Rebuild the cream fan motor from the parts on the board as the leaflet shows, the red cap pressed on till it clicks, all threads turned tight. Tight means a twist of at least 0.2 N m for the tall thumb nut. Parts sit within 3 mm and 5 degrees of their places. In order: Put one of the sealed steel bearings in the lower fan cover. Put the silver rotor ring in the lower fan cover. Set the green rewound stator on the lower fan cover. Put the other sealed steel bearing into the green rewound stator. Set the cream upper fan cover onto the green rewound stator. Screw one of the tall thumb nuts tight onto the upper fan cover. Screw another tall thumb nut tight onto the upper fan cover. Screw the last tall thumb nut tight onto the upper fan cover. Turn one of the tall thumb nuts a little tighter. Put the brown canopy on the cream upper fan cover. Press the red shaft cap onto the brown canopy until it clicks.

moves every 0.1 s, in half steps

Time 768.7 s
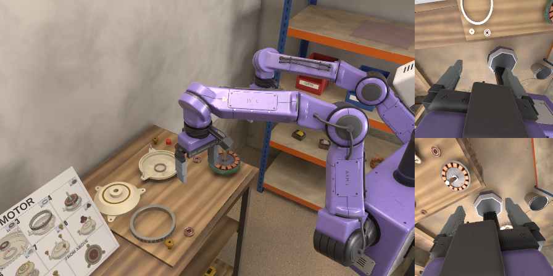C538 R549698537500600500576500564094e627648505 L494677439500600500577500564094e577627426

hold
R500496500 L500496500
R500484500e500484500 L500484500e500484500
R500468500e500468500 L500468500e500468500
R500450500e500452500 L500450500e500452500
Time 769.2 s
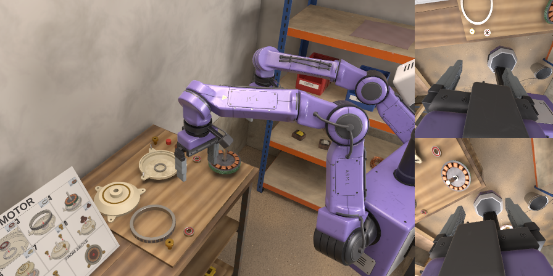C538 R549696537500600500576500564094e627647505 L494675439500600500577500564094e577625426

R502434500e500446500 L502436500e500444496
R502432500e498444500 L502432500e498442496
R500434500e500444500 L502434500e500442496
R500440500e500444500 L500440500e500442500
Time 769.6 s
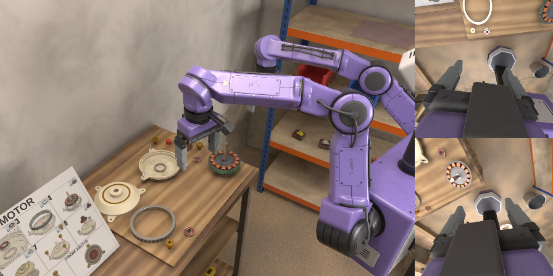C538 R550686537500600500576500564094e627638505 L495665439500600500577500564094e577616425

R500444500e500442500 L500444500e500442500
R500444500e500442500 L500444500e500442500
R500444500e500442500 L500444500e500442500
R500442500e500442500 L500440500e500442500
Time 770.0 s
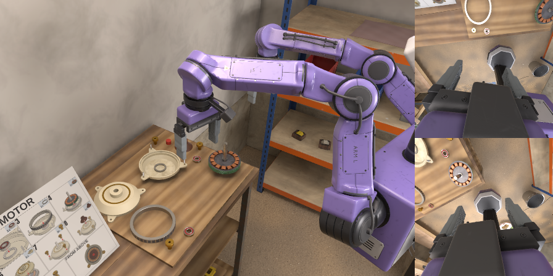C538 R549677537500600500576500564094e627629505 L495656439500600500577500564094e577607425

R500442500e500442500 L500442500e500442502
R500450500e502440500 L500450500e502442504
R500464500e502450500 L500464500e502452504
hold
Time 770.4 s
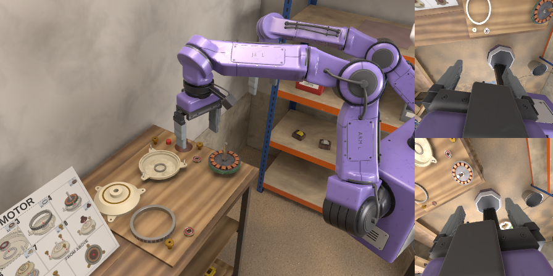C538 R549669537500600500577500564094e627620505 L494648439500600500577500564094e577598425

hold
hold
hold
hold
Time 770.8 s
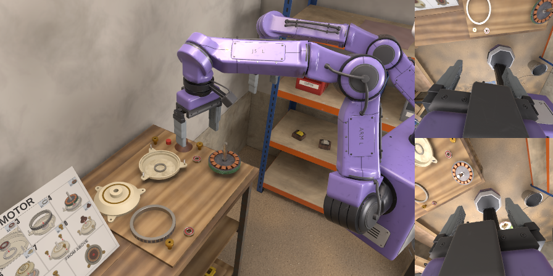C538 R549668537500600500576500564094e627619505 L494647439500600500577500564094e577597426

hold
hold
B506500493
B517500479
R500502504 B530499461
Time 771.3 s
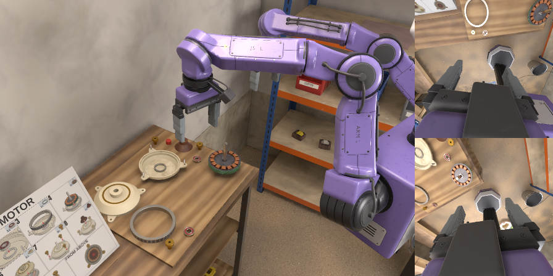C538 R551667542500600501579500562094e627619507 L493647445500600501579500562094e576597429

R499506514 L497504516 B542498446
B551497435
B557496429
B559496426
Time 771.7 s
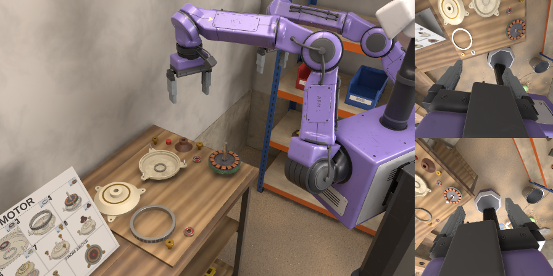C538 R563668576500600500589500546094e631618524 L488648493500600500589500546094e567597456

L504496500 B558496428
B554497434
B546497443
B535498456
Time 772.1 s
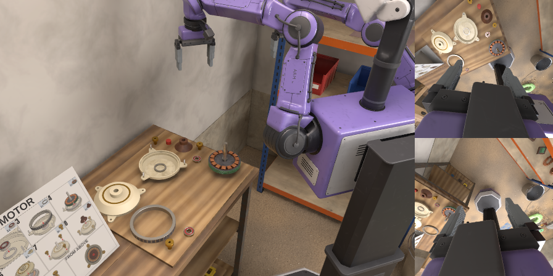C538 R581668605500600500596500529094e638618543 L491648537500600499596500529094e562597488

L501498492 B522499472
L501496486
R497492486 L498496480
hold
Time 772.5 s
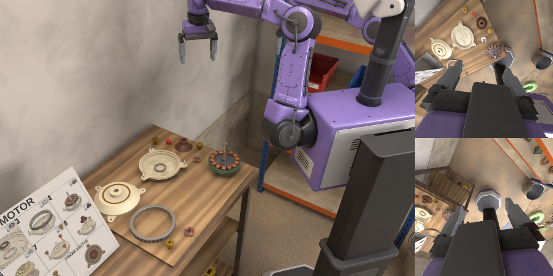C538 R584668610500600500597500526094e641618547 L493647544500600499597500526094e562597496

hold
hold
hold
hold
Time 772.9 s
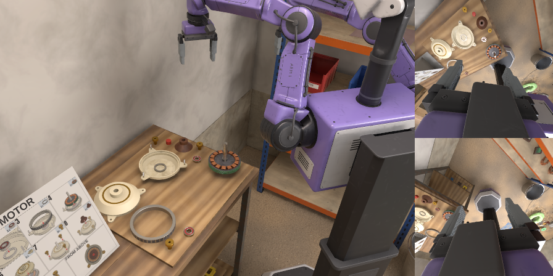C538 R584668609500600500597500526094e640618547 L492648543500600500597500526094e562596495

hold
hold
hold
hold
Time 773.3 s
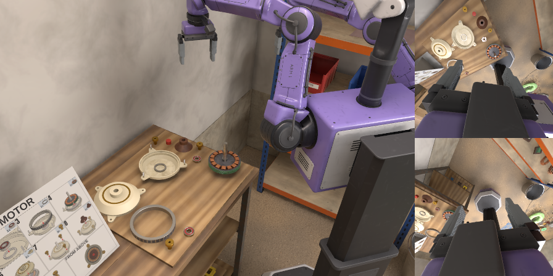C538 R584668608500600500597500526094e640618547 L492647542500600500597500526094e562596496

hold
hold
L500502498
L500520496500498500500
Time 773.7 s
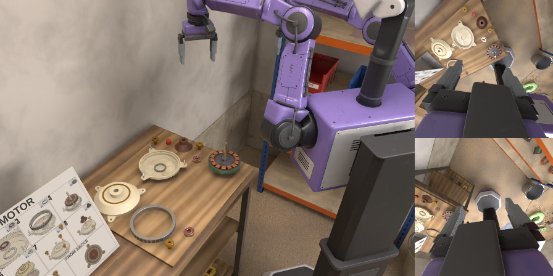C538 R584668609500600500597500526094e640618547 L492648543500600500597500526094e562597496

L500544498500496500500
L500580498500494500500
L500610498500492500500
L500632496500490500500e502510520
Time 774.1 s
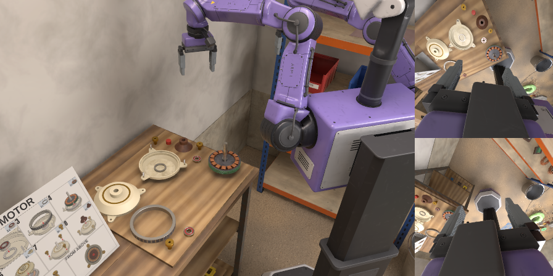C538 R584668609500600500597500526094e640618547 L492660543500600500596500529094e563598497

L502640496500490500500e496512524
L502644494500488500500e490514529
L502646494500488500460
L500646494500488502460e469514532
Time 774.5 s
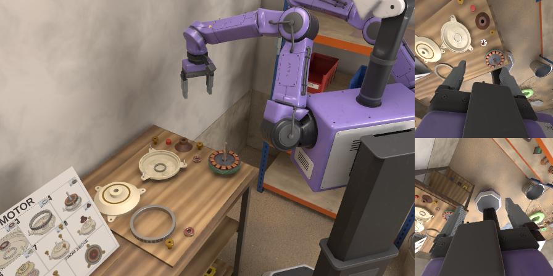C538 R584668609500600500597500526094e640618547 L493683542501600500594500535064e562600502

L500646494500490502470
L500646494500490500500
L500644494500490500500
L502644494500488500500
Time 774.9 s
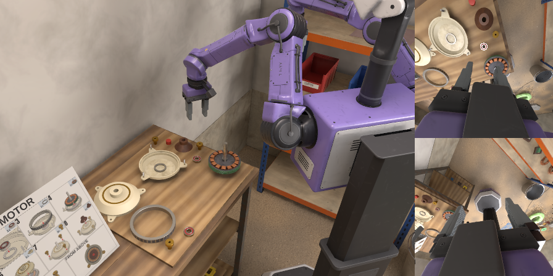C538 R584668609500600500597500526094e640618547 L493703541501600500592500539050e555603508

L502646496502488502500e451548558
L502646496502488502500e447554560
L500644494502488502500e443560558
L500636494500490500500
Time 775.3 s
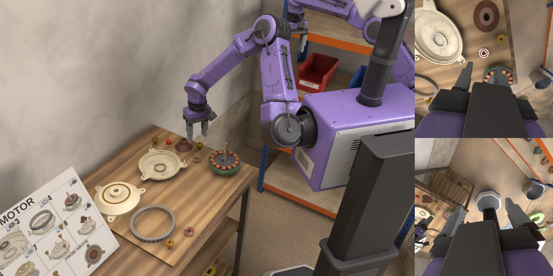C538 R584668609500600500597500526094e640618547 L493729541500600500589500546050e547611517

L500624494500490500500
L502600496500492500500
L500574498
L502544498
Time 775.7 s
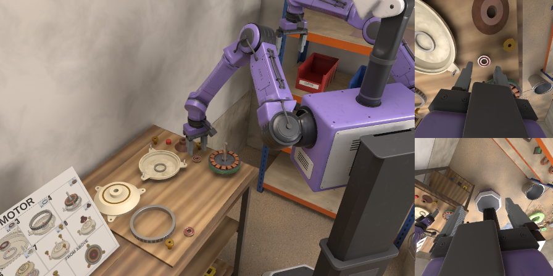C538 R584668609500600500597500526094e640618547 L493743540500600500587500549050e538620523

hold
hold
hold
hold
L500518502
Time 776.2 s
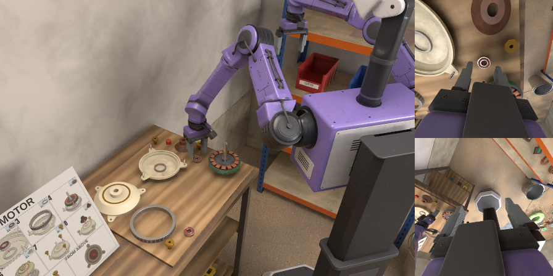C538 R584668609500600500597500526094e640618547 L493746540500600500587500550050e536621524

L500536502
L500548502
L500546500
L500532500
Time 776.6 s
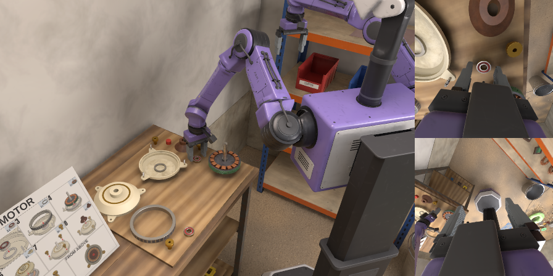C538 R584668609500600500597500526094e640618547 L493752540500600500587500550050e533625526

hold
hold
L500500500500498500495
hold
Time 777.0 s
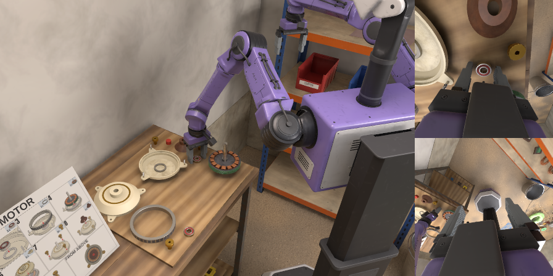C538 R584668609500600500597500526094e640618547 L493754540500600500587500550050e532626526

hold
hold
hold
L502498500500500500478
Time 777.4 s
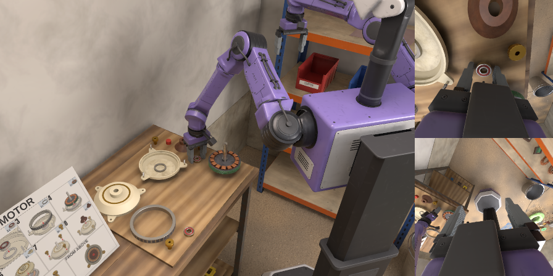C538 R584668609500600500597500526094e640618547 L493754540500600500586500550045e532626526

hold
hold
hold
L498490498
L498472498e517482493
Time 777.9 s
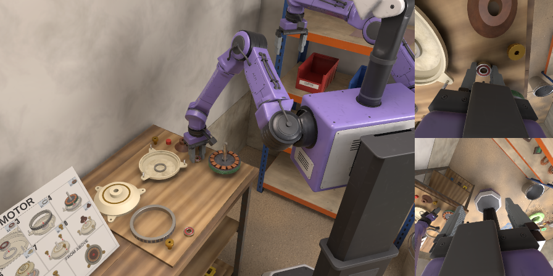C538 R584668609500600500597500526094e640618547 L493753540500600500586500550034e532626526

L485448493e519470485
L463430485e514462479
L432428474e490468473
L405444462500500500500e462484475
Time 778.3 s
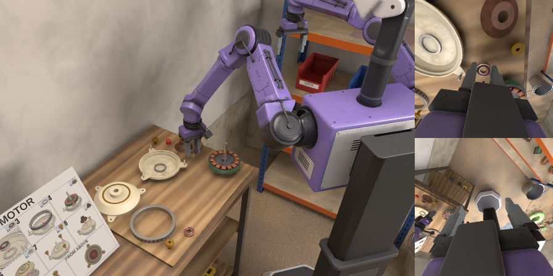C538 R584668609500600500597500526094e640618547 L487743538500600500586500550034e534621523

L383470457e438504477
L373496452e421522480
L377516452e415538483
L389530455
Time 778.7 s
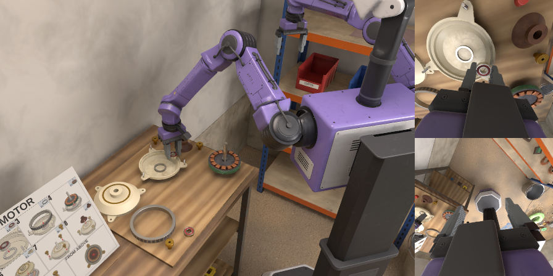C538 R584668609500600500597500526094e640618547 L468742531501600500586499550034e523623520

L413536465
L440540475
L465534485
L483522493
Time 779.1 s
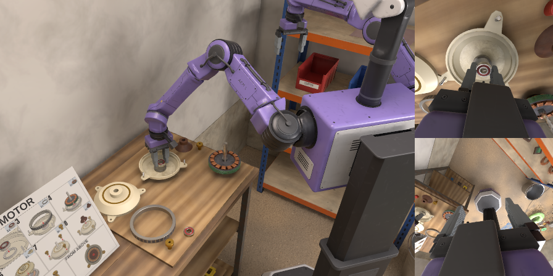C538 R584668609500600500597500526094e640618547 L458748527501600500586500550034e513630518

hold
hold
hold
hold
L500502500
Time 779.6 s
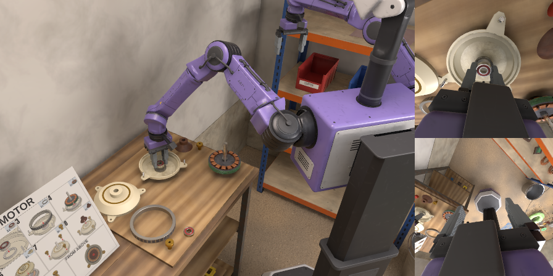C538 R584668609500600500597500526094e640618547 L458749527500600500586500550034e512631518

L500506500
L500510500
L502512500
L502512500
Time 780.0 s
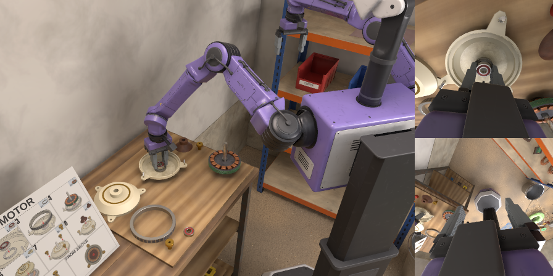C538 R584668609500600500597500526094e640618547 L458751527500600500586500550034e512632518

L500510500
L500510500
L500510500
hold
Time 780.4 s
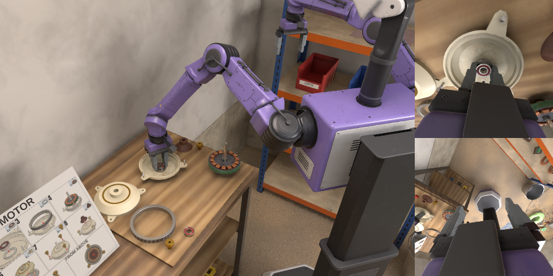C538 R584668609500600500597500526094e640618547 L458752527500600500586500550034e511633518

hold
hold
L500502500500500500510
hold
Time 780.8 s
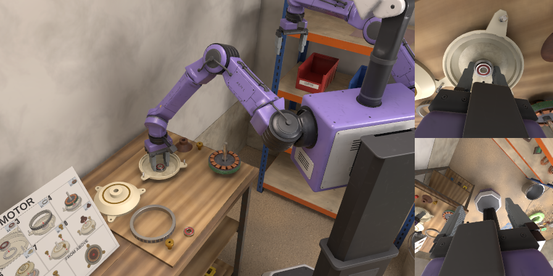C538 R584668609500600500597500526094e640618547 L458753527500600500586500550044e511634518

L500498500
L500480500
L498458496
L494434477500504500500
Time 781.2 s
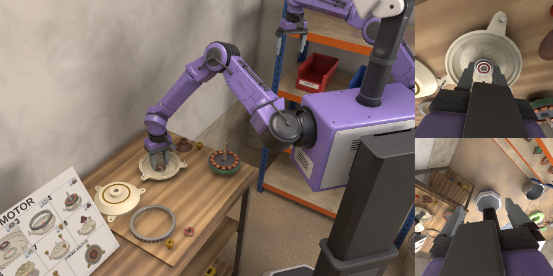C538 R584668609500600500597500526094e640618547 L457751527500600500586500550044e512632518

L490418451500510500500e514442471
L482424418500518500500e502440454
L477436392500524500500e489444443
L470458373500528500500e473456432
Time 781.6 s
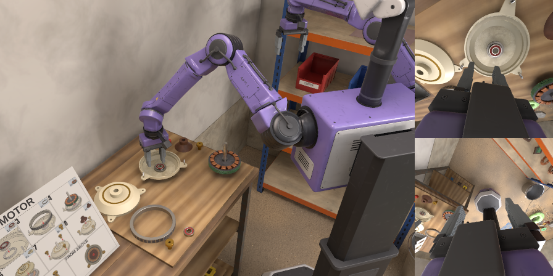C538 R584668609500600500597500526094e640619547 L455738514500600500591500542044e513623512

L469472365500530500488e464466427
L467486359500530500500e458478422
L467492359500530500500
L469502357500530500500
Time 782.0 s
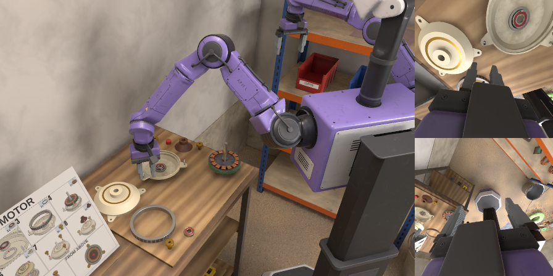C538 R584668609500600500597500526094e640619547 L450735495500600501596500528032e506618500

L469508357498530500500
L469516359498530500500
L469524363498528500500
L470534373498526500500
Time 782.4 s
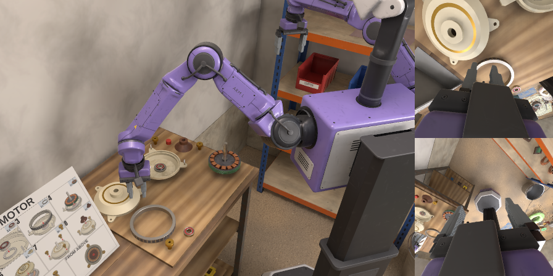C538 R584668609500600500597500526094e640619547 L444738471500600501599500511032e499619486

L475540390500524502500e455536434
L482544418500518502500e464536451
L488542447500512502500
L494530473
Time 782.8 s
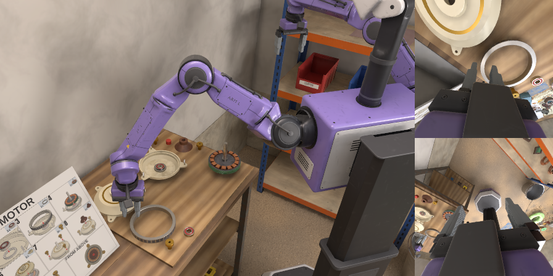C538 R584668609500600500597500526094e640618547 L441744459500600501600500501032e492624477

L497516488
hold
hold
hold
L500518500
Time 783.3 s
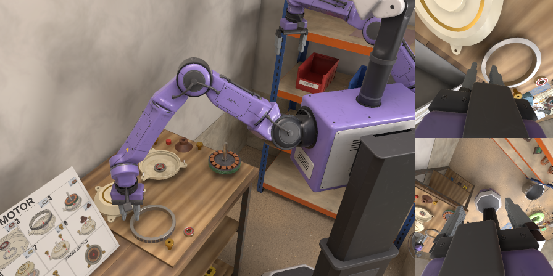C538 R584668609500600500597500526094e640618547 L441746457500600501600500500032e491626476

L500534502
L500544502
L500542502
L500528500
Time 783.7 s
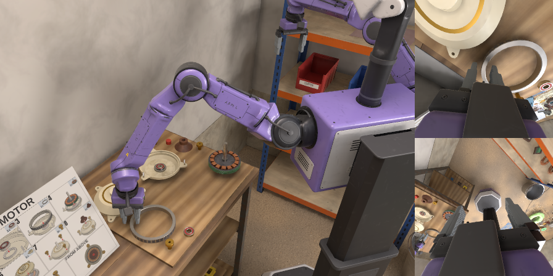C538 R584668609500600500597500526094e640618547 L441751457500600500600500500032e489629475

hold
hold
L502500500500500500495
hold
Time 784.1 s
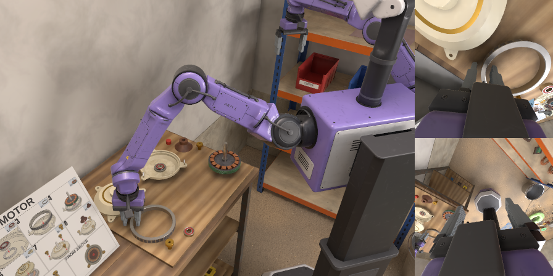C538 R584668609500600500597500526094e640618547 L441753457500600500600500500032e488631474

hold
L500500500
hold
hold
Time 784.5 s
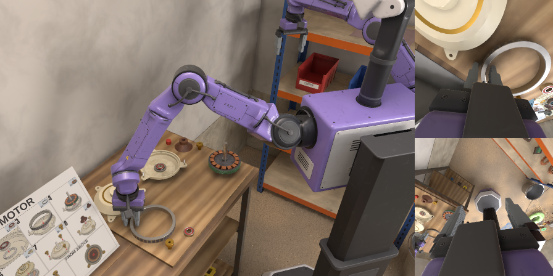C538 R584668609500600500597500526094e640618547 L441753457500600500600500500027e488631474

L500500500500500500473
hold
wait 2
L500496500
L500480502
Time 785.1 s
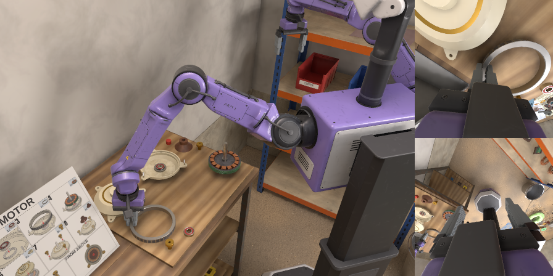C538 R584668609500600500597500526094e640618547 L441753457500600500600500500011e488631474

L499460508
L502438526
L502424546
L503420568
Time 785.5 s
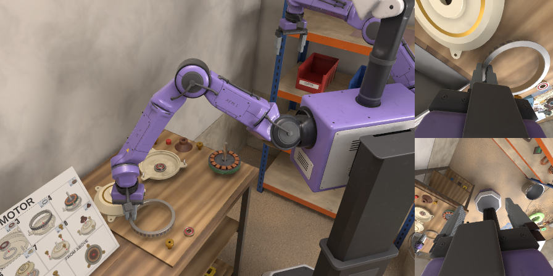C538 R584668609500600500597500526094e640619547 L441746460499600501600501501011e492626477

L501426582
L500438594
L502450598
L502458602e531488561
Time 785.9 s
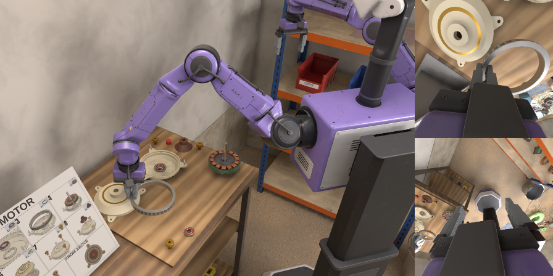C538 R584668609500600500597500526094e640618547 L440736474499600500600501501011e498620485

L502462604
L501468606
L501474608
L501480610
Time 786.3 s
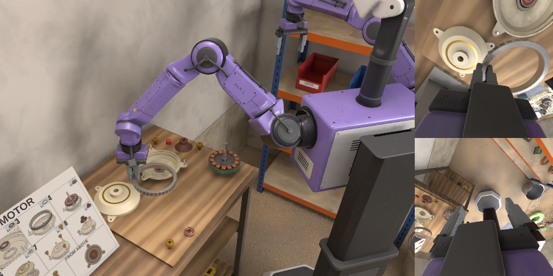C538 R584668609500600500597500526094e640619547 L440731490499600500600501501011e502619494

L501486610
L501494610
L501500610
L501512608e506536551
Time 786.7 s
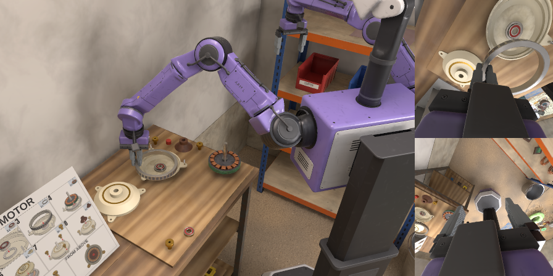C538 R584668609500600500597500526094e640619547 L440730508499600500600501501011e505621501

L502524604
L503542591
L502556576
L502558550
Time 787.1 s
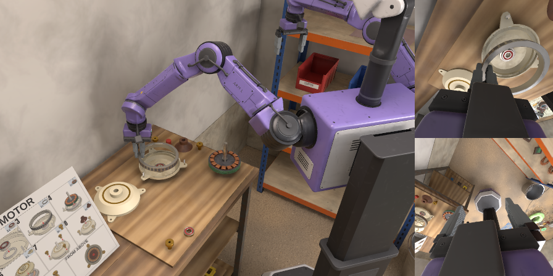C538 R584668609500600500597500526094e640618547 L440735521499600500600501501011e505628509

L502550528
L501532512
hold
L502502500500500498500
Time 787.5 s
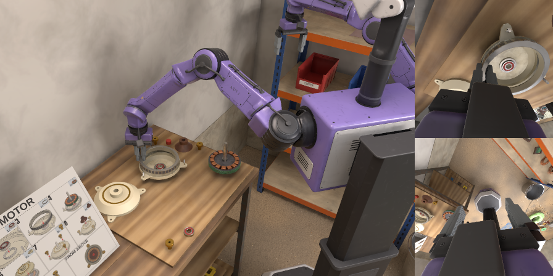C538 R584668609500600500597500526094e640618547 L440743527499600500600501500012e503634511

hold
hold
L502496498500500496500
hold
hold
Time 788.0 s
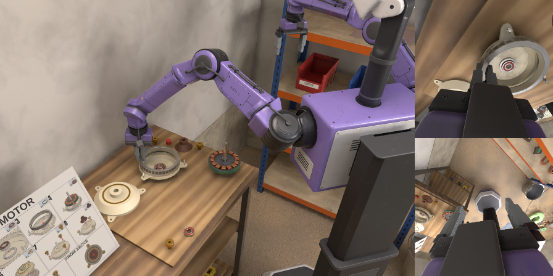C538 R584668609500600500597500526094e640618547 L440743527499600500600501500012e503634511

hold
hold
L504500500
L506504498
L506508498
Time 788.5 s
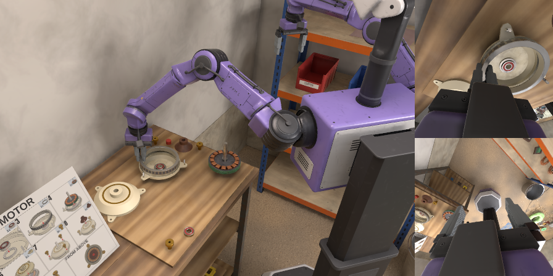C538 R584668609500600500597500526094e640618547 L440743527500600500600500500012e503634511

L504510498
L502510500
L502510500
L502510500
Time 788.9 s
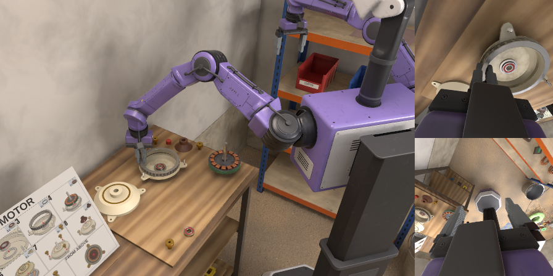C538 R584668609500600500597500526094e640618547 L440746526500600500600500500011e502635511

L502512498
hold
hold
L502500500
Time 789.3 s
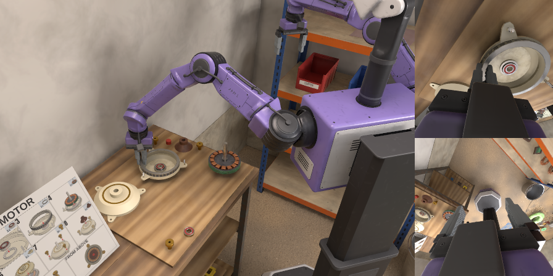C538 R584668609500600500597500526094e640618547 L441747526501600500600499500011e501637511

hold
hold
L500496500500500498500
hold
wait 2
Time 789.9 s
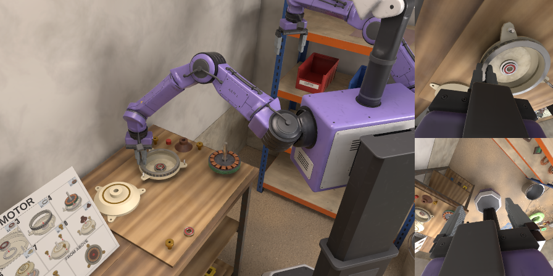C538 R584668609500600500597500526094e640618547 L440747526501600500600499500011e501637511

L502500500500500502510
L502500500500500502509
hold
hold
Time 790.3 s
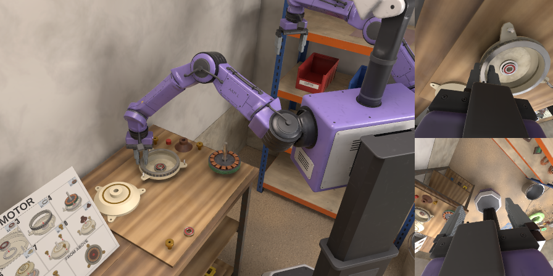C538 R584668609500600500597500526094e640618547 L441747527500600500600500500020e502637511

L500494498
L500478498
L510456499500502500500
L530438500500506500500
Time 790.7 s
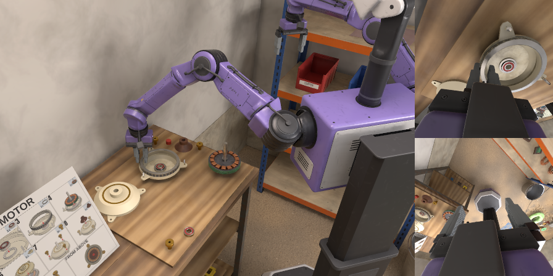C538 R584668609500600500597500526094e640618547 L441743526500600500600500500020e502635510

L558426503500510500500
L586426505500516500500
L608432503500520500500
L622442504500524500500e591414497
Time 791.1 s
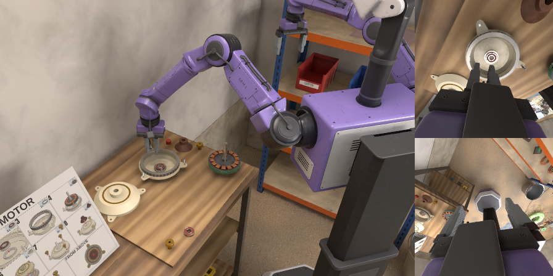C538 R584668609500600500597500526094e640619547 L454732527500600500600500492020e511622510

L630450502500524500516
L632454503498526500500
L634458503498526498500
L636462503498526498500
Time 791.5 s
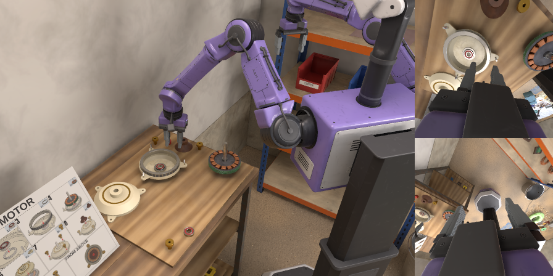C538 R584668609500600500597500526094e640619547 L474725528499600500598501478036e526610508

L636466503498526498500
L638468503500526498500e600452474
L638472503500526498500e601458472
L640476503500526500500
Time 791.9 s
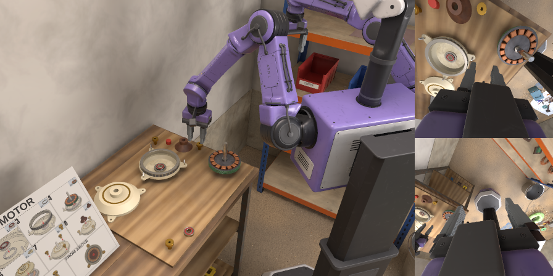C538 R584668609500600500597500526094e640619547 L495720528500600500594500465036e541601504

L636482503498526500500
L626488502498524500500
L608496503498522498500
L582506503500516498500
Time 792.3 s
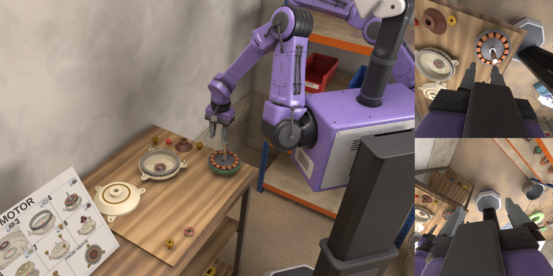C538 R584668609500600500597500526094e640618547 L513718529499600500589501455036e556597499

L556512502500512498500
L532510503
hold
L506502500
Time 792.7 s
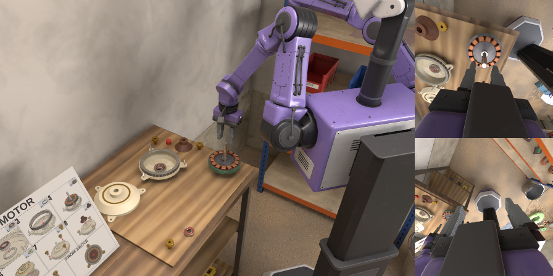C538 R584668609500600500597500526094e640618547 L520720529499600500587500450036e558597497

hold
hold
L500518500
L502536500
L502552500
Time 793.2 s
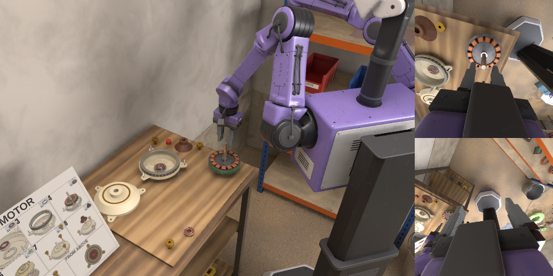C538 R584668609500600500597500526094e640618547 L520723529500600500587500450036e557598499

L502558500e460524543
L500554500e463522537
L500544498e470520530
L500526498e478512518
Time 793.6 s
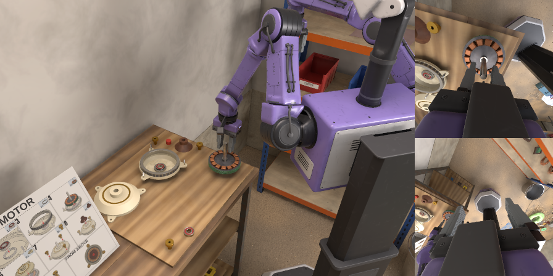C538 R584668609500600500597500526094e640618547 L520731529500600500587500450036e551601505

Le489506509
hold
L500502500500500500495
L500500500
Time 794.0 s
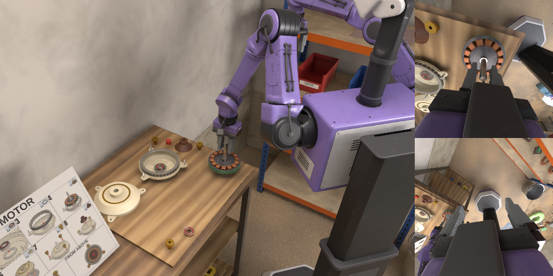C538 R584668609500600500597500526094e640618547 L520732529500600500587500450031e549602506

L500500500500500500469
hold
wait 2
L502496500
L502480500
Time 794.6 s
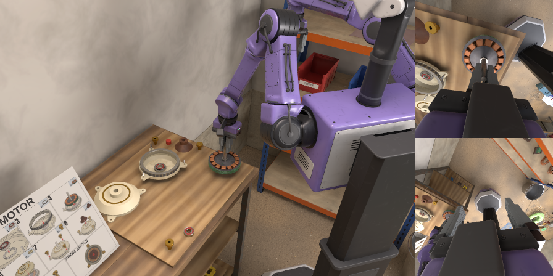C538 R584668609500600500597500526094e640618547 L520732529500600500587500450015e549602506

L498460500
L482438501
L460424499
L436420497
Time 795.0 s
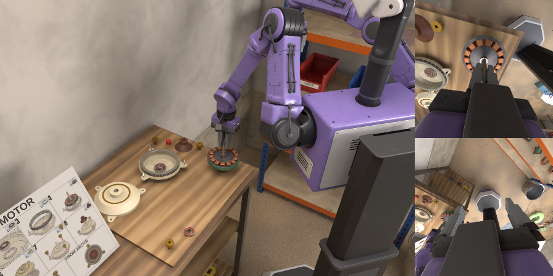C538 R584668609500600500597500526094e640618547 L518726529500600499587499450015e553599502

L414432495e486492477
L400446496e467500489
L394462496e452508500
L392470495e443512505
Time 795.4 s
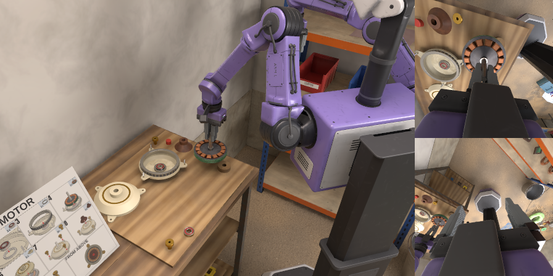C538 R584668609500600500597500526094e640618547 L504718528501600499587499450015e549598500

L392474495e439516509
L392478495
L392482495
L392488495
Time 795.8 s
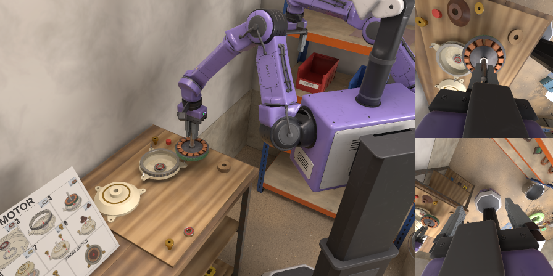C538 R584668609500600500597500526094e640618547 L489716528500600499587499450015e539600501

L392492495
L392500493
L394506494e423540510
L404520494
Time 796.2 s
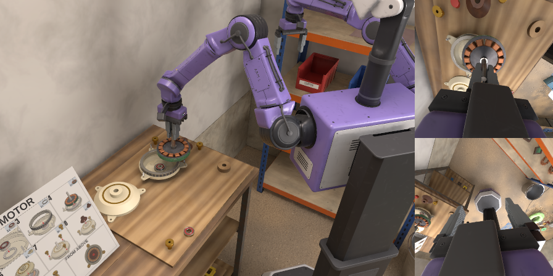C538 R583668609500600500597500526094e640618547 L471716527500600500587499450015e526605502

L418530495
L446538498
L472536498
L492522499
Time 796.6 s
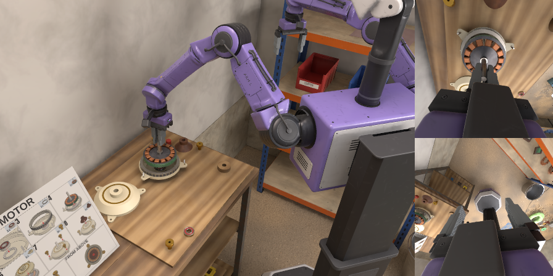C538 R583668609500600500597500526094e640618547 L458724527500600499587500450015e517612504

hold
hold
hold
hold
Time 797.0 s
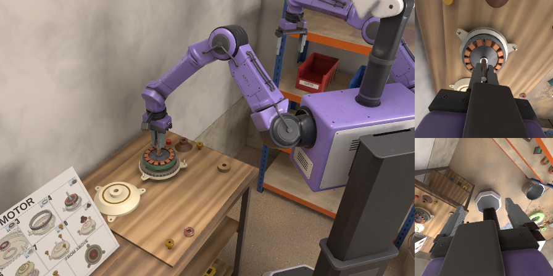C538 R584668609500600500597500526094e640618547 L458726527500600500587500450015e515613504

hold
hold
hold
L506486498
L508484499
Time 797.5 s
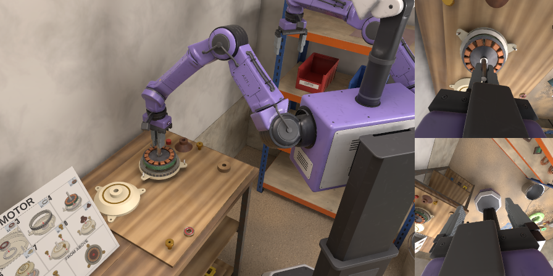C538 R583668609500600500597500526094e640618547 L458726527500600500587500450015e515613505

hold
hold
L504488498
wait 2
L502490498
L502494498
L502498500
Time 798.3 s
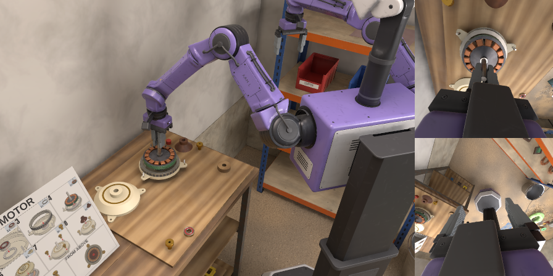C538 R583668609500600500597500526094e640618547 L458726527500600500587500450015e516613504

L504500500
L504502500
L504502498
L504502498
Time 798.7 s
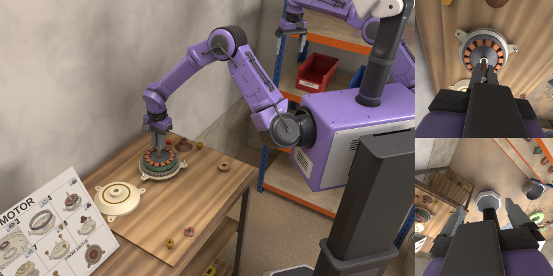C538 R583668609500600500597500526094e640618547 L458728527500600500587500450015e515614505

L504502498
L504502498
L504502498
L502500498
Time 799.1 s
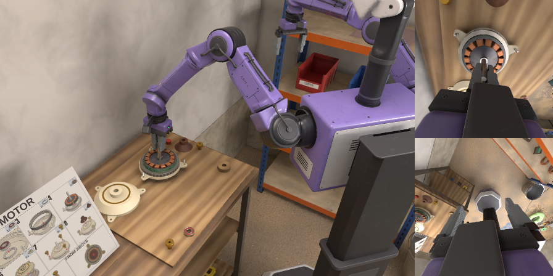C538 R583668609500600500597500526094e640618547 L458730527500600500587500450015e514615505

L502500500
L504500500
L504502500
L504500500
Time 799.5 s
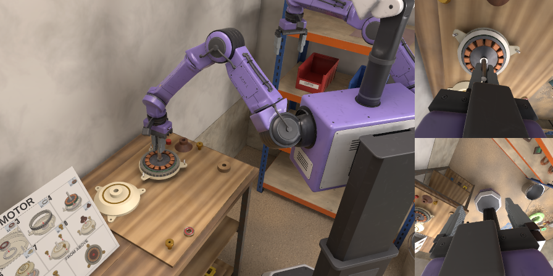C538 R583668609500600500597500526094e640618547 L458732527500600499587500450015e513616506

hold
L504492498
hold
hold
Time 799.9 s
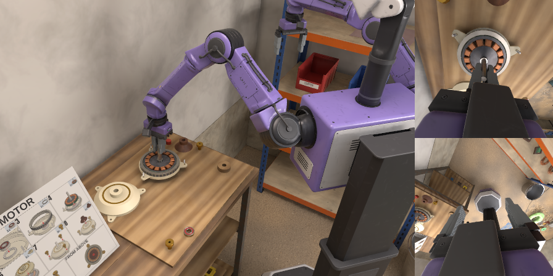C538 R583668609500600500597500526094e640618547 L458733527500600500587500450015e513617506

hold
L504500500500500498515
hold
L504502498
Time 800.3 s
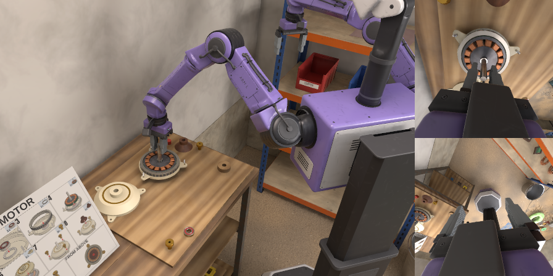C538 R584668609500600500597500526094e640618547 L458732527500600500587500450030e512617506

hold
L500494498
L500474498
L502448496500498500500e527474494
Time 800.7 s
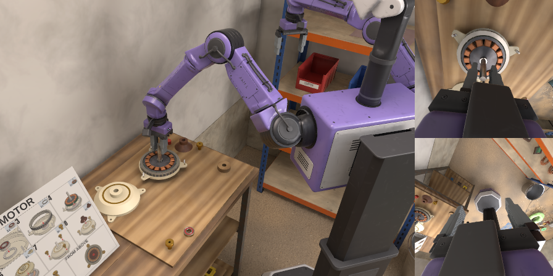C538 R584668609500600500597500526094e640618547 L458732527501600500587499450030e513616505

L505424492500492500500
L510418477500478500500
L522432448500448500500
L533456416500420500500
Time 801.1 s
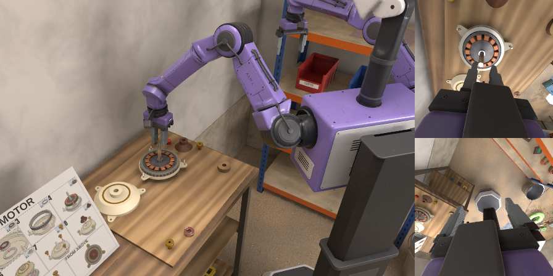C538 R584668609500600500597500526094e640619547 L459720524500600500591500459030e519610503

L543484393500398500500
L546504379500386500500e539474493
L548518375500380500500e528484498
L548526373498378500520e516492499
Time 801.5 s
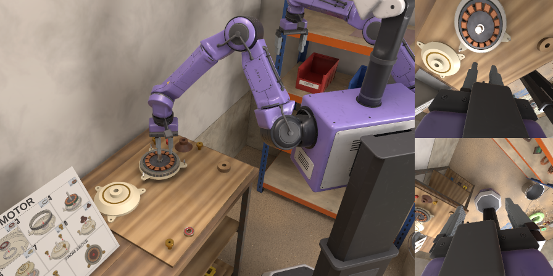C538 R584668609500600500597500526094e640618547 L466719506500600501599500516030e525605501

L550534376498378500500e504496496
L550538374498378500500e491500491
L550542374500380500500e477504486
L550546374500380500500e464508479
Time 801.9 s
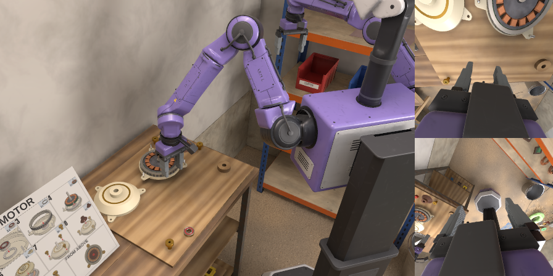C538 R584668609500600500597500526094e640618547 L473724489500600500574500567050e525604499

L550550374500380500500e450512470
L550554374498380498500
L550558376498380498500
L548560379498386500500
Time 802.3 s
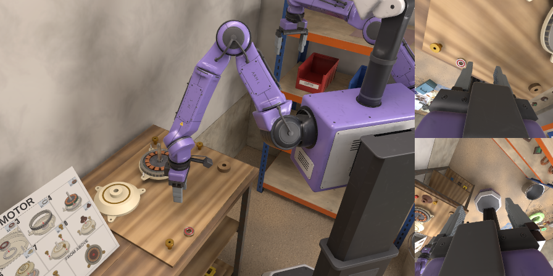C538 R584668609500600500597500526094e640618547 L480732470500600501517499598050e516606493

L545560389498396500500
L538558407498412500500e432530424
L530550430498434500500e444534447
L520540455498456500500e458532471
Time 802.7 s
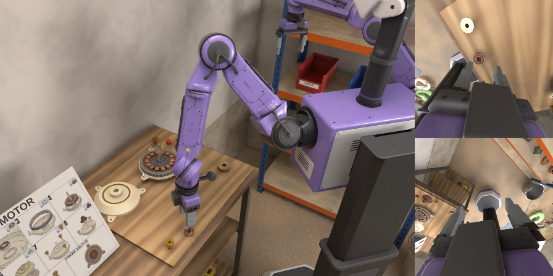C538 R584668609500600500597500526094e640618547 L487741453500600500463500593050e505611481

L512524477e475522488
Le488512497
hold
hold
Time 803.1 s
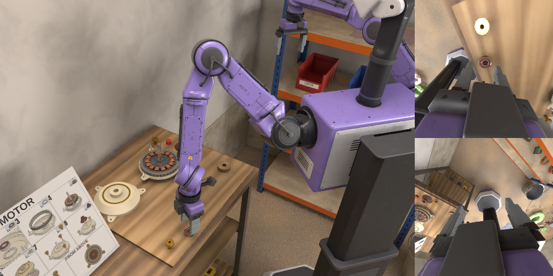C538 R584668609500600500597500526094e640618547 L489745449500600500450500586050e502613480

hold
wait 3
L496502500
hold
L496502502
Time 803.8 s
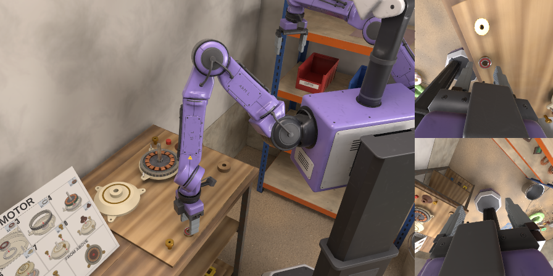C538 R584668609500600500597500526094e640618547 L489746449500600500450500587050e501614480

hold
hold
hold
hold
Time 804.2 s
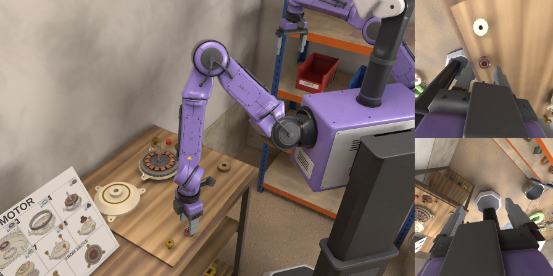C538 R584668609500600500597500526094e640618547 L488746449500600500450500587050e501614480

L502518502e486514495
L502538504e473530492
L502548504e465536483
L500546502e468534477
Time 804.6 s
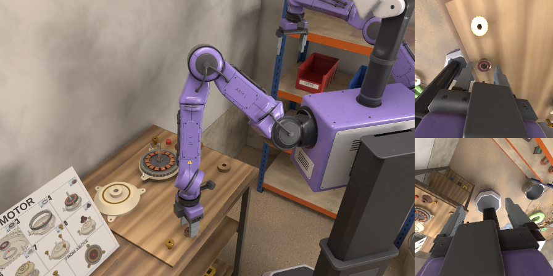C538 R584668609500600500597500526094e640618547 L488751450500600500450500587050e498617479

L500530502e480522480
L500516500e489512487
L502506500e496504494
L502502500502500500495e498502498
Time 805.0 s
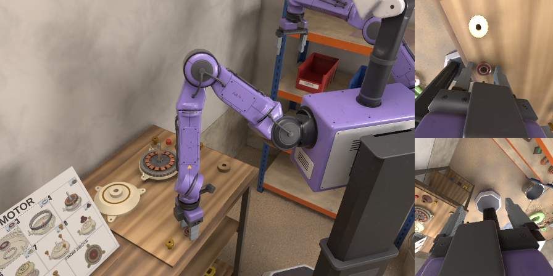C538 R584668609500600500597500526094e640618547 L488754450500600500450500587049e496620476

hold
L500500500
hold
hold
hold
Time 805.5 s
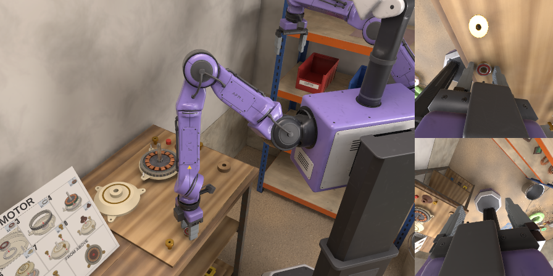C538 R584668609500600500597500526094e640619547 L488754450500600501450500587045e495620476

L500498500500500500478
hold
hold
hold
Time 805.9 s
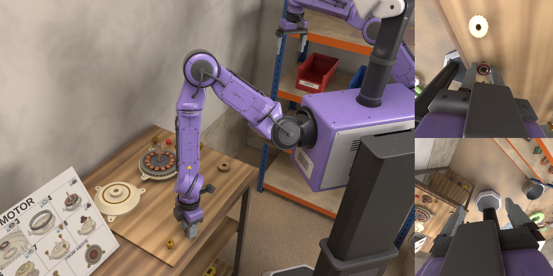C538 R584668609500600500597500526094e640619547 L488754450500600501450500587034e495620476

L500490504
L497474510
L488454529
L477440556
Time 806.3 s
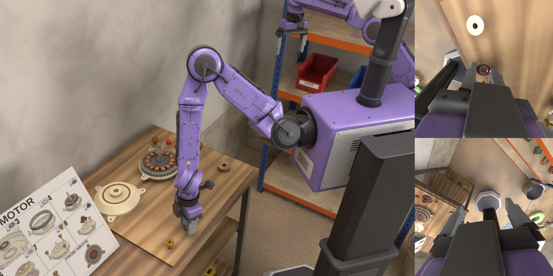C538 R584668609500600500597500526094e640619547 L487750452500600501450499586034e498617479

L467432584
L462430601
L459432611
L458434617e592488606
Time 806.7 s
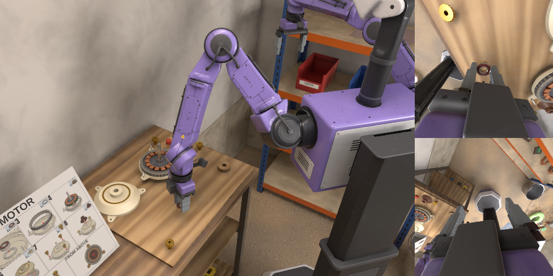C538 R584668609500600500597500526094e640618547 L481739467500600500450500587034e510612496

L456438619e589496593
L454440621
L454442623
L452444623
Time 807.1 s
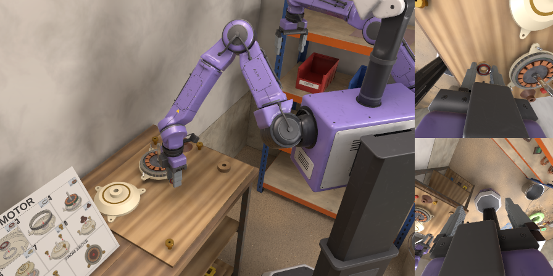C538 R584668609500600500597500526094e640618547 L474729486500600500450500587034e523612509

L452448623e553512544
L452450623
L452454625
L452456627
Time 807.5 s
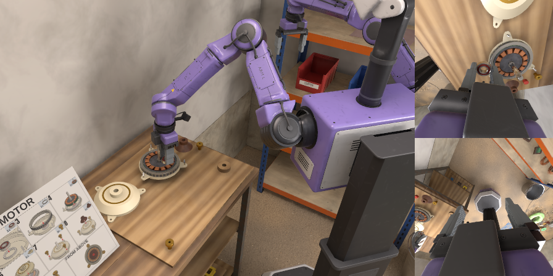C538 R584668609500600500597500526094e640619547 L466722505500600500450500587034e531614516

L452464625e508524527
L455474615e498530526
L462490597
L472508570
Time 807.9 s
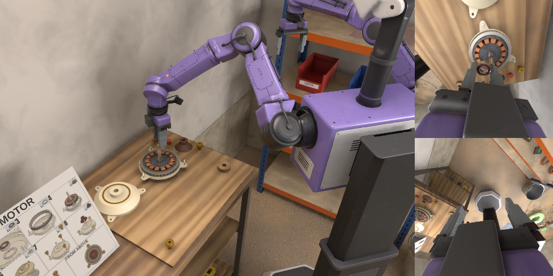C538 R584668609500600500597500526094e640619547 L460718521500600500450500587034e531618520

L483516543
hold
L497506508
hold
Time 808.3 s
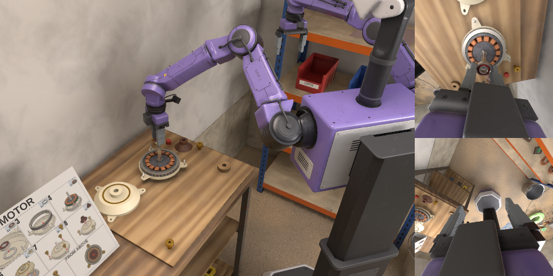C538 R584668609500600500597500526094e640619547 L458720527500600500450500586034e529621521

hold
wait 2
L500502500
L500504498
L500508498
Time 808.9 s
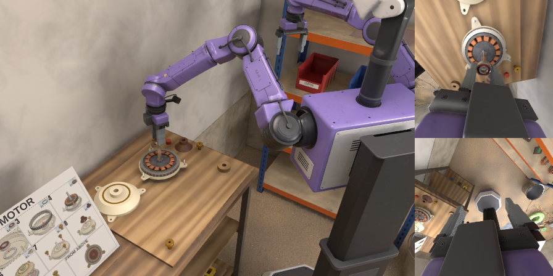C538 R584668609500600500597500526094e640619547 L458720527500600500450500586034e529621521

L500510498
L500512498
L500514500
L500514500
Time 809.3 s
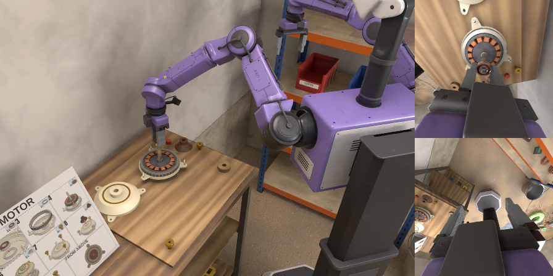C538 R584668609500600500597500526094e640619547 L458722526500600500450500587034e528622521

L500512500
L500512500
L500512500
L500510500
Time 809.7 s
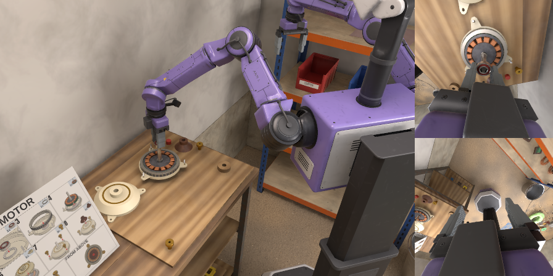C538 R584668609500600500597500526094e640619547 L458724527500600500450500586034e527623522

L500506500
hold
hold
hold
L500514498
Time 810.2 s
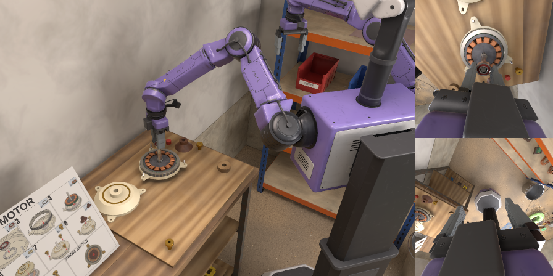C538 R584668609500600500597500526094e640619547 L458725527500600500450500586034e527623522

L500530498
L500548500
L500558500
L500562500e481536515
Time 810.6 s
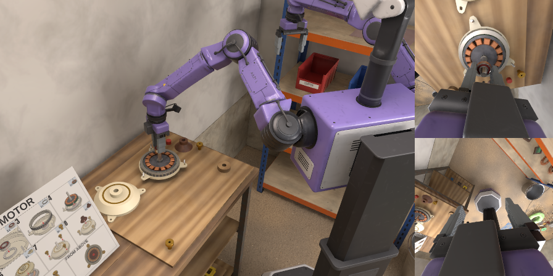C538 R584668609500600500597500526094e640619547 L458731527500600500450500586034e525626522

L500562500
L500552498
L500540498
L500524498
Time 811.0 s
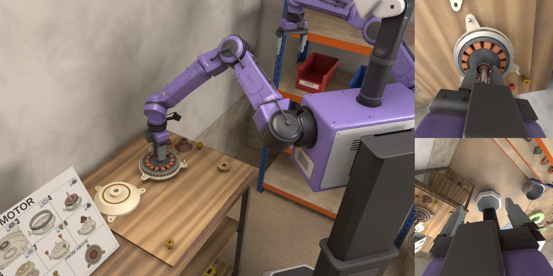C538 R584668609500600500597500526094e640618547 L458740527500600500450500586034e522631524

L500512498500500502510
hold
L500498500
L500480500500500500500
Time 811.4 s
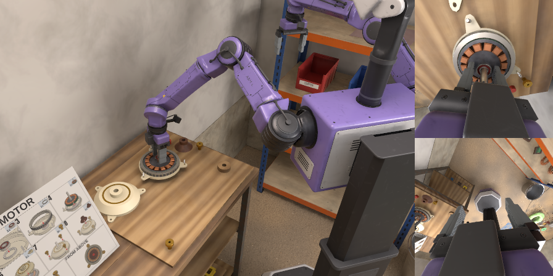C538 R584668609500600500597500526094e640618547 L458741526500600500450500586044e522632524

L500456502
L500426502
L500406500
L496404494e529454484
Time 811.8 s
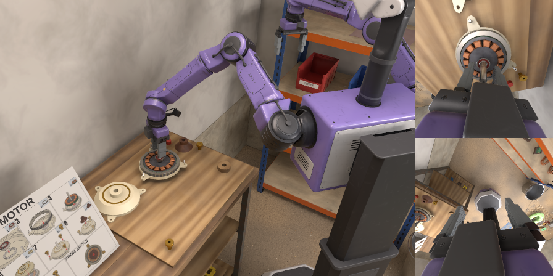C538 R584668609500600500597500526094e640618547 L458734527500600500450499586044e525626523

L489418483e517466485
L467448459
L445476435500500500519
L427502412
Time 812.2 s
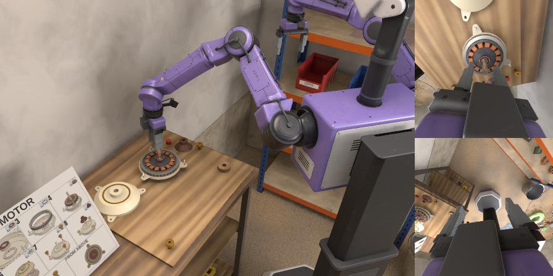C538 R584668609500600500597500526094e640618547 L454722522500600500450499586058e525622520

L416518399
L412530393
L412536393e409542455
L414542393
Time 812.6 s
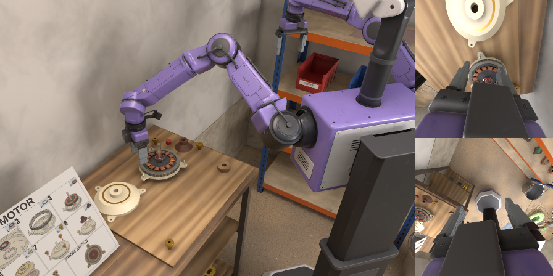C538 R584668609500600500597500526094e640618547 L441725506500600501450499587063e511625513

L416546397
L421550403
L430550416
L447548436
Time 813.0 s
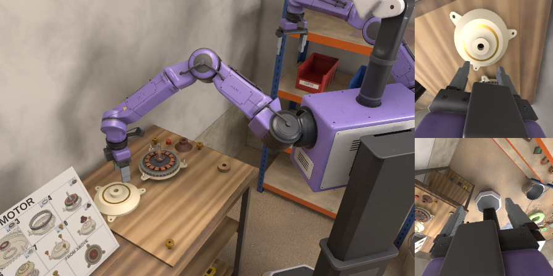C538 R584668609500600500597500526094e640618547 L429732493500600501450500586063e498634504

L465542457
L482528478
L493514491
hold
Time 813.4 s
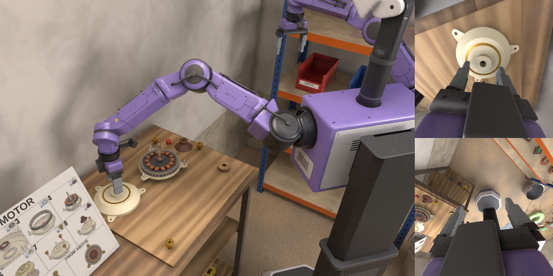C538 R584668609500600500597500526094e640618547 L423738485500600500450500587063e493639500

hold
hold
L500518500
L502536498
L502548498
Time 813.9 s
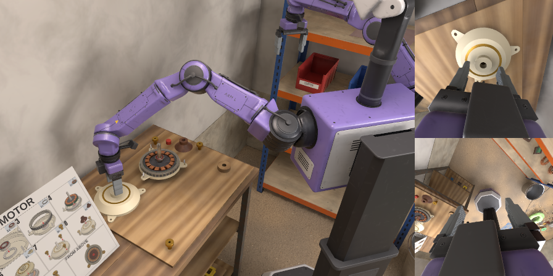C538 R584668609500600500597500526094e640619547 L423741485499600500450499587063e493640500

L502546500e490532503
L500532498
hold
hold
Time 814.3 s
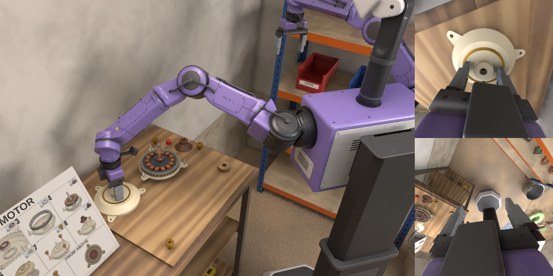C538 R584668609500600500597500526094e640618547 L423746485500600500450500587063e491644500

L502500500500500500494
hold
L500498500498500500476
hold
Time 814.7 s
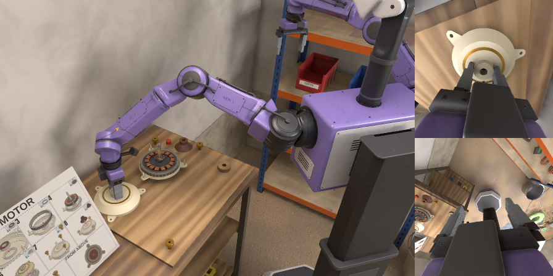C538 R584668609500600500597500526094e640618547 L424747485500600500450499587044e491644500

hold
hold
L500496500
L502476500
L502452502
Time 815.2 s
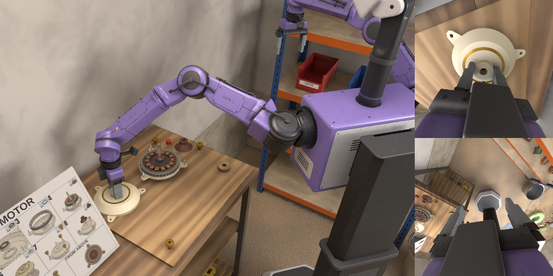C538 R584668609500600500597500526094e640618547 L423746485500600500450500587044e492644501

L506412506500502500500
L511380513502504500500
L520360522500508500500
L531356533500512500500e559416521
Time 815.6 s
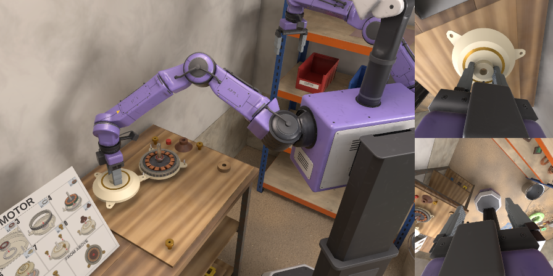C538 R584668609500600500597500526094e640618547 L424731487500600500451500587044e496634502

L544364550500518500500e572420530
L557376567500526500500
L571398586500532500500
L582420599500538500500
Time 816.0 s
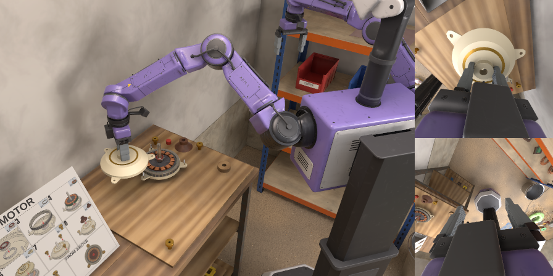C538 R584668609500600500597500526094e640619547 L433710498499600500464500593044e508622507

L592448608500540498500
L595474614500542498500e591468541
L597500614500542498500e585484545
L593522612500542500500e575496544
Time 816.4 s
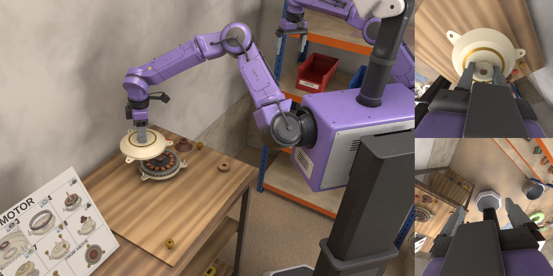C538 R584668609500600500597500526094e640618547 L448707515500600500486500599044e522616513

L581542595500536500500
L564556573500528500500
L541560543
L520554520
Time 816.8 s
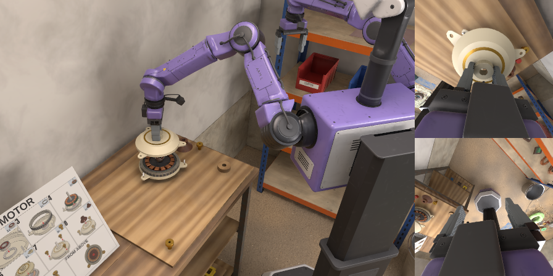C538 R584668609500600500597500526094e640618547 L457714526499600500500500600044e530617518

L507536507500504498500
L502518500
hold
hold
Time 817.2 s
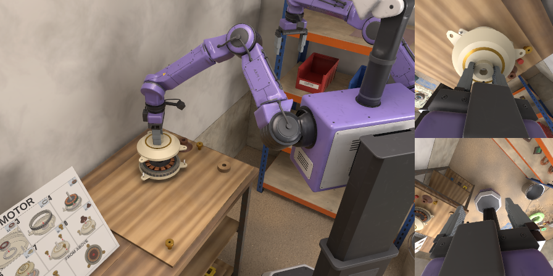C538 R584668609500600500597500526094e640618547 L457719527500600500501500600044e528619519

hold
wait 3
L502496498
hold
hold
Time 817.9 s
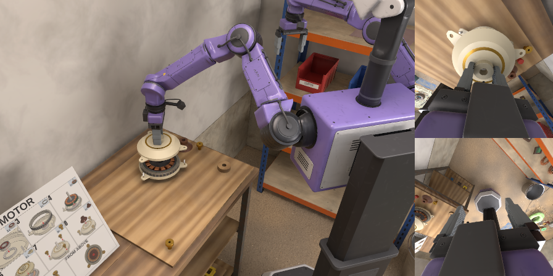C538 R584668609500600500597500526094e640618547 L458719527500600500502500600044e528619519

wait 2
L502500500
L502506500
L502510500
L502512498
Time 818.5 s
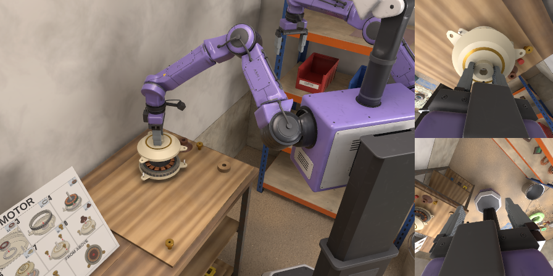C538 R584668609500600500597500526094e640618547 L458720527500600500502500600044e528619519

L502510498
L502510498
L502510498
L502512500
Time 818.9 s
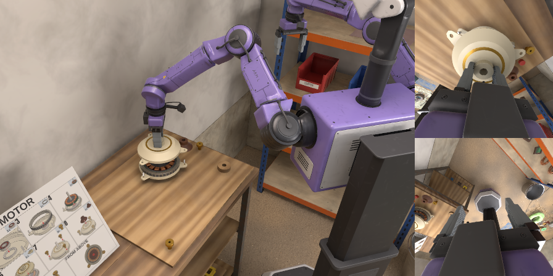C538 R584668609500600500597500526094e640618547 L458722526500600500501500600044e527620520

L500512500
L500512500
L500510500
L502510500
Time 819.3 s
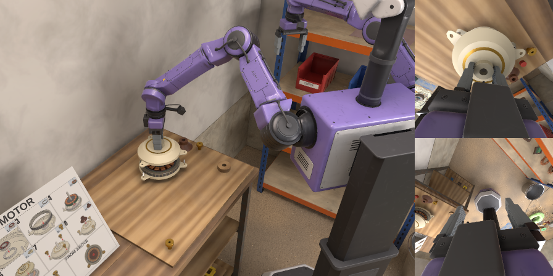C538 R584668609500600500597500526094e640618547 L458725527500600500501500600044e526621520

L502510500
L502510500
L502512498
L502512498e499512508
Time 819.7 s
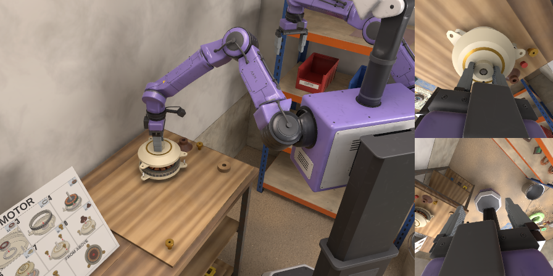C538 R584668609500600500597500526094e640618547 L458727527500600500502500600044e525622520

L502512498e499512508
L502510500
L500510500
L500510500
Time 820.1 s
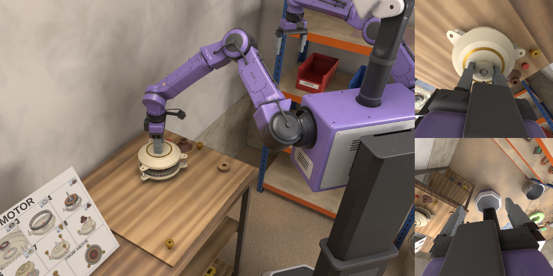C538 R584668609500600500597500526094e640619547 L458729527500600500502500600044e525624522

L500512498
L502512500
L502512500
L502510500
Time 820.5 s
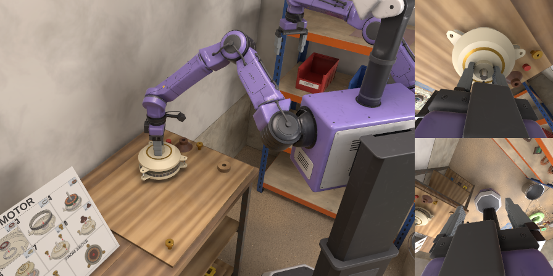C538 R584668609500600500597500526094e640619547 L458732526500600500502500600044e524626522

L502510500
L502510498
L502512498
L502512500500500500500
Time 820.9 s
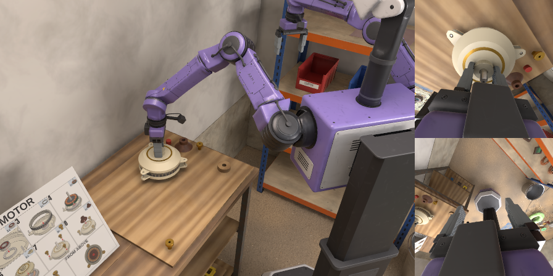C538 R584668609500600500597500526094e640619547 L458734526500600500501500600044e523627522

L502512500
L502510500
L502510498
L502510498
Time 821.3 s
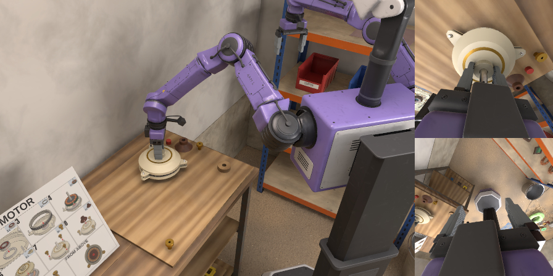C538 R584668609500600500597500526094e640619547 L458736527500600500501500600044e522628522

hold
L500502500
hold
hold
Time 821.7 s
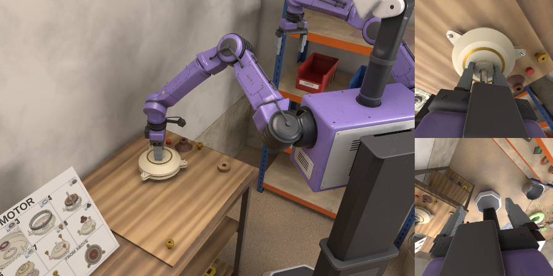C538 R584668609500600500597500526094e640618547 L458738526500600500501500600044e522628522

hold
L500502500500500500512
hold
hold
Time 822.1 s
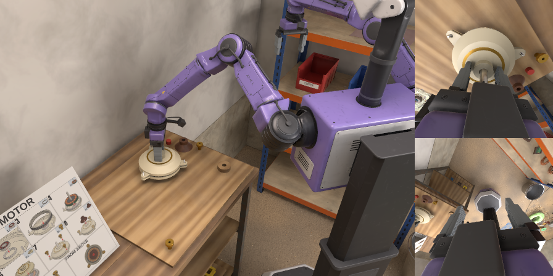C538 R584668609500600500597500526094e640619547 L458738527500600500501500600056e521628522

hold
L502496500
L502480500
L502456500
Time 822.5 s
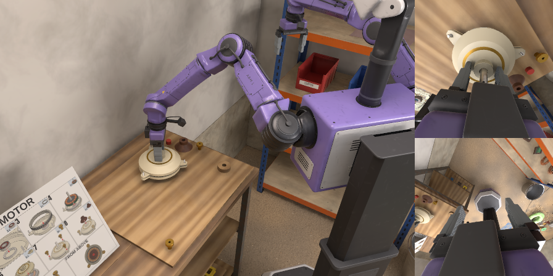C538 R584668609500600500597500526094e640619547 L458737527500600500501500600056e522628522

L500422500
L500398502500498500500e539452487
L496396520500488502500
L493412542500476500500
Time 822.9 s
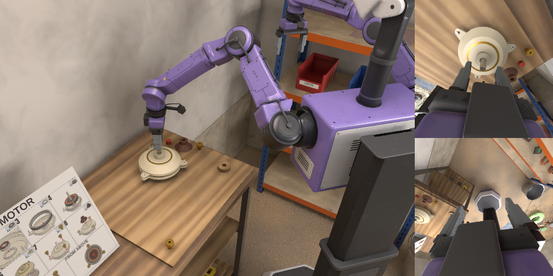C538 R584668609500600500597500526094e640618547 L458722528500600500498500600056e527622520

L484450577500458500500
L476488602500442500486
L472528620500432500500
L472554622500430500500e471590540
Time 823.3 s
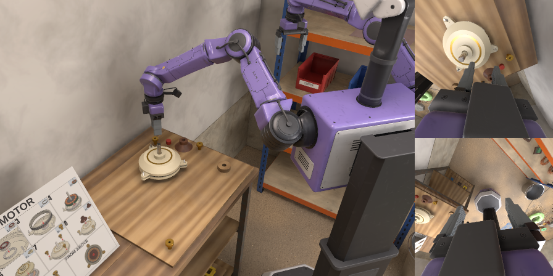C538 R584668609500600500597500526094e640618547 L454720543500600500469500595042e527625523

L476574620500432500500
L477584613500436500500
L482590597502444500500
L484590579502452500500
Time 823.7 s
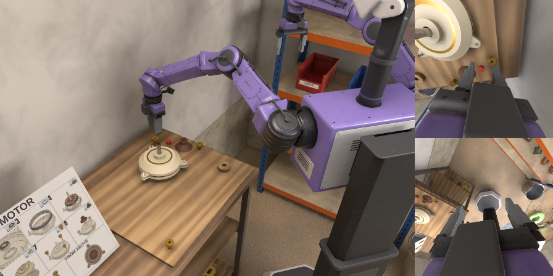C538 R584668609500600500597500526094e640619547 L451732560500600499439501579042e521641528

L488578555502466500500
L491564533
L497540516502490500500
hold
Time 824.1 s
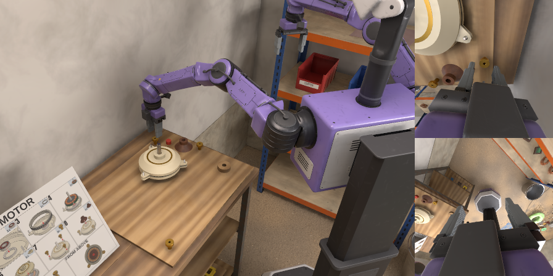C538 R584668609500600500597500526094e640619547 L449742566500600499430501572042e516653529

hold
hold
hold
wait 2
L498518500
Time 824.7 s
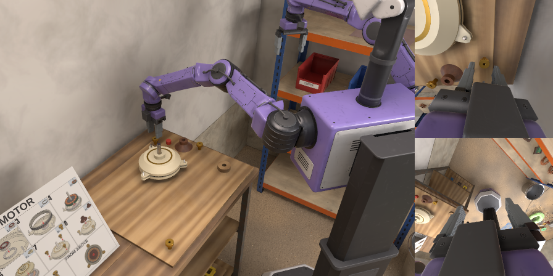C538 R584668609500600500597500526094e640619547 L449743566500600500430500571042e516653529

L498534500
L498546498
L500542498500500500495
L500528500
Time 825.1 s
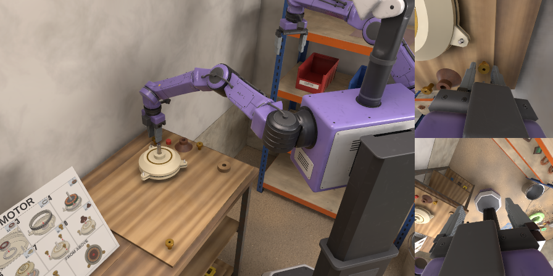C538 R584668609500600500597500526094e640619547 L449749566500600500430501571037e515657528

hold
L500504500
L500502500500500502480
hold
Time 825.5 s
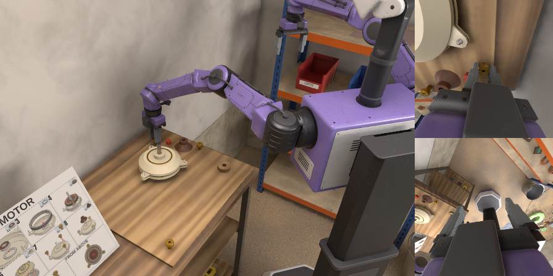C538 R584668609500600500597500526094e640619547 L449750566500600500430500571025e515659528

L500500500500500500500
hold
L500498500
L500484500
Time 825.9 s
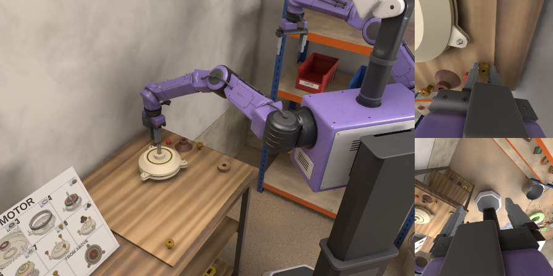C538 R584668609500600500597500526094e640619547 L449750566500600500430500571025e515659528

L500464498500496500500e514476503
L499436488500480500500e520456506
L500414476500460500500
L497412460500434500500
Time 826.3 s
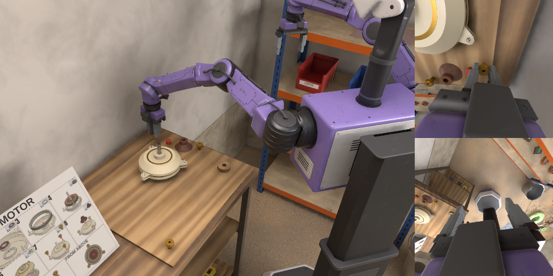C538 R584668609500600500597500526094e640619547 L449742565500600500424500565025e517653529

L496424448500414500500
L495446439500402500500
L495464437498398500500
L495482441498404500500e514476499
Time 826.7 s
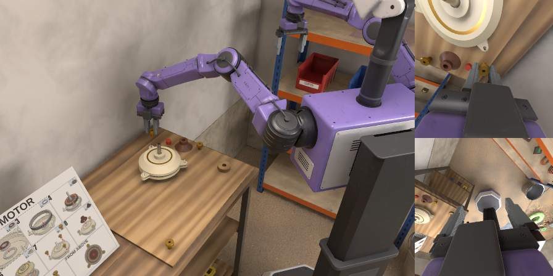C538 R584668609500600500597500526094e640619547 L448732556500600500403500523025e520643528

L496494450498414500500e510488501
L497504460500432500500e506498502
L498510472500450500500
L497510482500470500500
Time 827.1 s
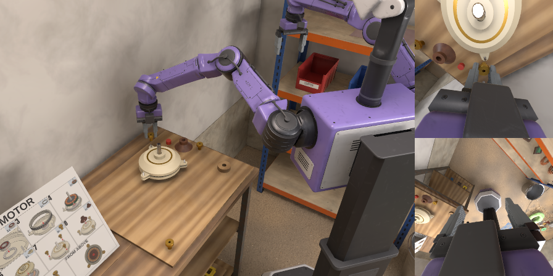C538 R584668609500600500597500526094e640619547 L447732549500600500402500479025e521642528

hold
hold
hold
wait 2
L502504500
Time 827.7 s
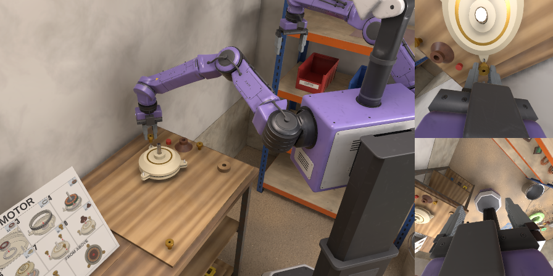C538 R584668609500600500597500526094e640619547 L447733548500600500403500475025e521642528

L502508500
L502512500
L500512500
L500512500
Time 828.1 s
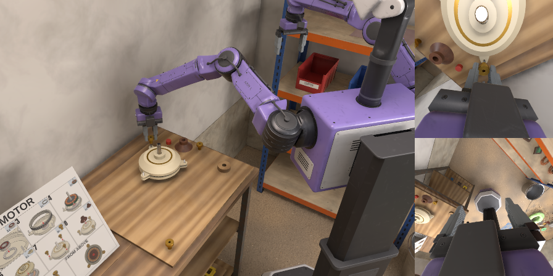C538 R584668609500600500597500526094e640619547 L447735548500600500403500475025e520643529

L500512500
L500514498
L500514498
L500514498
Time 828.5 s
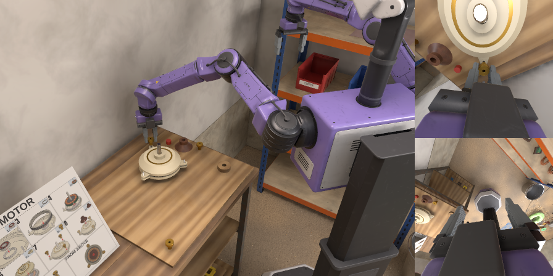C538 R584668609500600500597500526094e640619547 L447737548500600500403500475025e520644529

L502514500
L502514500
L502512500
L502510500
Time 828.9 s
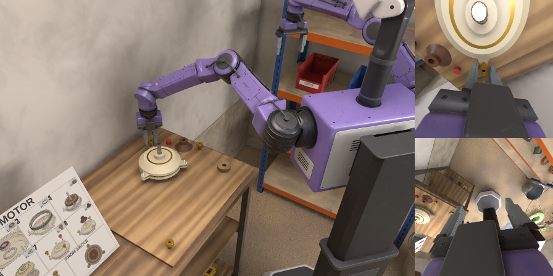C538 R584668609500600500597500526094e640619547 L447739548500600500403500475025e519645529

L502508500
L500500500
hold
hold
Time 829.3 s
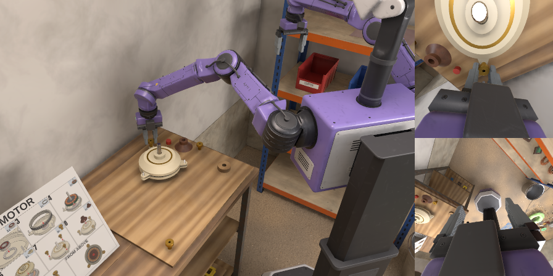C538 R584668609500600500597500526094e640619547 L447739548500600500403500475025e519645529

hold
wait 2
L502500500500524500505
L502500500500552500500
L502500500500590500500
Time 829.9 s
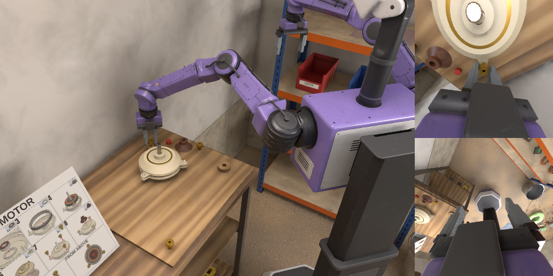C538 R584668609500600500597500526094e640619547 L447739548500600500401500484025e519645529

L502500500500620500500e494492496
L502500500500642500500
L502500500500652500500
L502500500500656500500e491492493
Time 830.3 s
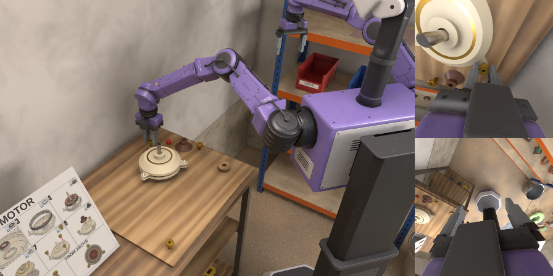C538 R584668609500600500597500526094e640618547 L447739548499600500409500541025e518643528

L502500500500658498500
L502500500500658498500
L502500500500658500500
L502500500500658500500e487486487
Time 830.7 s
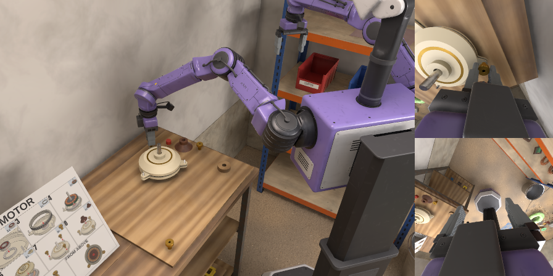C538 R584668609500600500597500526094e640619547 L447739548500600500481500598025e517641526

L502500500500658500500
L502500500500658500500
L502500500500658500500e483488485
L502500500500656500500
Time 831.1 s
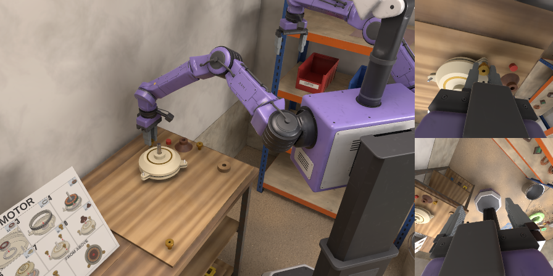C538 R584668609500600500597500526094e640619547 L447739548500600501561500579025e514639523

L502500500498656500500
L502500500498658500500
L502500500500658500500e478488478
L502500500500658500500
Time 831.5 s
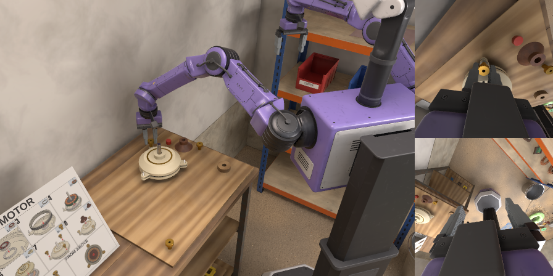C538 R584668609500600500597500526094e640619547 L447739548500600500600500506025e511637520

L502500500500658498500
L502500500500658500500
L502500500500658500500
L502500500500658500500e474490470
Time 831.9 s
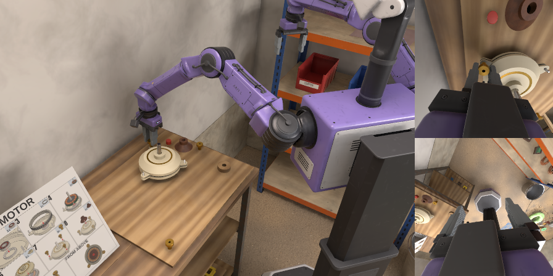C538 R584668609500600500597500526094e640619547 L447739548500600500571500429025e507635516

L502500500500654498500
L502500500500634498500
L502500500500602498510
L502500500500544500508
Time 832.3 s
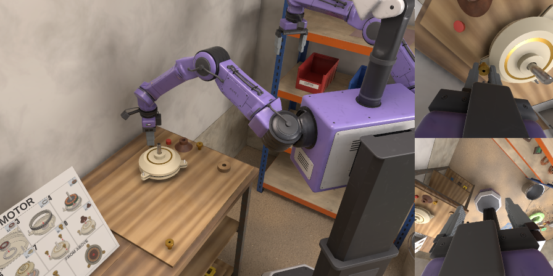C538 R584668609500600500597500526094e640619547 L447739548500600500503500400033e504634511

L502500500500486500500
L500498500500426500500e516504521
L500498500500384500500
L500498500500358500500
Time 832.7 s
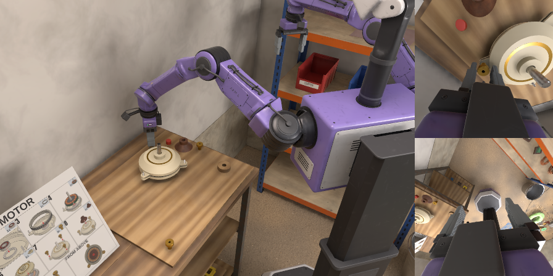C538 R584668609500600500597500526094e640619547 L447739548500600500525500403033e505634513

L500498500500348500500
L500498500500344500500
L500498500500342500500e528514532
L500498500500342500500
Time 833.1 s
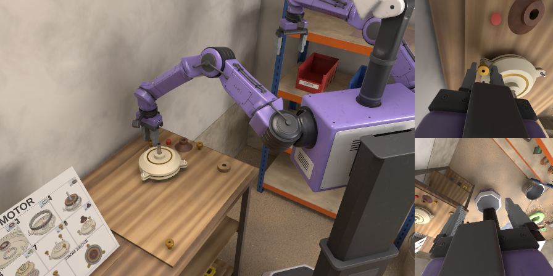C538 R584668609500600500597500526094e640619547 L447739548500600500583500444033e509635517

L500498500500344500500
L500498500500344500500
L500500500500344500500e522516524
L500500500500342500500
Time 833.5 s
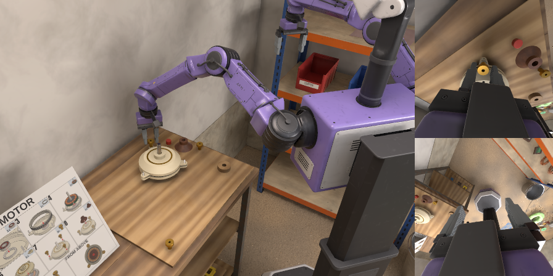C538 R584668609500600500597500526094e640619547 L447738548500600500594500535033e512637521

L500500500500342500500
L500498500500342500500
L500500500500344500500e517516517
L502500500500344500500
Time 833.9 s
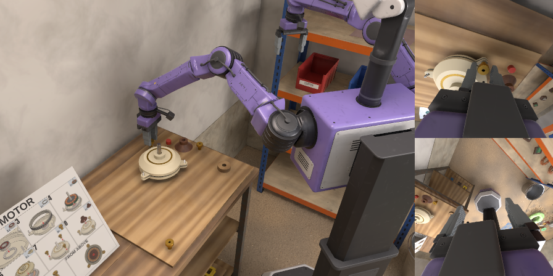C538 R584668609500600500597500526094e640619547 L447738548500600500535500594033e515640524

L500500500500344500500
L502500500500344500500e515516515
L500500500500342500500
L500500500500342500500
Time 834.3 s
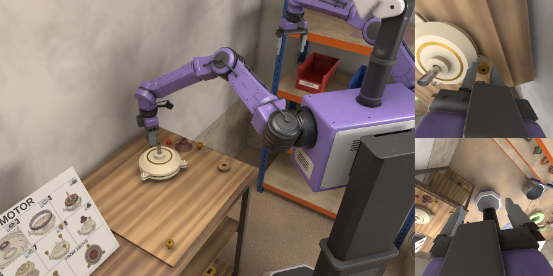C538 R584668609500600500597500526094e640619547 L447738548500600500454500589033e517642527

L500500500500342500500e511514511
L500498500500344500500
L500500498500348500500
L500500500500366500500e507510507
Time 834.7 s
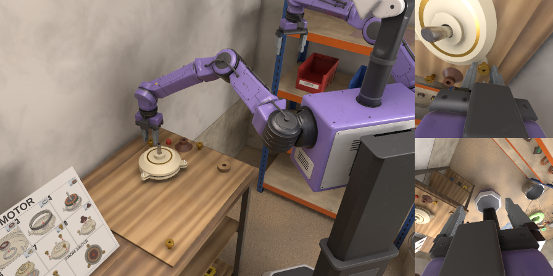C538 R584668609500600500597500526094e640618547 L447738548500600500403500524033e519644528

L500500500500392500500
L500500500500432500500
L500500500500464500500
hold
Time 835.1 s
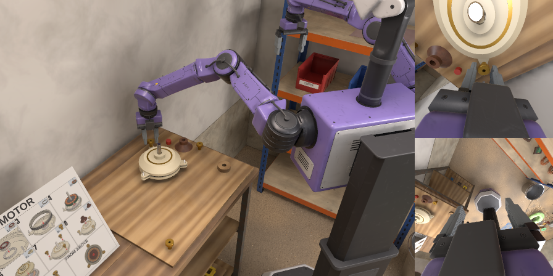C538 R584668609500600500597500526094e640618547 L447738548500600500403500477033e519645529

hold
hold
hold
L502498500500524502488
L500498500500552502500
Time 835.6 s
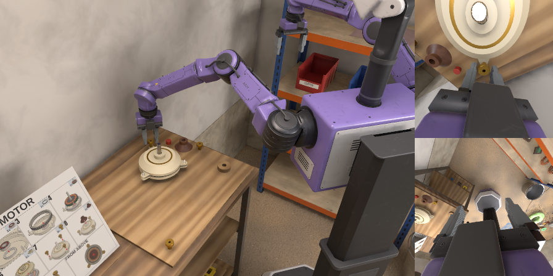C538 R584668609500600500597500526094e640618547 L447739548500600500403500476033e519645529

L500498500500590500500e496494496
L502498500500622500500
L502500500500642500500e494494496
L502500500500652500495
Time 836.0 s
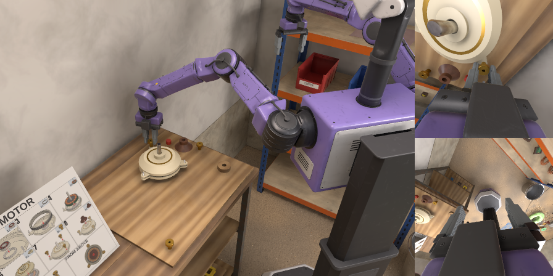C538 R584668609500600500597500526094e640619547 L447739548500600500405500532025e519644528

L502500500500656500500
L502500500500658498500e489488489
L502500500500658498500
L502500500500656498500
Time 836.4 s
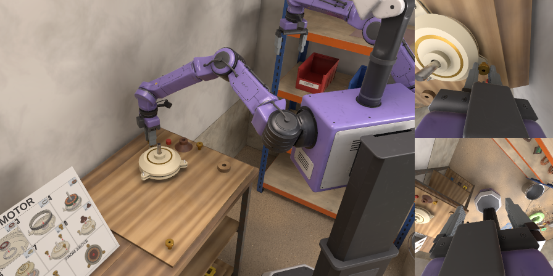C538 R584668609500600500597500526094e640619547 L447739548499600500452500588025e517642526

L500498500500656500500e487486487
L500498500500656500500
L500498500500658500500
L500498500500658500500e485486485
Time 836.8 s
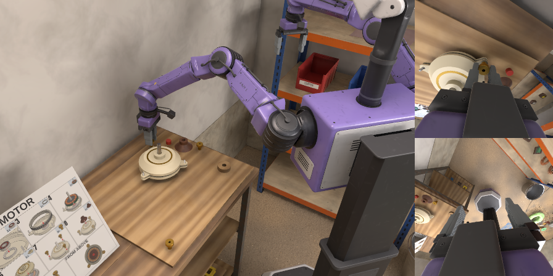C538 R584668609500600500597500526094e640619547 L447739548500600500543500590025e515640524

L500498500500658500500
L500498502500658500500
L500498502500658500500e480488480
L502498502500658500500
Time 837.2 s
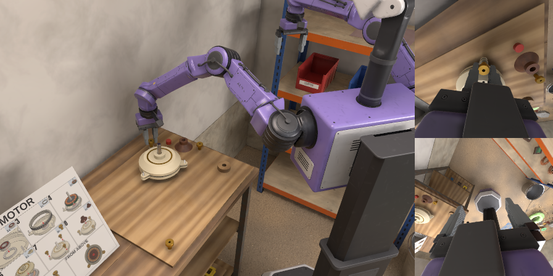C538 R584668609500600500597500526094e640618547 L447739548500600500593500537025e512637521

L502498502500656500500
L502498502500656500500e478486474
L502498502500656498500
L502498500500658498500
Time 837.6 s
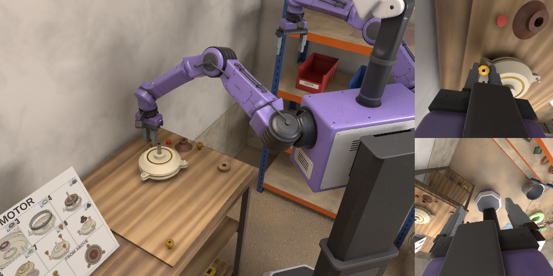C538 R584668609500600500597500526094e640619547 L447739548500600499584500446025e509635517

L502498500500658498500e474488470
L502498500502654498500
L502498500502634498500
L502498500500602500510
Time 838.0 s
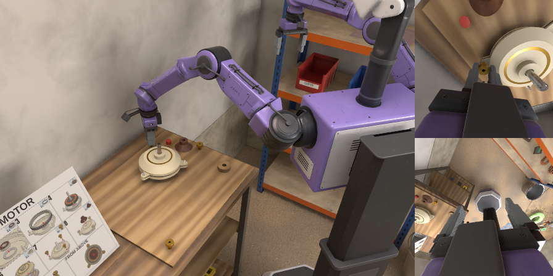C538 R584668609500600500597500526094e640618547 L447739548500600500517500402025e505634513

L502498500500544500508
L502498500500486500500
L502500500500426500500e517506519
L500500500500384500500
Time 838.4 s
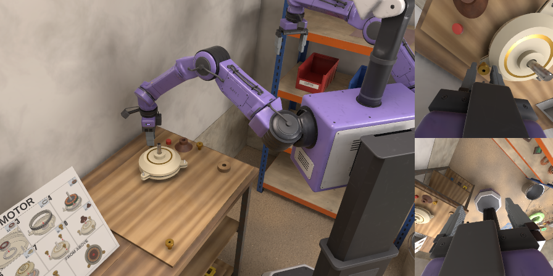C538 R584668609500600500597500526094e640618547 L447738548500600500509500400033e504633512

L500500500500358500500
L500500500500348500500
L500500500500344500500e528512532
L500500500500344500500
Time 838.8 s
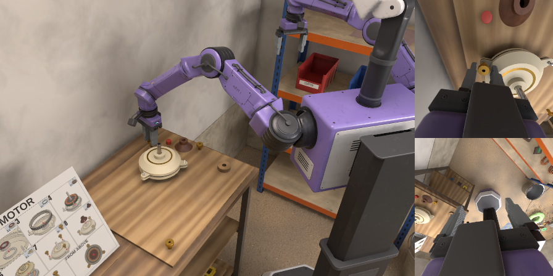C538 R584668609500600500597500526094e640619547 L447739548500600500569500428033e508635516

L500500500500344500500
L500500500500344500500
L502500500500344500500e524516526
L500500500500344500500
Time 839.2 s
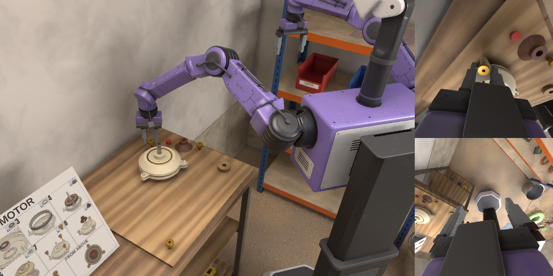C538 R584668609500600500597500526094e640618547 L447739548500600500599500514033e512637521

L502500500500344500500
L500498500500344500500
L500500500500344500500e518518520
L500500498500342500500
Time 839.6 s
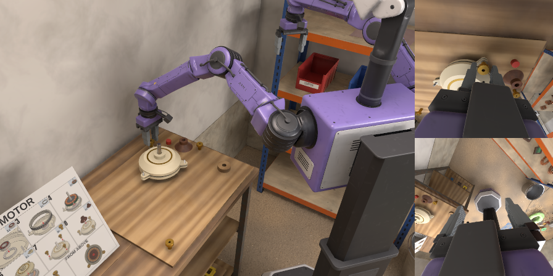C538 R584668609500600500597500526094e640619547 L447739548500600500555500583033e515639524

L500500500500342500500
L500500500500342500500
L500498500500344500500e513514513
L500500500500344500500
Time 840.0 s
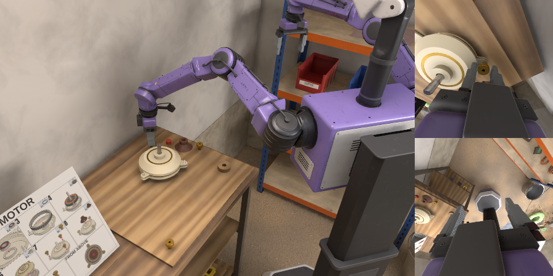C538 R584668609500600500597500526094e640619547 L447739548500600500474500596033e517642526

L500500500500344500500
L500500500500344500500e511514511
L502500500500344500500
L500500500500346500500
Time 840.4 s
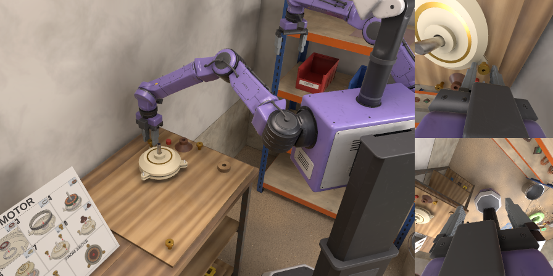C538 R584668609500600500597500526094e640618547 L447739548500600500411500545033e519644528

L500500500500366500500
L500498500500394500500e507510507
L500498500500432500500
hold
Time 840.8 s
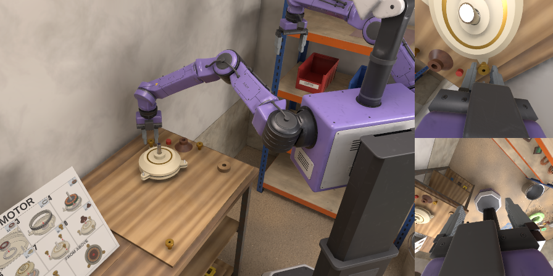C538 R584668609500600500597500526094e640618547 L447739548500600500401500487033e519645529

L502500500
hold
hold
hold
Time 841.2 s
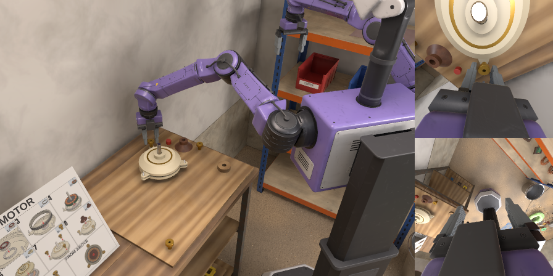C538 R584668609500600500597500526094e640619547 L447739548500600500403500477033e520646529

L500500500500522500488
L500500500500550500500
L500500500500590500500
L500500500500620500500
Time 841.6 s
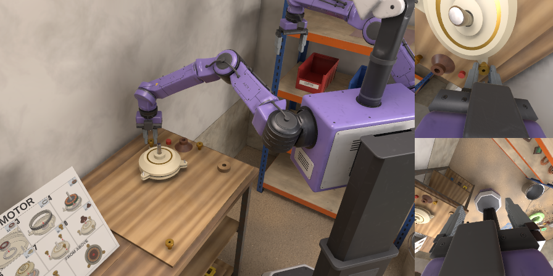C538 R584668609500600500597500526094e640619547 L447739548500600500400500505026e519645529

L500500500500642500495e494490494
L500500500500650500500
L500500500500654500500
L500500500500656500500e493488491
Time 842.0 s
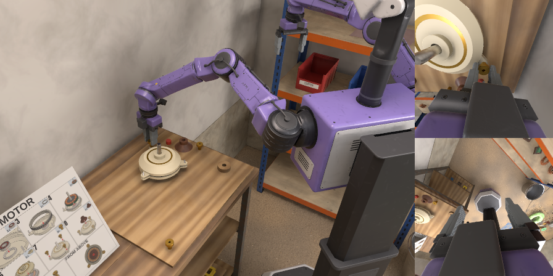C538 R584668609500600500597500526094e640618547 L447739548500600500434500575026e518643527

L500500500500656500500
L500500500500656500500
L500500500500656500500e491488489
L500500500500656498500
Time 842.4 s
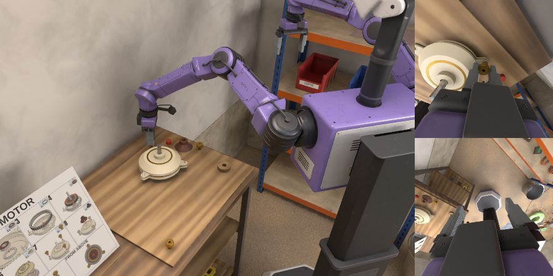C538 R584668609500600500597500526094e640618547 L447739548499600500512500599026e516641526

L500500500500656498500
L500500500500656498500e485486483
L500500500500656500500
L500500500500656500500
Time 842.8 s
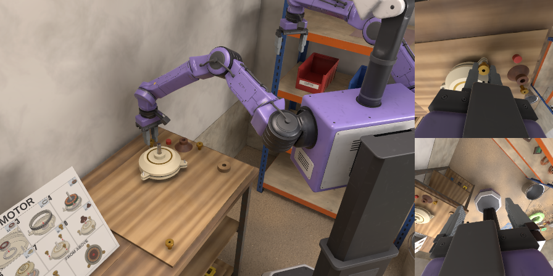C538 R584668609500600500597500526094e640619547 L447739548500600500576500565026e514639523

L500500500500654500500
L500500500500654500500e482484478
L500500500500656498500
L500500500500656498500e480488476
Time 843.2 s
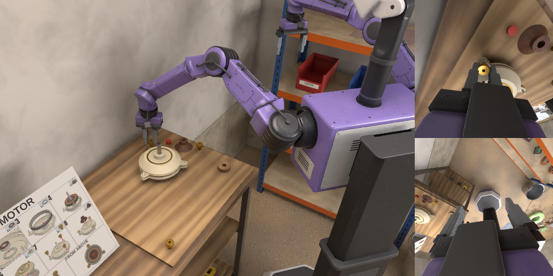C538 R584668609500600500597500526094e640619547 L447739548500600500597500477026e511637520

L500500500500656498500
L500500500502656500500
L500500500502656500500e476488472
L500500500500652500500
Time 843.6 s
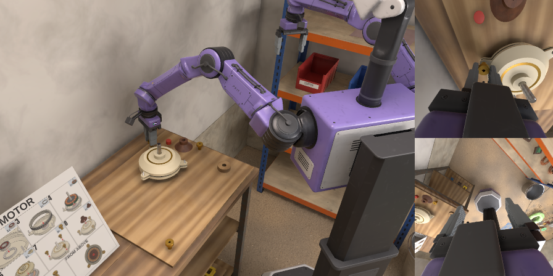C538 R584668609500600500597500526094e640619547 L447739548500600500548500412026e507635516

L500500500500632500500
L500500500500602500510
L500500500500544500508
L502500500500486500500
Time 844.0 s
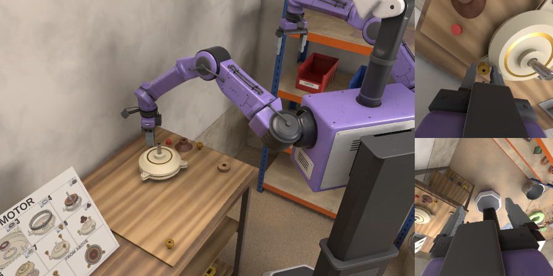C538 R584668609500600500597500526094e640619547 L447739548500600500500500400034e504634512

L502498500500424500500
L502498500500382500500e522508528
L500498500500358500500
L500500500500348500500
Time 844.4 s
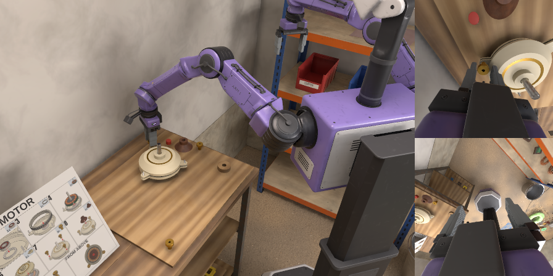C538 R584668609500600500597500526094e640619547 L447739548500600500548500412034e507635515

L500500502500346500500e526514530
L500500500500344500500
L500500500500344500500
L500500500500342500500e524516526
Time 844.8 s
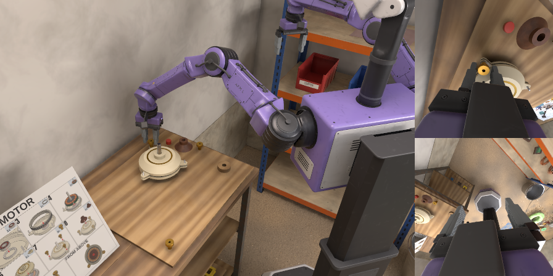C538 R584668609500600500597500526094e640618547 L447739548500600500599500487034e511637520

L500500500500342500500
L502500500500344500500
L500500500500344500500
L500500500500344500500e518518520
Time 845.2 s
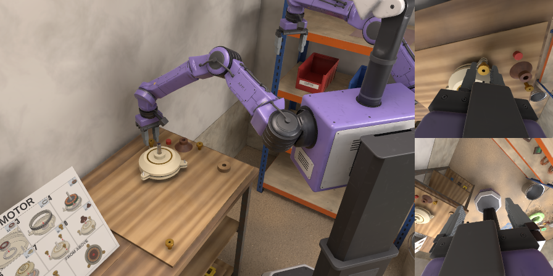C538 R584668609500600500597500526094e640618547 L447739548500600500582500557034e514639523

L500500500500344500500
L500498500500344500500
L500498500500344500500
L500498500500342500500e515514513
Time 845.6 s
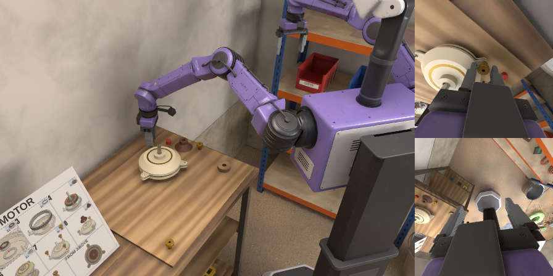C538 R584668609500600500597500526094e640619547 L447739548500600500501500600034e516641525

L500500500500342500500
L500500500500342500500
L500500500500344500500e511514511
L502500500500344500500
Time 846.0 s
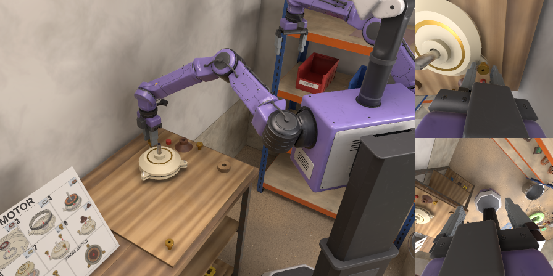C538 R584668609500600500597500526094e640619547 L447739548500600500426500567034e518643527

L500500498500344500500
L500500500500346500500e509512509
L500500500500366500500
L500500500500394500500
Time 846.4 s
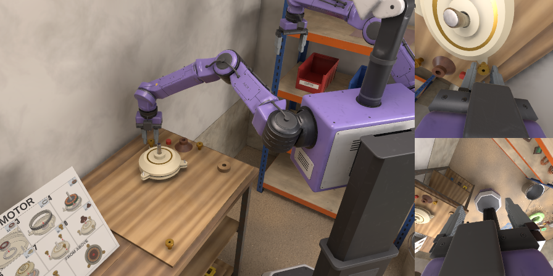C538 R584668609500600500597500526094e640619547 L447739548500600500400500494034e519645529

L500500500500432500500
hold
hold
hold
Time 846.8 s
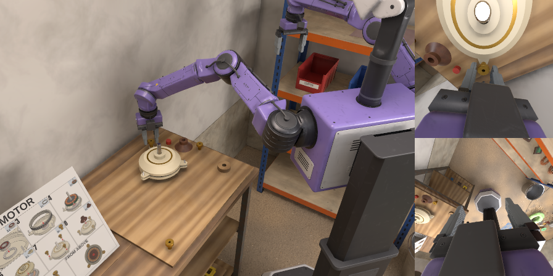C538 R584668609500600500597500526094e640618547 L447739548500600500404500472034e519646529

hold
hold
L502500500500524500487
L502500500500550500500
L500500500500590500500e500498498
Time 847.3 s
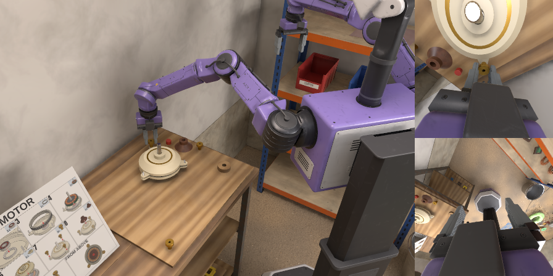C538 R584668609500600500597500526094e640618547 L447739548500600500401500486026e519645529

L500500500500620500500
L500500500500642500500
L500500500500652500500
L500500500500656500500e496490494
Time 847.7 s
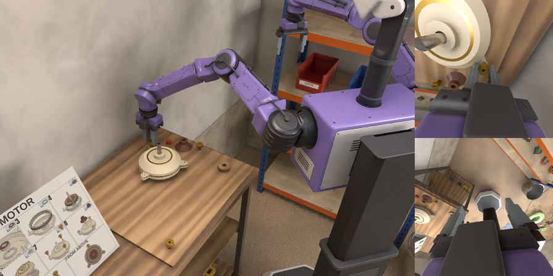C538 R584668609500600500597500526094e640619547 L447739548500600500418500557026e518644528

L500500500500656500500
L500500500500656500500
L500500500500656500500
L500500500500658500500e491484487
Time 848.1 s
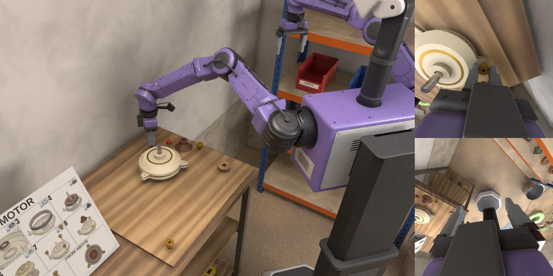C538 R584668609500600500597500526094e640619547 L447739548500600500488500599026e517642526

L500500500500658500500
L500500500500658498500
L500500500500656498500e485488485
L500500500500656498500
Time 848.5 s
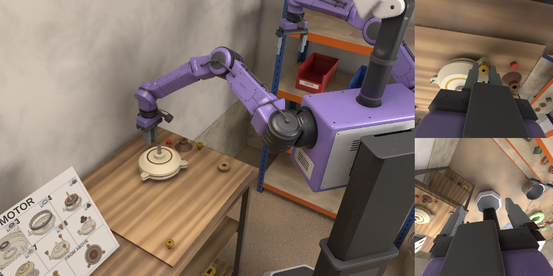C538 R584668609500600500597500526094e640619547 L447739548500600500558500581026e515640524

L500500500500656500500
L500500500502658500500
L500500500502658500500e480484478
L500500500500658500500
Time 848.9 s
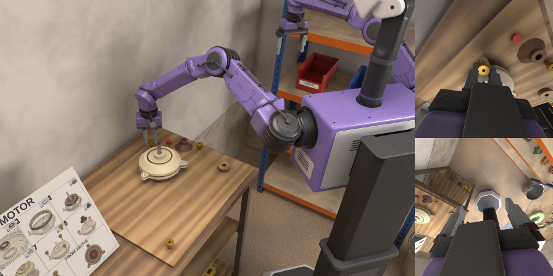C538 R584668609500600500597500526094e640619547 L447739548500600500600500500026e512638521

L500500500500656500500
L500500500500656500500e480488476
L502500500500656500500
L502500500500658500500
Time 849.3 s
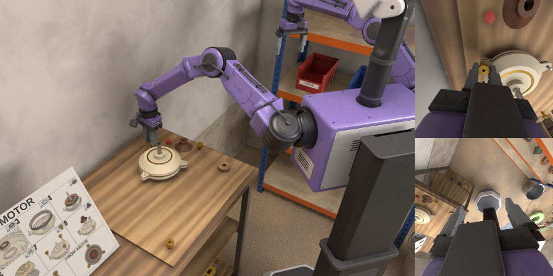C538 R584668609500600500597500526094e640619547 L447739548500600500566500425026e509636518

L502500500500654500500
L502500500500634498500e478492474
L502498500500602498510
L502498500500544498508
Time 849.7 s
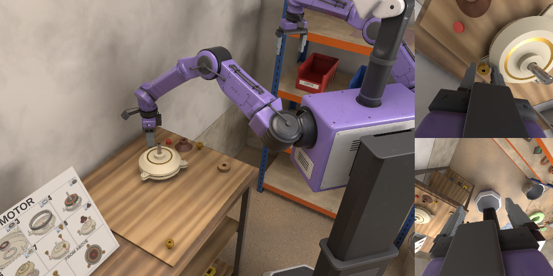C538 R584668609500600500597500526094e640619547 L447739548500600500503500400036e505634513

L500498500500486500500
L500500500500426500500
L500500500500384500500
L500500500500358500500e526512530
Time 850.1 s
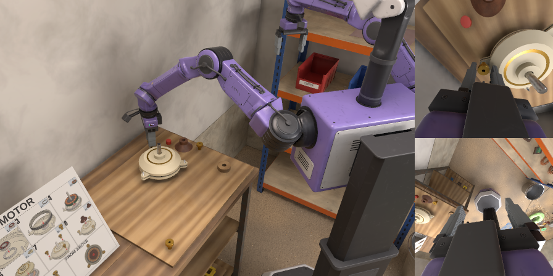C538 R584668609500600500597500526094e640618547 L447739548500600500529500404034e506634514

L500500500500348500500
L500500500500346500500
L500498500500346500500
L500500500500344500500e524514526
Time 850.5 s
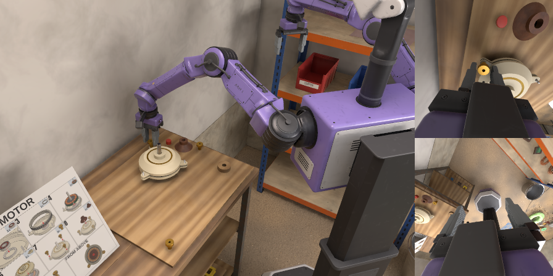C538 R584668609500600500597500526094e640619547 L447739548500600500594500466034e510636519

L500500500500344500500
L500500500500344500500
L500500500500344500500
L502500500500344500500e518518522
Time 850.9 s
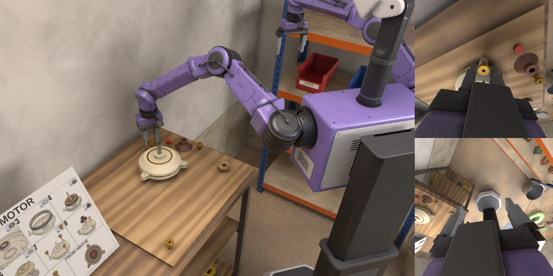C538 R584668609500600500597500526094e640619547 L447739548500600500588500548034e513638522

L500500500500344500500
L500500500500344500500
L500498500500344500500e517514515
L500500500500344500500
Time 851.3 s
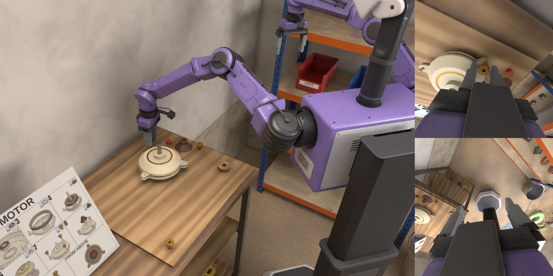C538 R584668609500600500597500526094e640619547 L447739548500600500523500597034e516641525

L502498500500344500500
L500500500500344500500e511514511
L500500500500344500500
L500500500500344500500e511516511
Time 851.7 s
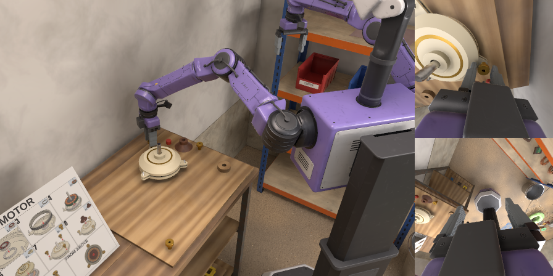C538 R584668609500600500597500526094e640619547 L447739548500600500442500582034e518643527

L500500500500344500500
L500500500500344500500
L500498500500348500500e511512509
L502500500500368500500
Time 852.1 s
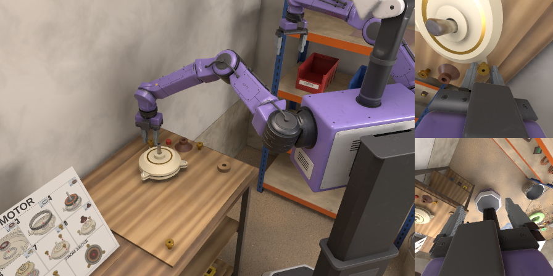C538 R584668609500600500597500526094e640619547 L447739548500600500402500522034e519645528

L500500500500394500500
L500500500500432500500
hold
hold
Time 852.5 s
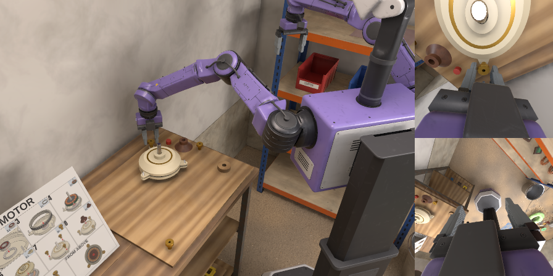C538 R584668609500600500597500526094e640619547 L447739548500600500403500475034e520646529

hold
hold
hold
L502500500500524502487
L500500500500550502500
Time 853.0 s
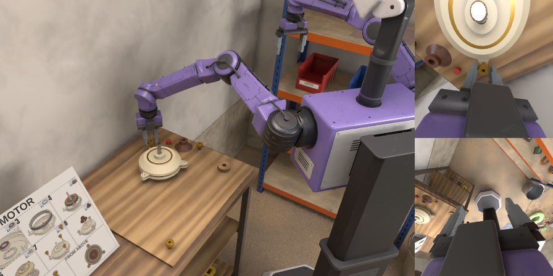C538 R584668609500600500597500526094e640619547 L447739548500600500402500479025e520646529

L502500500500590500500
L500500500500620500500e496494496
L500500500500640500500
L500500500500650500495
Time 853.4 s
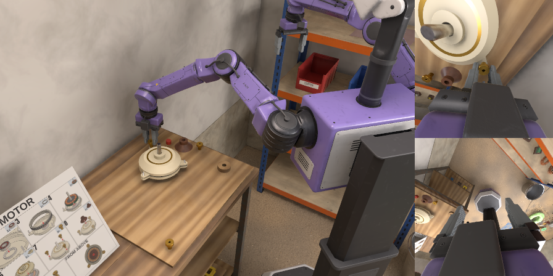C538 R584668609500600500597500526094e640619547 L447739548500600500408500540025e519645528

L500500500500654500500e493490493
L500500500500654500500
L500500500500656498500
L500500500500654498500e489490489
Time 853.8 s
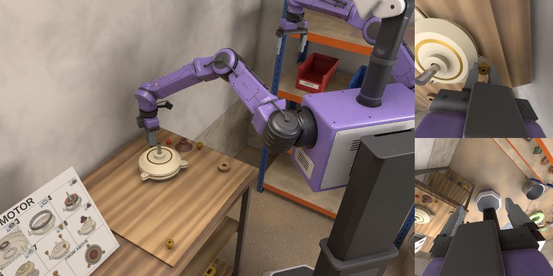C538 R584668609500600500597500526094e640618547 L447739548500600500468500595025e518643527

L500500500500656500500
L500500500500656500500
L500500500500656500500e489486487
L500500500500654500500
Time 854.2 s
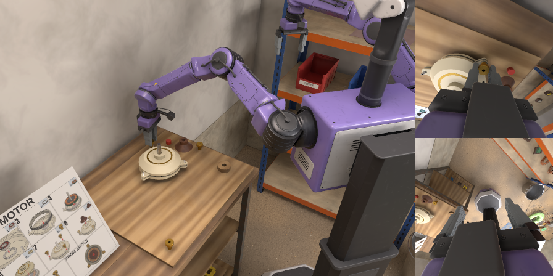C538 R584668609500600500597500526094e640619547 L447739548500600500549500587025e516641525

L500500500500654500500
L500500500500654500500e485486483
L500500500500656500500
L502500500500656500500
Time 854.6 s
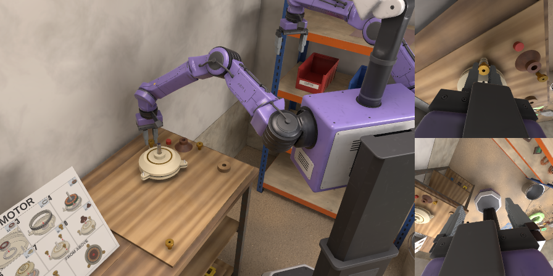C538 R584668609500600500597500526094e640619547 L447739548500600500597500522025e513639523

L502500500500656500500e482486480
L502500500500654500500
L502500500500654498500
L502500500500654498500e478488474
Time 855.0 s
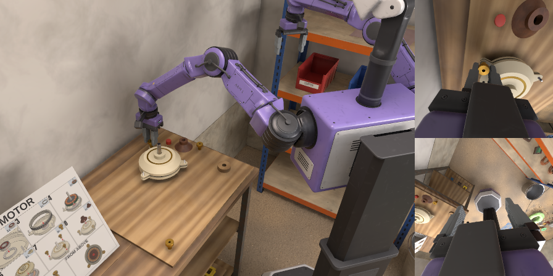C538 R584668609500600500597500526094e640619547 L447739548500600500582500443025e510636519

L502500500500656498500
L502500500500652500500
L502500500500632500500
L502500500500606500500
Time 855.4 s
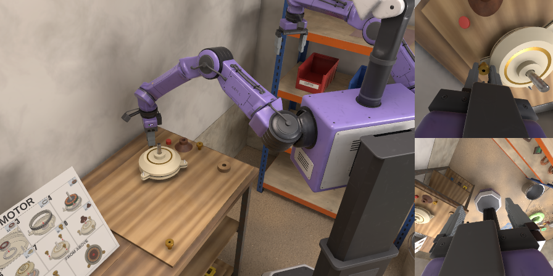C538 R584668609500600500597500526094e640619547 L447739548500600500518500402025e507635515

L502500500500568500500
hold
hold
hold
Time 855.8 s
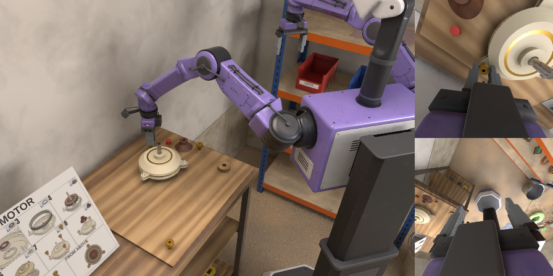C538 R584668609500600500597500526094e640619547 L447739548500600500496500400025e505634513

hold
hold
L502500500500500498510
L502500500500500498509
hold
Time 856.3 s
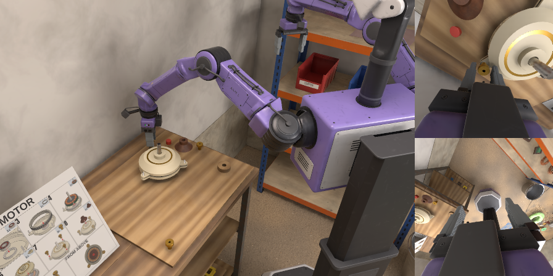C538 R584668609500600500597500526094e640619547 L447739548500600500495500400035e505634513

L500498500500498500500
L500490500e508494505
L500472500500496500500e514482501
L512462501500480500500
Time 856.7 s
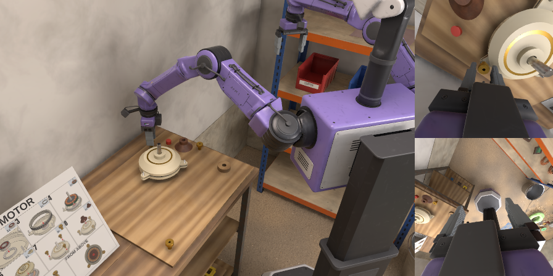C538 R584668609500600500597500526094e640619547 L447737548500600500496500400034e505633513

L528460506500454500500
L545470510500426500500
L557480513500402500500
L565490513500390500500e565476535
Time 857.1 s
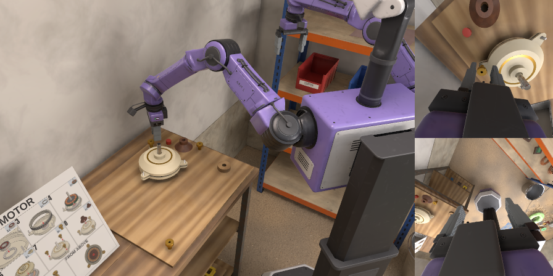C538 R584668609500600500597500526094e640619547 L454733549500600500535500406034e511628515

L569496514500384500500
L569500514500382500500
L569502516500380500500
L569506514498380500508e569496536
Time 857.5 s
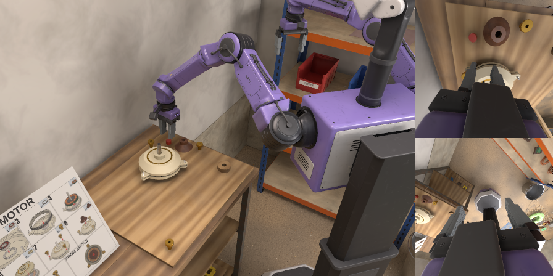C538 R584668609500600500597500526094e640619547 L465733552500600501584501445034e522625520

L569508514500380498500e570500534
L569510514500380498500
L571512516500382498500
L571512516500382500500
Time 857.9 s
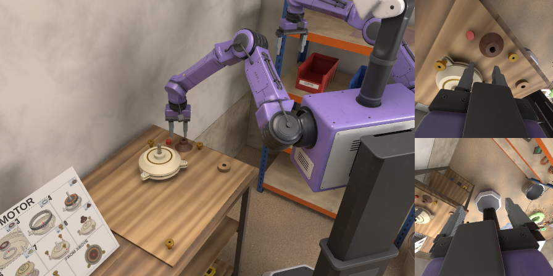C538 R584668609500600500597500526094e640619547 L476734554500600500600500507042e533625526

L569514514500382500500e568510526
L569516514500380500500e568512524
L569520514500380498500e567516521
L567522513500384498500e551510512
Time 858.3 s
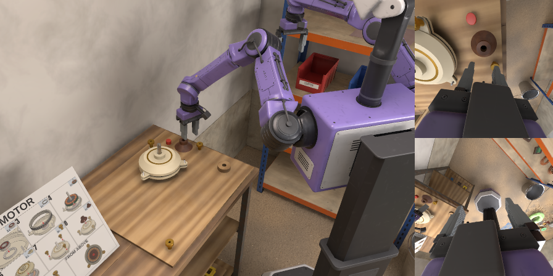C538 R584668609500600500597500526094e640619547 L487737556500600500575500566042e544627529

L563526513500394498500e536504507
L553528510500410500500e516498501
L540528507500432500500e504500500
L526524504500456500500
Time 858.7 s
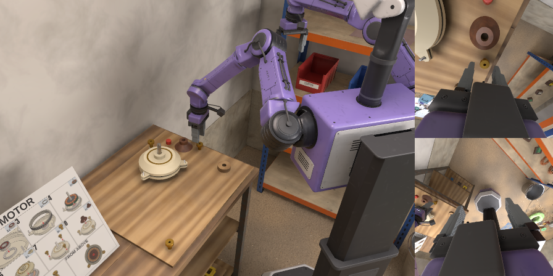C538 R584668609500600500597500526094e640619547 L495741558500600500537500593042e548627530

L514516503500476500500
hold
hold
hold
hold
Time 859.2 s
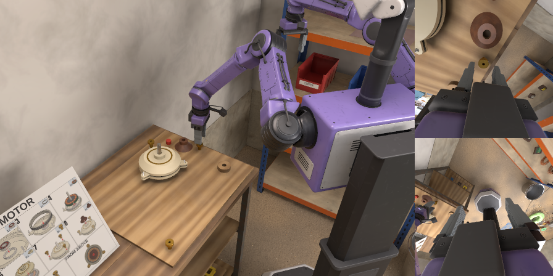C538 R584668609500600500597500526094e640619547 L496743558499600500530500595042e548628530

L500518498500500498500
L498534498
L498544498
L498542500500500500495
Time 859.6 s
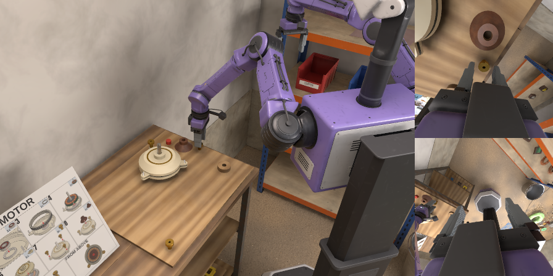C538 R584668609500600500597500526094e640619547 L496747558500600500530500595042e546630531

L500528500
L502514500500500500480
hold
hold
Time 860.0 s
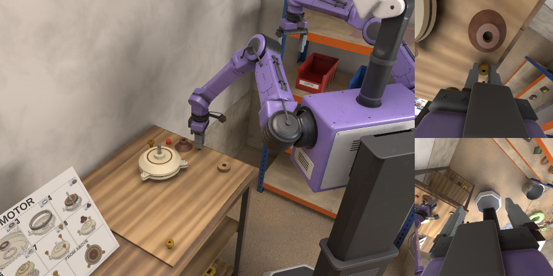C538 R584668609500600500597500526094e640619547 L496750558500600500530500595025e545632532

L500502500
L500500500
L498486496500496500490
L495468490500490500500
L486448469500472500500
L476436444500450500500
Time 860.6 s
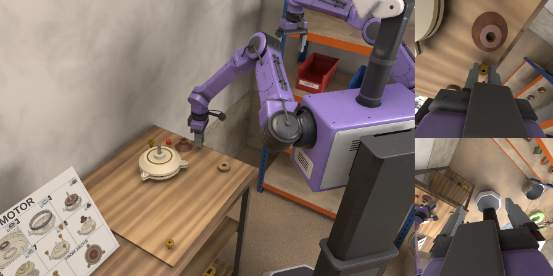C538 R584668609500600500597500526094e640619547 L495746557500600500526500597025e546630531

L466432419500428500500e508452473
L460434404500414500500e504454472
L456442396500406500500e498462476
L454452394500404500500e492466477
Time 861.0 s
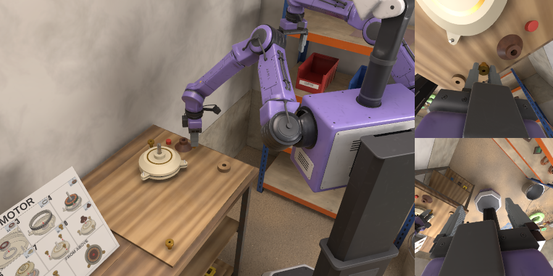C538 R584668609500600500597500526094e640619547 L489736543500600501484499599025e546622526

L458464398500408500500
L461478407498416500500
L472494429498436500500
L480506450498454500500
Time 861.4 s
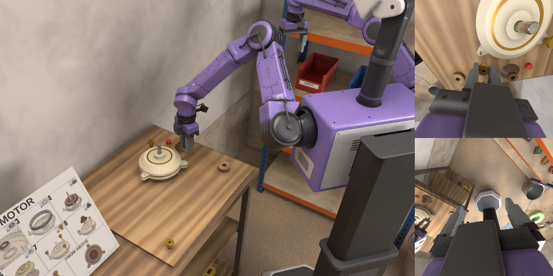C538 R584668609500600500597500526094e640618547 L483732528500600501441500581025e543619524

L488510471
hold
L498502496500496500500
hold
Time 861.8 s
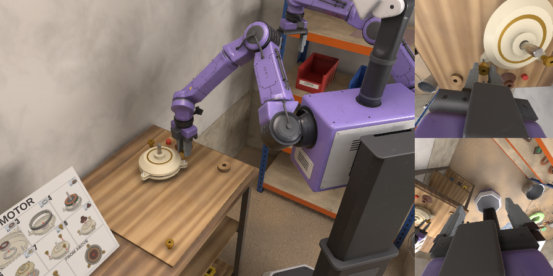C538 R584668609500600500597500526094e640618547 L481733525500600500433500574025e541619524

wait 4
L500500500
L500502500
hold
hold
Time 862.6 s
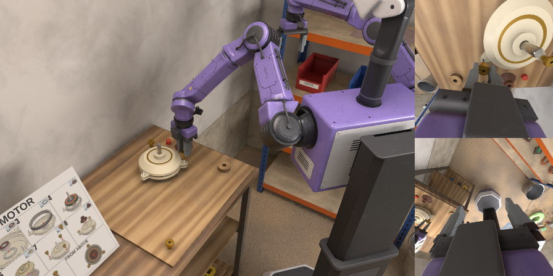C538 R584668609500600500597500526094e640618547 L481733525500600500432500574025e541619524

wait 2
L502500500
L502504500
L502508500
L500512500
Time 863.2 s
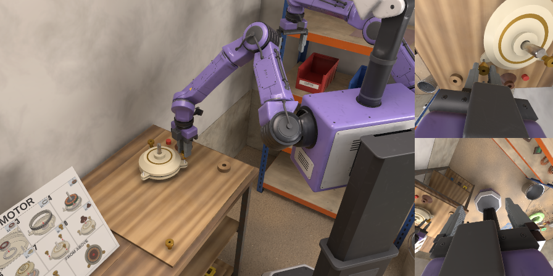C538 R584668609500600500597500526094e640618547 L482734525500600500432500574025e541619524

L500514500
L500514500
L500514498
L500512498
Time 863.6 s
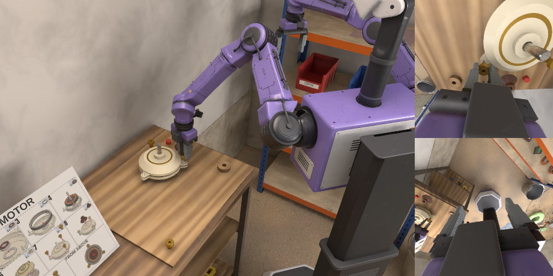C538 R584668609500600500597500526094e640618547 L482736525500600500432500574025e539620524

L500512498
L500512500
L500514500e498512506
L500514500
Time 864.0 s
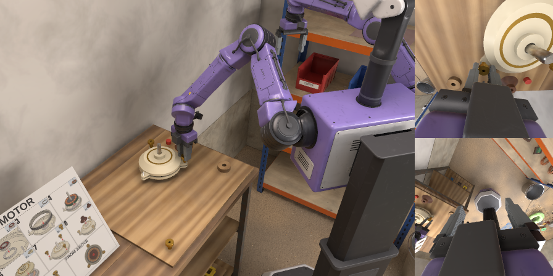C538 R584668609500600500597500526094e640618547 L481738525500600500432500574025e538622525

L500512500
L500500500
hold
hold
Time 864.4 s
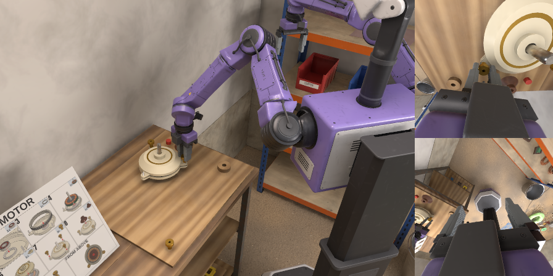C538 R584668609500600500597500526094e640619547 L482739525500600500432500574025e538622525

hold
hold
hold
L500500500500522500505
L500500500500550500500
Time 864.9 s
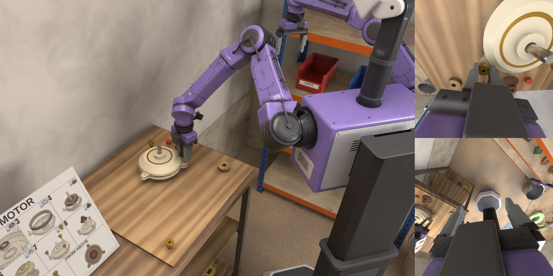C538 R584668609500600500597500526094e640619547 L482739525500600500436500577025e538622525

L500500500500590500500
L500500500500620500500
L500500500500640500500e478480480
L500500500500648500500
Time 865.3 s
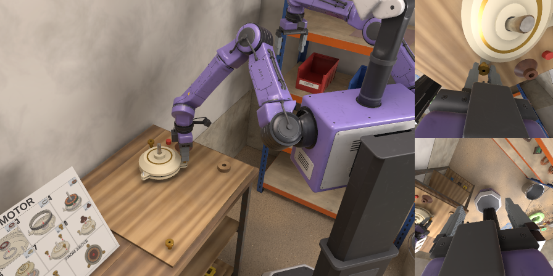C538 R584668609500600500597500526094e640619547 L482739525500600500493500600025e535620522

L500500500500652500500
L500500500500654498500e468480469
L500500500500654498500
L500500500500654498500
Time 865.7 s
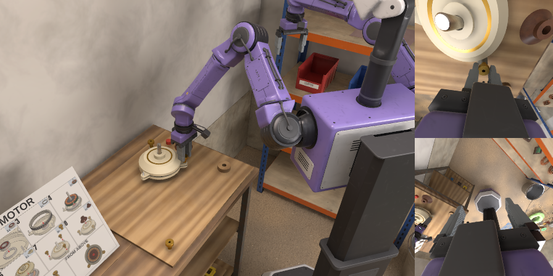C538 R584668609500600500597500526094e640619547 L481739525500600500568500573025e531616518

L500500500500654500500e465480463
L500500500500654500500
L500500500502654498500
L500500500500654498500
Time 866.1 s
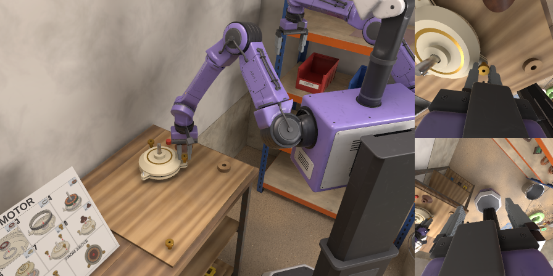C538 R584668609500600500597500526094e640619547 L481739525500600499600500498025e525613512

L500500500500654498500e461488457
L500500500502654498500
L500500500502654498500
L500500500502654498500
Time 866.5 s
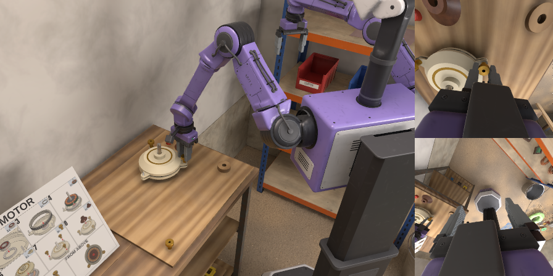C538 R584668609500600500597500526094e640619547 L481739525500600500566500425025e519611505

L500500500502654500500
L500500500502654500500e463498457
L502500500502654500500
L502500500502650500500
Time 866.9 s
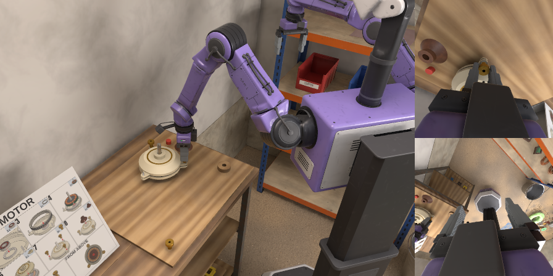C538 R584668609500600500597500526094e640619547 L481739525500600500499500400025e513611498

L502500500502630500500
L500500500500600500510
L500500500500542500508
L500498502500484500500
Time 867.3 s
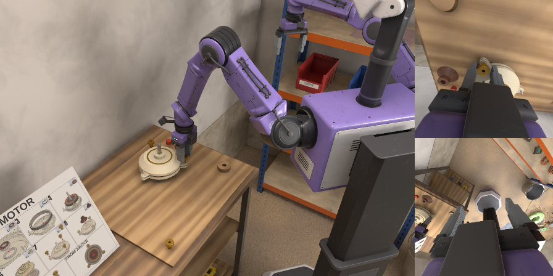C538 R584668609500600500597500526094e640618547 L481739525500600500443500418033e508611492

L502498500500422500500
L502498500500380500500
L500498500500354500500
L500498500500344500500
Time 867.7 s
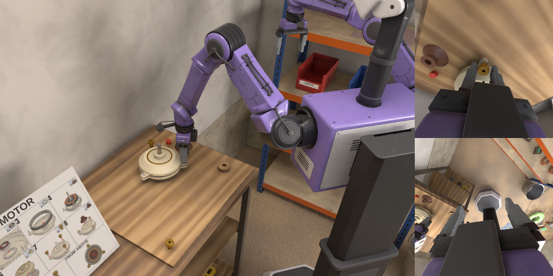C538 R584668609500600500597500526094e640618547 L482739525500600500501500400033e512611496

L500498500500342500500e546500552
L500498500500340500500
L500498500500340500500
L500498500500340500500
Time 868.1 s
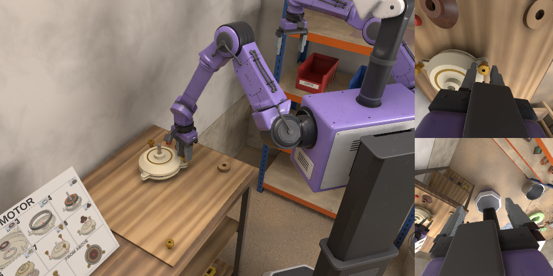C538 R584668609500600500597500526094e640619547 L481738525500600500577500436033e519611504

L500498500500342500500
L500500500500342500500e544514550
L500500500500340500500
L500500502500340500500
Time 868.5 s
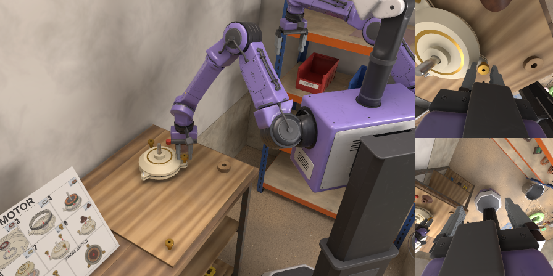C538 R584668609500600500597500526094e640619547 L481738525500600500599500516033e525613511

L500500502500340500500
L500500500500340500500e541524543
L500500500500340500500
L500500500500340500500
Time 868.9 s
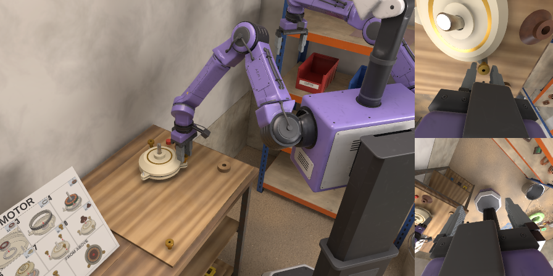C538 R584668609500600500597500526094e640619547 L481738525500600500560500580033e532616518

L500500500500340500500
L500500500500340500500e530522528
L500498500500340500500
L502500500500340500500e528522526
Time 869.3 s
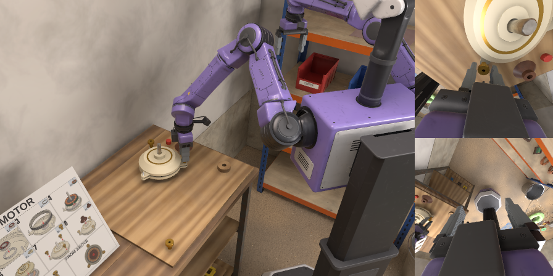C538 R584668609500600500597500526094e640619547 L481738525500600500478500598033e536620523

L502500500500340500500
L500500500500340500500e522520520
L500500500500340500500
L500500500500344500500e519518516
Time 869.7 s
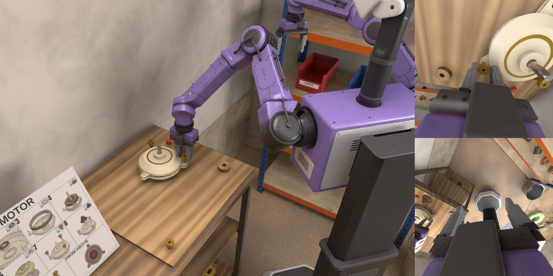C538 R584668609500600500597500526094e640619547 L482738525500600500407500537033e540623526

L500500500500364500500
L500500500500390500500
L500500500500430502500
hold
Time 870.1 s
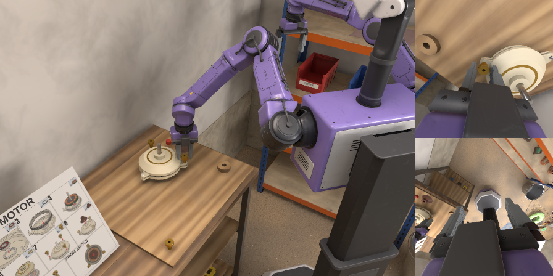C538 R584668609500600500597500526094e640619547 L482738525500600500401500484033e541625528

hold
L500500500500496500500
hold
hold
L500498500500524500488e500500500
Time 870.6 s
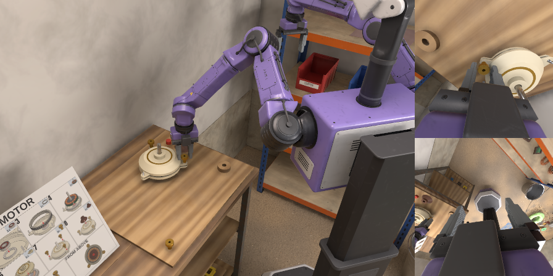C538 R584668609500600500597500526094e640619547 L481738525500600500403500478033e542625528

L500498500500552500500
L500498500500594500500e494494494
L500500500500626500500
L500500500500648500500e485486487
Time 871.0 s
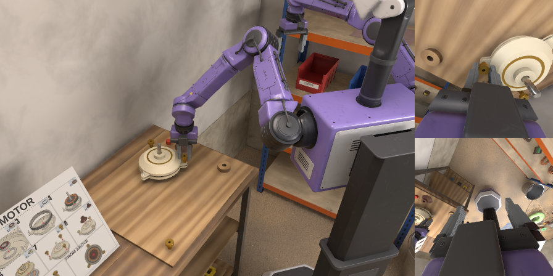C538 R584668609500600500597500526094e640619547 L481738525500600500400500507026e541624527

L500500500500658500495
L500500500500662500500e481482484
L500500500500664498500
L500500500500664498500e478480480
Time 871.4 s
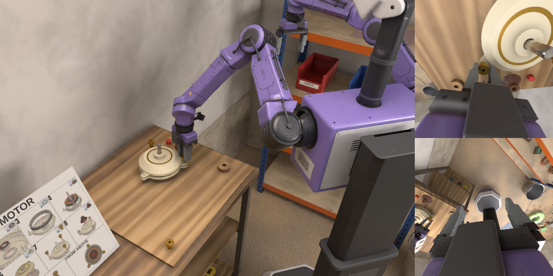C538 R584668609500600500597500526094e640619547 L482738525500600500448500586026e538621524

L500500500500664498500
L500500500500662500500
L500500500500662500500e472478472
L500500500500662500500
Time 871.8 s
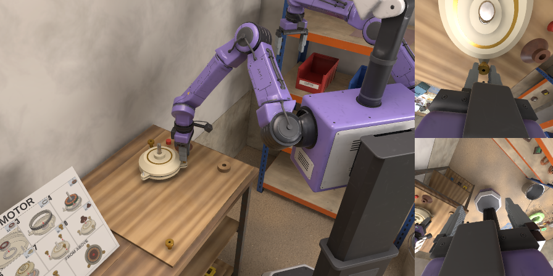C538 R584668609500600500597500526094e640619547 L482738525500600500522500597026e533618520

L500500500500664500500
L500500500500664500500e463478463
L500498500500664498500
L500498500500662498500
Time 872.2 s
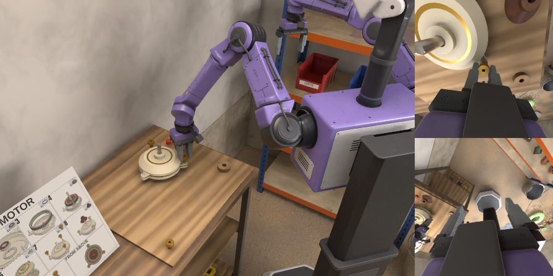C538 R584668609500600500597500526094e640619547 L482739525500600499589500545026e528614515

L500498500500662498500
L500500502502662500500e460484453
L500500502502662500500
L502500502500662500500
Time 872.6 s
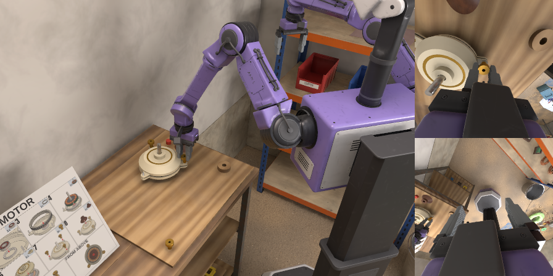C538 R584668609500600500597500526094e640619547 L481739525500600500587500450025e522612508

L502498502500662500500
L502498500500662500500
L502498500500662498500e456496448
L502500500500662498500
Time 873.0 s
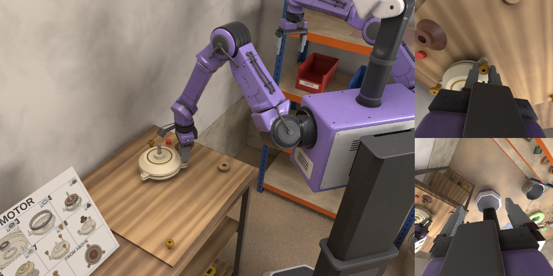C538 R584668609500600500597500526094e640619547 L481739525499600500517500401025e515611500

L502500500500660498500
L502498500500638498500
L502498500500606498510e464508449
L502498500500546500508
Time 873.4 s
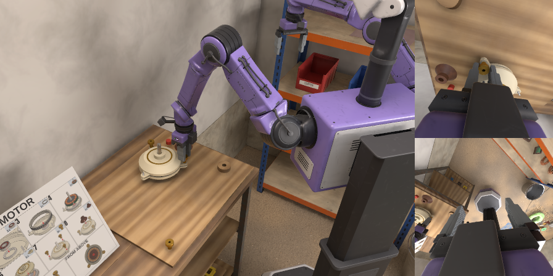C538 R584668609500600500597500526094e640618547 L481739525500600500443499418035e509611492

L502498500502486500500
L500500500500424500500
L500500500500382500500
L500502500500356500500
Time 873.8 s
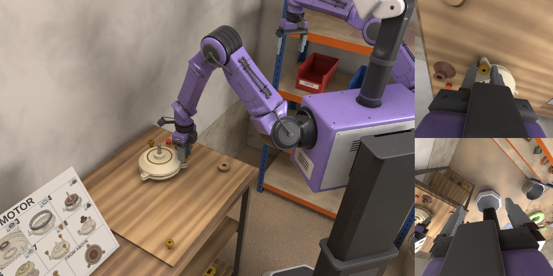C538 R584668609500600500597500526094e640619547 L482738525500600500462500407033e510611493

L500500500500346500500
L500500500500342500500
L500498500500342500500e542502554
L500500500500340500500
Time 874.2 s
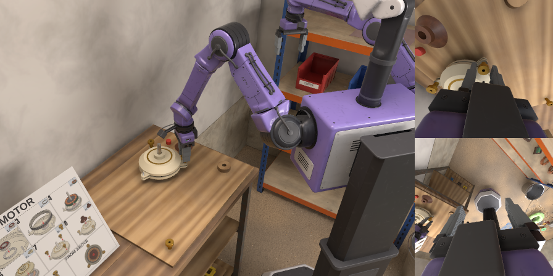C538 R584668609500600500597500526094e640619547 L482739525500600500534500406033e516611501

L500500500500342500500
L500500500500342500500
L500500500500342500500
L500500500500342500500e546516550
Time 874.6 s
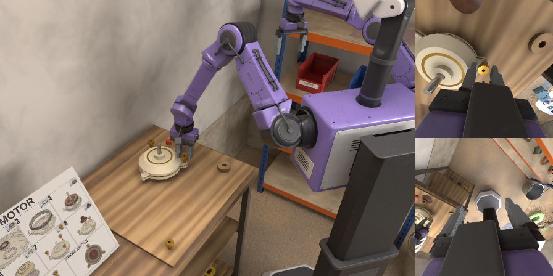C538 R584668609500600500597500526094e640619547 L482739525500600500597500475033e522612508

L500500500500340500500
L500500500500342500500
L500498502500342500500
L500498502500342500500
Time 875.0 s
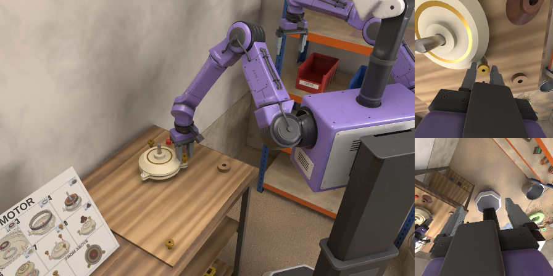C538 R584668609500600500597500526094e640619547 L482739525500600500582500557033e529615515

L500500500500340500500e537524539
L500500500500340500500
L500500500500340500500
L500500500500342500500e530524528
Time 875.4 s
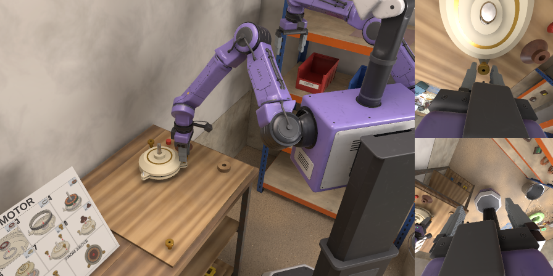C538 R584668609500600500597500526094e640619547 L482739525500600500510500599033e534618521

L500500500500342500500
L500500500500342500500
L500500500500340500500e524520522
L500500500500340500500
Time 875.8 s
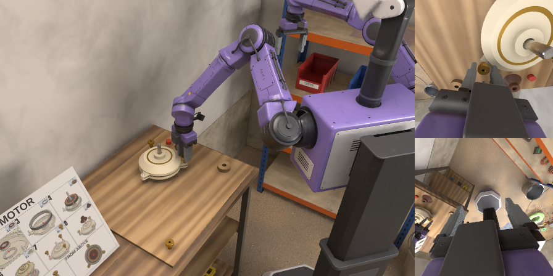C538 R584668609500600500597500526094e640619547 L481739525500600500432500573033e538622525

L500500500500344500500
L500500500500366500500e517514513
L500498500500392500500
L500500500500430500500
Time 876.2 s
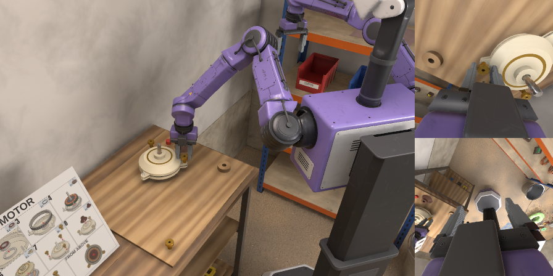C538 R584668609500600500597500526094e640619547 L481739525500600500400500506033e541624527

L502500500
hold
hold
hold
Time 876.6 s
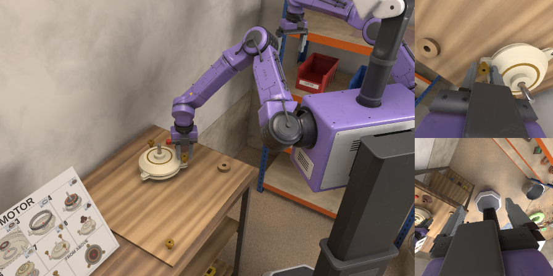C538 R584668609500600500597500526094e640619547 L482739525500600500401500489033e541625527

hold
L500500500500524502488
L500500500500552500500
L500500500500592500500e493492493
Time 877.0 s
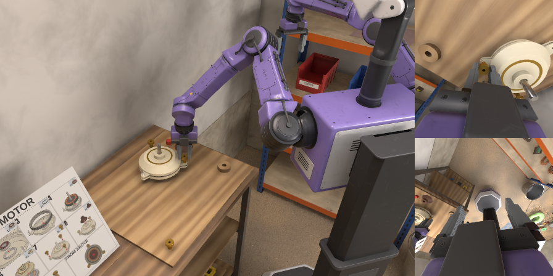C538 R584668609500600500597500526094e640619547 L482739525500600500400500504026e541624527

L500500500500624500500
L500500500500644500495e487486489
L500500500500654500500
L500500500500656500500e481482484
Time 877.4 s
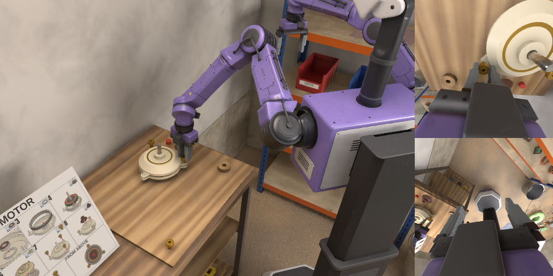C538 R584668609500600500597500526094e640619547 L482739525500600500430500571026e539622525

L500500500500658500500
L500500500500658498500e476482478
L500500500500658498500
L500500500500658498500e472480474
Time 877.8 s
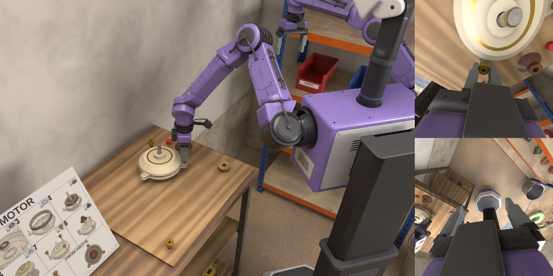C538 R584668609500600500597500526094e640619547 L482739525500600500507500600026e535619522

L500500500500658500500
L500500500500658500500
L500500500500660500500
L500500500500660498500e463478461
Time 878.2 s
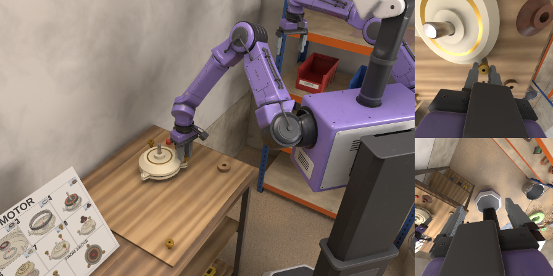C538 R584668609500600500597500526094e640619547 L482739525500600499580501560026e530616517

L500500500500658498500
L500500500500658498500
L500500502502658498500
L500500502502658498500e460486455
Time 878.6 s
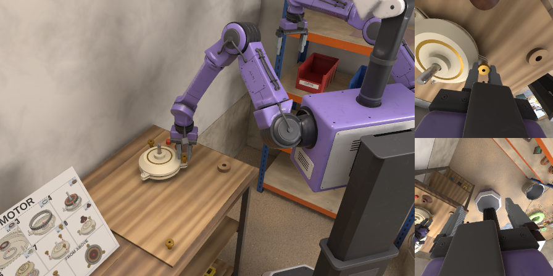C538 R584668609500600500597500526094e640619547 L481739525500600499598500479026e524613511

L500500502502658498500
L500500500500658500500
L502498500500658500500
L502498500500658500500
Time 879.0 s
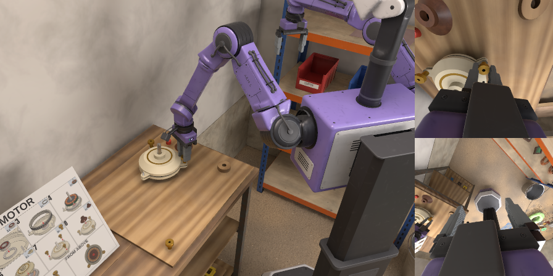C538 R584668609500600500597500526094e640619547 L481739525500600499548500412025e518611503

L502500500500658498500
L502500500502658498500e458500448
L502500500502654498500
L502500500502634500500
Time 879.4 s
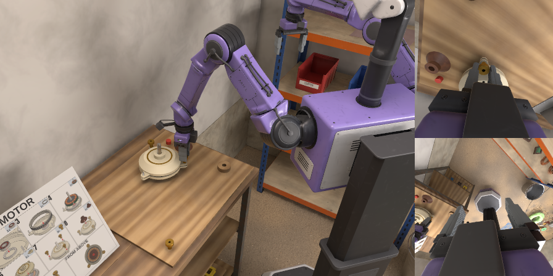C538 R584668609500600500597500526094e640619547 L481739525500600500466500406025e511611496

L502500500500602500510
L502498500500544500508
L500498500500484500500
L500498500500424500500
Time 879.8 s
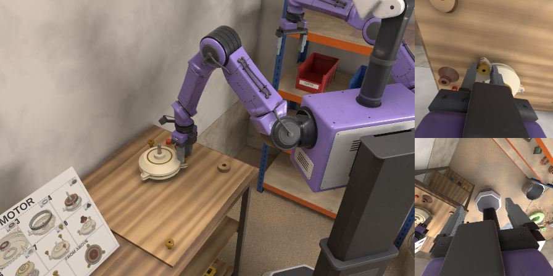C538 R584668609500600500597500526094e640619547 L482739525499600500445499416033e509611492

L500500500500380500500
L500500500500356500500
L500500500500346500500e540500551
L500500500500342500500
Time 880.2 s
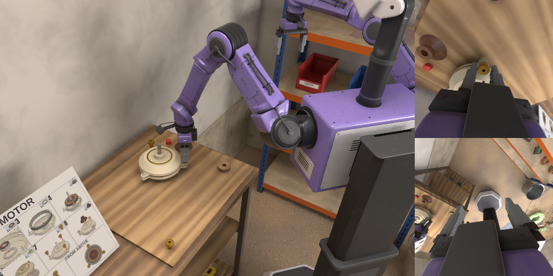C538 R584668609500600500597500526094e640619547 L482739525500600499517499401033e513611498

L500500500500342500500
L500500502500342502500
L500500500500342502500e544508550
L500500500500342500500
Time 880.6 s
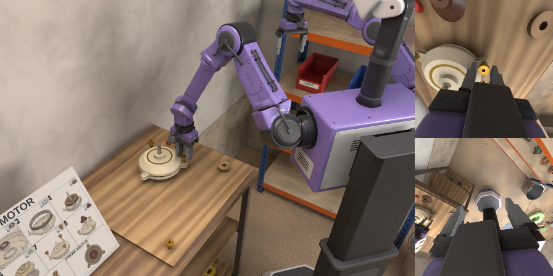C538 R584668609500600500597500526094e640619547 L482739525500600499586500449033e520612506

L500500500500342500500
L500500500500340500500e542516548
L500500500500340500500
L500500500500340500500
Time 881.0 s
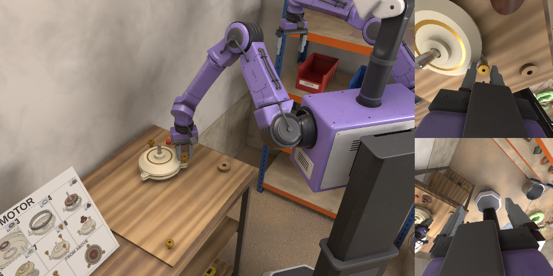C538 R584668609500600500597500526094e640619547 L482739525500600499598500521033e527614513

L500500500500342500500e539522541
L500500500500342500500
L500498502500342500500
L500498502500342500500e533524533
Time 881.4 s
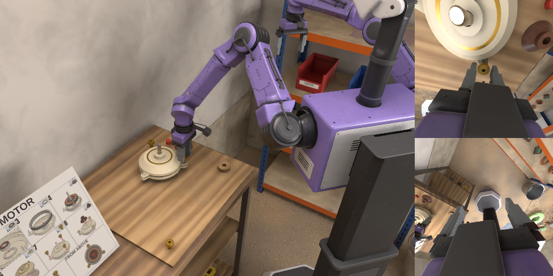C538 R584668609500600500597500526094e640619547 L482739525501600500548500588033e532617519

L500500500500342500500
L500500500500340502500
L500500500500340502500e526522524
L500500500500340500500
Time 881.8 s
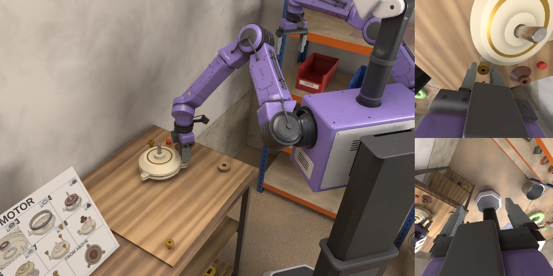C538 R584668609500600500597500526094e640619547 L481739525500600500455500589033e537621524

L500500500500340500500e522520520
L500500500500342500500
L500500500500346500500e521518516
L500500500500366500500
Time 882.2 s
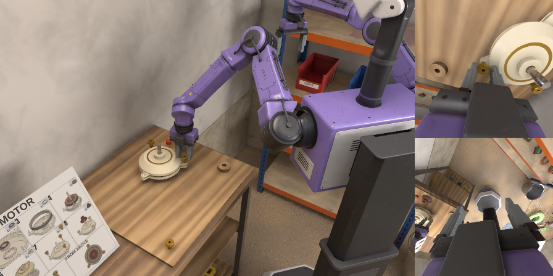C538 R584668609500600500597500526094e640619547 L481739525500600500403500525033e540624527

L500500500500392500500
L502500500500430500500
hold
hold
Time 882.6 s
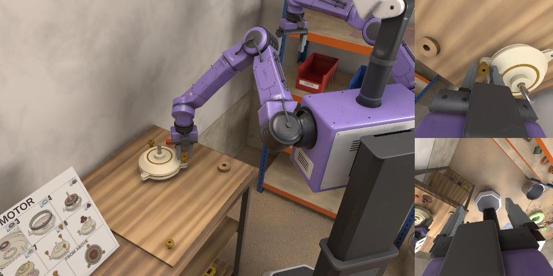C538 R584668609500600500597500526094e640619547 L482739525500600500401500487033e541625527

hold
hold
hold
L500500500500524500488
L500500500500552500500e498498500
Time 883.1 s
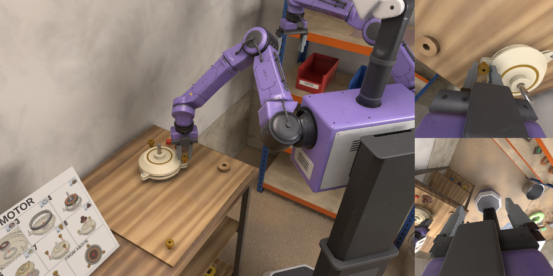C538 R584668609500600500597500526094e640619547 L482739525500600500401500486029e541625527

L500500500500592500500
L500500500500622500500e491490493
L500500500500644500495
L500500500500654500500e485484485
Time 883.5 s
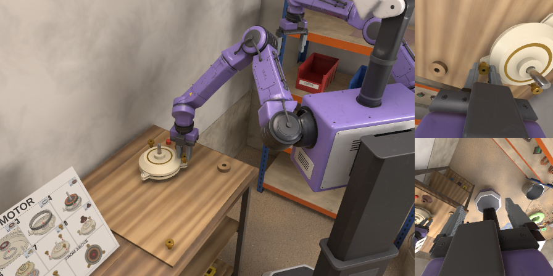C538 R584668609500600500597500526094e640619547 L482739525500600500409500542026e540624526

L500500500500658500500
L500500500500660500500e479482482
L500500500500660498500
L500500500500660498500e474480478
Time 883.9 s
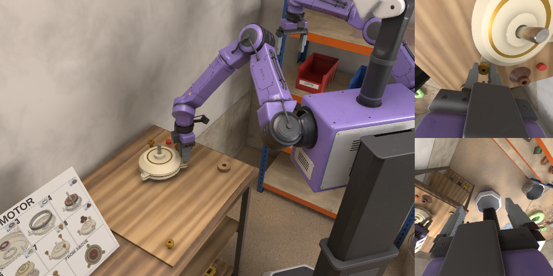C538 R584668609500600500597500526094e640619547 L482739525500600500473500596026e537621524

L500500500500660498500
L500500500500660500500e472480472
L500500500500660500500
L500500500500658500500e467478465
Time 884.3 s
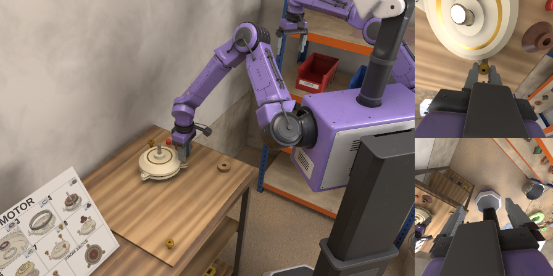C538 R584668609500600500597500526094e640619547 L482739525500600499555500583026e532617519

L500500500500658498500
L500500500500658498500e461480461
L500500500500660498500
L500500502502660498500
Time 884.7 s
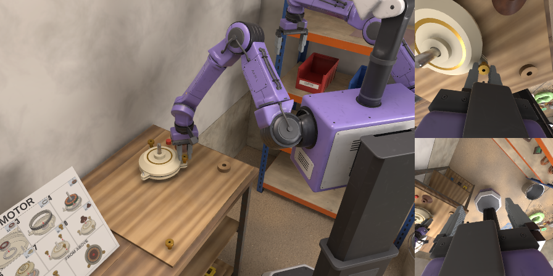C538 R584668609500600500597500526094e640619547 L482739525500600499599500513026e526614513

L500500502502660498500e460484455
L500500502500660498500
L500500502500660500500
L500500500500658500500
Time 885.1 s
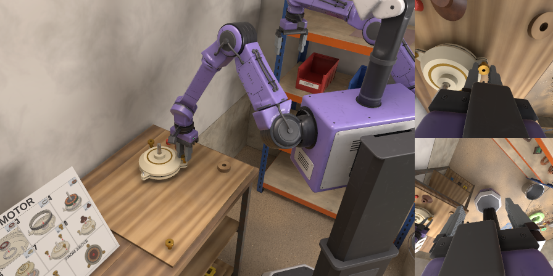C538 R584668609500600500597500526094e640619547 L481739525500600499581500441026e520612507

L502500500500658498500
L502500500500658498500
L502500500500660498500e458498448
L502500500502656498500
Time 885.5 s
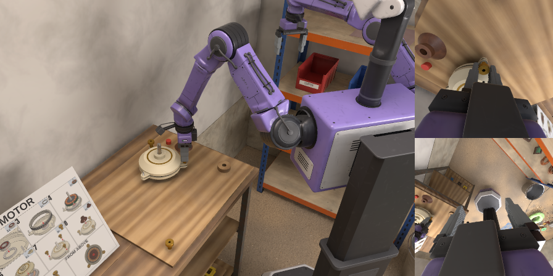C538 R584668609500600500597500526094e640619547 L481739525500600499508499400026e514611499

L502500500502634498500
L502498500502604498510e464506453
L502498500500544500508
L500500500500486500500
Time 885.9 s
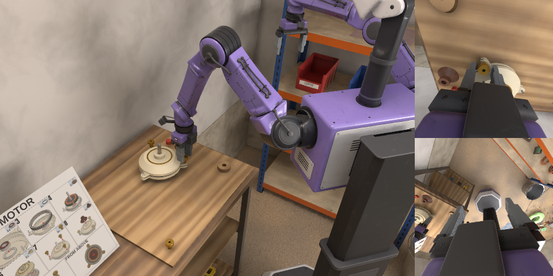C538 R584668609500600500597500526094e640619547 L481739525500600500440500420036e508612492

L500500500500424500500
L500500500500382500500
L500500500500356500500
L500500500500346500500
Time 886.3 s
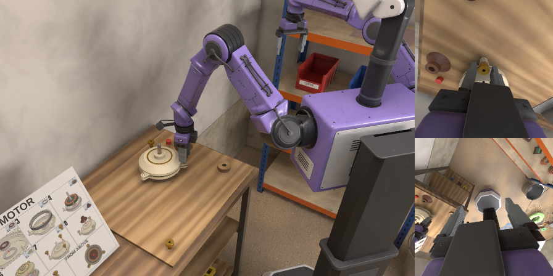C538 R584668609500600500597500526094e640619547 L482739525500600500485500401034e512611496

L500500500500342500500
L500500500500342500500
L500500500500342500500
L500500500500342500500e546508552
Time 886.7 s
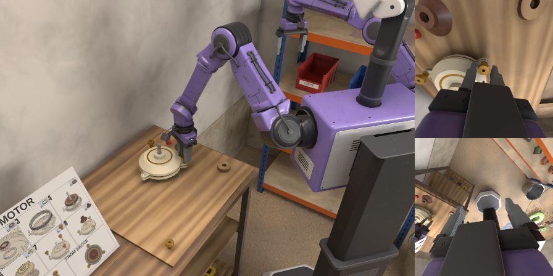C538 R584668609500600500597500526094e640619547 L482739525500600500565500424034e517611503

L500498500500342500500
L500498500500342500500
L500498500500342500500
L502500500500344500500
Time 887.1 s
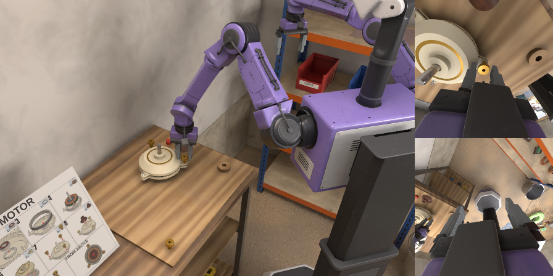C538 R584668609500600500597500526094e640619547 L482739525500600500600500499034e524613511

L500500500500344500500
L500500500500344500500e540524545
L500500502500342500500
L500500500500342500500
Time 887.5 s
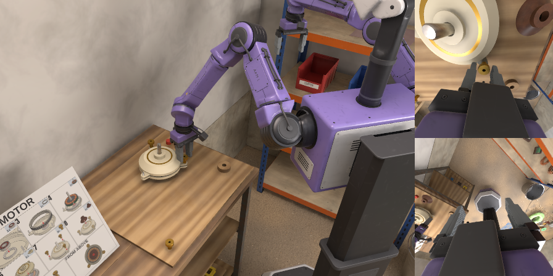C538 R584668609500600500597500526094e640619547 L481739525500600500567500575034e530616518

L502500502500342500500
L500500500500342500500e532524531
L500500500500342500500
L500500500500342500500
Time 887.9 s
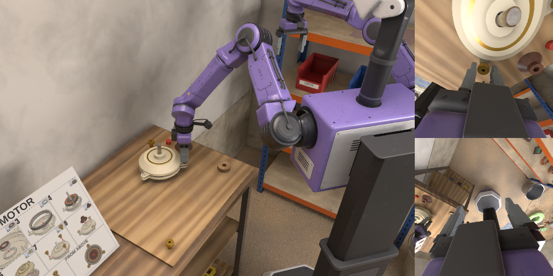C538 R584668609500600500597500526094e640619547 L482739525500600500487500599034e536620523

L500500500500342500500e524520522
L500500500500342500500
L500500500500342500500e522520520
L500500500500346500500
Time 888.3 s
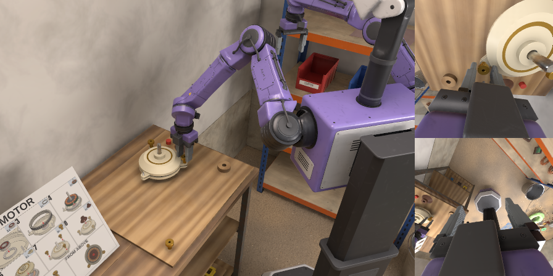C538 R584668609500600500597500526094e640619547 L482739525500600500417500556034e539623526

L500500500500364500500
L500498500500392502500e513510509
L500500500500430500500
hold
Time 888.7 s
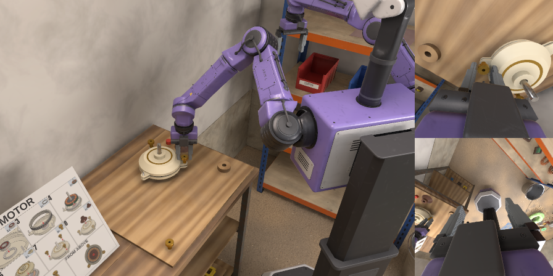C538 R584668609500600500597500526094e640619547 L481739525500600500400500494034e541625527

L500500500500486500500
hold
hold
hold
L500500500500524500481
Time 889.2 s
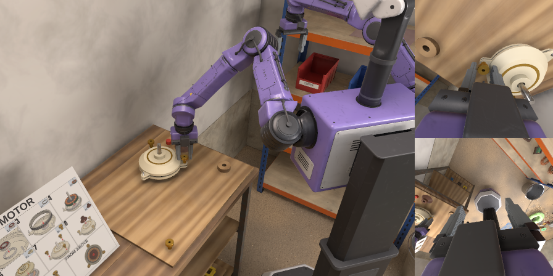C538 R584668609500600500597500526094e640619547 L481739525500600500401500488034e541625528

L500500500500550500500e500496498
L500500500500592500500
L500500500500624500500e489488489
L500500500500646500500
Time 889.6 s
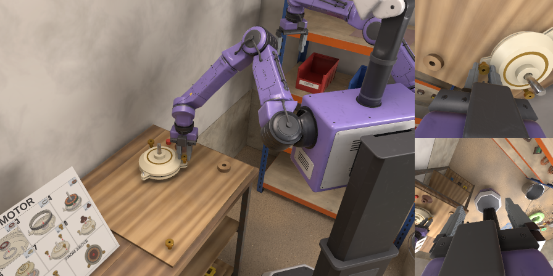C538 R584668609500600500597500526094e640619547 L482739525500600500404500526025e540624527

L500500500500656500500e483482485
L500500500500660500500
L500500500500662500500e480482480
L500500500500662498500
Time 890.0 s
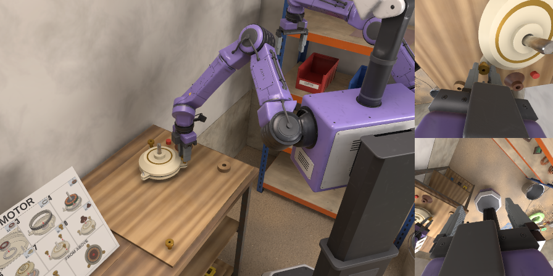C538 R584668609500600500597500526094e640619547 L482739525500600500456500590025e537621524

L500500500500662498500e474480476
L500500500500662498500
L500500500500662500500
L500500500500662500500e467478467
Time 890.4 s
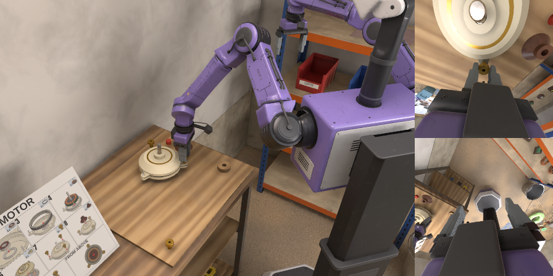C538 R584668609500600500597500526094e640619547 L482739525500600500540500591025e533618520

L500500500500662500500
L500500500500662498500
L500500500500662498500e461480461
L500500500500662498500
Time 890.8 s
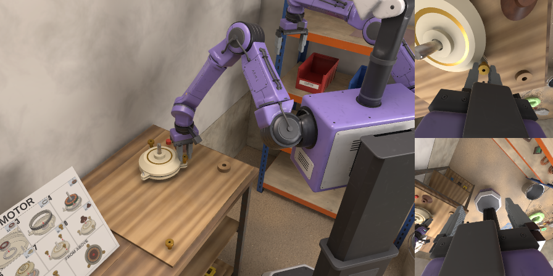C538 R584668609500600500597500526094e640619547 L482739525500600499593500538025e527614514

L500500502500658498500
L500500502500634498500
L500500502500608498500
L500500502502586498500
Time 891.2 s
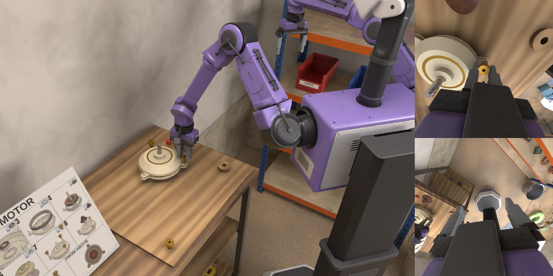C538 R584668609500600500597500526094e640618547 L481739525500600499588500453025e521612508

L502500502502576498500
L502500500500572500500e484496479
L502500500500570500500
L502500500500570500500
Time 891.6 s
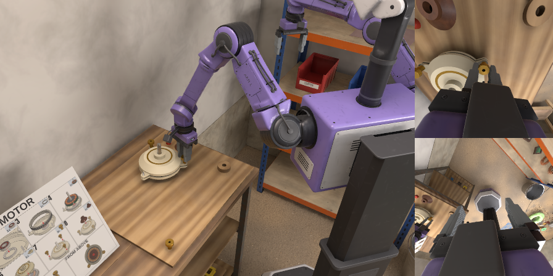C538 R584668609500600500597500526094e640619547 L481739525500600500562500422025e518611504

L502500500500570500500
L502498500500570500500
L502498500500570498500e483498481
L502500500500570498500
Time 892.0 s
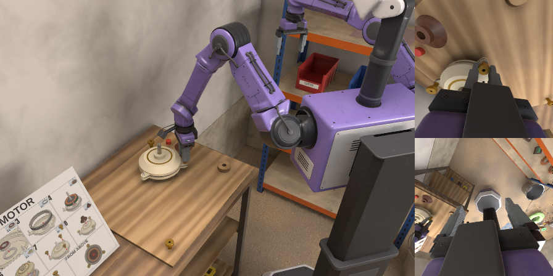C538 R584668609500600500597500526094e640619547 L481739525499600500529500404025e515611501

L502500500500570498500
L502500500500570500500
L502500500500570500500
L502498500500570500500
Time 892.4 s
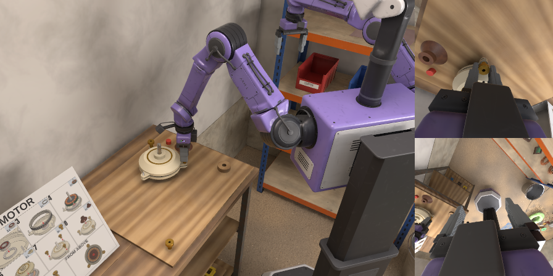C538 R584668609500600500597500526094e640618547 L481739525499600500496500400025e513611498

L502498500500570498500
L502500500500570498500
L502500500500572498500
L502500500500572500500
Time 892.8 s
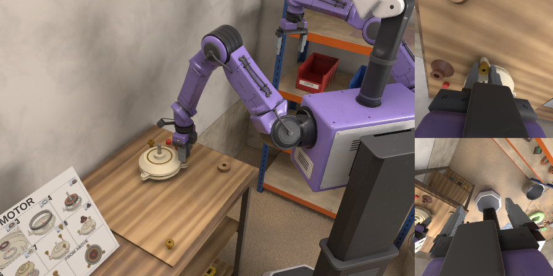C538 R584668609500600500597500526094e640618547 L481739525500600500455500411025e509611494

L502500500500570500500
L500500500500556500500e478506468
L500500502502542500500
L500500502502532500500
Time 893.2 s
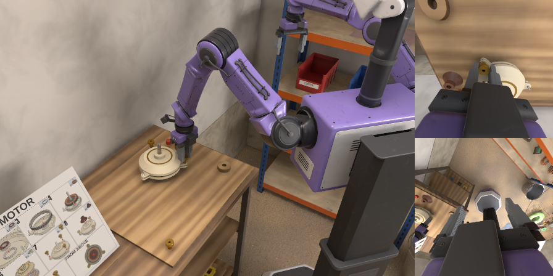C538 R584668609500600500597500526094e640619547 L481739525500600500428499430025e506612489

L500500500502528500500
L500500500500526500500e484506479
L500498500500524500500
L500500500500500500500e500500500
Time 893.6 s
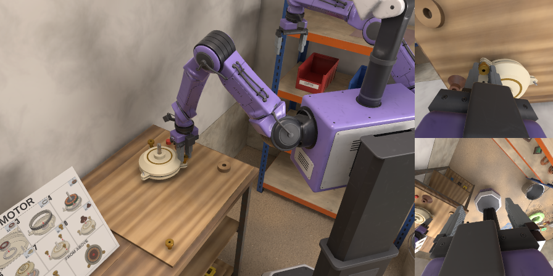C538 R584668609500600500597500526094e640619547 L481739525499600500420500440025e504613486

hold
hold
hold
hold
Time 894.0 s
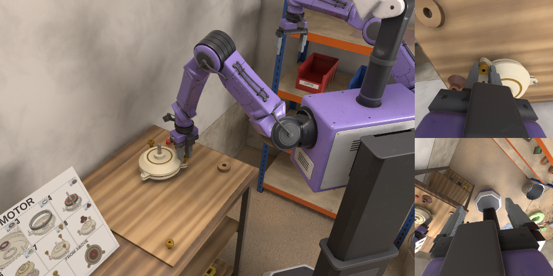C538 R584668609500600500597500526094e640619547 L481739525499600500421500439025e505613487

L500500500500496500510
L500500500500498500509
hold
hold
hold
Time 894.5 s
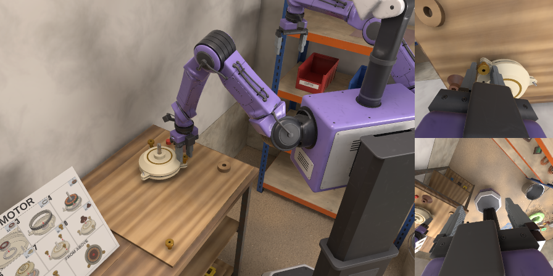C538 R584668609500600500597500526094e640619547 L481739525499600500421500438034e505613487

L500486498500498500500
L500470494500494500500
L498460476500474500500
L498462450500446500500
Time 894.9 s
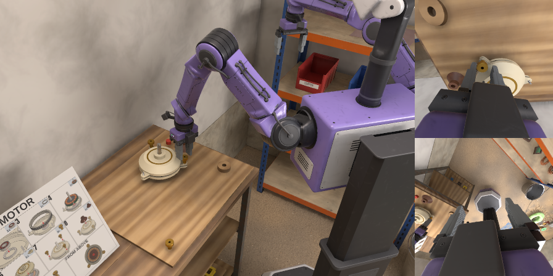C538 R584668609500600500597500526094e640619547 L481735523499600500426500433034e506611485

L494472421500416500500
L492482401500394500500
L491492389500382500500
L491496385500376500500
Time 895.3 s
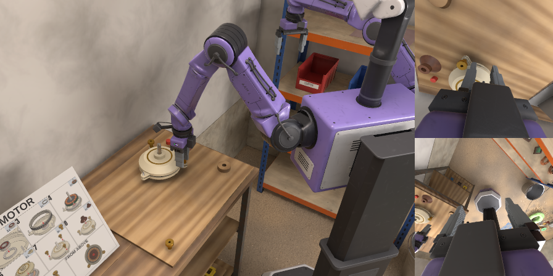C538 R584668609500600500597500526094e640619547 L480732511499600501464500407034e511605481

L491500383498374500500e523482490
L491502385498374500508e517486491
L489504383498374500500e511492491
L491506383498374500500
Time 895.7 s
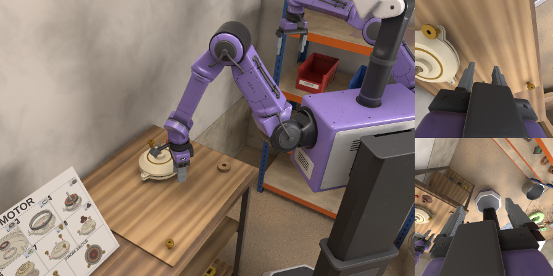C538 R584668609500600500597500526094e640619547 L478733490500600500540500408042e514603478

L491506383498374500500
L491508383498376500500
L491510385498376500500e487508493
L491512383498376500500e479514508
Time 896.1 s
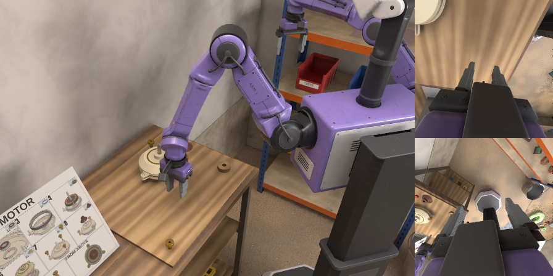C538 R584668609500600500597500526094e640619547 L477734472500600500589499454042e513603475

L491512383498376500500e474522524
L489512385498376502500e466528523
L489516385500374502500e458536521
L489518385500374502500e453542508
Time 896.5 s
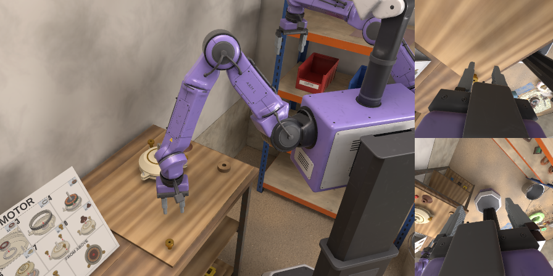C538 R584668609500600500597500526094e640619547 L476737454501600500598499520042e508607477

L491522387500380502500
L490522395498388500500e448550494
L493526413498408500500e452548494
L495526435498430500500e458544493
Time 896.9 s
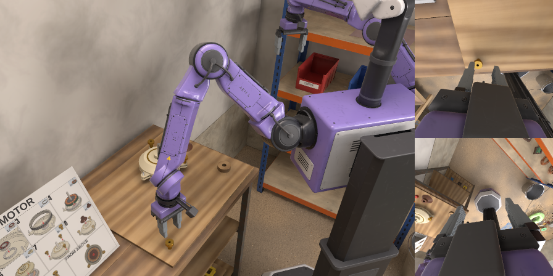C538 R584668609500600500597500526094e640619547 L474740438501600500570499571042e500614477

L497522460500456500500e471530490
hold
hold
hold
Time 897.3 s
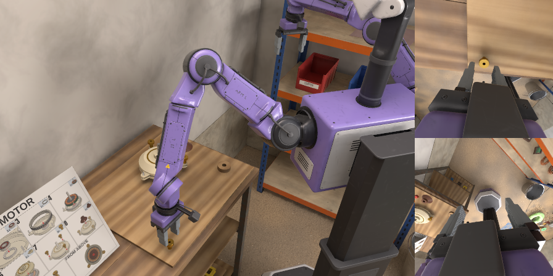C538 R584668609500600500597500526094e640619547 L474743434501600500560499580042e497618475

hold
hold
L500518502
L500536502500500502500
L502546502
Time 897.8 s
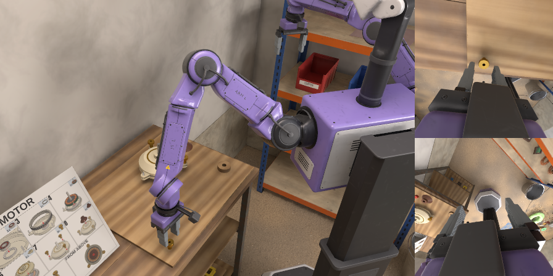C538 R584668609500600500597500526094e640619547 L474744435501600500560499580042e496619474

L502542502500500502495e481524484
L502528502
L500514500498500502480
hold
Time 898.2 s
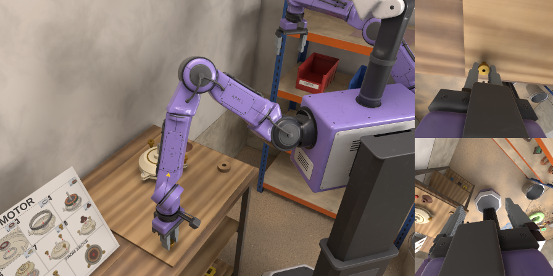C538 R584668609500600500597500526094e640619547 L474750435500600500559500580025e493622472

L500502500
hold
L500500500
L498486506500496500500
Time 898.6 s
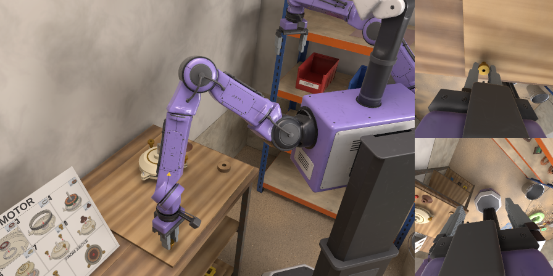C538 R584668609500600500597500526094e640619547 L474750435500600500559501580025e493622472

L493470515500486500500
L480456545500462500500
L470450576500438500500
L460450603500416500500
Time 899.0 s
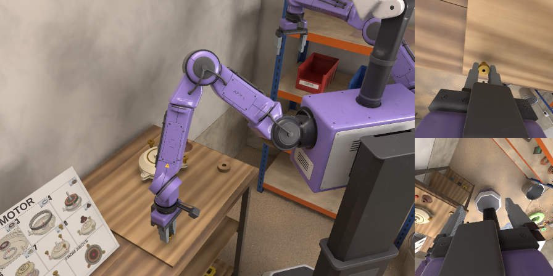C538 R584668608500600500597500526094e640619547 L472745440499600499546501589025e497619479

L454454619502404500500
L450460626502396500500e547506612
L450466628502394500500
L449468630502392500500
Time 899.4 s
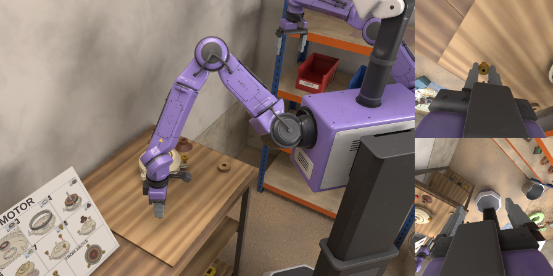C538 R584668609500600500597500526094e640619547 L464738459500600499495501600025e504619497

L447472630502390500500
L447474632502390500500e542526578
L447476632502390500500e538532571
L447480632502390500500
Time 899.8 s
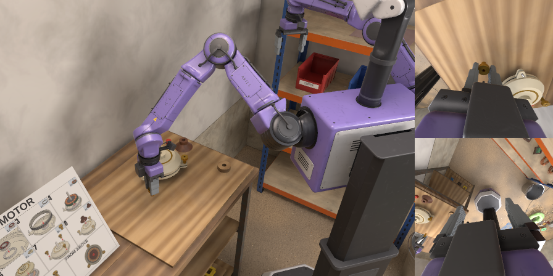C538 R584668609500600500597500526094e640619547 L456733479500600499440501580025e511623510

L449484632502390500500
L452488623500396500500
L457496611500406500500
L465504585500426500500e504536526
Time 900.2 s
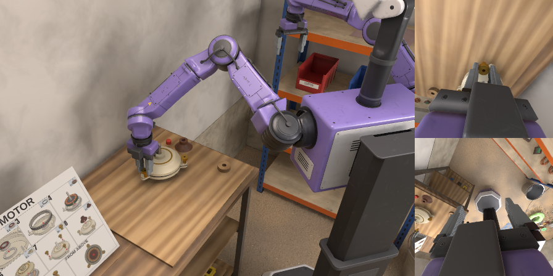C538 R584668609500600500597500526094e640619547 L448731499501600499407501536025e514629517

L475512562502446500500e498532520
L485512537502468502500e499522512
hold
hold
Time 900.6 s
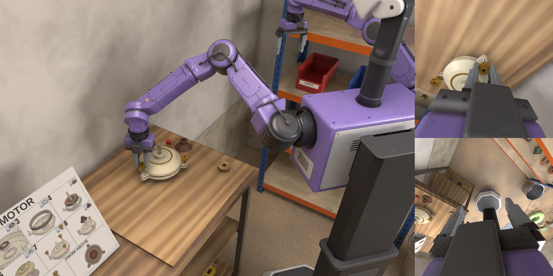C538 R584668609500600500597500526094e640619547 L445733507500600500401500513025e514633520

hold
hold
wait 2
L500502498
L502506498
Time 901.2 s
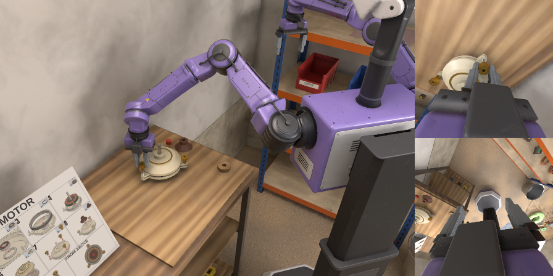C538 R584668609500600500597500526094e640619547 L445733507500600500401500513025e514633520

L502510498
L502514498
L500514500
L500514500
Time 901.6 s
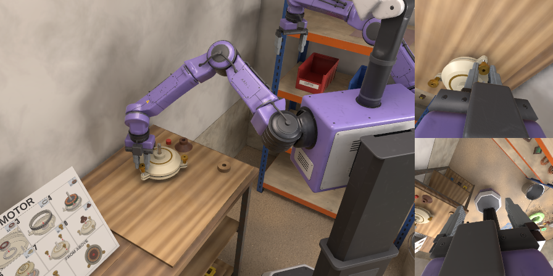C538 R584668609500600500597500526094e640619547 L445735507500600500401500513025e513634520

L500512500
L500512500
L500514500
L500514500
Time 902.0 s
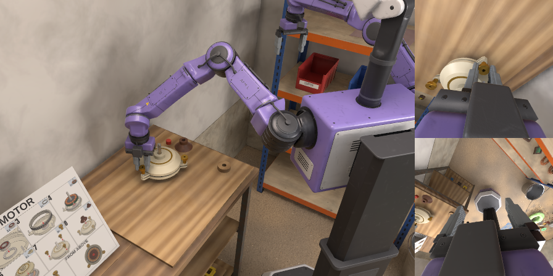C538 R584668609500600500597500526094e640619547 L445737507500600500401500513025e513635520

L500514498
L500512498
hold
L500510498
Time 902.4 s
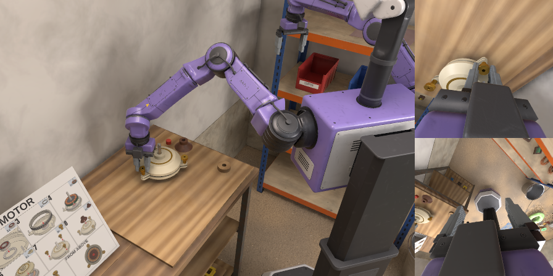C538 R584668609500600500597500526094e640619547 L445738507500600500401500513025e512635520

L500500500
hold
hold
L500500498
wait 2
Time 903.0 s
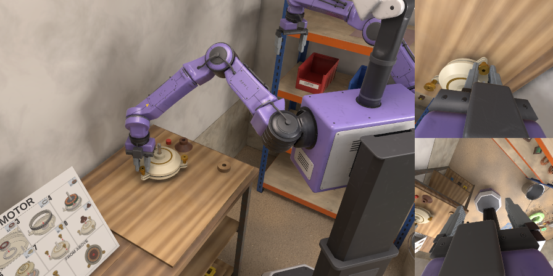C538 R584668609500600500597500526094e640619547 L445738507500600500401500513025e512635520

L500500498500524500505
L500502498500552500500
L500502498498592500500
L500502498498622500500e493490489
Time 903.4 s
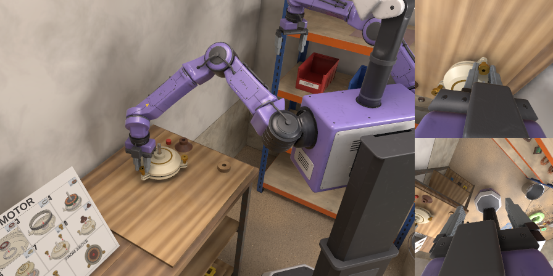C538 R584668609500600500597500526094e640619547 L445738507500600500404500527026e512634519

L500502498498644500500
L500502498500654498500e491488485
L500502498500658498500
L500502498500658498500
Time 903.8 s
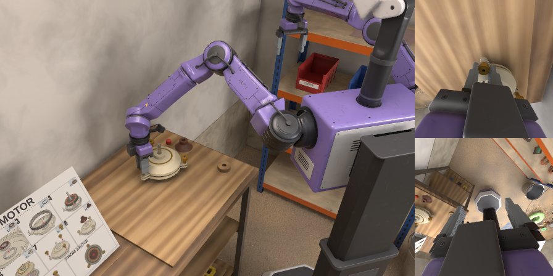C538 R584668609500600500597500526094e640619547 L445738507500600500458500591026e510632516

L500502498498658500500
L500502498500658500500e486480473
L500502498500660500500
L500502500500660500500
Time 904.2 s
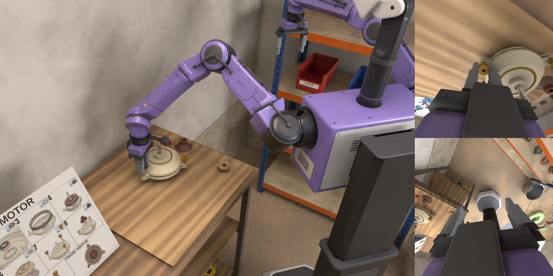C538 R584668609500600500597500526094e640619547 L445739507500600500531500595026e508629512

L500502500498660500500e483480465
L500502500500658500500
L500502500500658500500e481482460
L500502500500658500500
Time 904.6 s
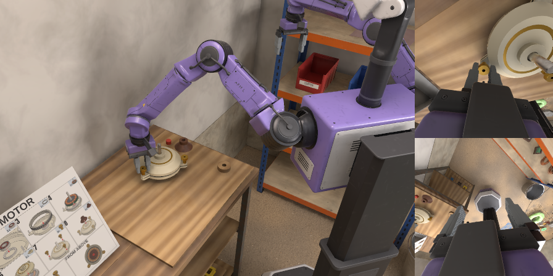C538 R584668609500600500597500526094e640619547 L445739507499600500596501529026e505625506

L500502500500660500500
L500502500500660500500
L502502500500660498500e476486446
L502500500500660498500
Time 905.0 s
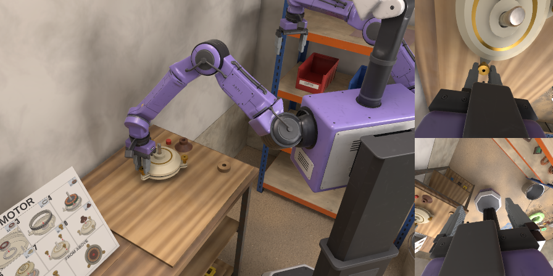C538 R584668609500600500597500526094e640619547 L444739507499600500584501446026e502622498

L502500500500658498500
L502500500500654500500
L502500500500634500500e480498448
L502502500500604500510
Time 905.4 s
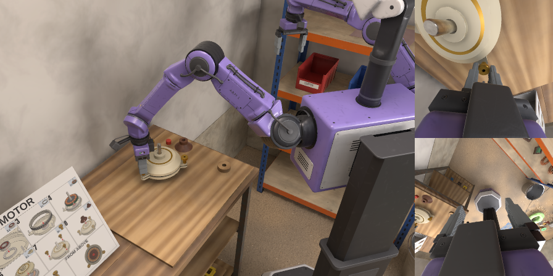C538 R584668609500600500597500526094e640619547 L444739507500600500526500404026e498621489

L502500500500546498508
L502500500502486498500
L500498500502424500500
L500498500500382500500e520502550
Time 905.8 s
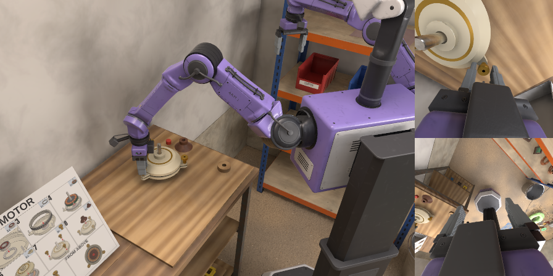C538 R584668609500600500597500526094e640619547 L445739507500600501509501400034e498621488

L500498500500356500500
L500498500500346500500
L500498502500342500500
L500498500500340500500e525514560
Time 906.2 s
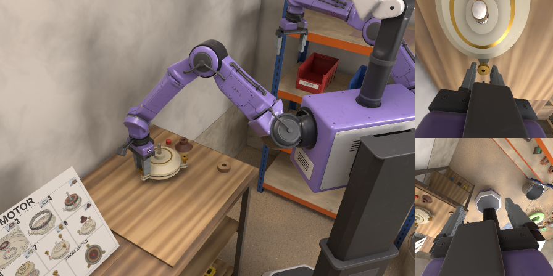C538 R584668609500600500597500526094e640619547 L445739507500600500577500436034e501622497

L500498500500340500500
L500498500500340500500
L500500500500342500500
L500500500500342500500e520524548
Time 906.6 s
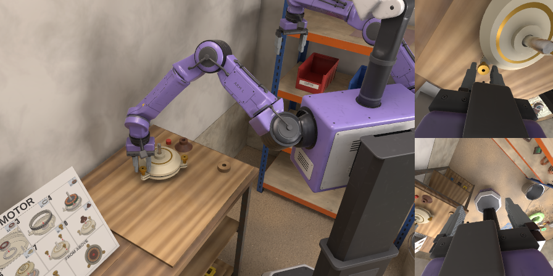C538 R584668609500600500597500526094e640619547 L445738507499600500598500518034e505625505

L500500500500342500500
L500500500500342500500
L500500500500340500500
L500500500500340500500e515524533
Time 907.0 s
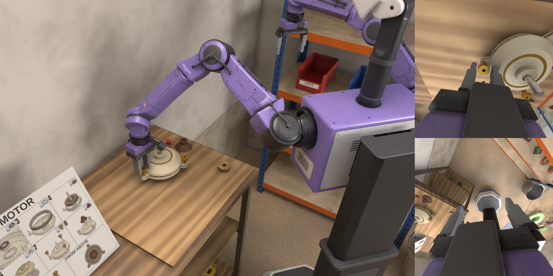C538 R584668609500600500597500526094e640619547 L445738507500600500551500586034e508628512

L500500500500340500500
L500500500500342500500e516524529
L502500500500342500500
L500500500500340500500e512522523
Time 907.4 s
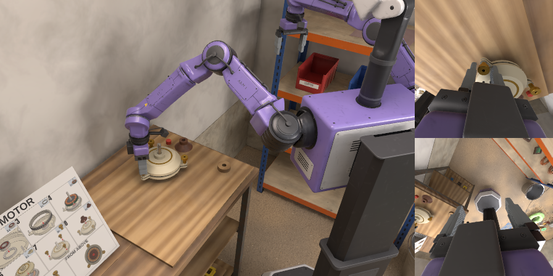C538 R584668609500600500597500526094e640619547 L445739507500600499468501595034e510632516

L502498500500340500500
L500500500500340500500e511518519
L500500500500340500500
L500500500500340500500e509514515
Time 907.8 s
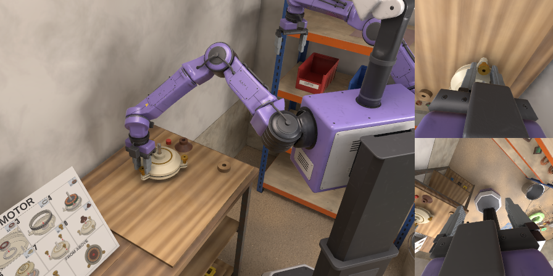C538 R584668609500600500597500526094e640619547 L445738507501600499407501538034e512635519

L500500500500340500500
L500498500500346502500e509514515
L500500500500366502500
L500500500500392500500
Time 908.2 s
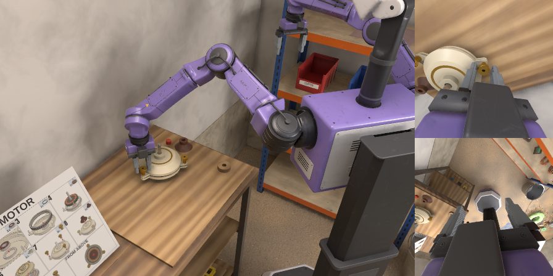C538 R584668609500600500597500526094e640619547 L445738507500600500410500457034e513637521

L502500500500430500500
hold
hold
hold
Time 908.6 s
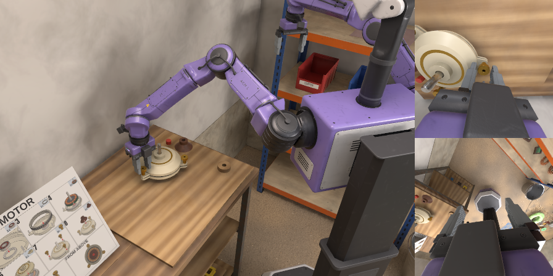C538 R584668609500600500597500526094e640619547 L445738507501600500426500432034e513637521

hold
hold
L500500500500524500487
L500500500500552500500e500500500
L500500500500592500500
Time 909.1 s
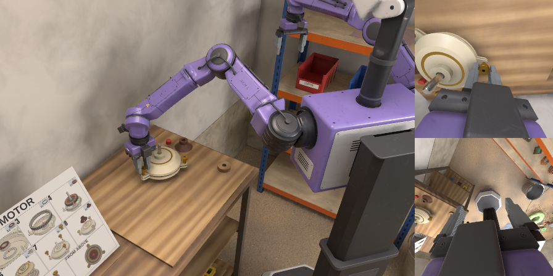C538 R584668609500600500597500526094e640619547 L445738507500600500421500439025e513637521

L500500500500624500500e496494494
L500500500500644500500
L500500500500654500495e493490489
L500500500500658500500
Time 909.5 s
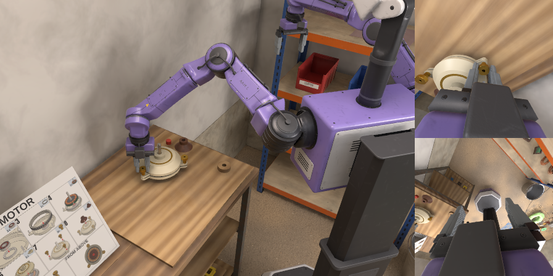C538 R584668609500600500597500526094e640619547 L445738507500600499400500504025e512636520

L500500500500660500500e493486487
L500500500500660500500
L502500500500660498500e491484483
L502500500500660498500
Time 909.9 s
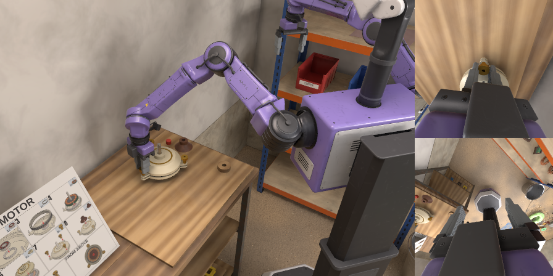C538 R584668609500600500597500526094e640619547 L445739507500600499438500579025e511633518

L502500500500660498500
L502500500500660498500e488480477
L502500498500660500500
L502500498500660500500
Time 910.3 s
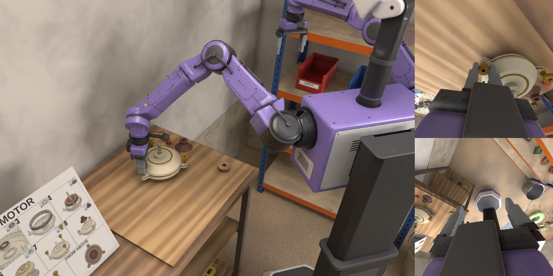C538 R584668609500600500597500526094e640619547 L445739507500600500519500598025e509630514

L502500498500660500500e484480469
L502500498500660500500
L502500498500660500500
L502500498498660500500
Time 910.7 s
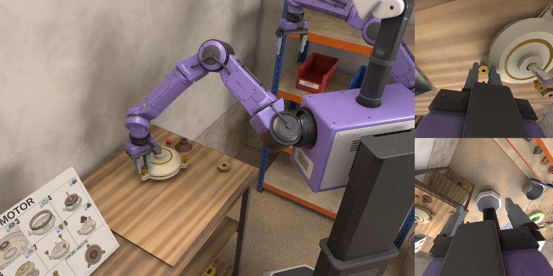C538 R584668609500600500597500526094e640619547 L445739507499600500587501549025e507626509

L500500498498660500500e479482456
L500500498500660500500
L500500498500660498500
L500500498500660498500e476486448
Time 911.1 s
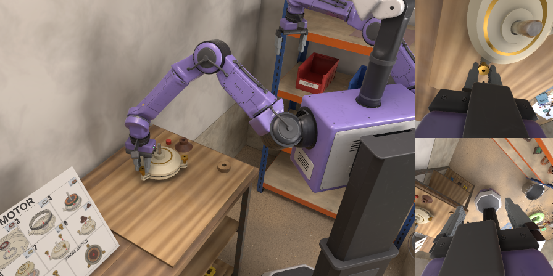C538 R584668609500600500597500526094e640619547 L445739507499600500594501466025e503623501

L500500498500660500500
L500500498500660500500
L500500500500656500500
L500500500500636500500
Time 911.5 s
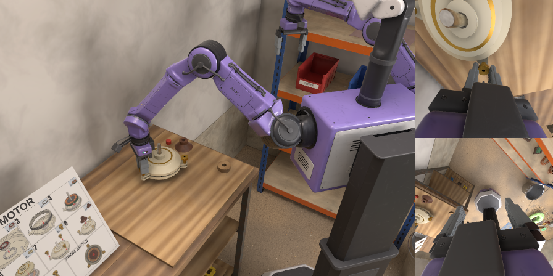C538 R584668609500600500597500526094e640619547 L445739507500600500535500406025e499622493

L500500500502604500510e485498461
L500500500502544500508
L500500500502484500500
L502498500500424500500
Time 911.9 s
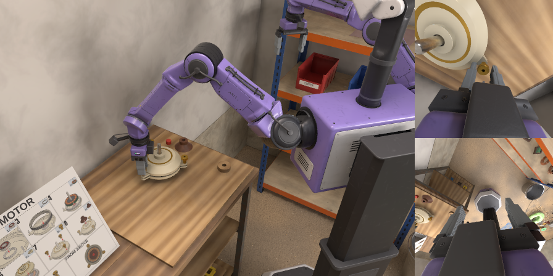C538 R584668609500600500597500526094e640619547 L445739507500600501495501400033e498621488

L502498500500382500500
L502498500500356500500
L500500500500346500500e523512562
L498500500500342500500
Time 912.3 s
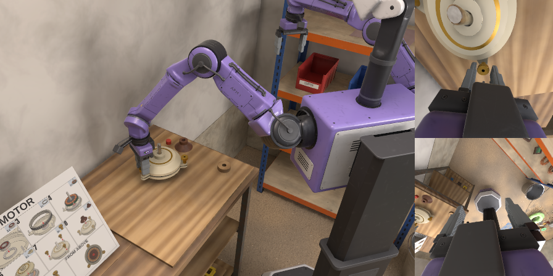C538 R584668609500600500597500526094e640619547 L445739507500600501561501421033e501622495

L498500500500342500500
L500500502500342500500
L500500500500342500500e524520552
L502500500500342500500
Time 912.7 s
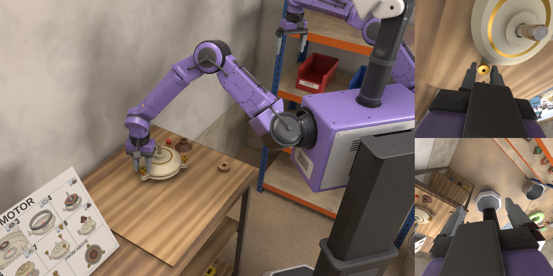C538 R584668609500600500597500526094e640619547 L445739507499600500600501495033e504624504

L500500500500342500500
L500500500500342500500
L500500500500340500500e519524540
L500498500500340500500
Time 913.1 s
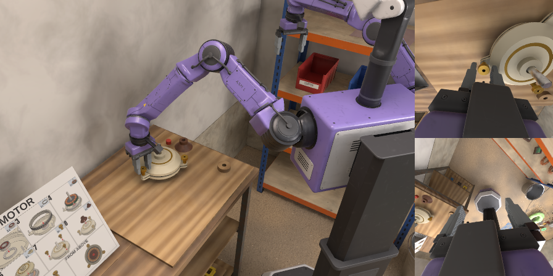C538 R584668609500600500597500526094e640619547 L445739507499600499569501572033e507628511

L502500500500340500500
L500500500500342500500e514524529
L500500500500342500500
L500500500502342500500e512522525
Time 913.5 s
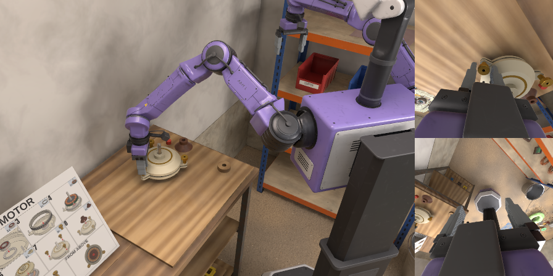C538 R584668609500600500597500526094e640619547 L445739507500600499491501600033e510632516

L500500500502340500500
L502500500500340500500
L500498500500340500500e509518517
L500498498500342500500
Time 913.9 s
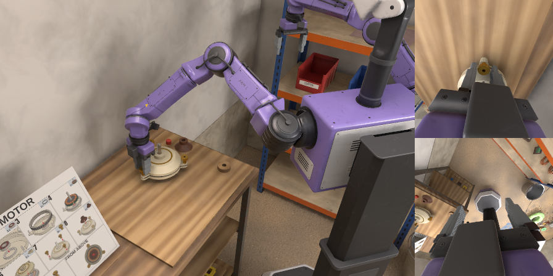C538 R584668609500600500597500526094e640619547 L445739507501600500418501558033e511634519

L500500500500342500500
L500500500500342500500e509514513
L500500500500344500500
L500500500500364500500
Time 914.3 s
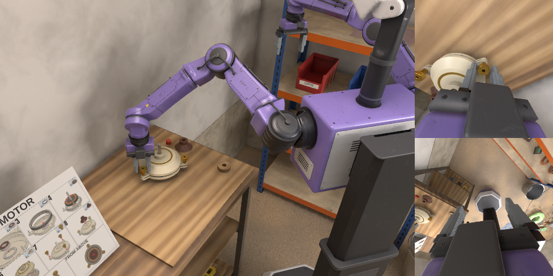C538 R584668609500600500597500526094e640619547 L445739507501600500403501477033e512637521

L502500500500392500500
L502500500500430500500e505508508
hold
hold
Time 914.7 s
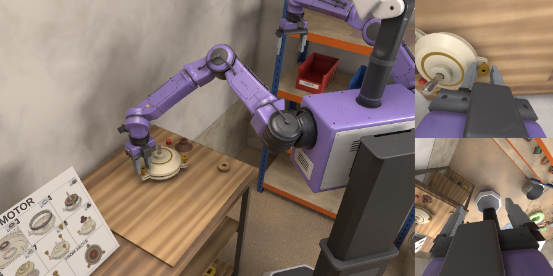C538 R584668609500600500597500526094e640619547 L445739507501600500425501434033e513638522

hold
hold
hold
L500498500500524500488
L500498500500550500500
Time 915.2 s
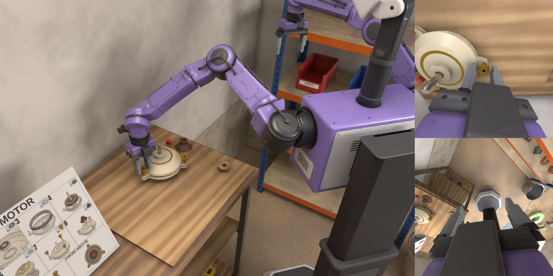C538 R584668609500600500597500526094e640619547 L445739507501600500425501434026e513638522

L500500500500590500500
L500500500500620500500e496492494
L500500500500642500495
L500500500500652500500
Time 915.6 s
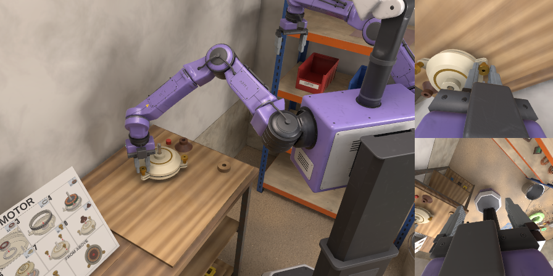C538 R584668609500600500597500526094e640619547 L445739507501600500401501484025e512637521

L500500500500654500500e497486490
L500500500500656500500
L500500500500656500500e493486487
L502500500500656500500
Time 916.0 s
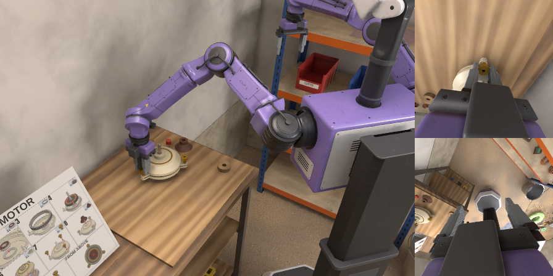C538 R584668609500600500597500526094e640619547 L445739507500600499416501554025e511634519

L502500500500656500500e491484483
L502500500500656498500
L502500500500656498500
L502500500500656498500e488482477
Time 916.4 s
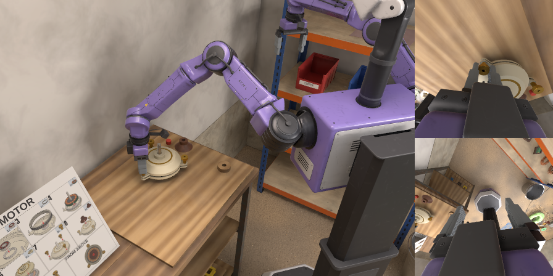C538 R584668609500600500597500526094e640619547 L444739507500600499484501599025e510631516

L502500498500656498500
L502500498500656500500
L502500498500656500500
L502500498500656500500e483478465
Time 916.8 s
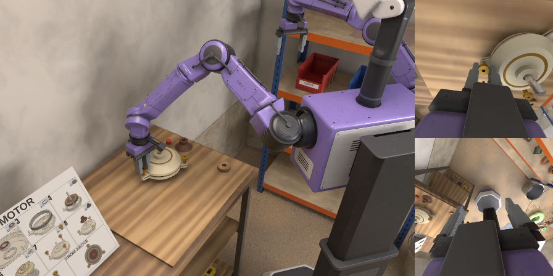C538 R584668609500600500597500526094e640619547 L445739507499600500571501571025e508628511

L502500498500656500500
L502500498500656500500
L500500498500656500500e479482456
L500500498500656500500
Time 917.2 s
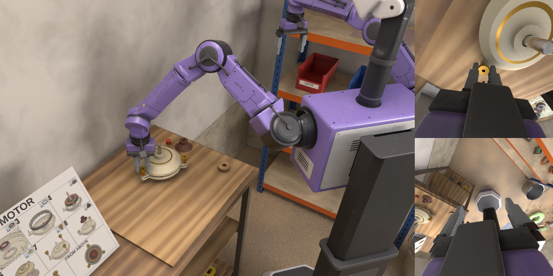C538 R584668609500600500597500526094e640619547 L445739507499600500600501494025e505625505

L500500498500656500500
L500500498500656500500
L500500498500656500500e478488448
L500500498500652500500
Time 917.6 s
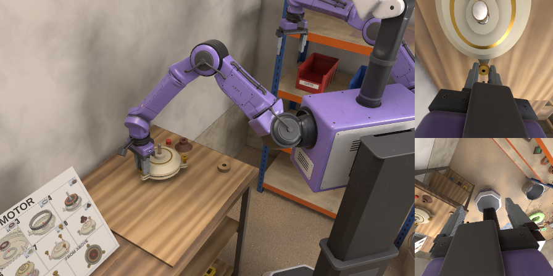C538 R584668609500600500597500526094e640619547 L445739507500600501562501422025e501622497

L500500500500632500500
L500500500500602500510
L500500500500542500508
L500500500500484500500
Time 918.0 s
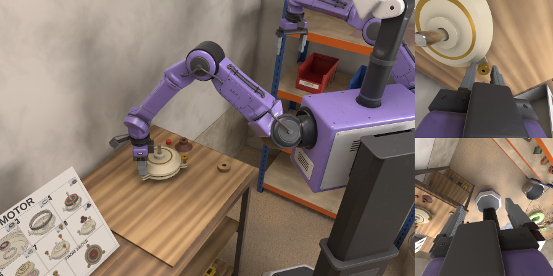C538 R584668609500600500597500526094e640619547 L445739507500600500507500400033e499622491

L500498500500422500500
L502498500500380500500
L502498500500356500500e522510556
L500498500500344500500
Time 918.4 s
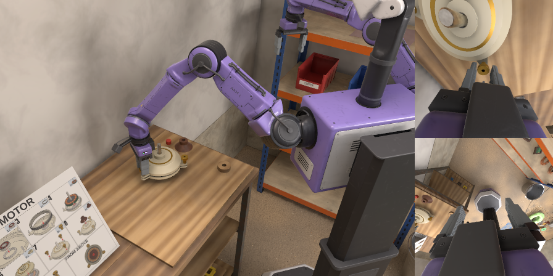C538 R584668609500600500597500526094e640619547 L445739507500600500545500411033e501622496

L498500500500342500500
L500500500500340500500e524520556
L500500500500340500500
L500500500500340500500
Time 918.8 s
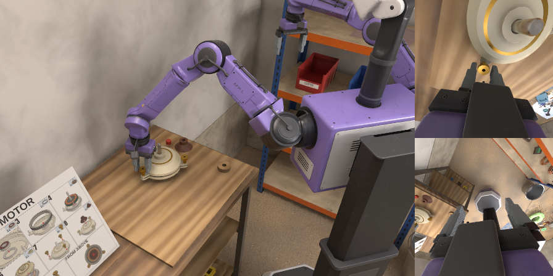C538 R584668609500600500597500526094e640619547 L445739507500600500599500486033e504625505

L500500500500340500500e520524546
L500500500500340500500
L500500500500340500500
L500500500500340500500e517524535
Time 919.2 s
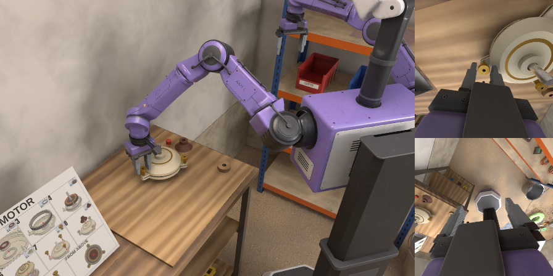C538 R584668609500600500597500526094e640619547 L445739507500600499575501567033e508628511

L500500500500340500500
L500498500500340500500
L502500500500340500500e514522527
L502500500500340500500
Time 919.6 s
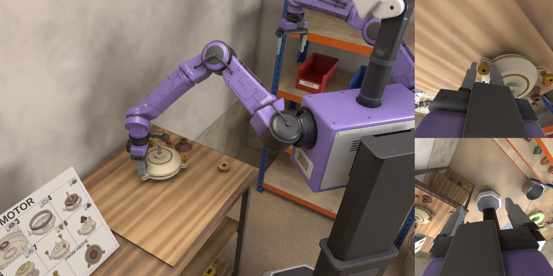C538 R584668609500600500597500526094e640619547 L445739507500600499498501600033e510632516

L500500500500340500500
L500500500500340500500e511518519
L500498500500340502500
L500500500500340502500
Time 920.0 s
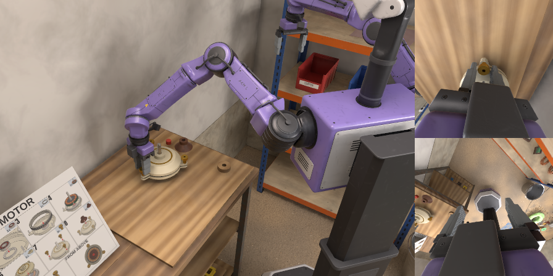C538 R584668609500600500597500526094e640619547 L445739507501600500422501563033e511635519

L502500500500340500500e509516515
L500500500500340500500
L500500500500340500500
L500500500500344500500e507512511
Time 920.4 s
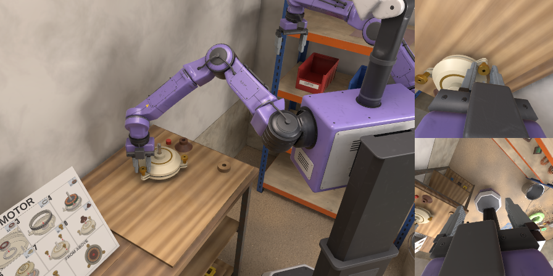C538 R584668609500600500597500526094e640619547 L445739507501600500402501482033e512637521

L500500500500364500500
L500500500500390500500
L500498500500430500500
hold
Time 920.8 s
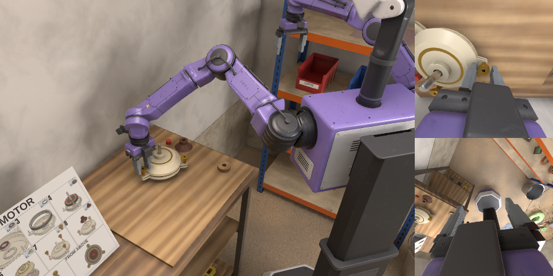C538 R584668609500600500597500526094e640619547 L445739507501600500433501426033e513638522

hold
hold
hold
hold
L500500500500524500488
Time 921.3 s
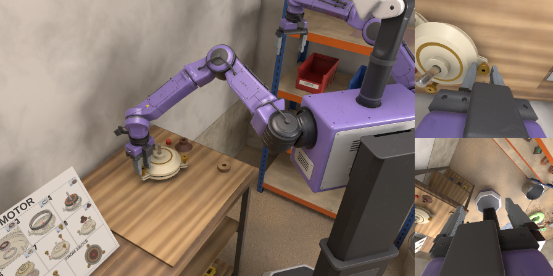C538 R584668609500600500597500526094e640619547 L445739507501600500437501422033e513638522

L500500500500552500500e502498500
L500500500500592500500
L500500500500624500500e498498498
L500500500500646500500
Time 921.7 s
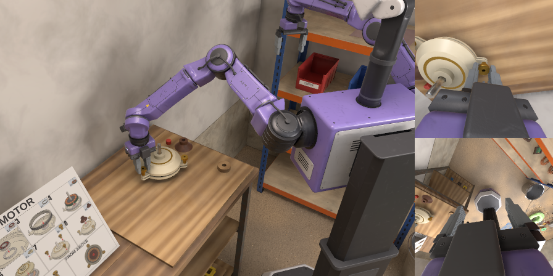C538 R584668609500600500597500526094e640619547 L445739507501600500417501444026e513637521

L500500500500656500495
L500500500500660500500e495488490
L500500500500660500500
L500500500500660500500e493488487
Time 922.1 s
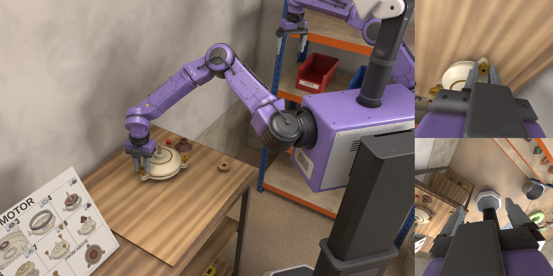C538 R584668609500600500597500526094e640619547 L445739507500600499406500534026e512636520

L500500500500660500500
L500500500500662498500e491484485
L500500500500662498500
L500500498500662498500e489482481
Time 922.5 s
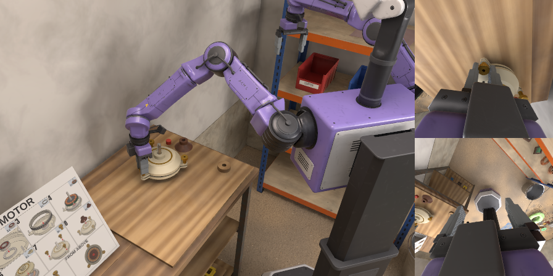C538 R584668609500600500597500526094e640619547 L445739507500600499465501594026e511633518

L500500498500662500500
L500500498500662500500
L500500500500660500500e486478471
L500500500500660500500
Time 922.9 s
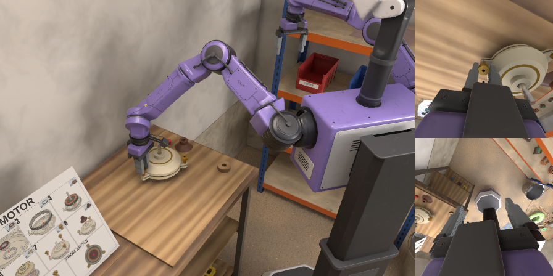C538 R584668609500600500597500526094e640619547 L445739507499600500539501592026e509630513

L500500500500660500500e484480469
L500500500500662500500
L500500498500662500500
L500500498500662500500e479480456
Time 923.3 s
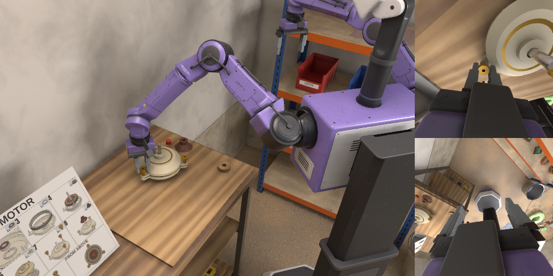C538 R584668609500600500597500526094e640619547 L445739507499600500598501519025e506626508

L500500498500660498500
L500500500500660500500
L502500500500660500500
L502500500500662500500e478486446
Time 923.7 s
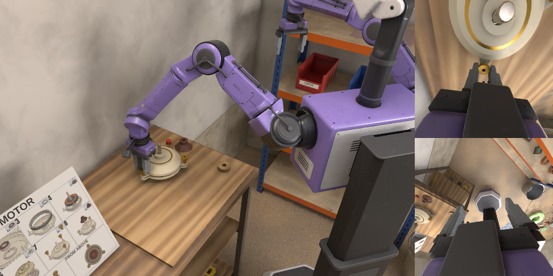C538 R584668609500600500597500526094e640619547 L444739507500600500578500438025e503623500

L502500500500658500500
L502500500500638498500
L502500500500606498510
L502500500500546498508
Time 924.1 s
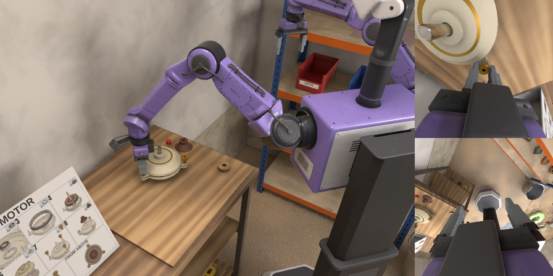C538 R584668609500600500597500526094e640619547 L445739507500600500512500401035e499622492

L502500500502486500500
L500500500500424500500e512502531
L500500500500382500500
L500500500500356500500
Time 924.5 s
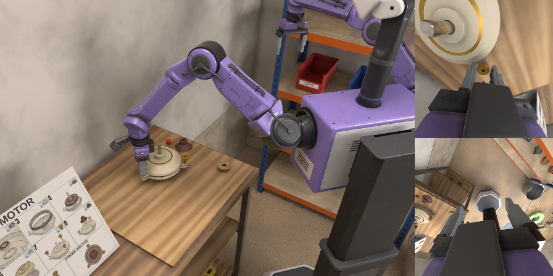C538 R584668609500600500597500526094e640619547 L445739506500600500525500403033e500622495

L500500500500346500500e525514558
L500498500500342500500
L500498500500342500500
L500498500500342500500
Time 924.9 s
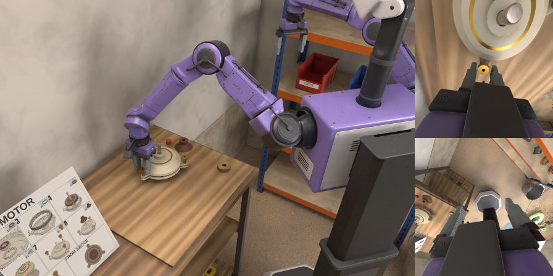C538 R584668609500600500597500526094e640619547 L445739506500600500588500453033e504624503

L500500500500342500500e522522548
L500500500500342500500
L500500500500342500500
L500500500500342500500e519524540
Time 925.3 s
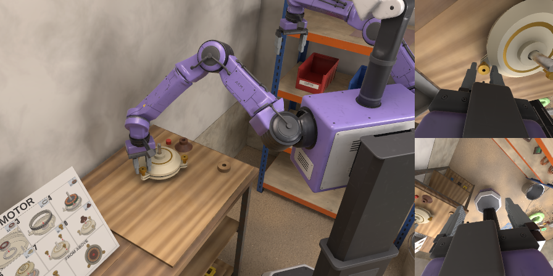C538 R584668609500600500597500526094e640619547 L445739507500600500594500535033e507628510

L500500500500342500500
L502500500500342500500
L502500500500342500500e514522527
L502500500500342500500
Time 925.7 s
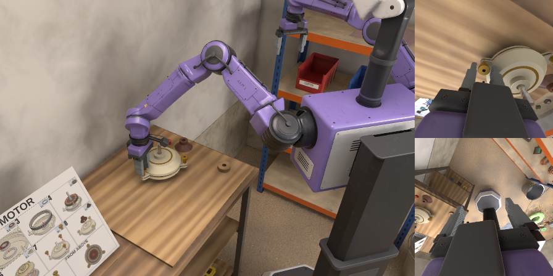C538 R584668609500600500597500526094e640619547 L445739507500600500525500597033e509631515

L500500500500340500500
L500500500500340500500e510520521
L500500500500340500500
L500500500500342500500e511520519
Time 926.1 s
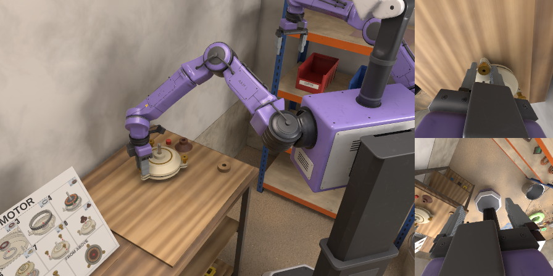C538 R584668609500600500597500526094e640619547 L445739507500600499443501582033e511634519

L500500500500342500500
L500500500500342500500
L500498500500342500500e507514513
L500498500500342502500
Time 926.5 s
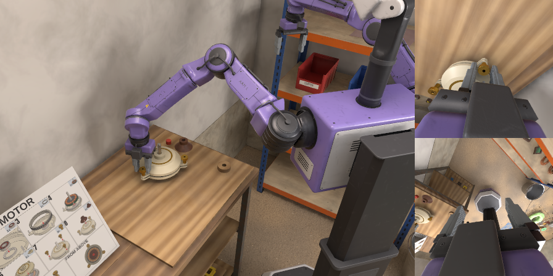C538 R584668609500600500597500526094e640619547 L445739507501600500401501510033e512636520

L500498500500346500500
L500500500500364500500e505510508
L500500500500392500500
L500500500500430500500
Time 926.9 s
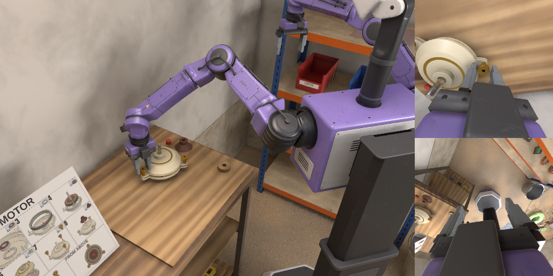C538 R584668609500600500597500526094e640619547 L445739507501600500421501439033e513638522

hold
hold
hold
hold
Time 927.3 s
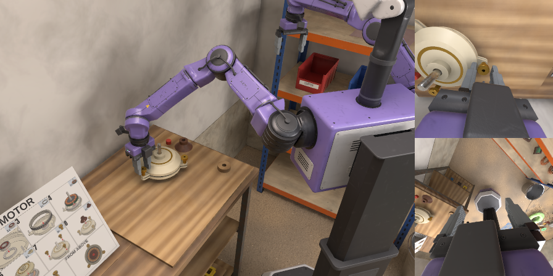C538 R584668609500600500597500526094e640619547 L445739507501600500431501427033e513638522

hold
L500500500500524500482
L502500500500550500500
L500500500500592500500e498498498
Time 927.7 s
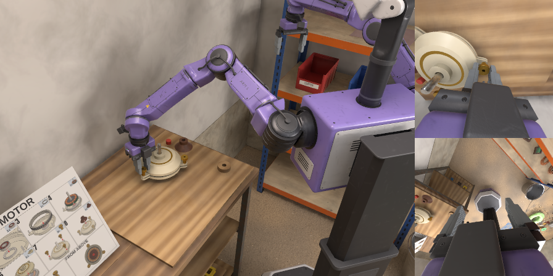C538 R584668609500600500597500526094e640619547 L445739507501600500422501438025e513638522

L500500500500624500500
L500500500500646500500
L500500500500656500500e497490492
L500500500500660500500
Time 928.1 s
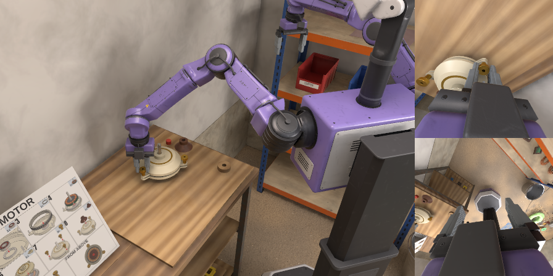C538 R584668609500600500597500526094e640619547 L445739507501600500400501509025e512637521

L500500500500662500500e497488492
L500500500500662500500
L500500500500662500500e495484488
L500500500500662500500
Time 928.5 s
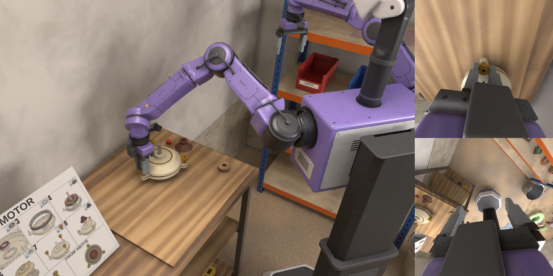C538 R584668609500600500597500526094e640619547 L445739507500600499434501575025e511635519

L502500500500662500500e491484483
L502500500500662498500
L502500500500662498500e488482477
L502500500500662498500
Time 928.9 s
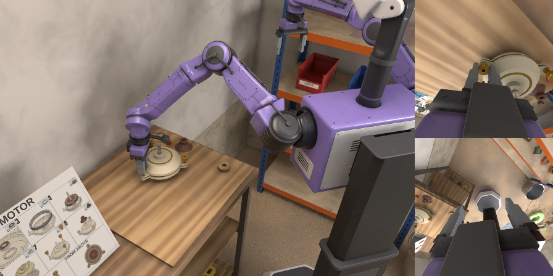C538 R584668609500600500597500526094e640619547 L445739507500600499526501596025e510632516

L502500498500662498500e486480473
L500500498500662500500
L500500498500658500500
L500500500500634500500
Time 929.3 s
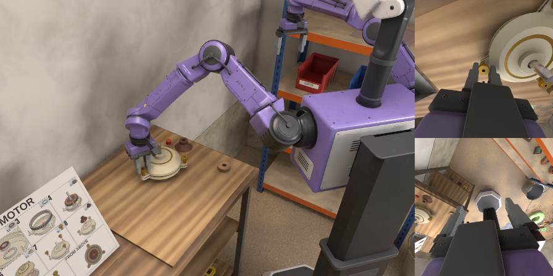C538 R584668609500600500597500526094e640619547 L445739507499600500586501552025e508628511

L500500500500608500500e488486475
L500500500500586500500
L500500500500576500500
L500500500500572500500
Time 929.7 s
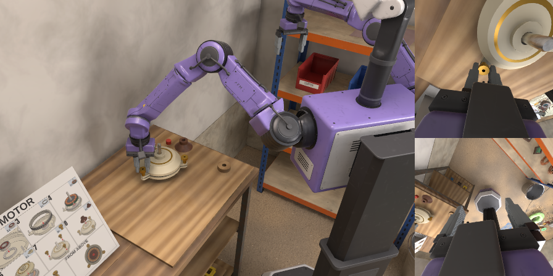C538 R584668609500600500597500526094e640619547 L445739507499600500600501495025e506626507

L500500500500572500500
L500500500500572500500e491492481
L500500498500570498500
L500500498500570498500
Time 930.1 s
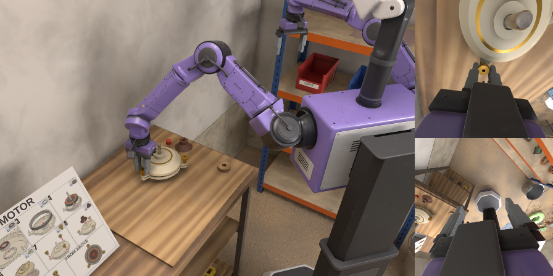C538 R584668609500600500597500526094e640619547 L445739507499600500593501462025e504625504

L500500500500570500500
L502500500500572500500
L502500500500572500500e491492481
L502500500500572500500
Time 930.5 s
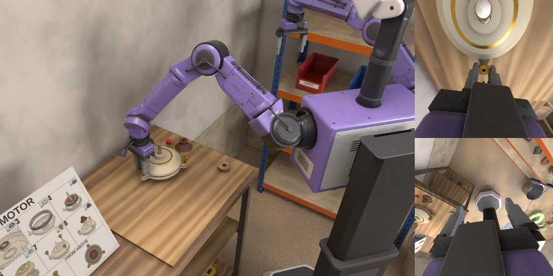C538 R584668609500600500597500526094e640619547 L444739507500600500568500427025e502624500

L502500500500568500500
L502500500500556500500
L502500500500544500500
L502500500500534500500
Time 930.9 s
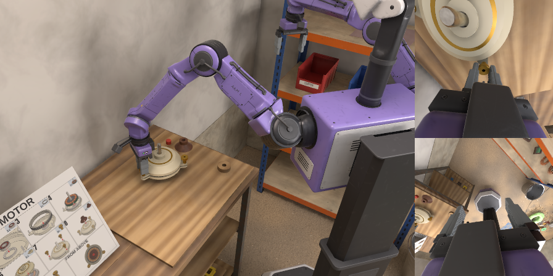C538 R584668609500600500597500526094e640619547 L445739507500600500544500410025e501623498

L502500500500528500500
L502500500500526500500
L500500500500494500500
hold
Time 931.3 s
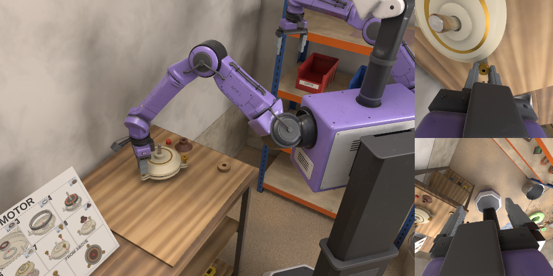C538 R584668609500600500597500526094e640619547 L445739507499600500535500406025e501622496

hold
hold
hold
L500500500500498500510
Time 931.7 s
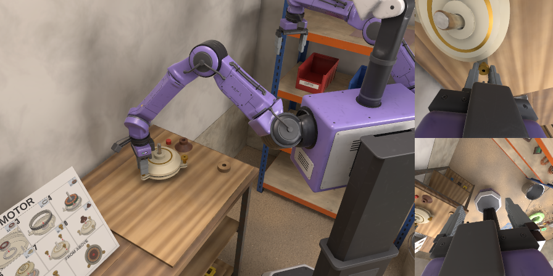C538 R584668609500600500597500526094e640619547 L445739507500600500541500409025e501623497

L500500500500498500509
hold
hold
L500490500
L500472500
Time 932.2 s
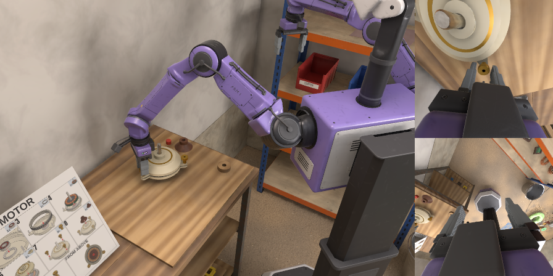C538 R584668609500600500597500526094e640619547 L445739507500600500542500409034e501623497

L502446504500490500500
L503420516500466500500
L503406532500436500500e556464533
L504414546500408500500
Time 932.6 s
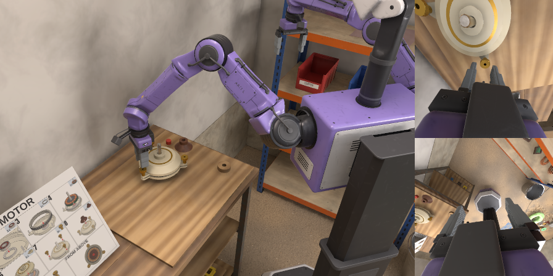C538 R584668609500600500597500526094e640619547 L445729508500600500554500416034e506617498

L503432556500392500500
L503454560500382500500
L503468560500378500500
L503478560500376500500e534524557
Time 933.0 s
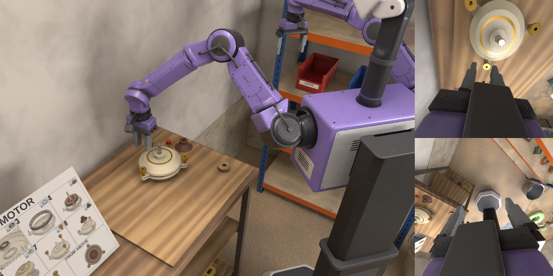C538 R584668609500600500597500526094e640619547 L445720517499600500592501461034e514617507

L505486561500376500503e530528555
L505492561500378500500e524532552
L505498561500378498500e520534546
L505502561502378500500e517534541
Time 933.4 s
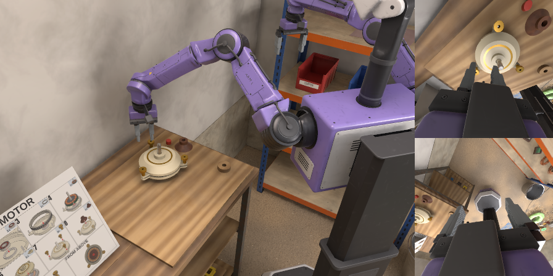C538 R584668609500600500597500526094e640619547 L446718526499600499598501518037e518621515

L503508560502376500500e513538537
L503514560502376500500e511540535
L505520561500376500500e507544535
L505528561500376500500e505546533
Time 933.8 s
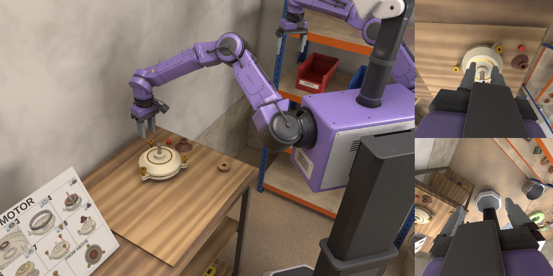C538 R584668609500600500597500526094e640619547 L446720536500600499559500580037e520628521

L505538559500380500500e502550530
L504550554502388500500e498554528
L502558546502404500500
L503558532502432500500
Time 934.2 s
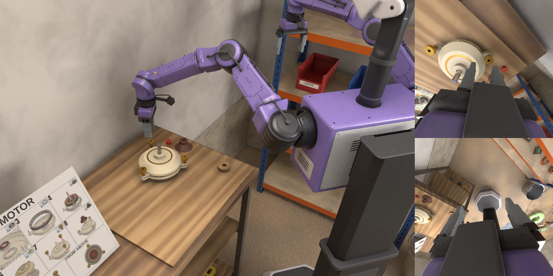C538 R584668609500600500597500526094e640619547 L447726545500600499502501600037e520636525

L502550520500458500500
L501532510
hold
hold
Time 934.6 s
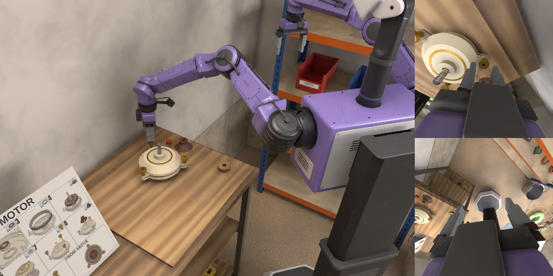C538 R584668609500600500597500526094e640619547 L447733548501600499484501599037e519640527

hold
hold
L502514498
L502526498
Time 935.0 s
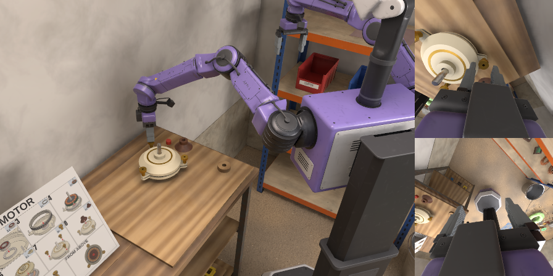C538 R584668609500600500597500526094e640619547 L447733548500600500484501599037e519641527

L502536498
L500534500
L500524500
hold
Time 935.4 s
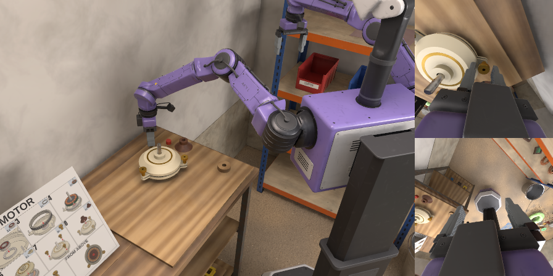C538 R584668609500600500597500526094e640619547 L447739548501600499484501599037e518643527

hold
hold
hold
L500500500500508500478
L500500500500518500500
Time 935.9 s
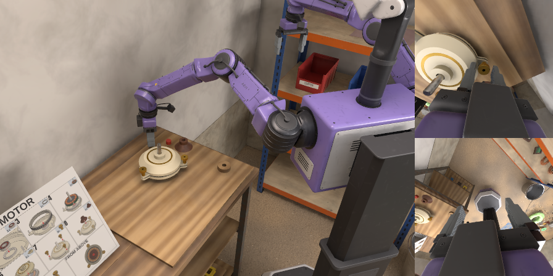C538 R584668609500600500597500526094e640619547 L447739548501600500484501599037e518644527

L500500500500536500500
L500500500500550500500e500500500
L500500500500562500500
L500500500500568500500
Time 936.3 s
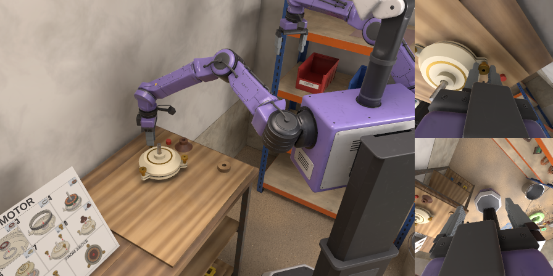C538 R584668609500600500597500526094e640619547 L447739548500600499507501600025e517643527

L500500500500570500500
L500500500500570500500
L500500500500570500500
L500500500500570500500e496494496
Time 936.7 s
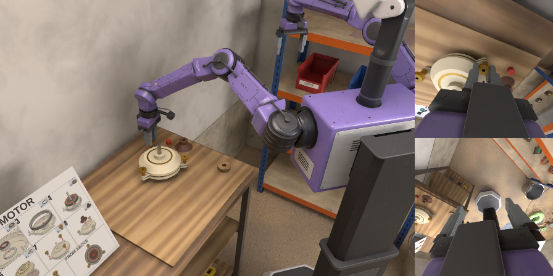C538 R584668609500600500597500526094e640619547 L447739548500600499544501590025e517642526

L500500500500572500500
L500500500500572500500
L500500500500572500500
L500500500500570500500e496496496
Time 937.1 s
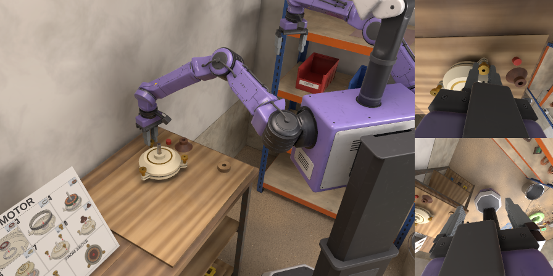C538 R584668609500600500597500526094e640619547 L447739548500600499574501567025e516641525

L500500500500558500500
L500500500500544500500
L500500500500500500500
hold
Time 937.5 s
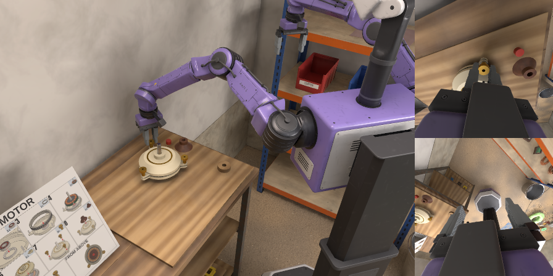C538 R584668609500600500597500526094e640619547 L447739548500600499588500547025e515641525

hold
hold
hold
L500500500500498500510
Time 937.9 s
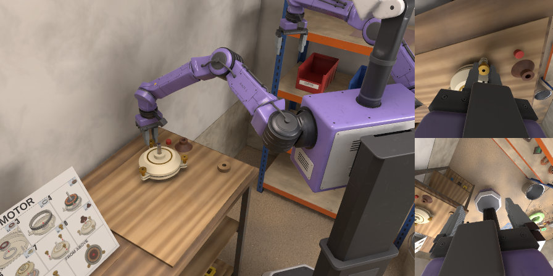C538 R584668609500600500597500526094e640619547 L447739548500600499585500553025e516641525

L500500500500498500509
hold
L500488500
L502472500
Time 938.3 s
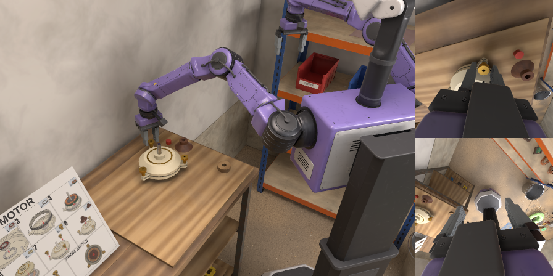C538 R584668609500600500597500526094e640619547 L447739548500600499584500553034e515641525

L515462507
L537460515
L564470527
L589484539500500500516e570466522
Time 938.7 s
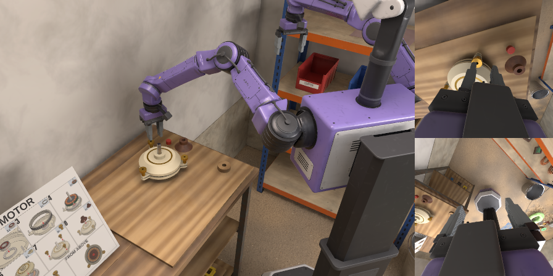C538 R584668609500600500597500526094e640619547 L453733550500600500584500554034e520636525

L607500547e580474526
L614514551e582484527
L609524547e574494524
L597534542e563502521
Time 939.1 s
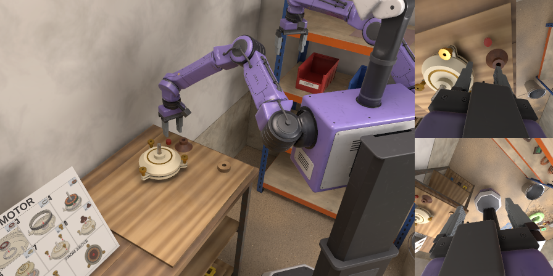C538 R584668609500600500597500526094e640619547 L470735558499600500584501554050e532633529

L576536532e545510518
L552538522e527514514
L531530513e513512509
Le506508504
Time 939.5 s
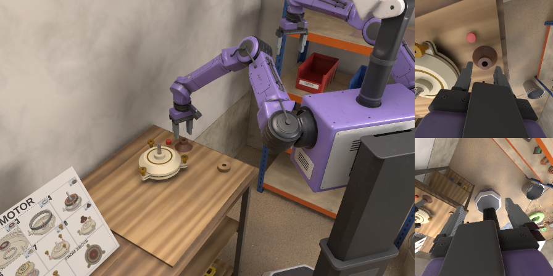C538 R584668609500600500597500526094e640619547 L478740562500600499584501554050e538634532

hold
hold
hold
L500502500
L500518500
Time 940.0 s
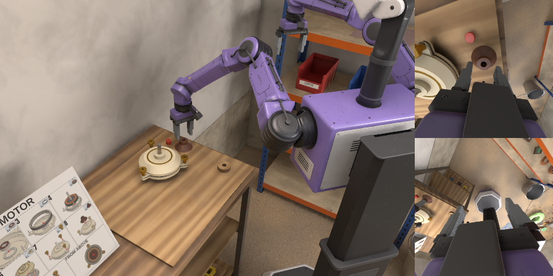C538 R584668609500600500597500526094e640619547 L479741562500600500584500554050e538635532

L500536500
L500544500
L500542500502500500500
L500528500
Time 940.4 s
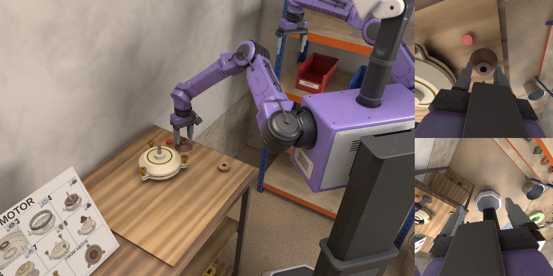C538 R584668609500600500597500526094e640619547 L479748562500600500585500553050e536638533

hold
hold
L502500500500500500495
hold
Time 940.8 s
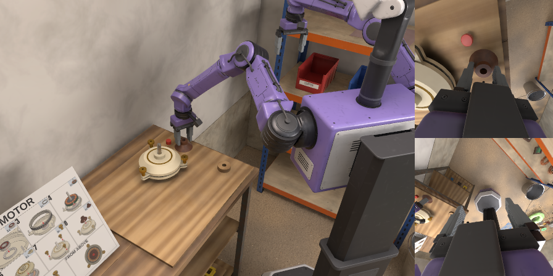C538 R584668609500600500597500526094e640619547 L479749562500600500584500553045e536639533

L500500500500500500483
hold
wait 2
L500496500500500500495
L500480498
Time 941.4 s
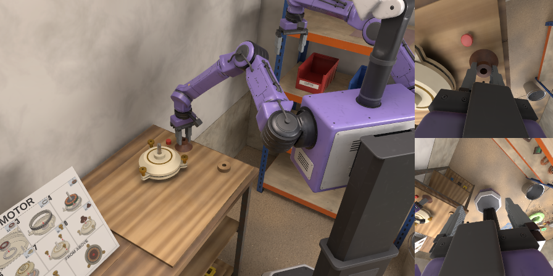C538 R584668609500600500597500526094e640619547 L479749562500600500585500553033e536639533

L498458496
L491428485e515456485
L482406470e514442477
L472392452e511432469
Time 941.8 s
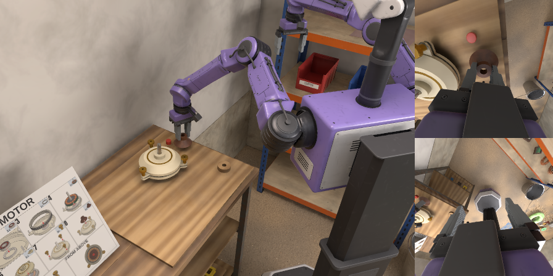C538 R584668609500600500597500526094e640619547 L478740560500600501585500553033e538633531

L465388437e503430462
L458394424e497434460
L452400418e491438457
L447408409e483446457
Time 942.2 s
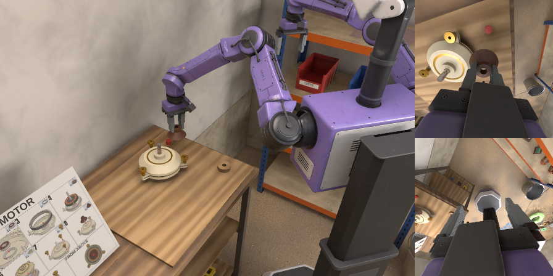C538 R584668609500600500597500526094e640619547 L472723550500600501584500553033e538622525

L443418405e477452456
L442436399e471462458
L444458401e465474463
L453494416498502500500e460490475
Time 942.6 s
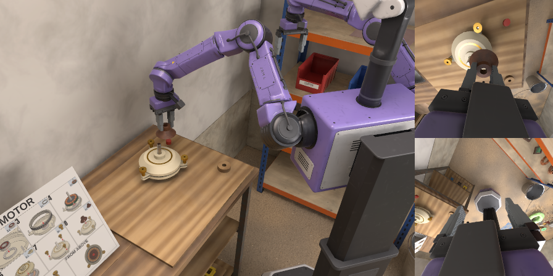C538 R584668609500600500597500526094e640619547 L463712535500600501585500553033e534615518

L463526437e459506489
L479546462e466516501
L489550481e475520506
L496534494e485516507
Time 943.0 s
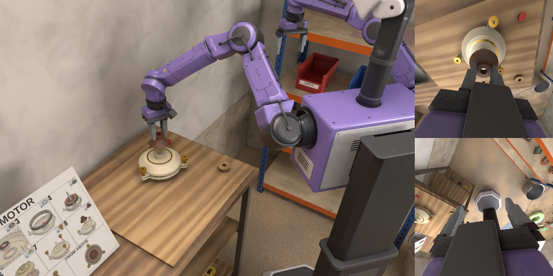C538 R584668609500600500597500526094e640619547 L458717527500600500585500553033e528617517

hold
L502506500
hold
hold
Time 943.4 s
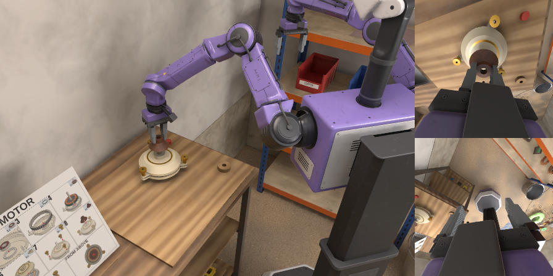C538 R584668609500600500597500526094e640619547 L458719527500600500585500553033e527618518

L500500500
hold
L500504500
L500508500
L500512500
L500514500
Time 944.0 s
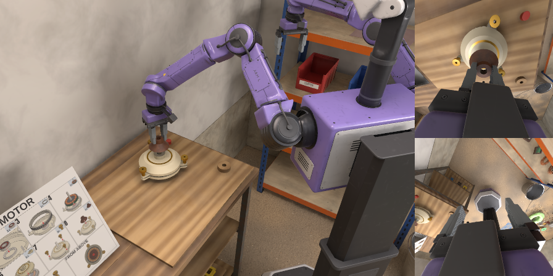C538 R584668609500600500597500526094e640619547 L458720527500600500585500553033e527618518

L500514500
L502514500
L502514500
L502514500
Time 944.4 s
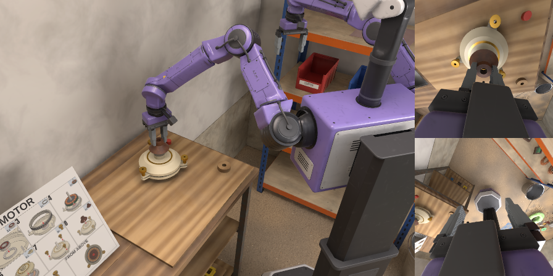C538 R584668609500600500597500526094e640619547 L458722527500600500585500553033e526619518

L500514500
L500514500
L500514500
L500514500
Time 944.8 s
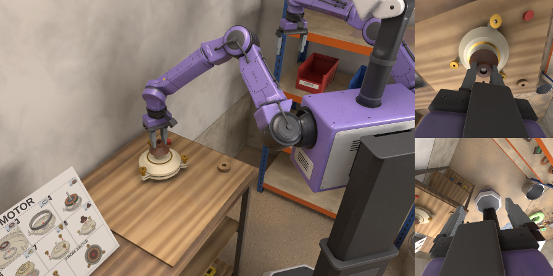C538 R584668609500600500597500526094e640619547 L458725527500600500585500553033e525620518

hold
hold
hold
hold
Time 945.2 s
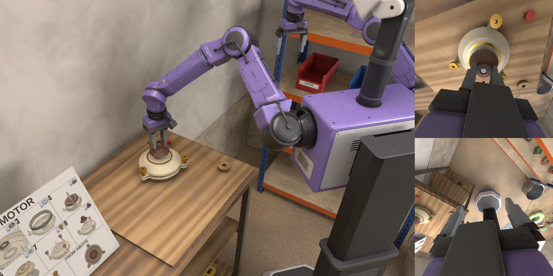C538 R584668609500600500597500526094e640619547 L458726527500600500585500553033e525621519

L500514498
L500528498
L500536500
L500532500
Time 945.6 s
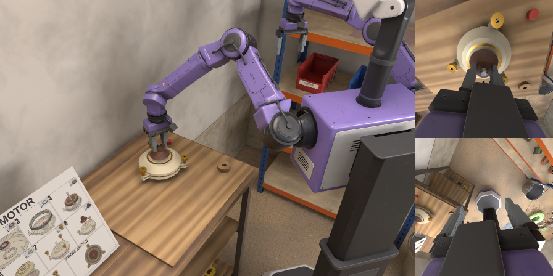C538 R584668609500600500597500526094e640619547 L458729526500600500585500553033e523622519

L500520500
L502510500502500500512
L502504500
hold
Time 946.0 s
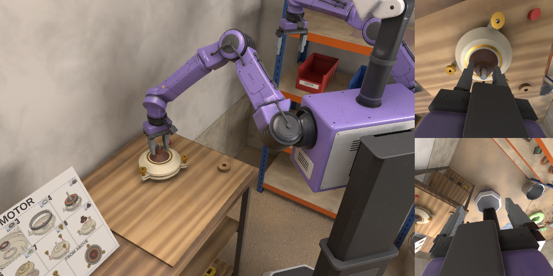C538 R584668609500600500597500526094e640619547 L458732527500600501585500553045e522623519

hold
L500496500
L500482500e512496503
L500460500
L502436504
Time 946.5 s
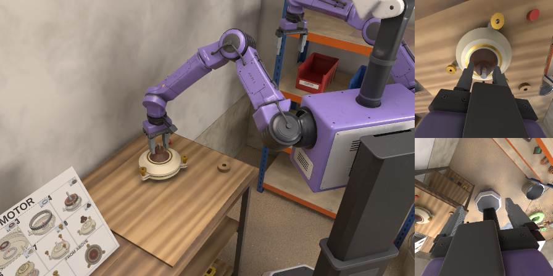C538 R584668609500600500597500526094e640619547 L458730527500600501585500553045e523623519

L503420512
L505432535
L509458563
L511496589
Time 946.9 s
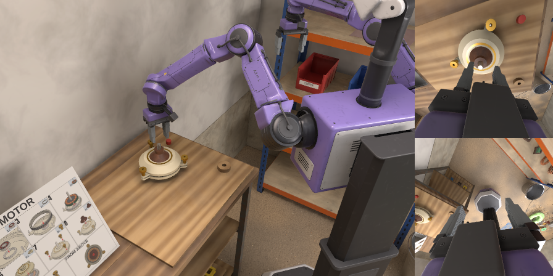C538 R584668608500600500597500526094e640619547 L459719531500600501585500553045e528619518

L511528607498500500494e505546539
L513554613e498562546
L513570613500500500500e494572546
L515580610e489578541
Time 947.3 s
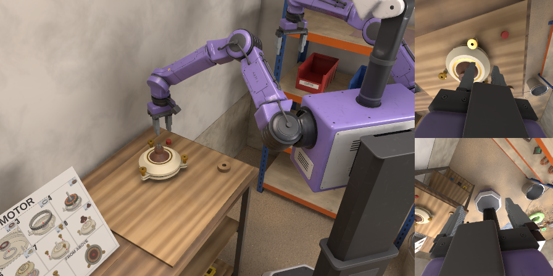C538 R584668609500600500597500526094e640619547 L460725548500600499585500553039e528627524

L514586601e485584537
L513586589e483584533
L510580577e484578525
L508568555e487562517
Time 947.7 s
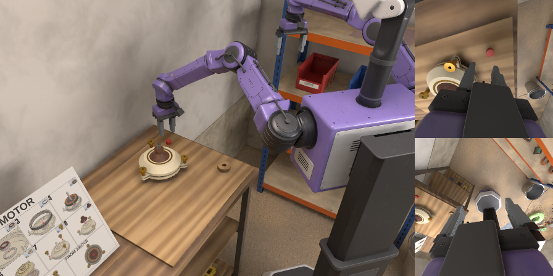C538 R584668609500600500597500526094e640619547 L462738562500600499585500553039e526639530

L505554537e489548511
L501534518e494530506
hold
L500506502
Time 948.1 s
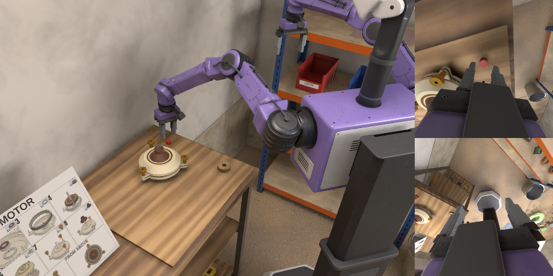C538 R584668609500600500597500526094e640619547 L463745567500600500585500553039e524646531

hold
hold
L500512500
L500526500
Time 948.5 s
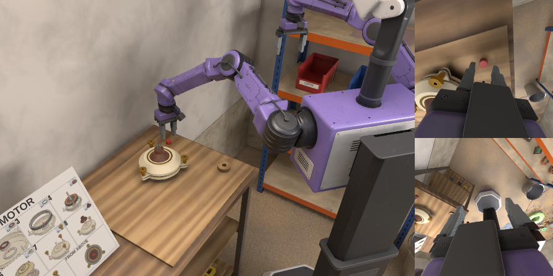C538 R584668609500600500597500526094e640619547 L463746567500600500585500553039e524646531

L500540500
L500544500
L500540500
L500530498
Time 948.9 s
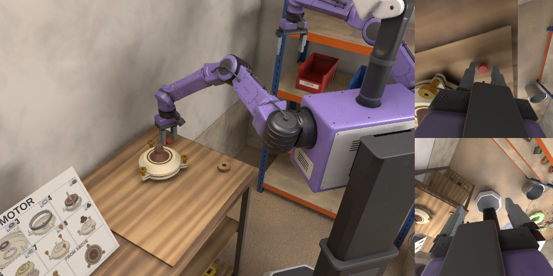C538 R584668609500600500597500526094e640619547 L463753567500600500585500553039e523650532

L500518500
hold
hold
L500500500500500500495
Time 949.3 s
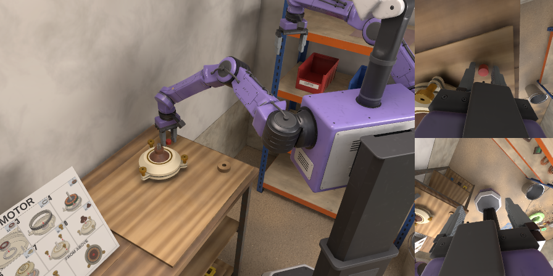C538 R584668609500600500597500526094e640619547 L463754567500600500585500553039e522652532

hold
hold
hold
L502500500500500500466
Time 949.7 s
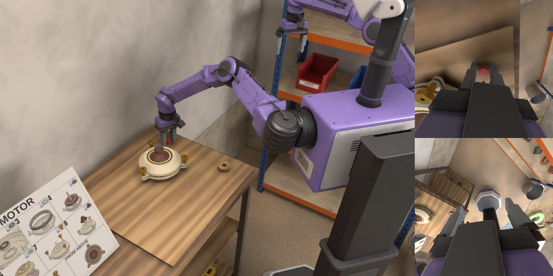C538 R584668609500600500597500526094e640619547 L463754567500600500585500553022e522652532

hold
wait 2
L500496498
L500480498
L498458496
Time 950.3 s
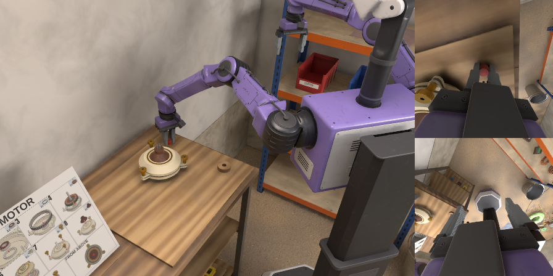C538 R584668609500600500597500526094e640619547 L463754567500600500585500553022e523651532

L497426486e516446495
L496402470e521426490
L494388447e524410482
L494388427e522404472
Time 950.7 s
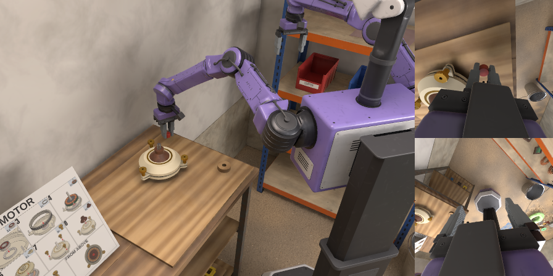C538 R584668609500600500597500526094e640619547 L462741564500600501585500553022e526641530

L489396409e519406465
L488408395e515412461
L487420385e511420459
L488432379e506430456
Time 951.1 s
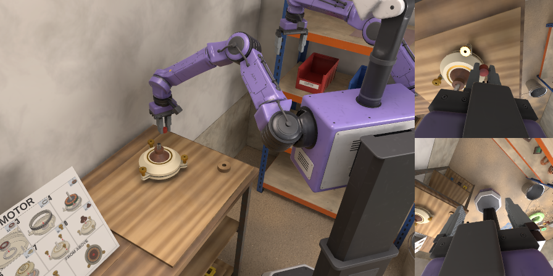C538 R584668609500600500597500526094e640619547 L460726549500600501585500553022e528627525

L488448381e501442458
L489466387e495456463
L489488409
L493506435
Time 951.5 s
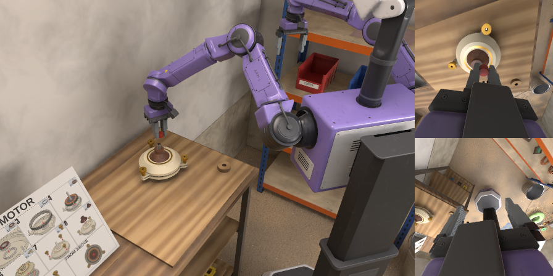C538 R584668609500600500597500526094e640619547 L458719531500600501585500553022e528619518

L497512464
hold
hold
hold
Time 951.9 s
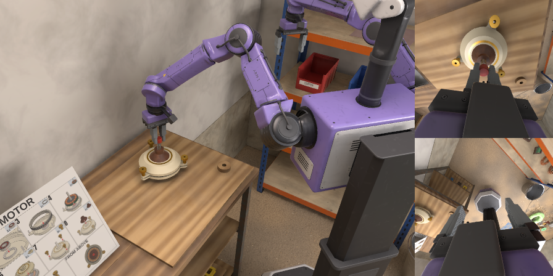C538 R584668609500600500597500526094e640619547 L458720527500600500585500553022e527618517

hold
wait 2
L500504502
L498508502
L500512500
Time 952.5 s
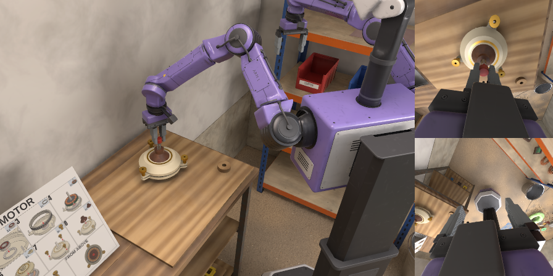C538 R584668609500600500597500526094e640619547 L458721527500600500585500553022e527618518

L500514500
L500514500
L500514500
L500514500
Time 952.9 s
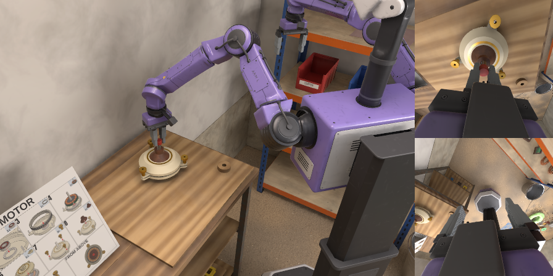C538 R584668609500600500597500526094e640619547 L458723527500600500585500553022e526619518

L500514500
L500514500
L500514500
hold
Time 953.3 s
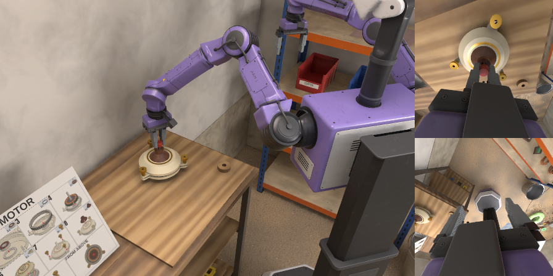C538 R584668609500600500597500526094e640619547 L458725527500600500585500553022e525620518

hold
hold
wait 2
L500504500
L500508500
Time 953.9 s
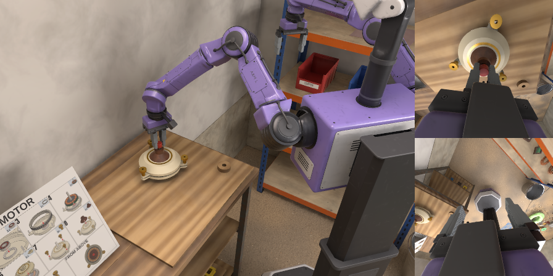C538 R584668609500600500597500526094e640619547 L458726527500600500585500553022e524621518

L500510500
L500512500
L500514500
L500518500
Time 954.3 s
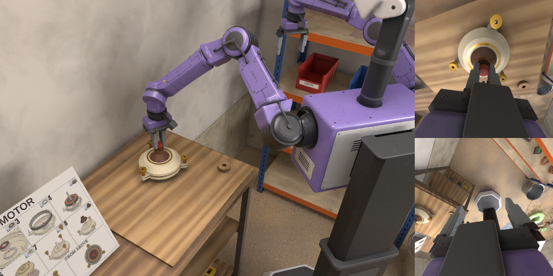C538 R584668609500600500597500526094e640619547 L458726527499600500585500553022e524621518

L500522500
L500524500
L500526498
L500530498
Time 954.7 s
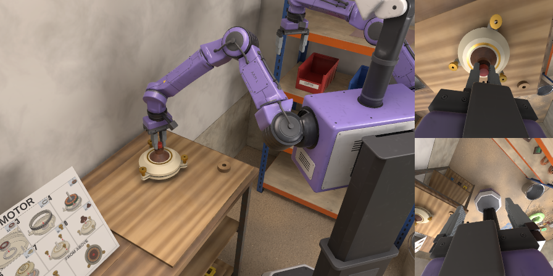C538 R585667608500600500597500526094e640619547 L458727527499600501585500553022e524621519

L500534498
L500536498
L496504502500500498500
hold
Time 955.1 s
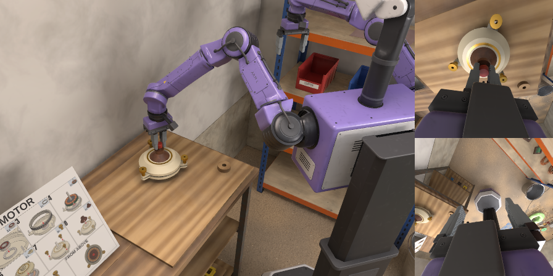C538 R585668608500600500597500526094e640619547 L458727527499600501585501553022e524621518

L496502502
hold
hold
hold
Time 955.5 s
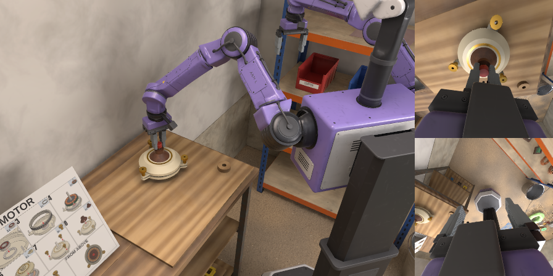C538 R584668609500600500597500526094e640619547 L458727527499600501585500553022e524621518

L502500498498500498500
L502498498498500498500
L502496498
L502494498
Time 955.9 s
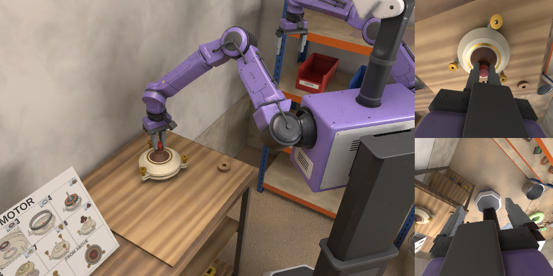C538 R584668609500600500597500526094e640619547 L458727527500600500585500553022e524621518

hold
hold
hold
L502498498
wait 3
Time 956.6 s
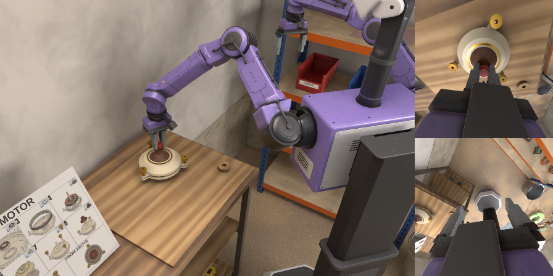C538 R584668609500600500597500526094e640619547 L458727527500600500585500553022e524621518

L502498500500500500513
hold
hold
L500500500
L500494500
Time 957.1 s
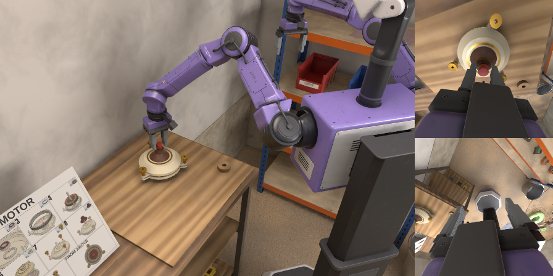C538 R584668609500600500597500526094e640619547 L458727527500600500585500553035e524621518

L498476500
L492450497
L480422494
L465402489500500500540
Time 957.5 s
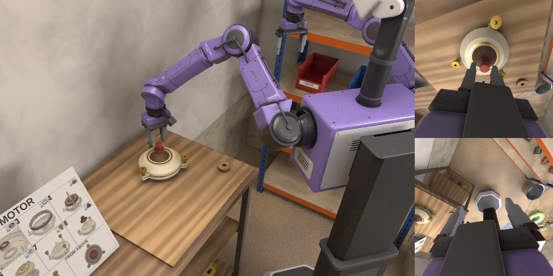C538 R584668609500600500597500526094e640619547 L457721526500600500585500553035e525618516

L453392486500500500540e498474472
L445392484500500500540e490478473
L445400486500500500524e486484475
L451412486
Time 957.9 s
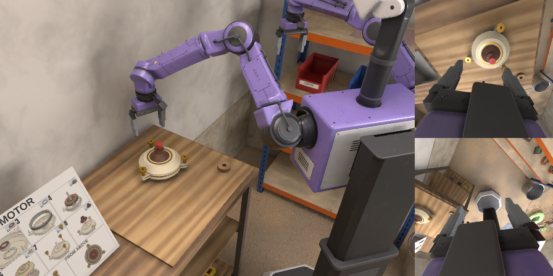C538 R584668609500600500597500526094e640619547 L449704524500600501585500553094e524614512

L461436489
L471456490
hold
hold
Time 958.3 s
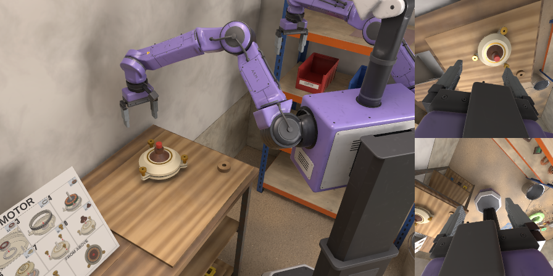C538 R584668609500600500597500526094e640619547 L444696523500600501585500553094e522613509

hold
hold
hold
hold
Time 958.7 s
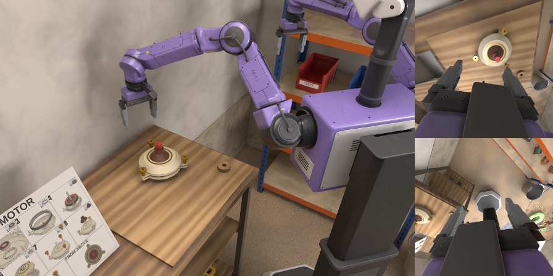C538 R584668609500600500597500526094e640619547 L443695523500600501585500553094e522613509

L500500500
hold
hold
hold
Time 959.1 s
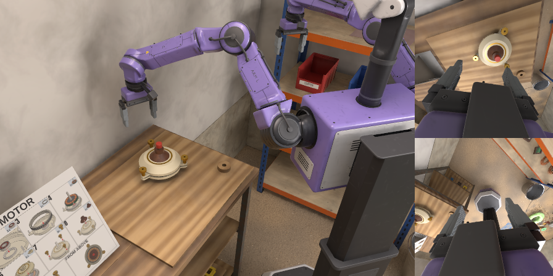C538 R584668609500600500597500526094e640619547 L443695523500600501585500553094e521613509

done
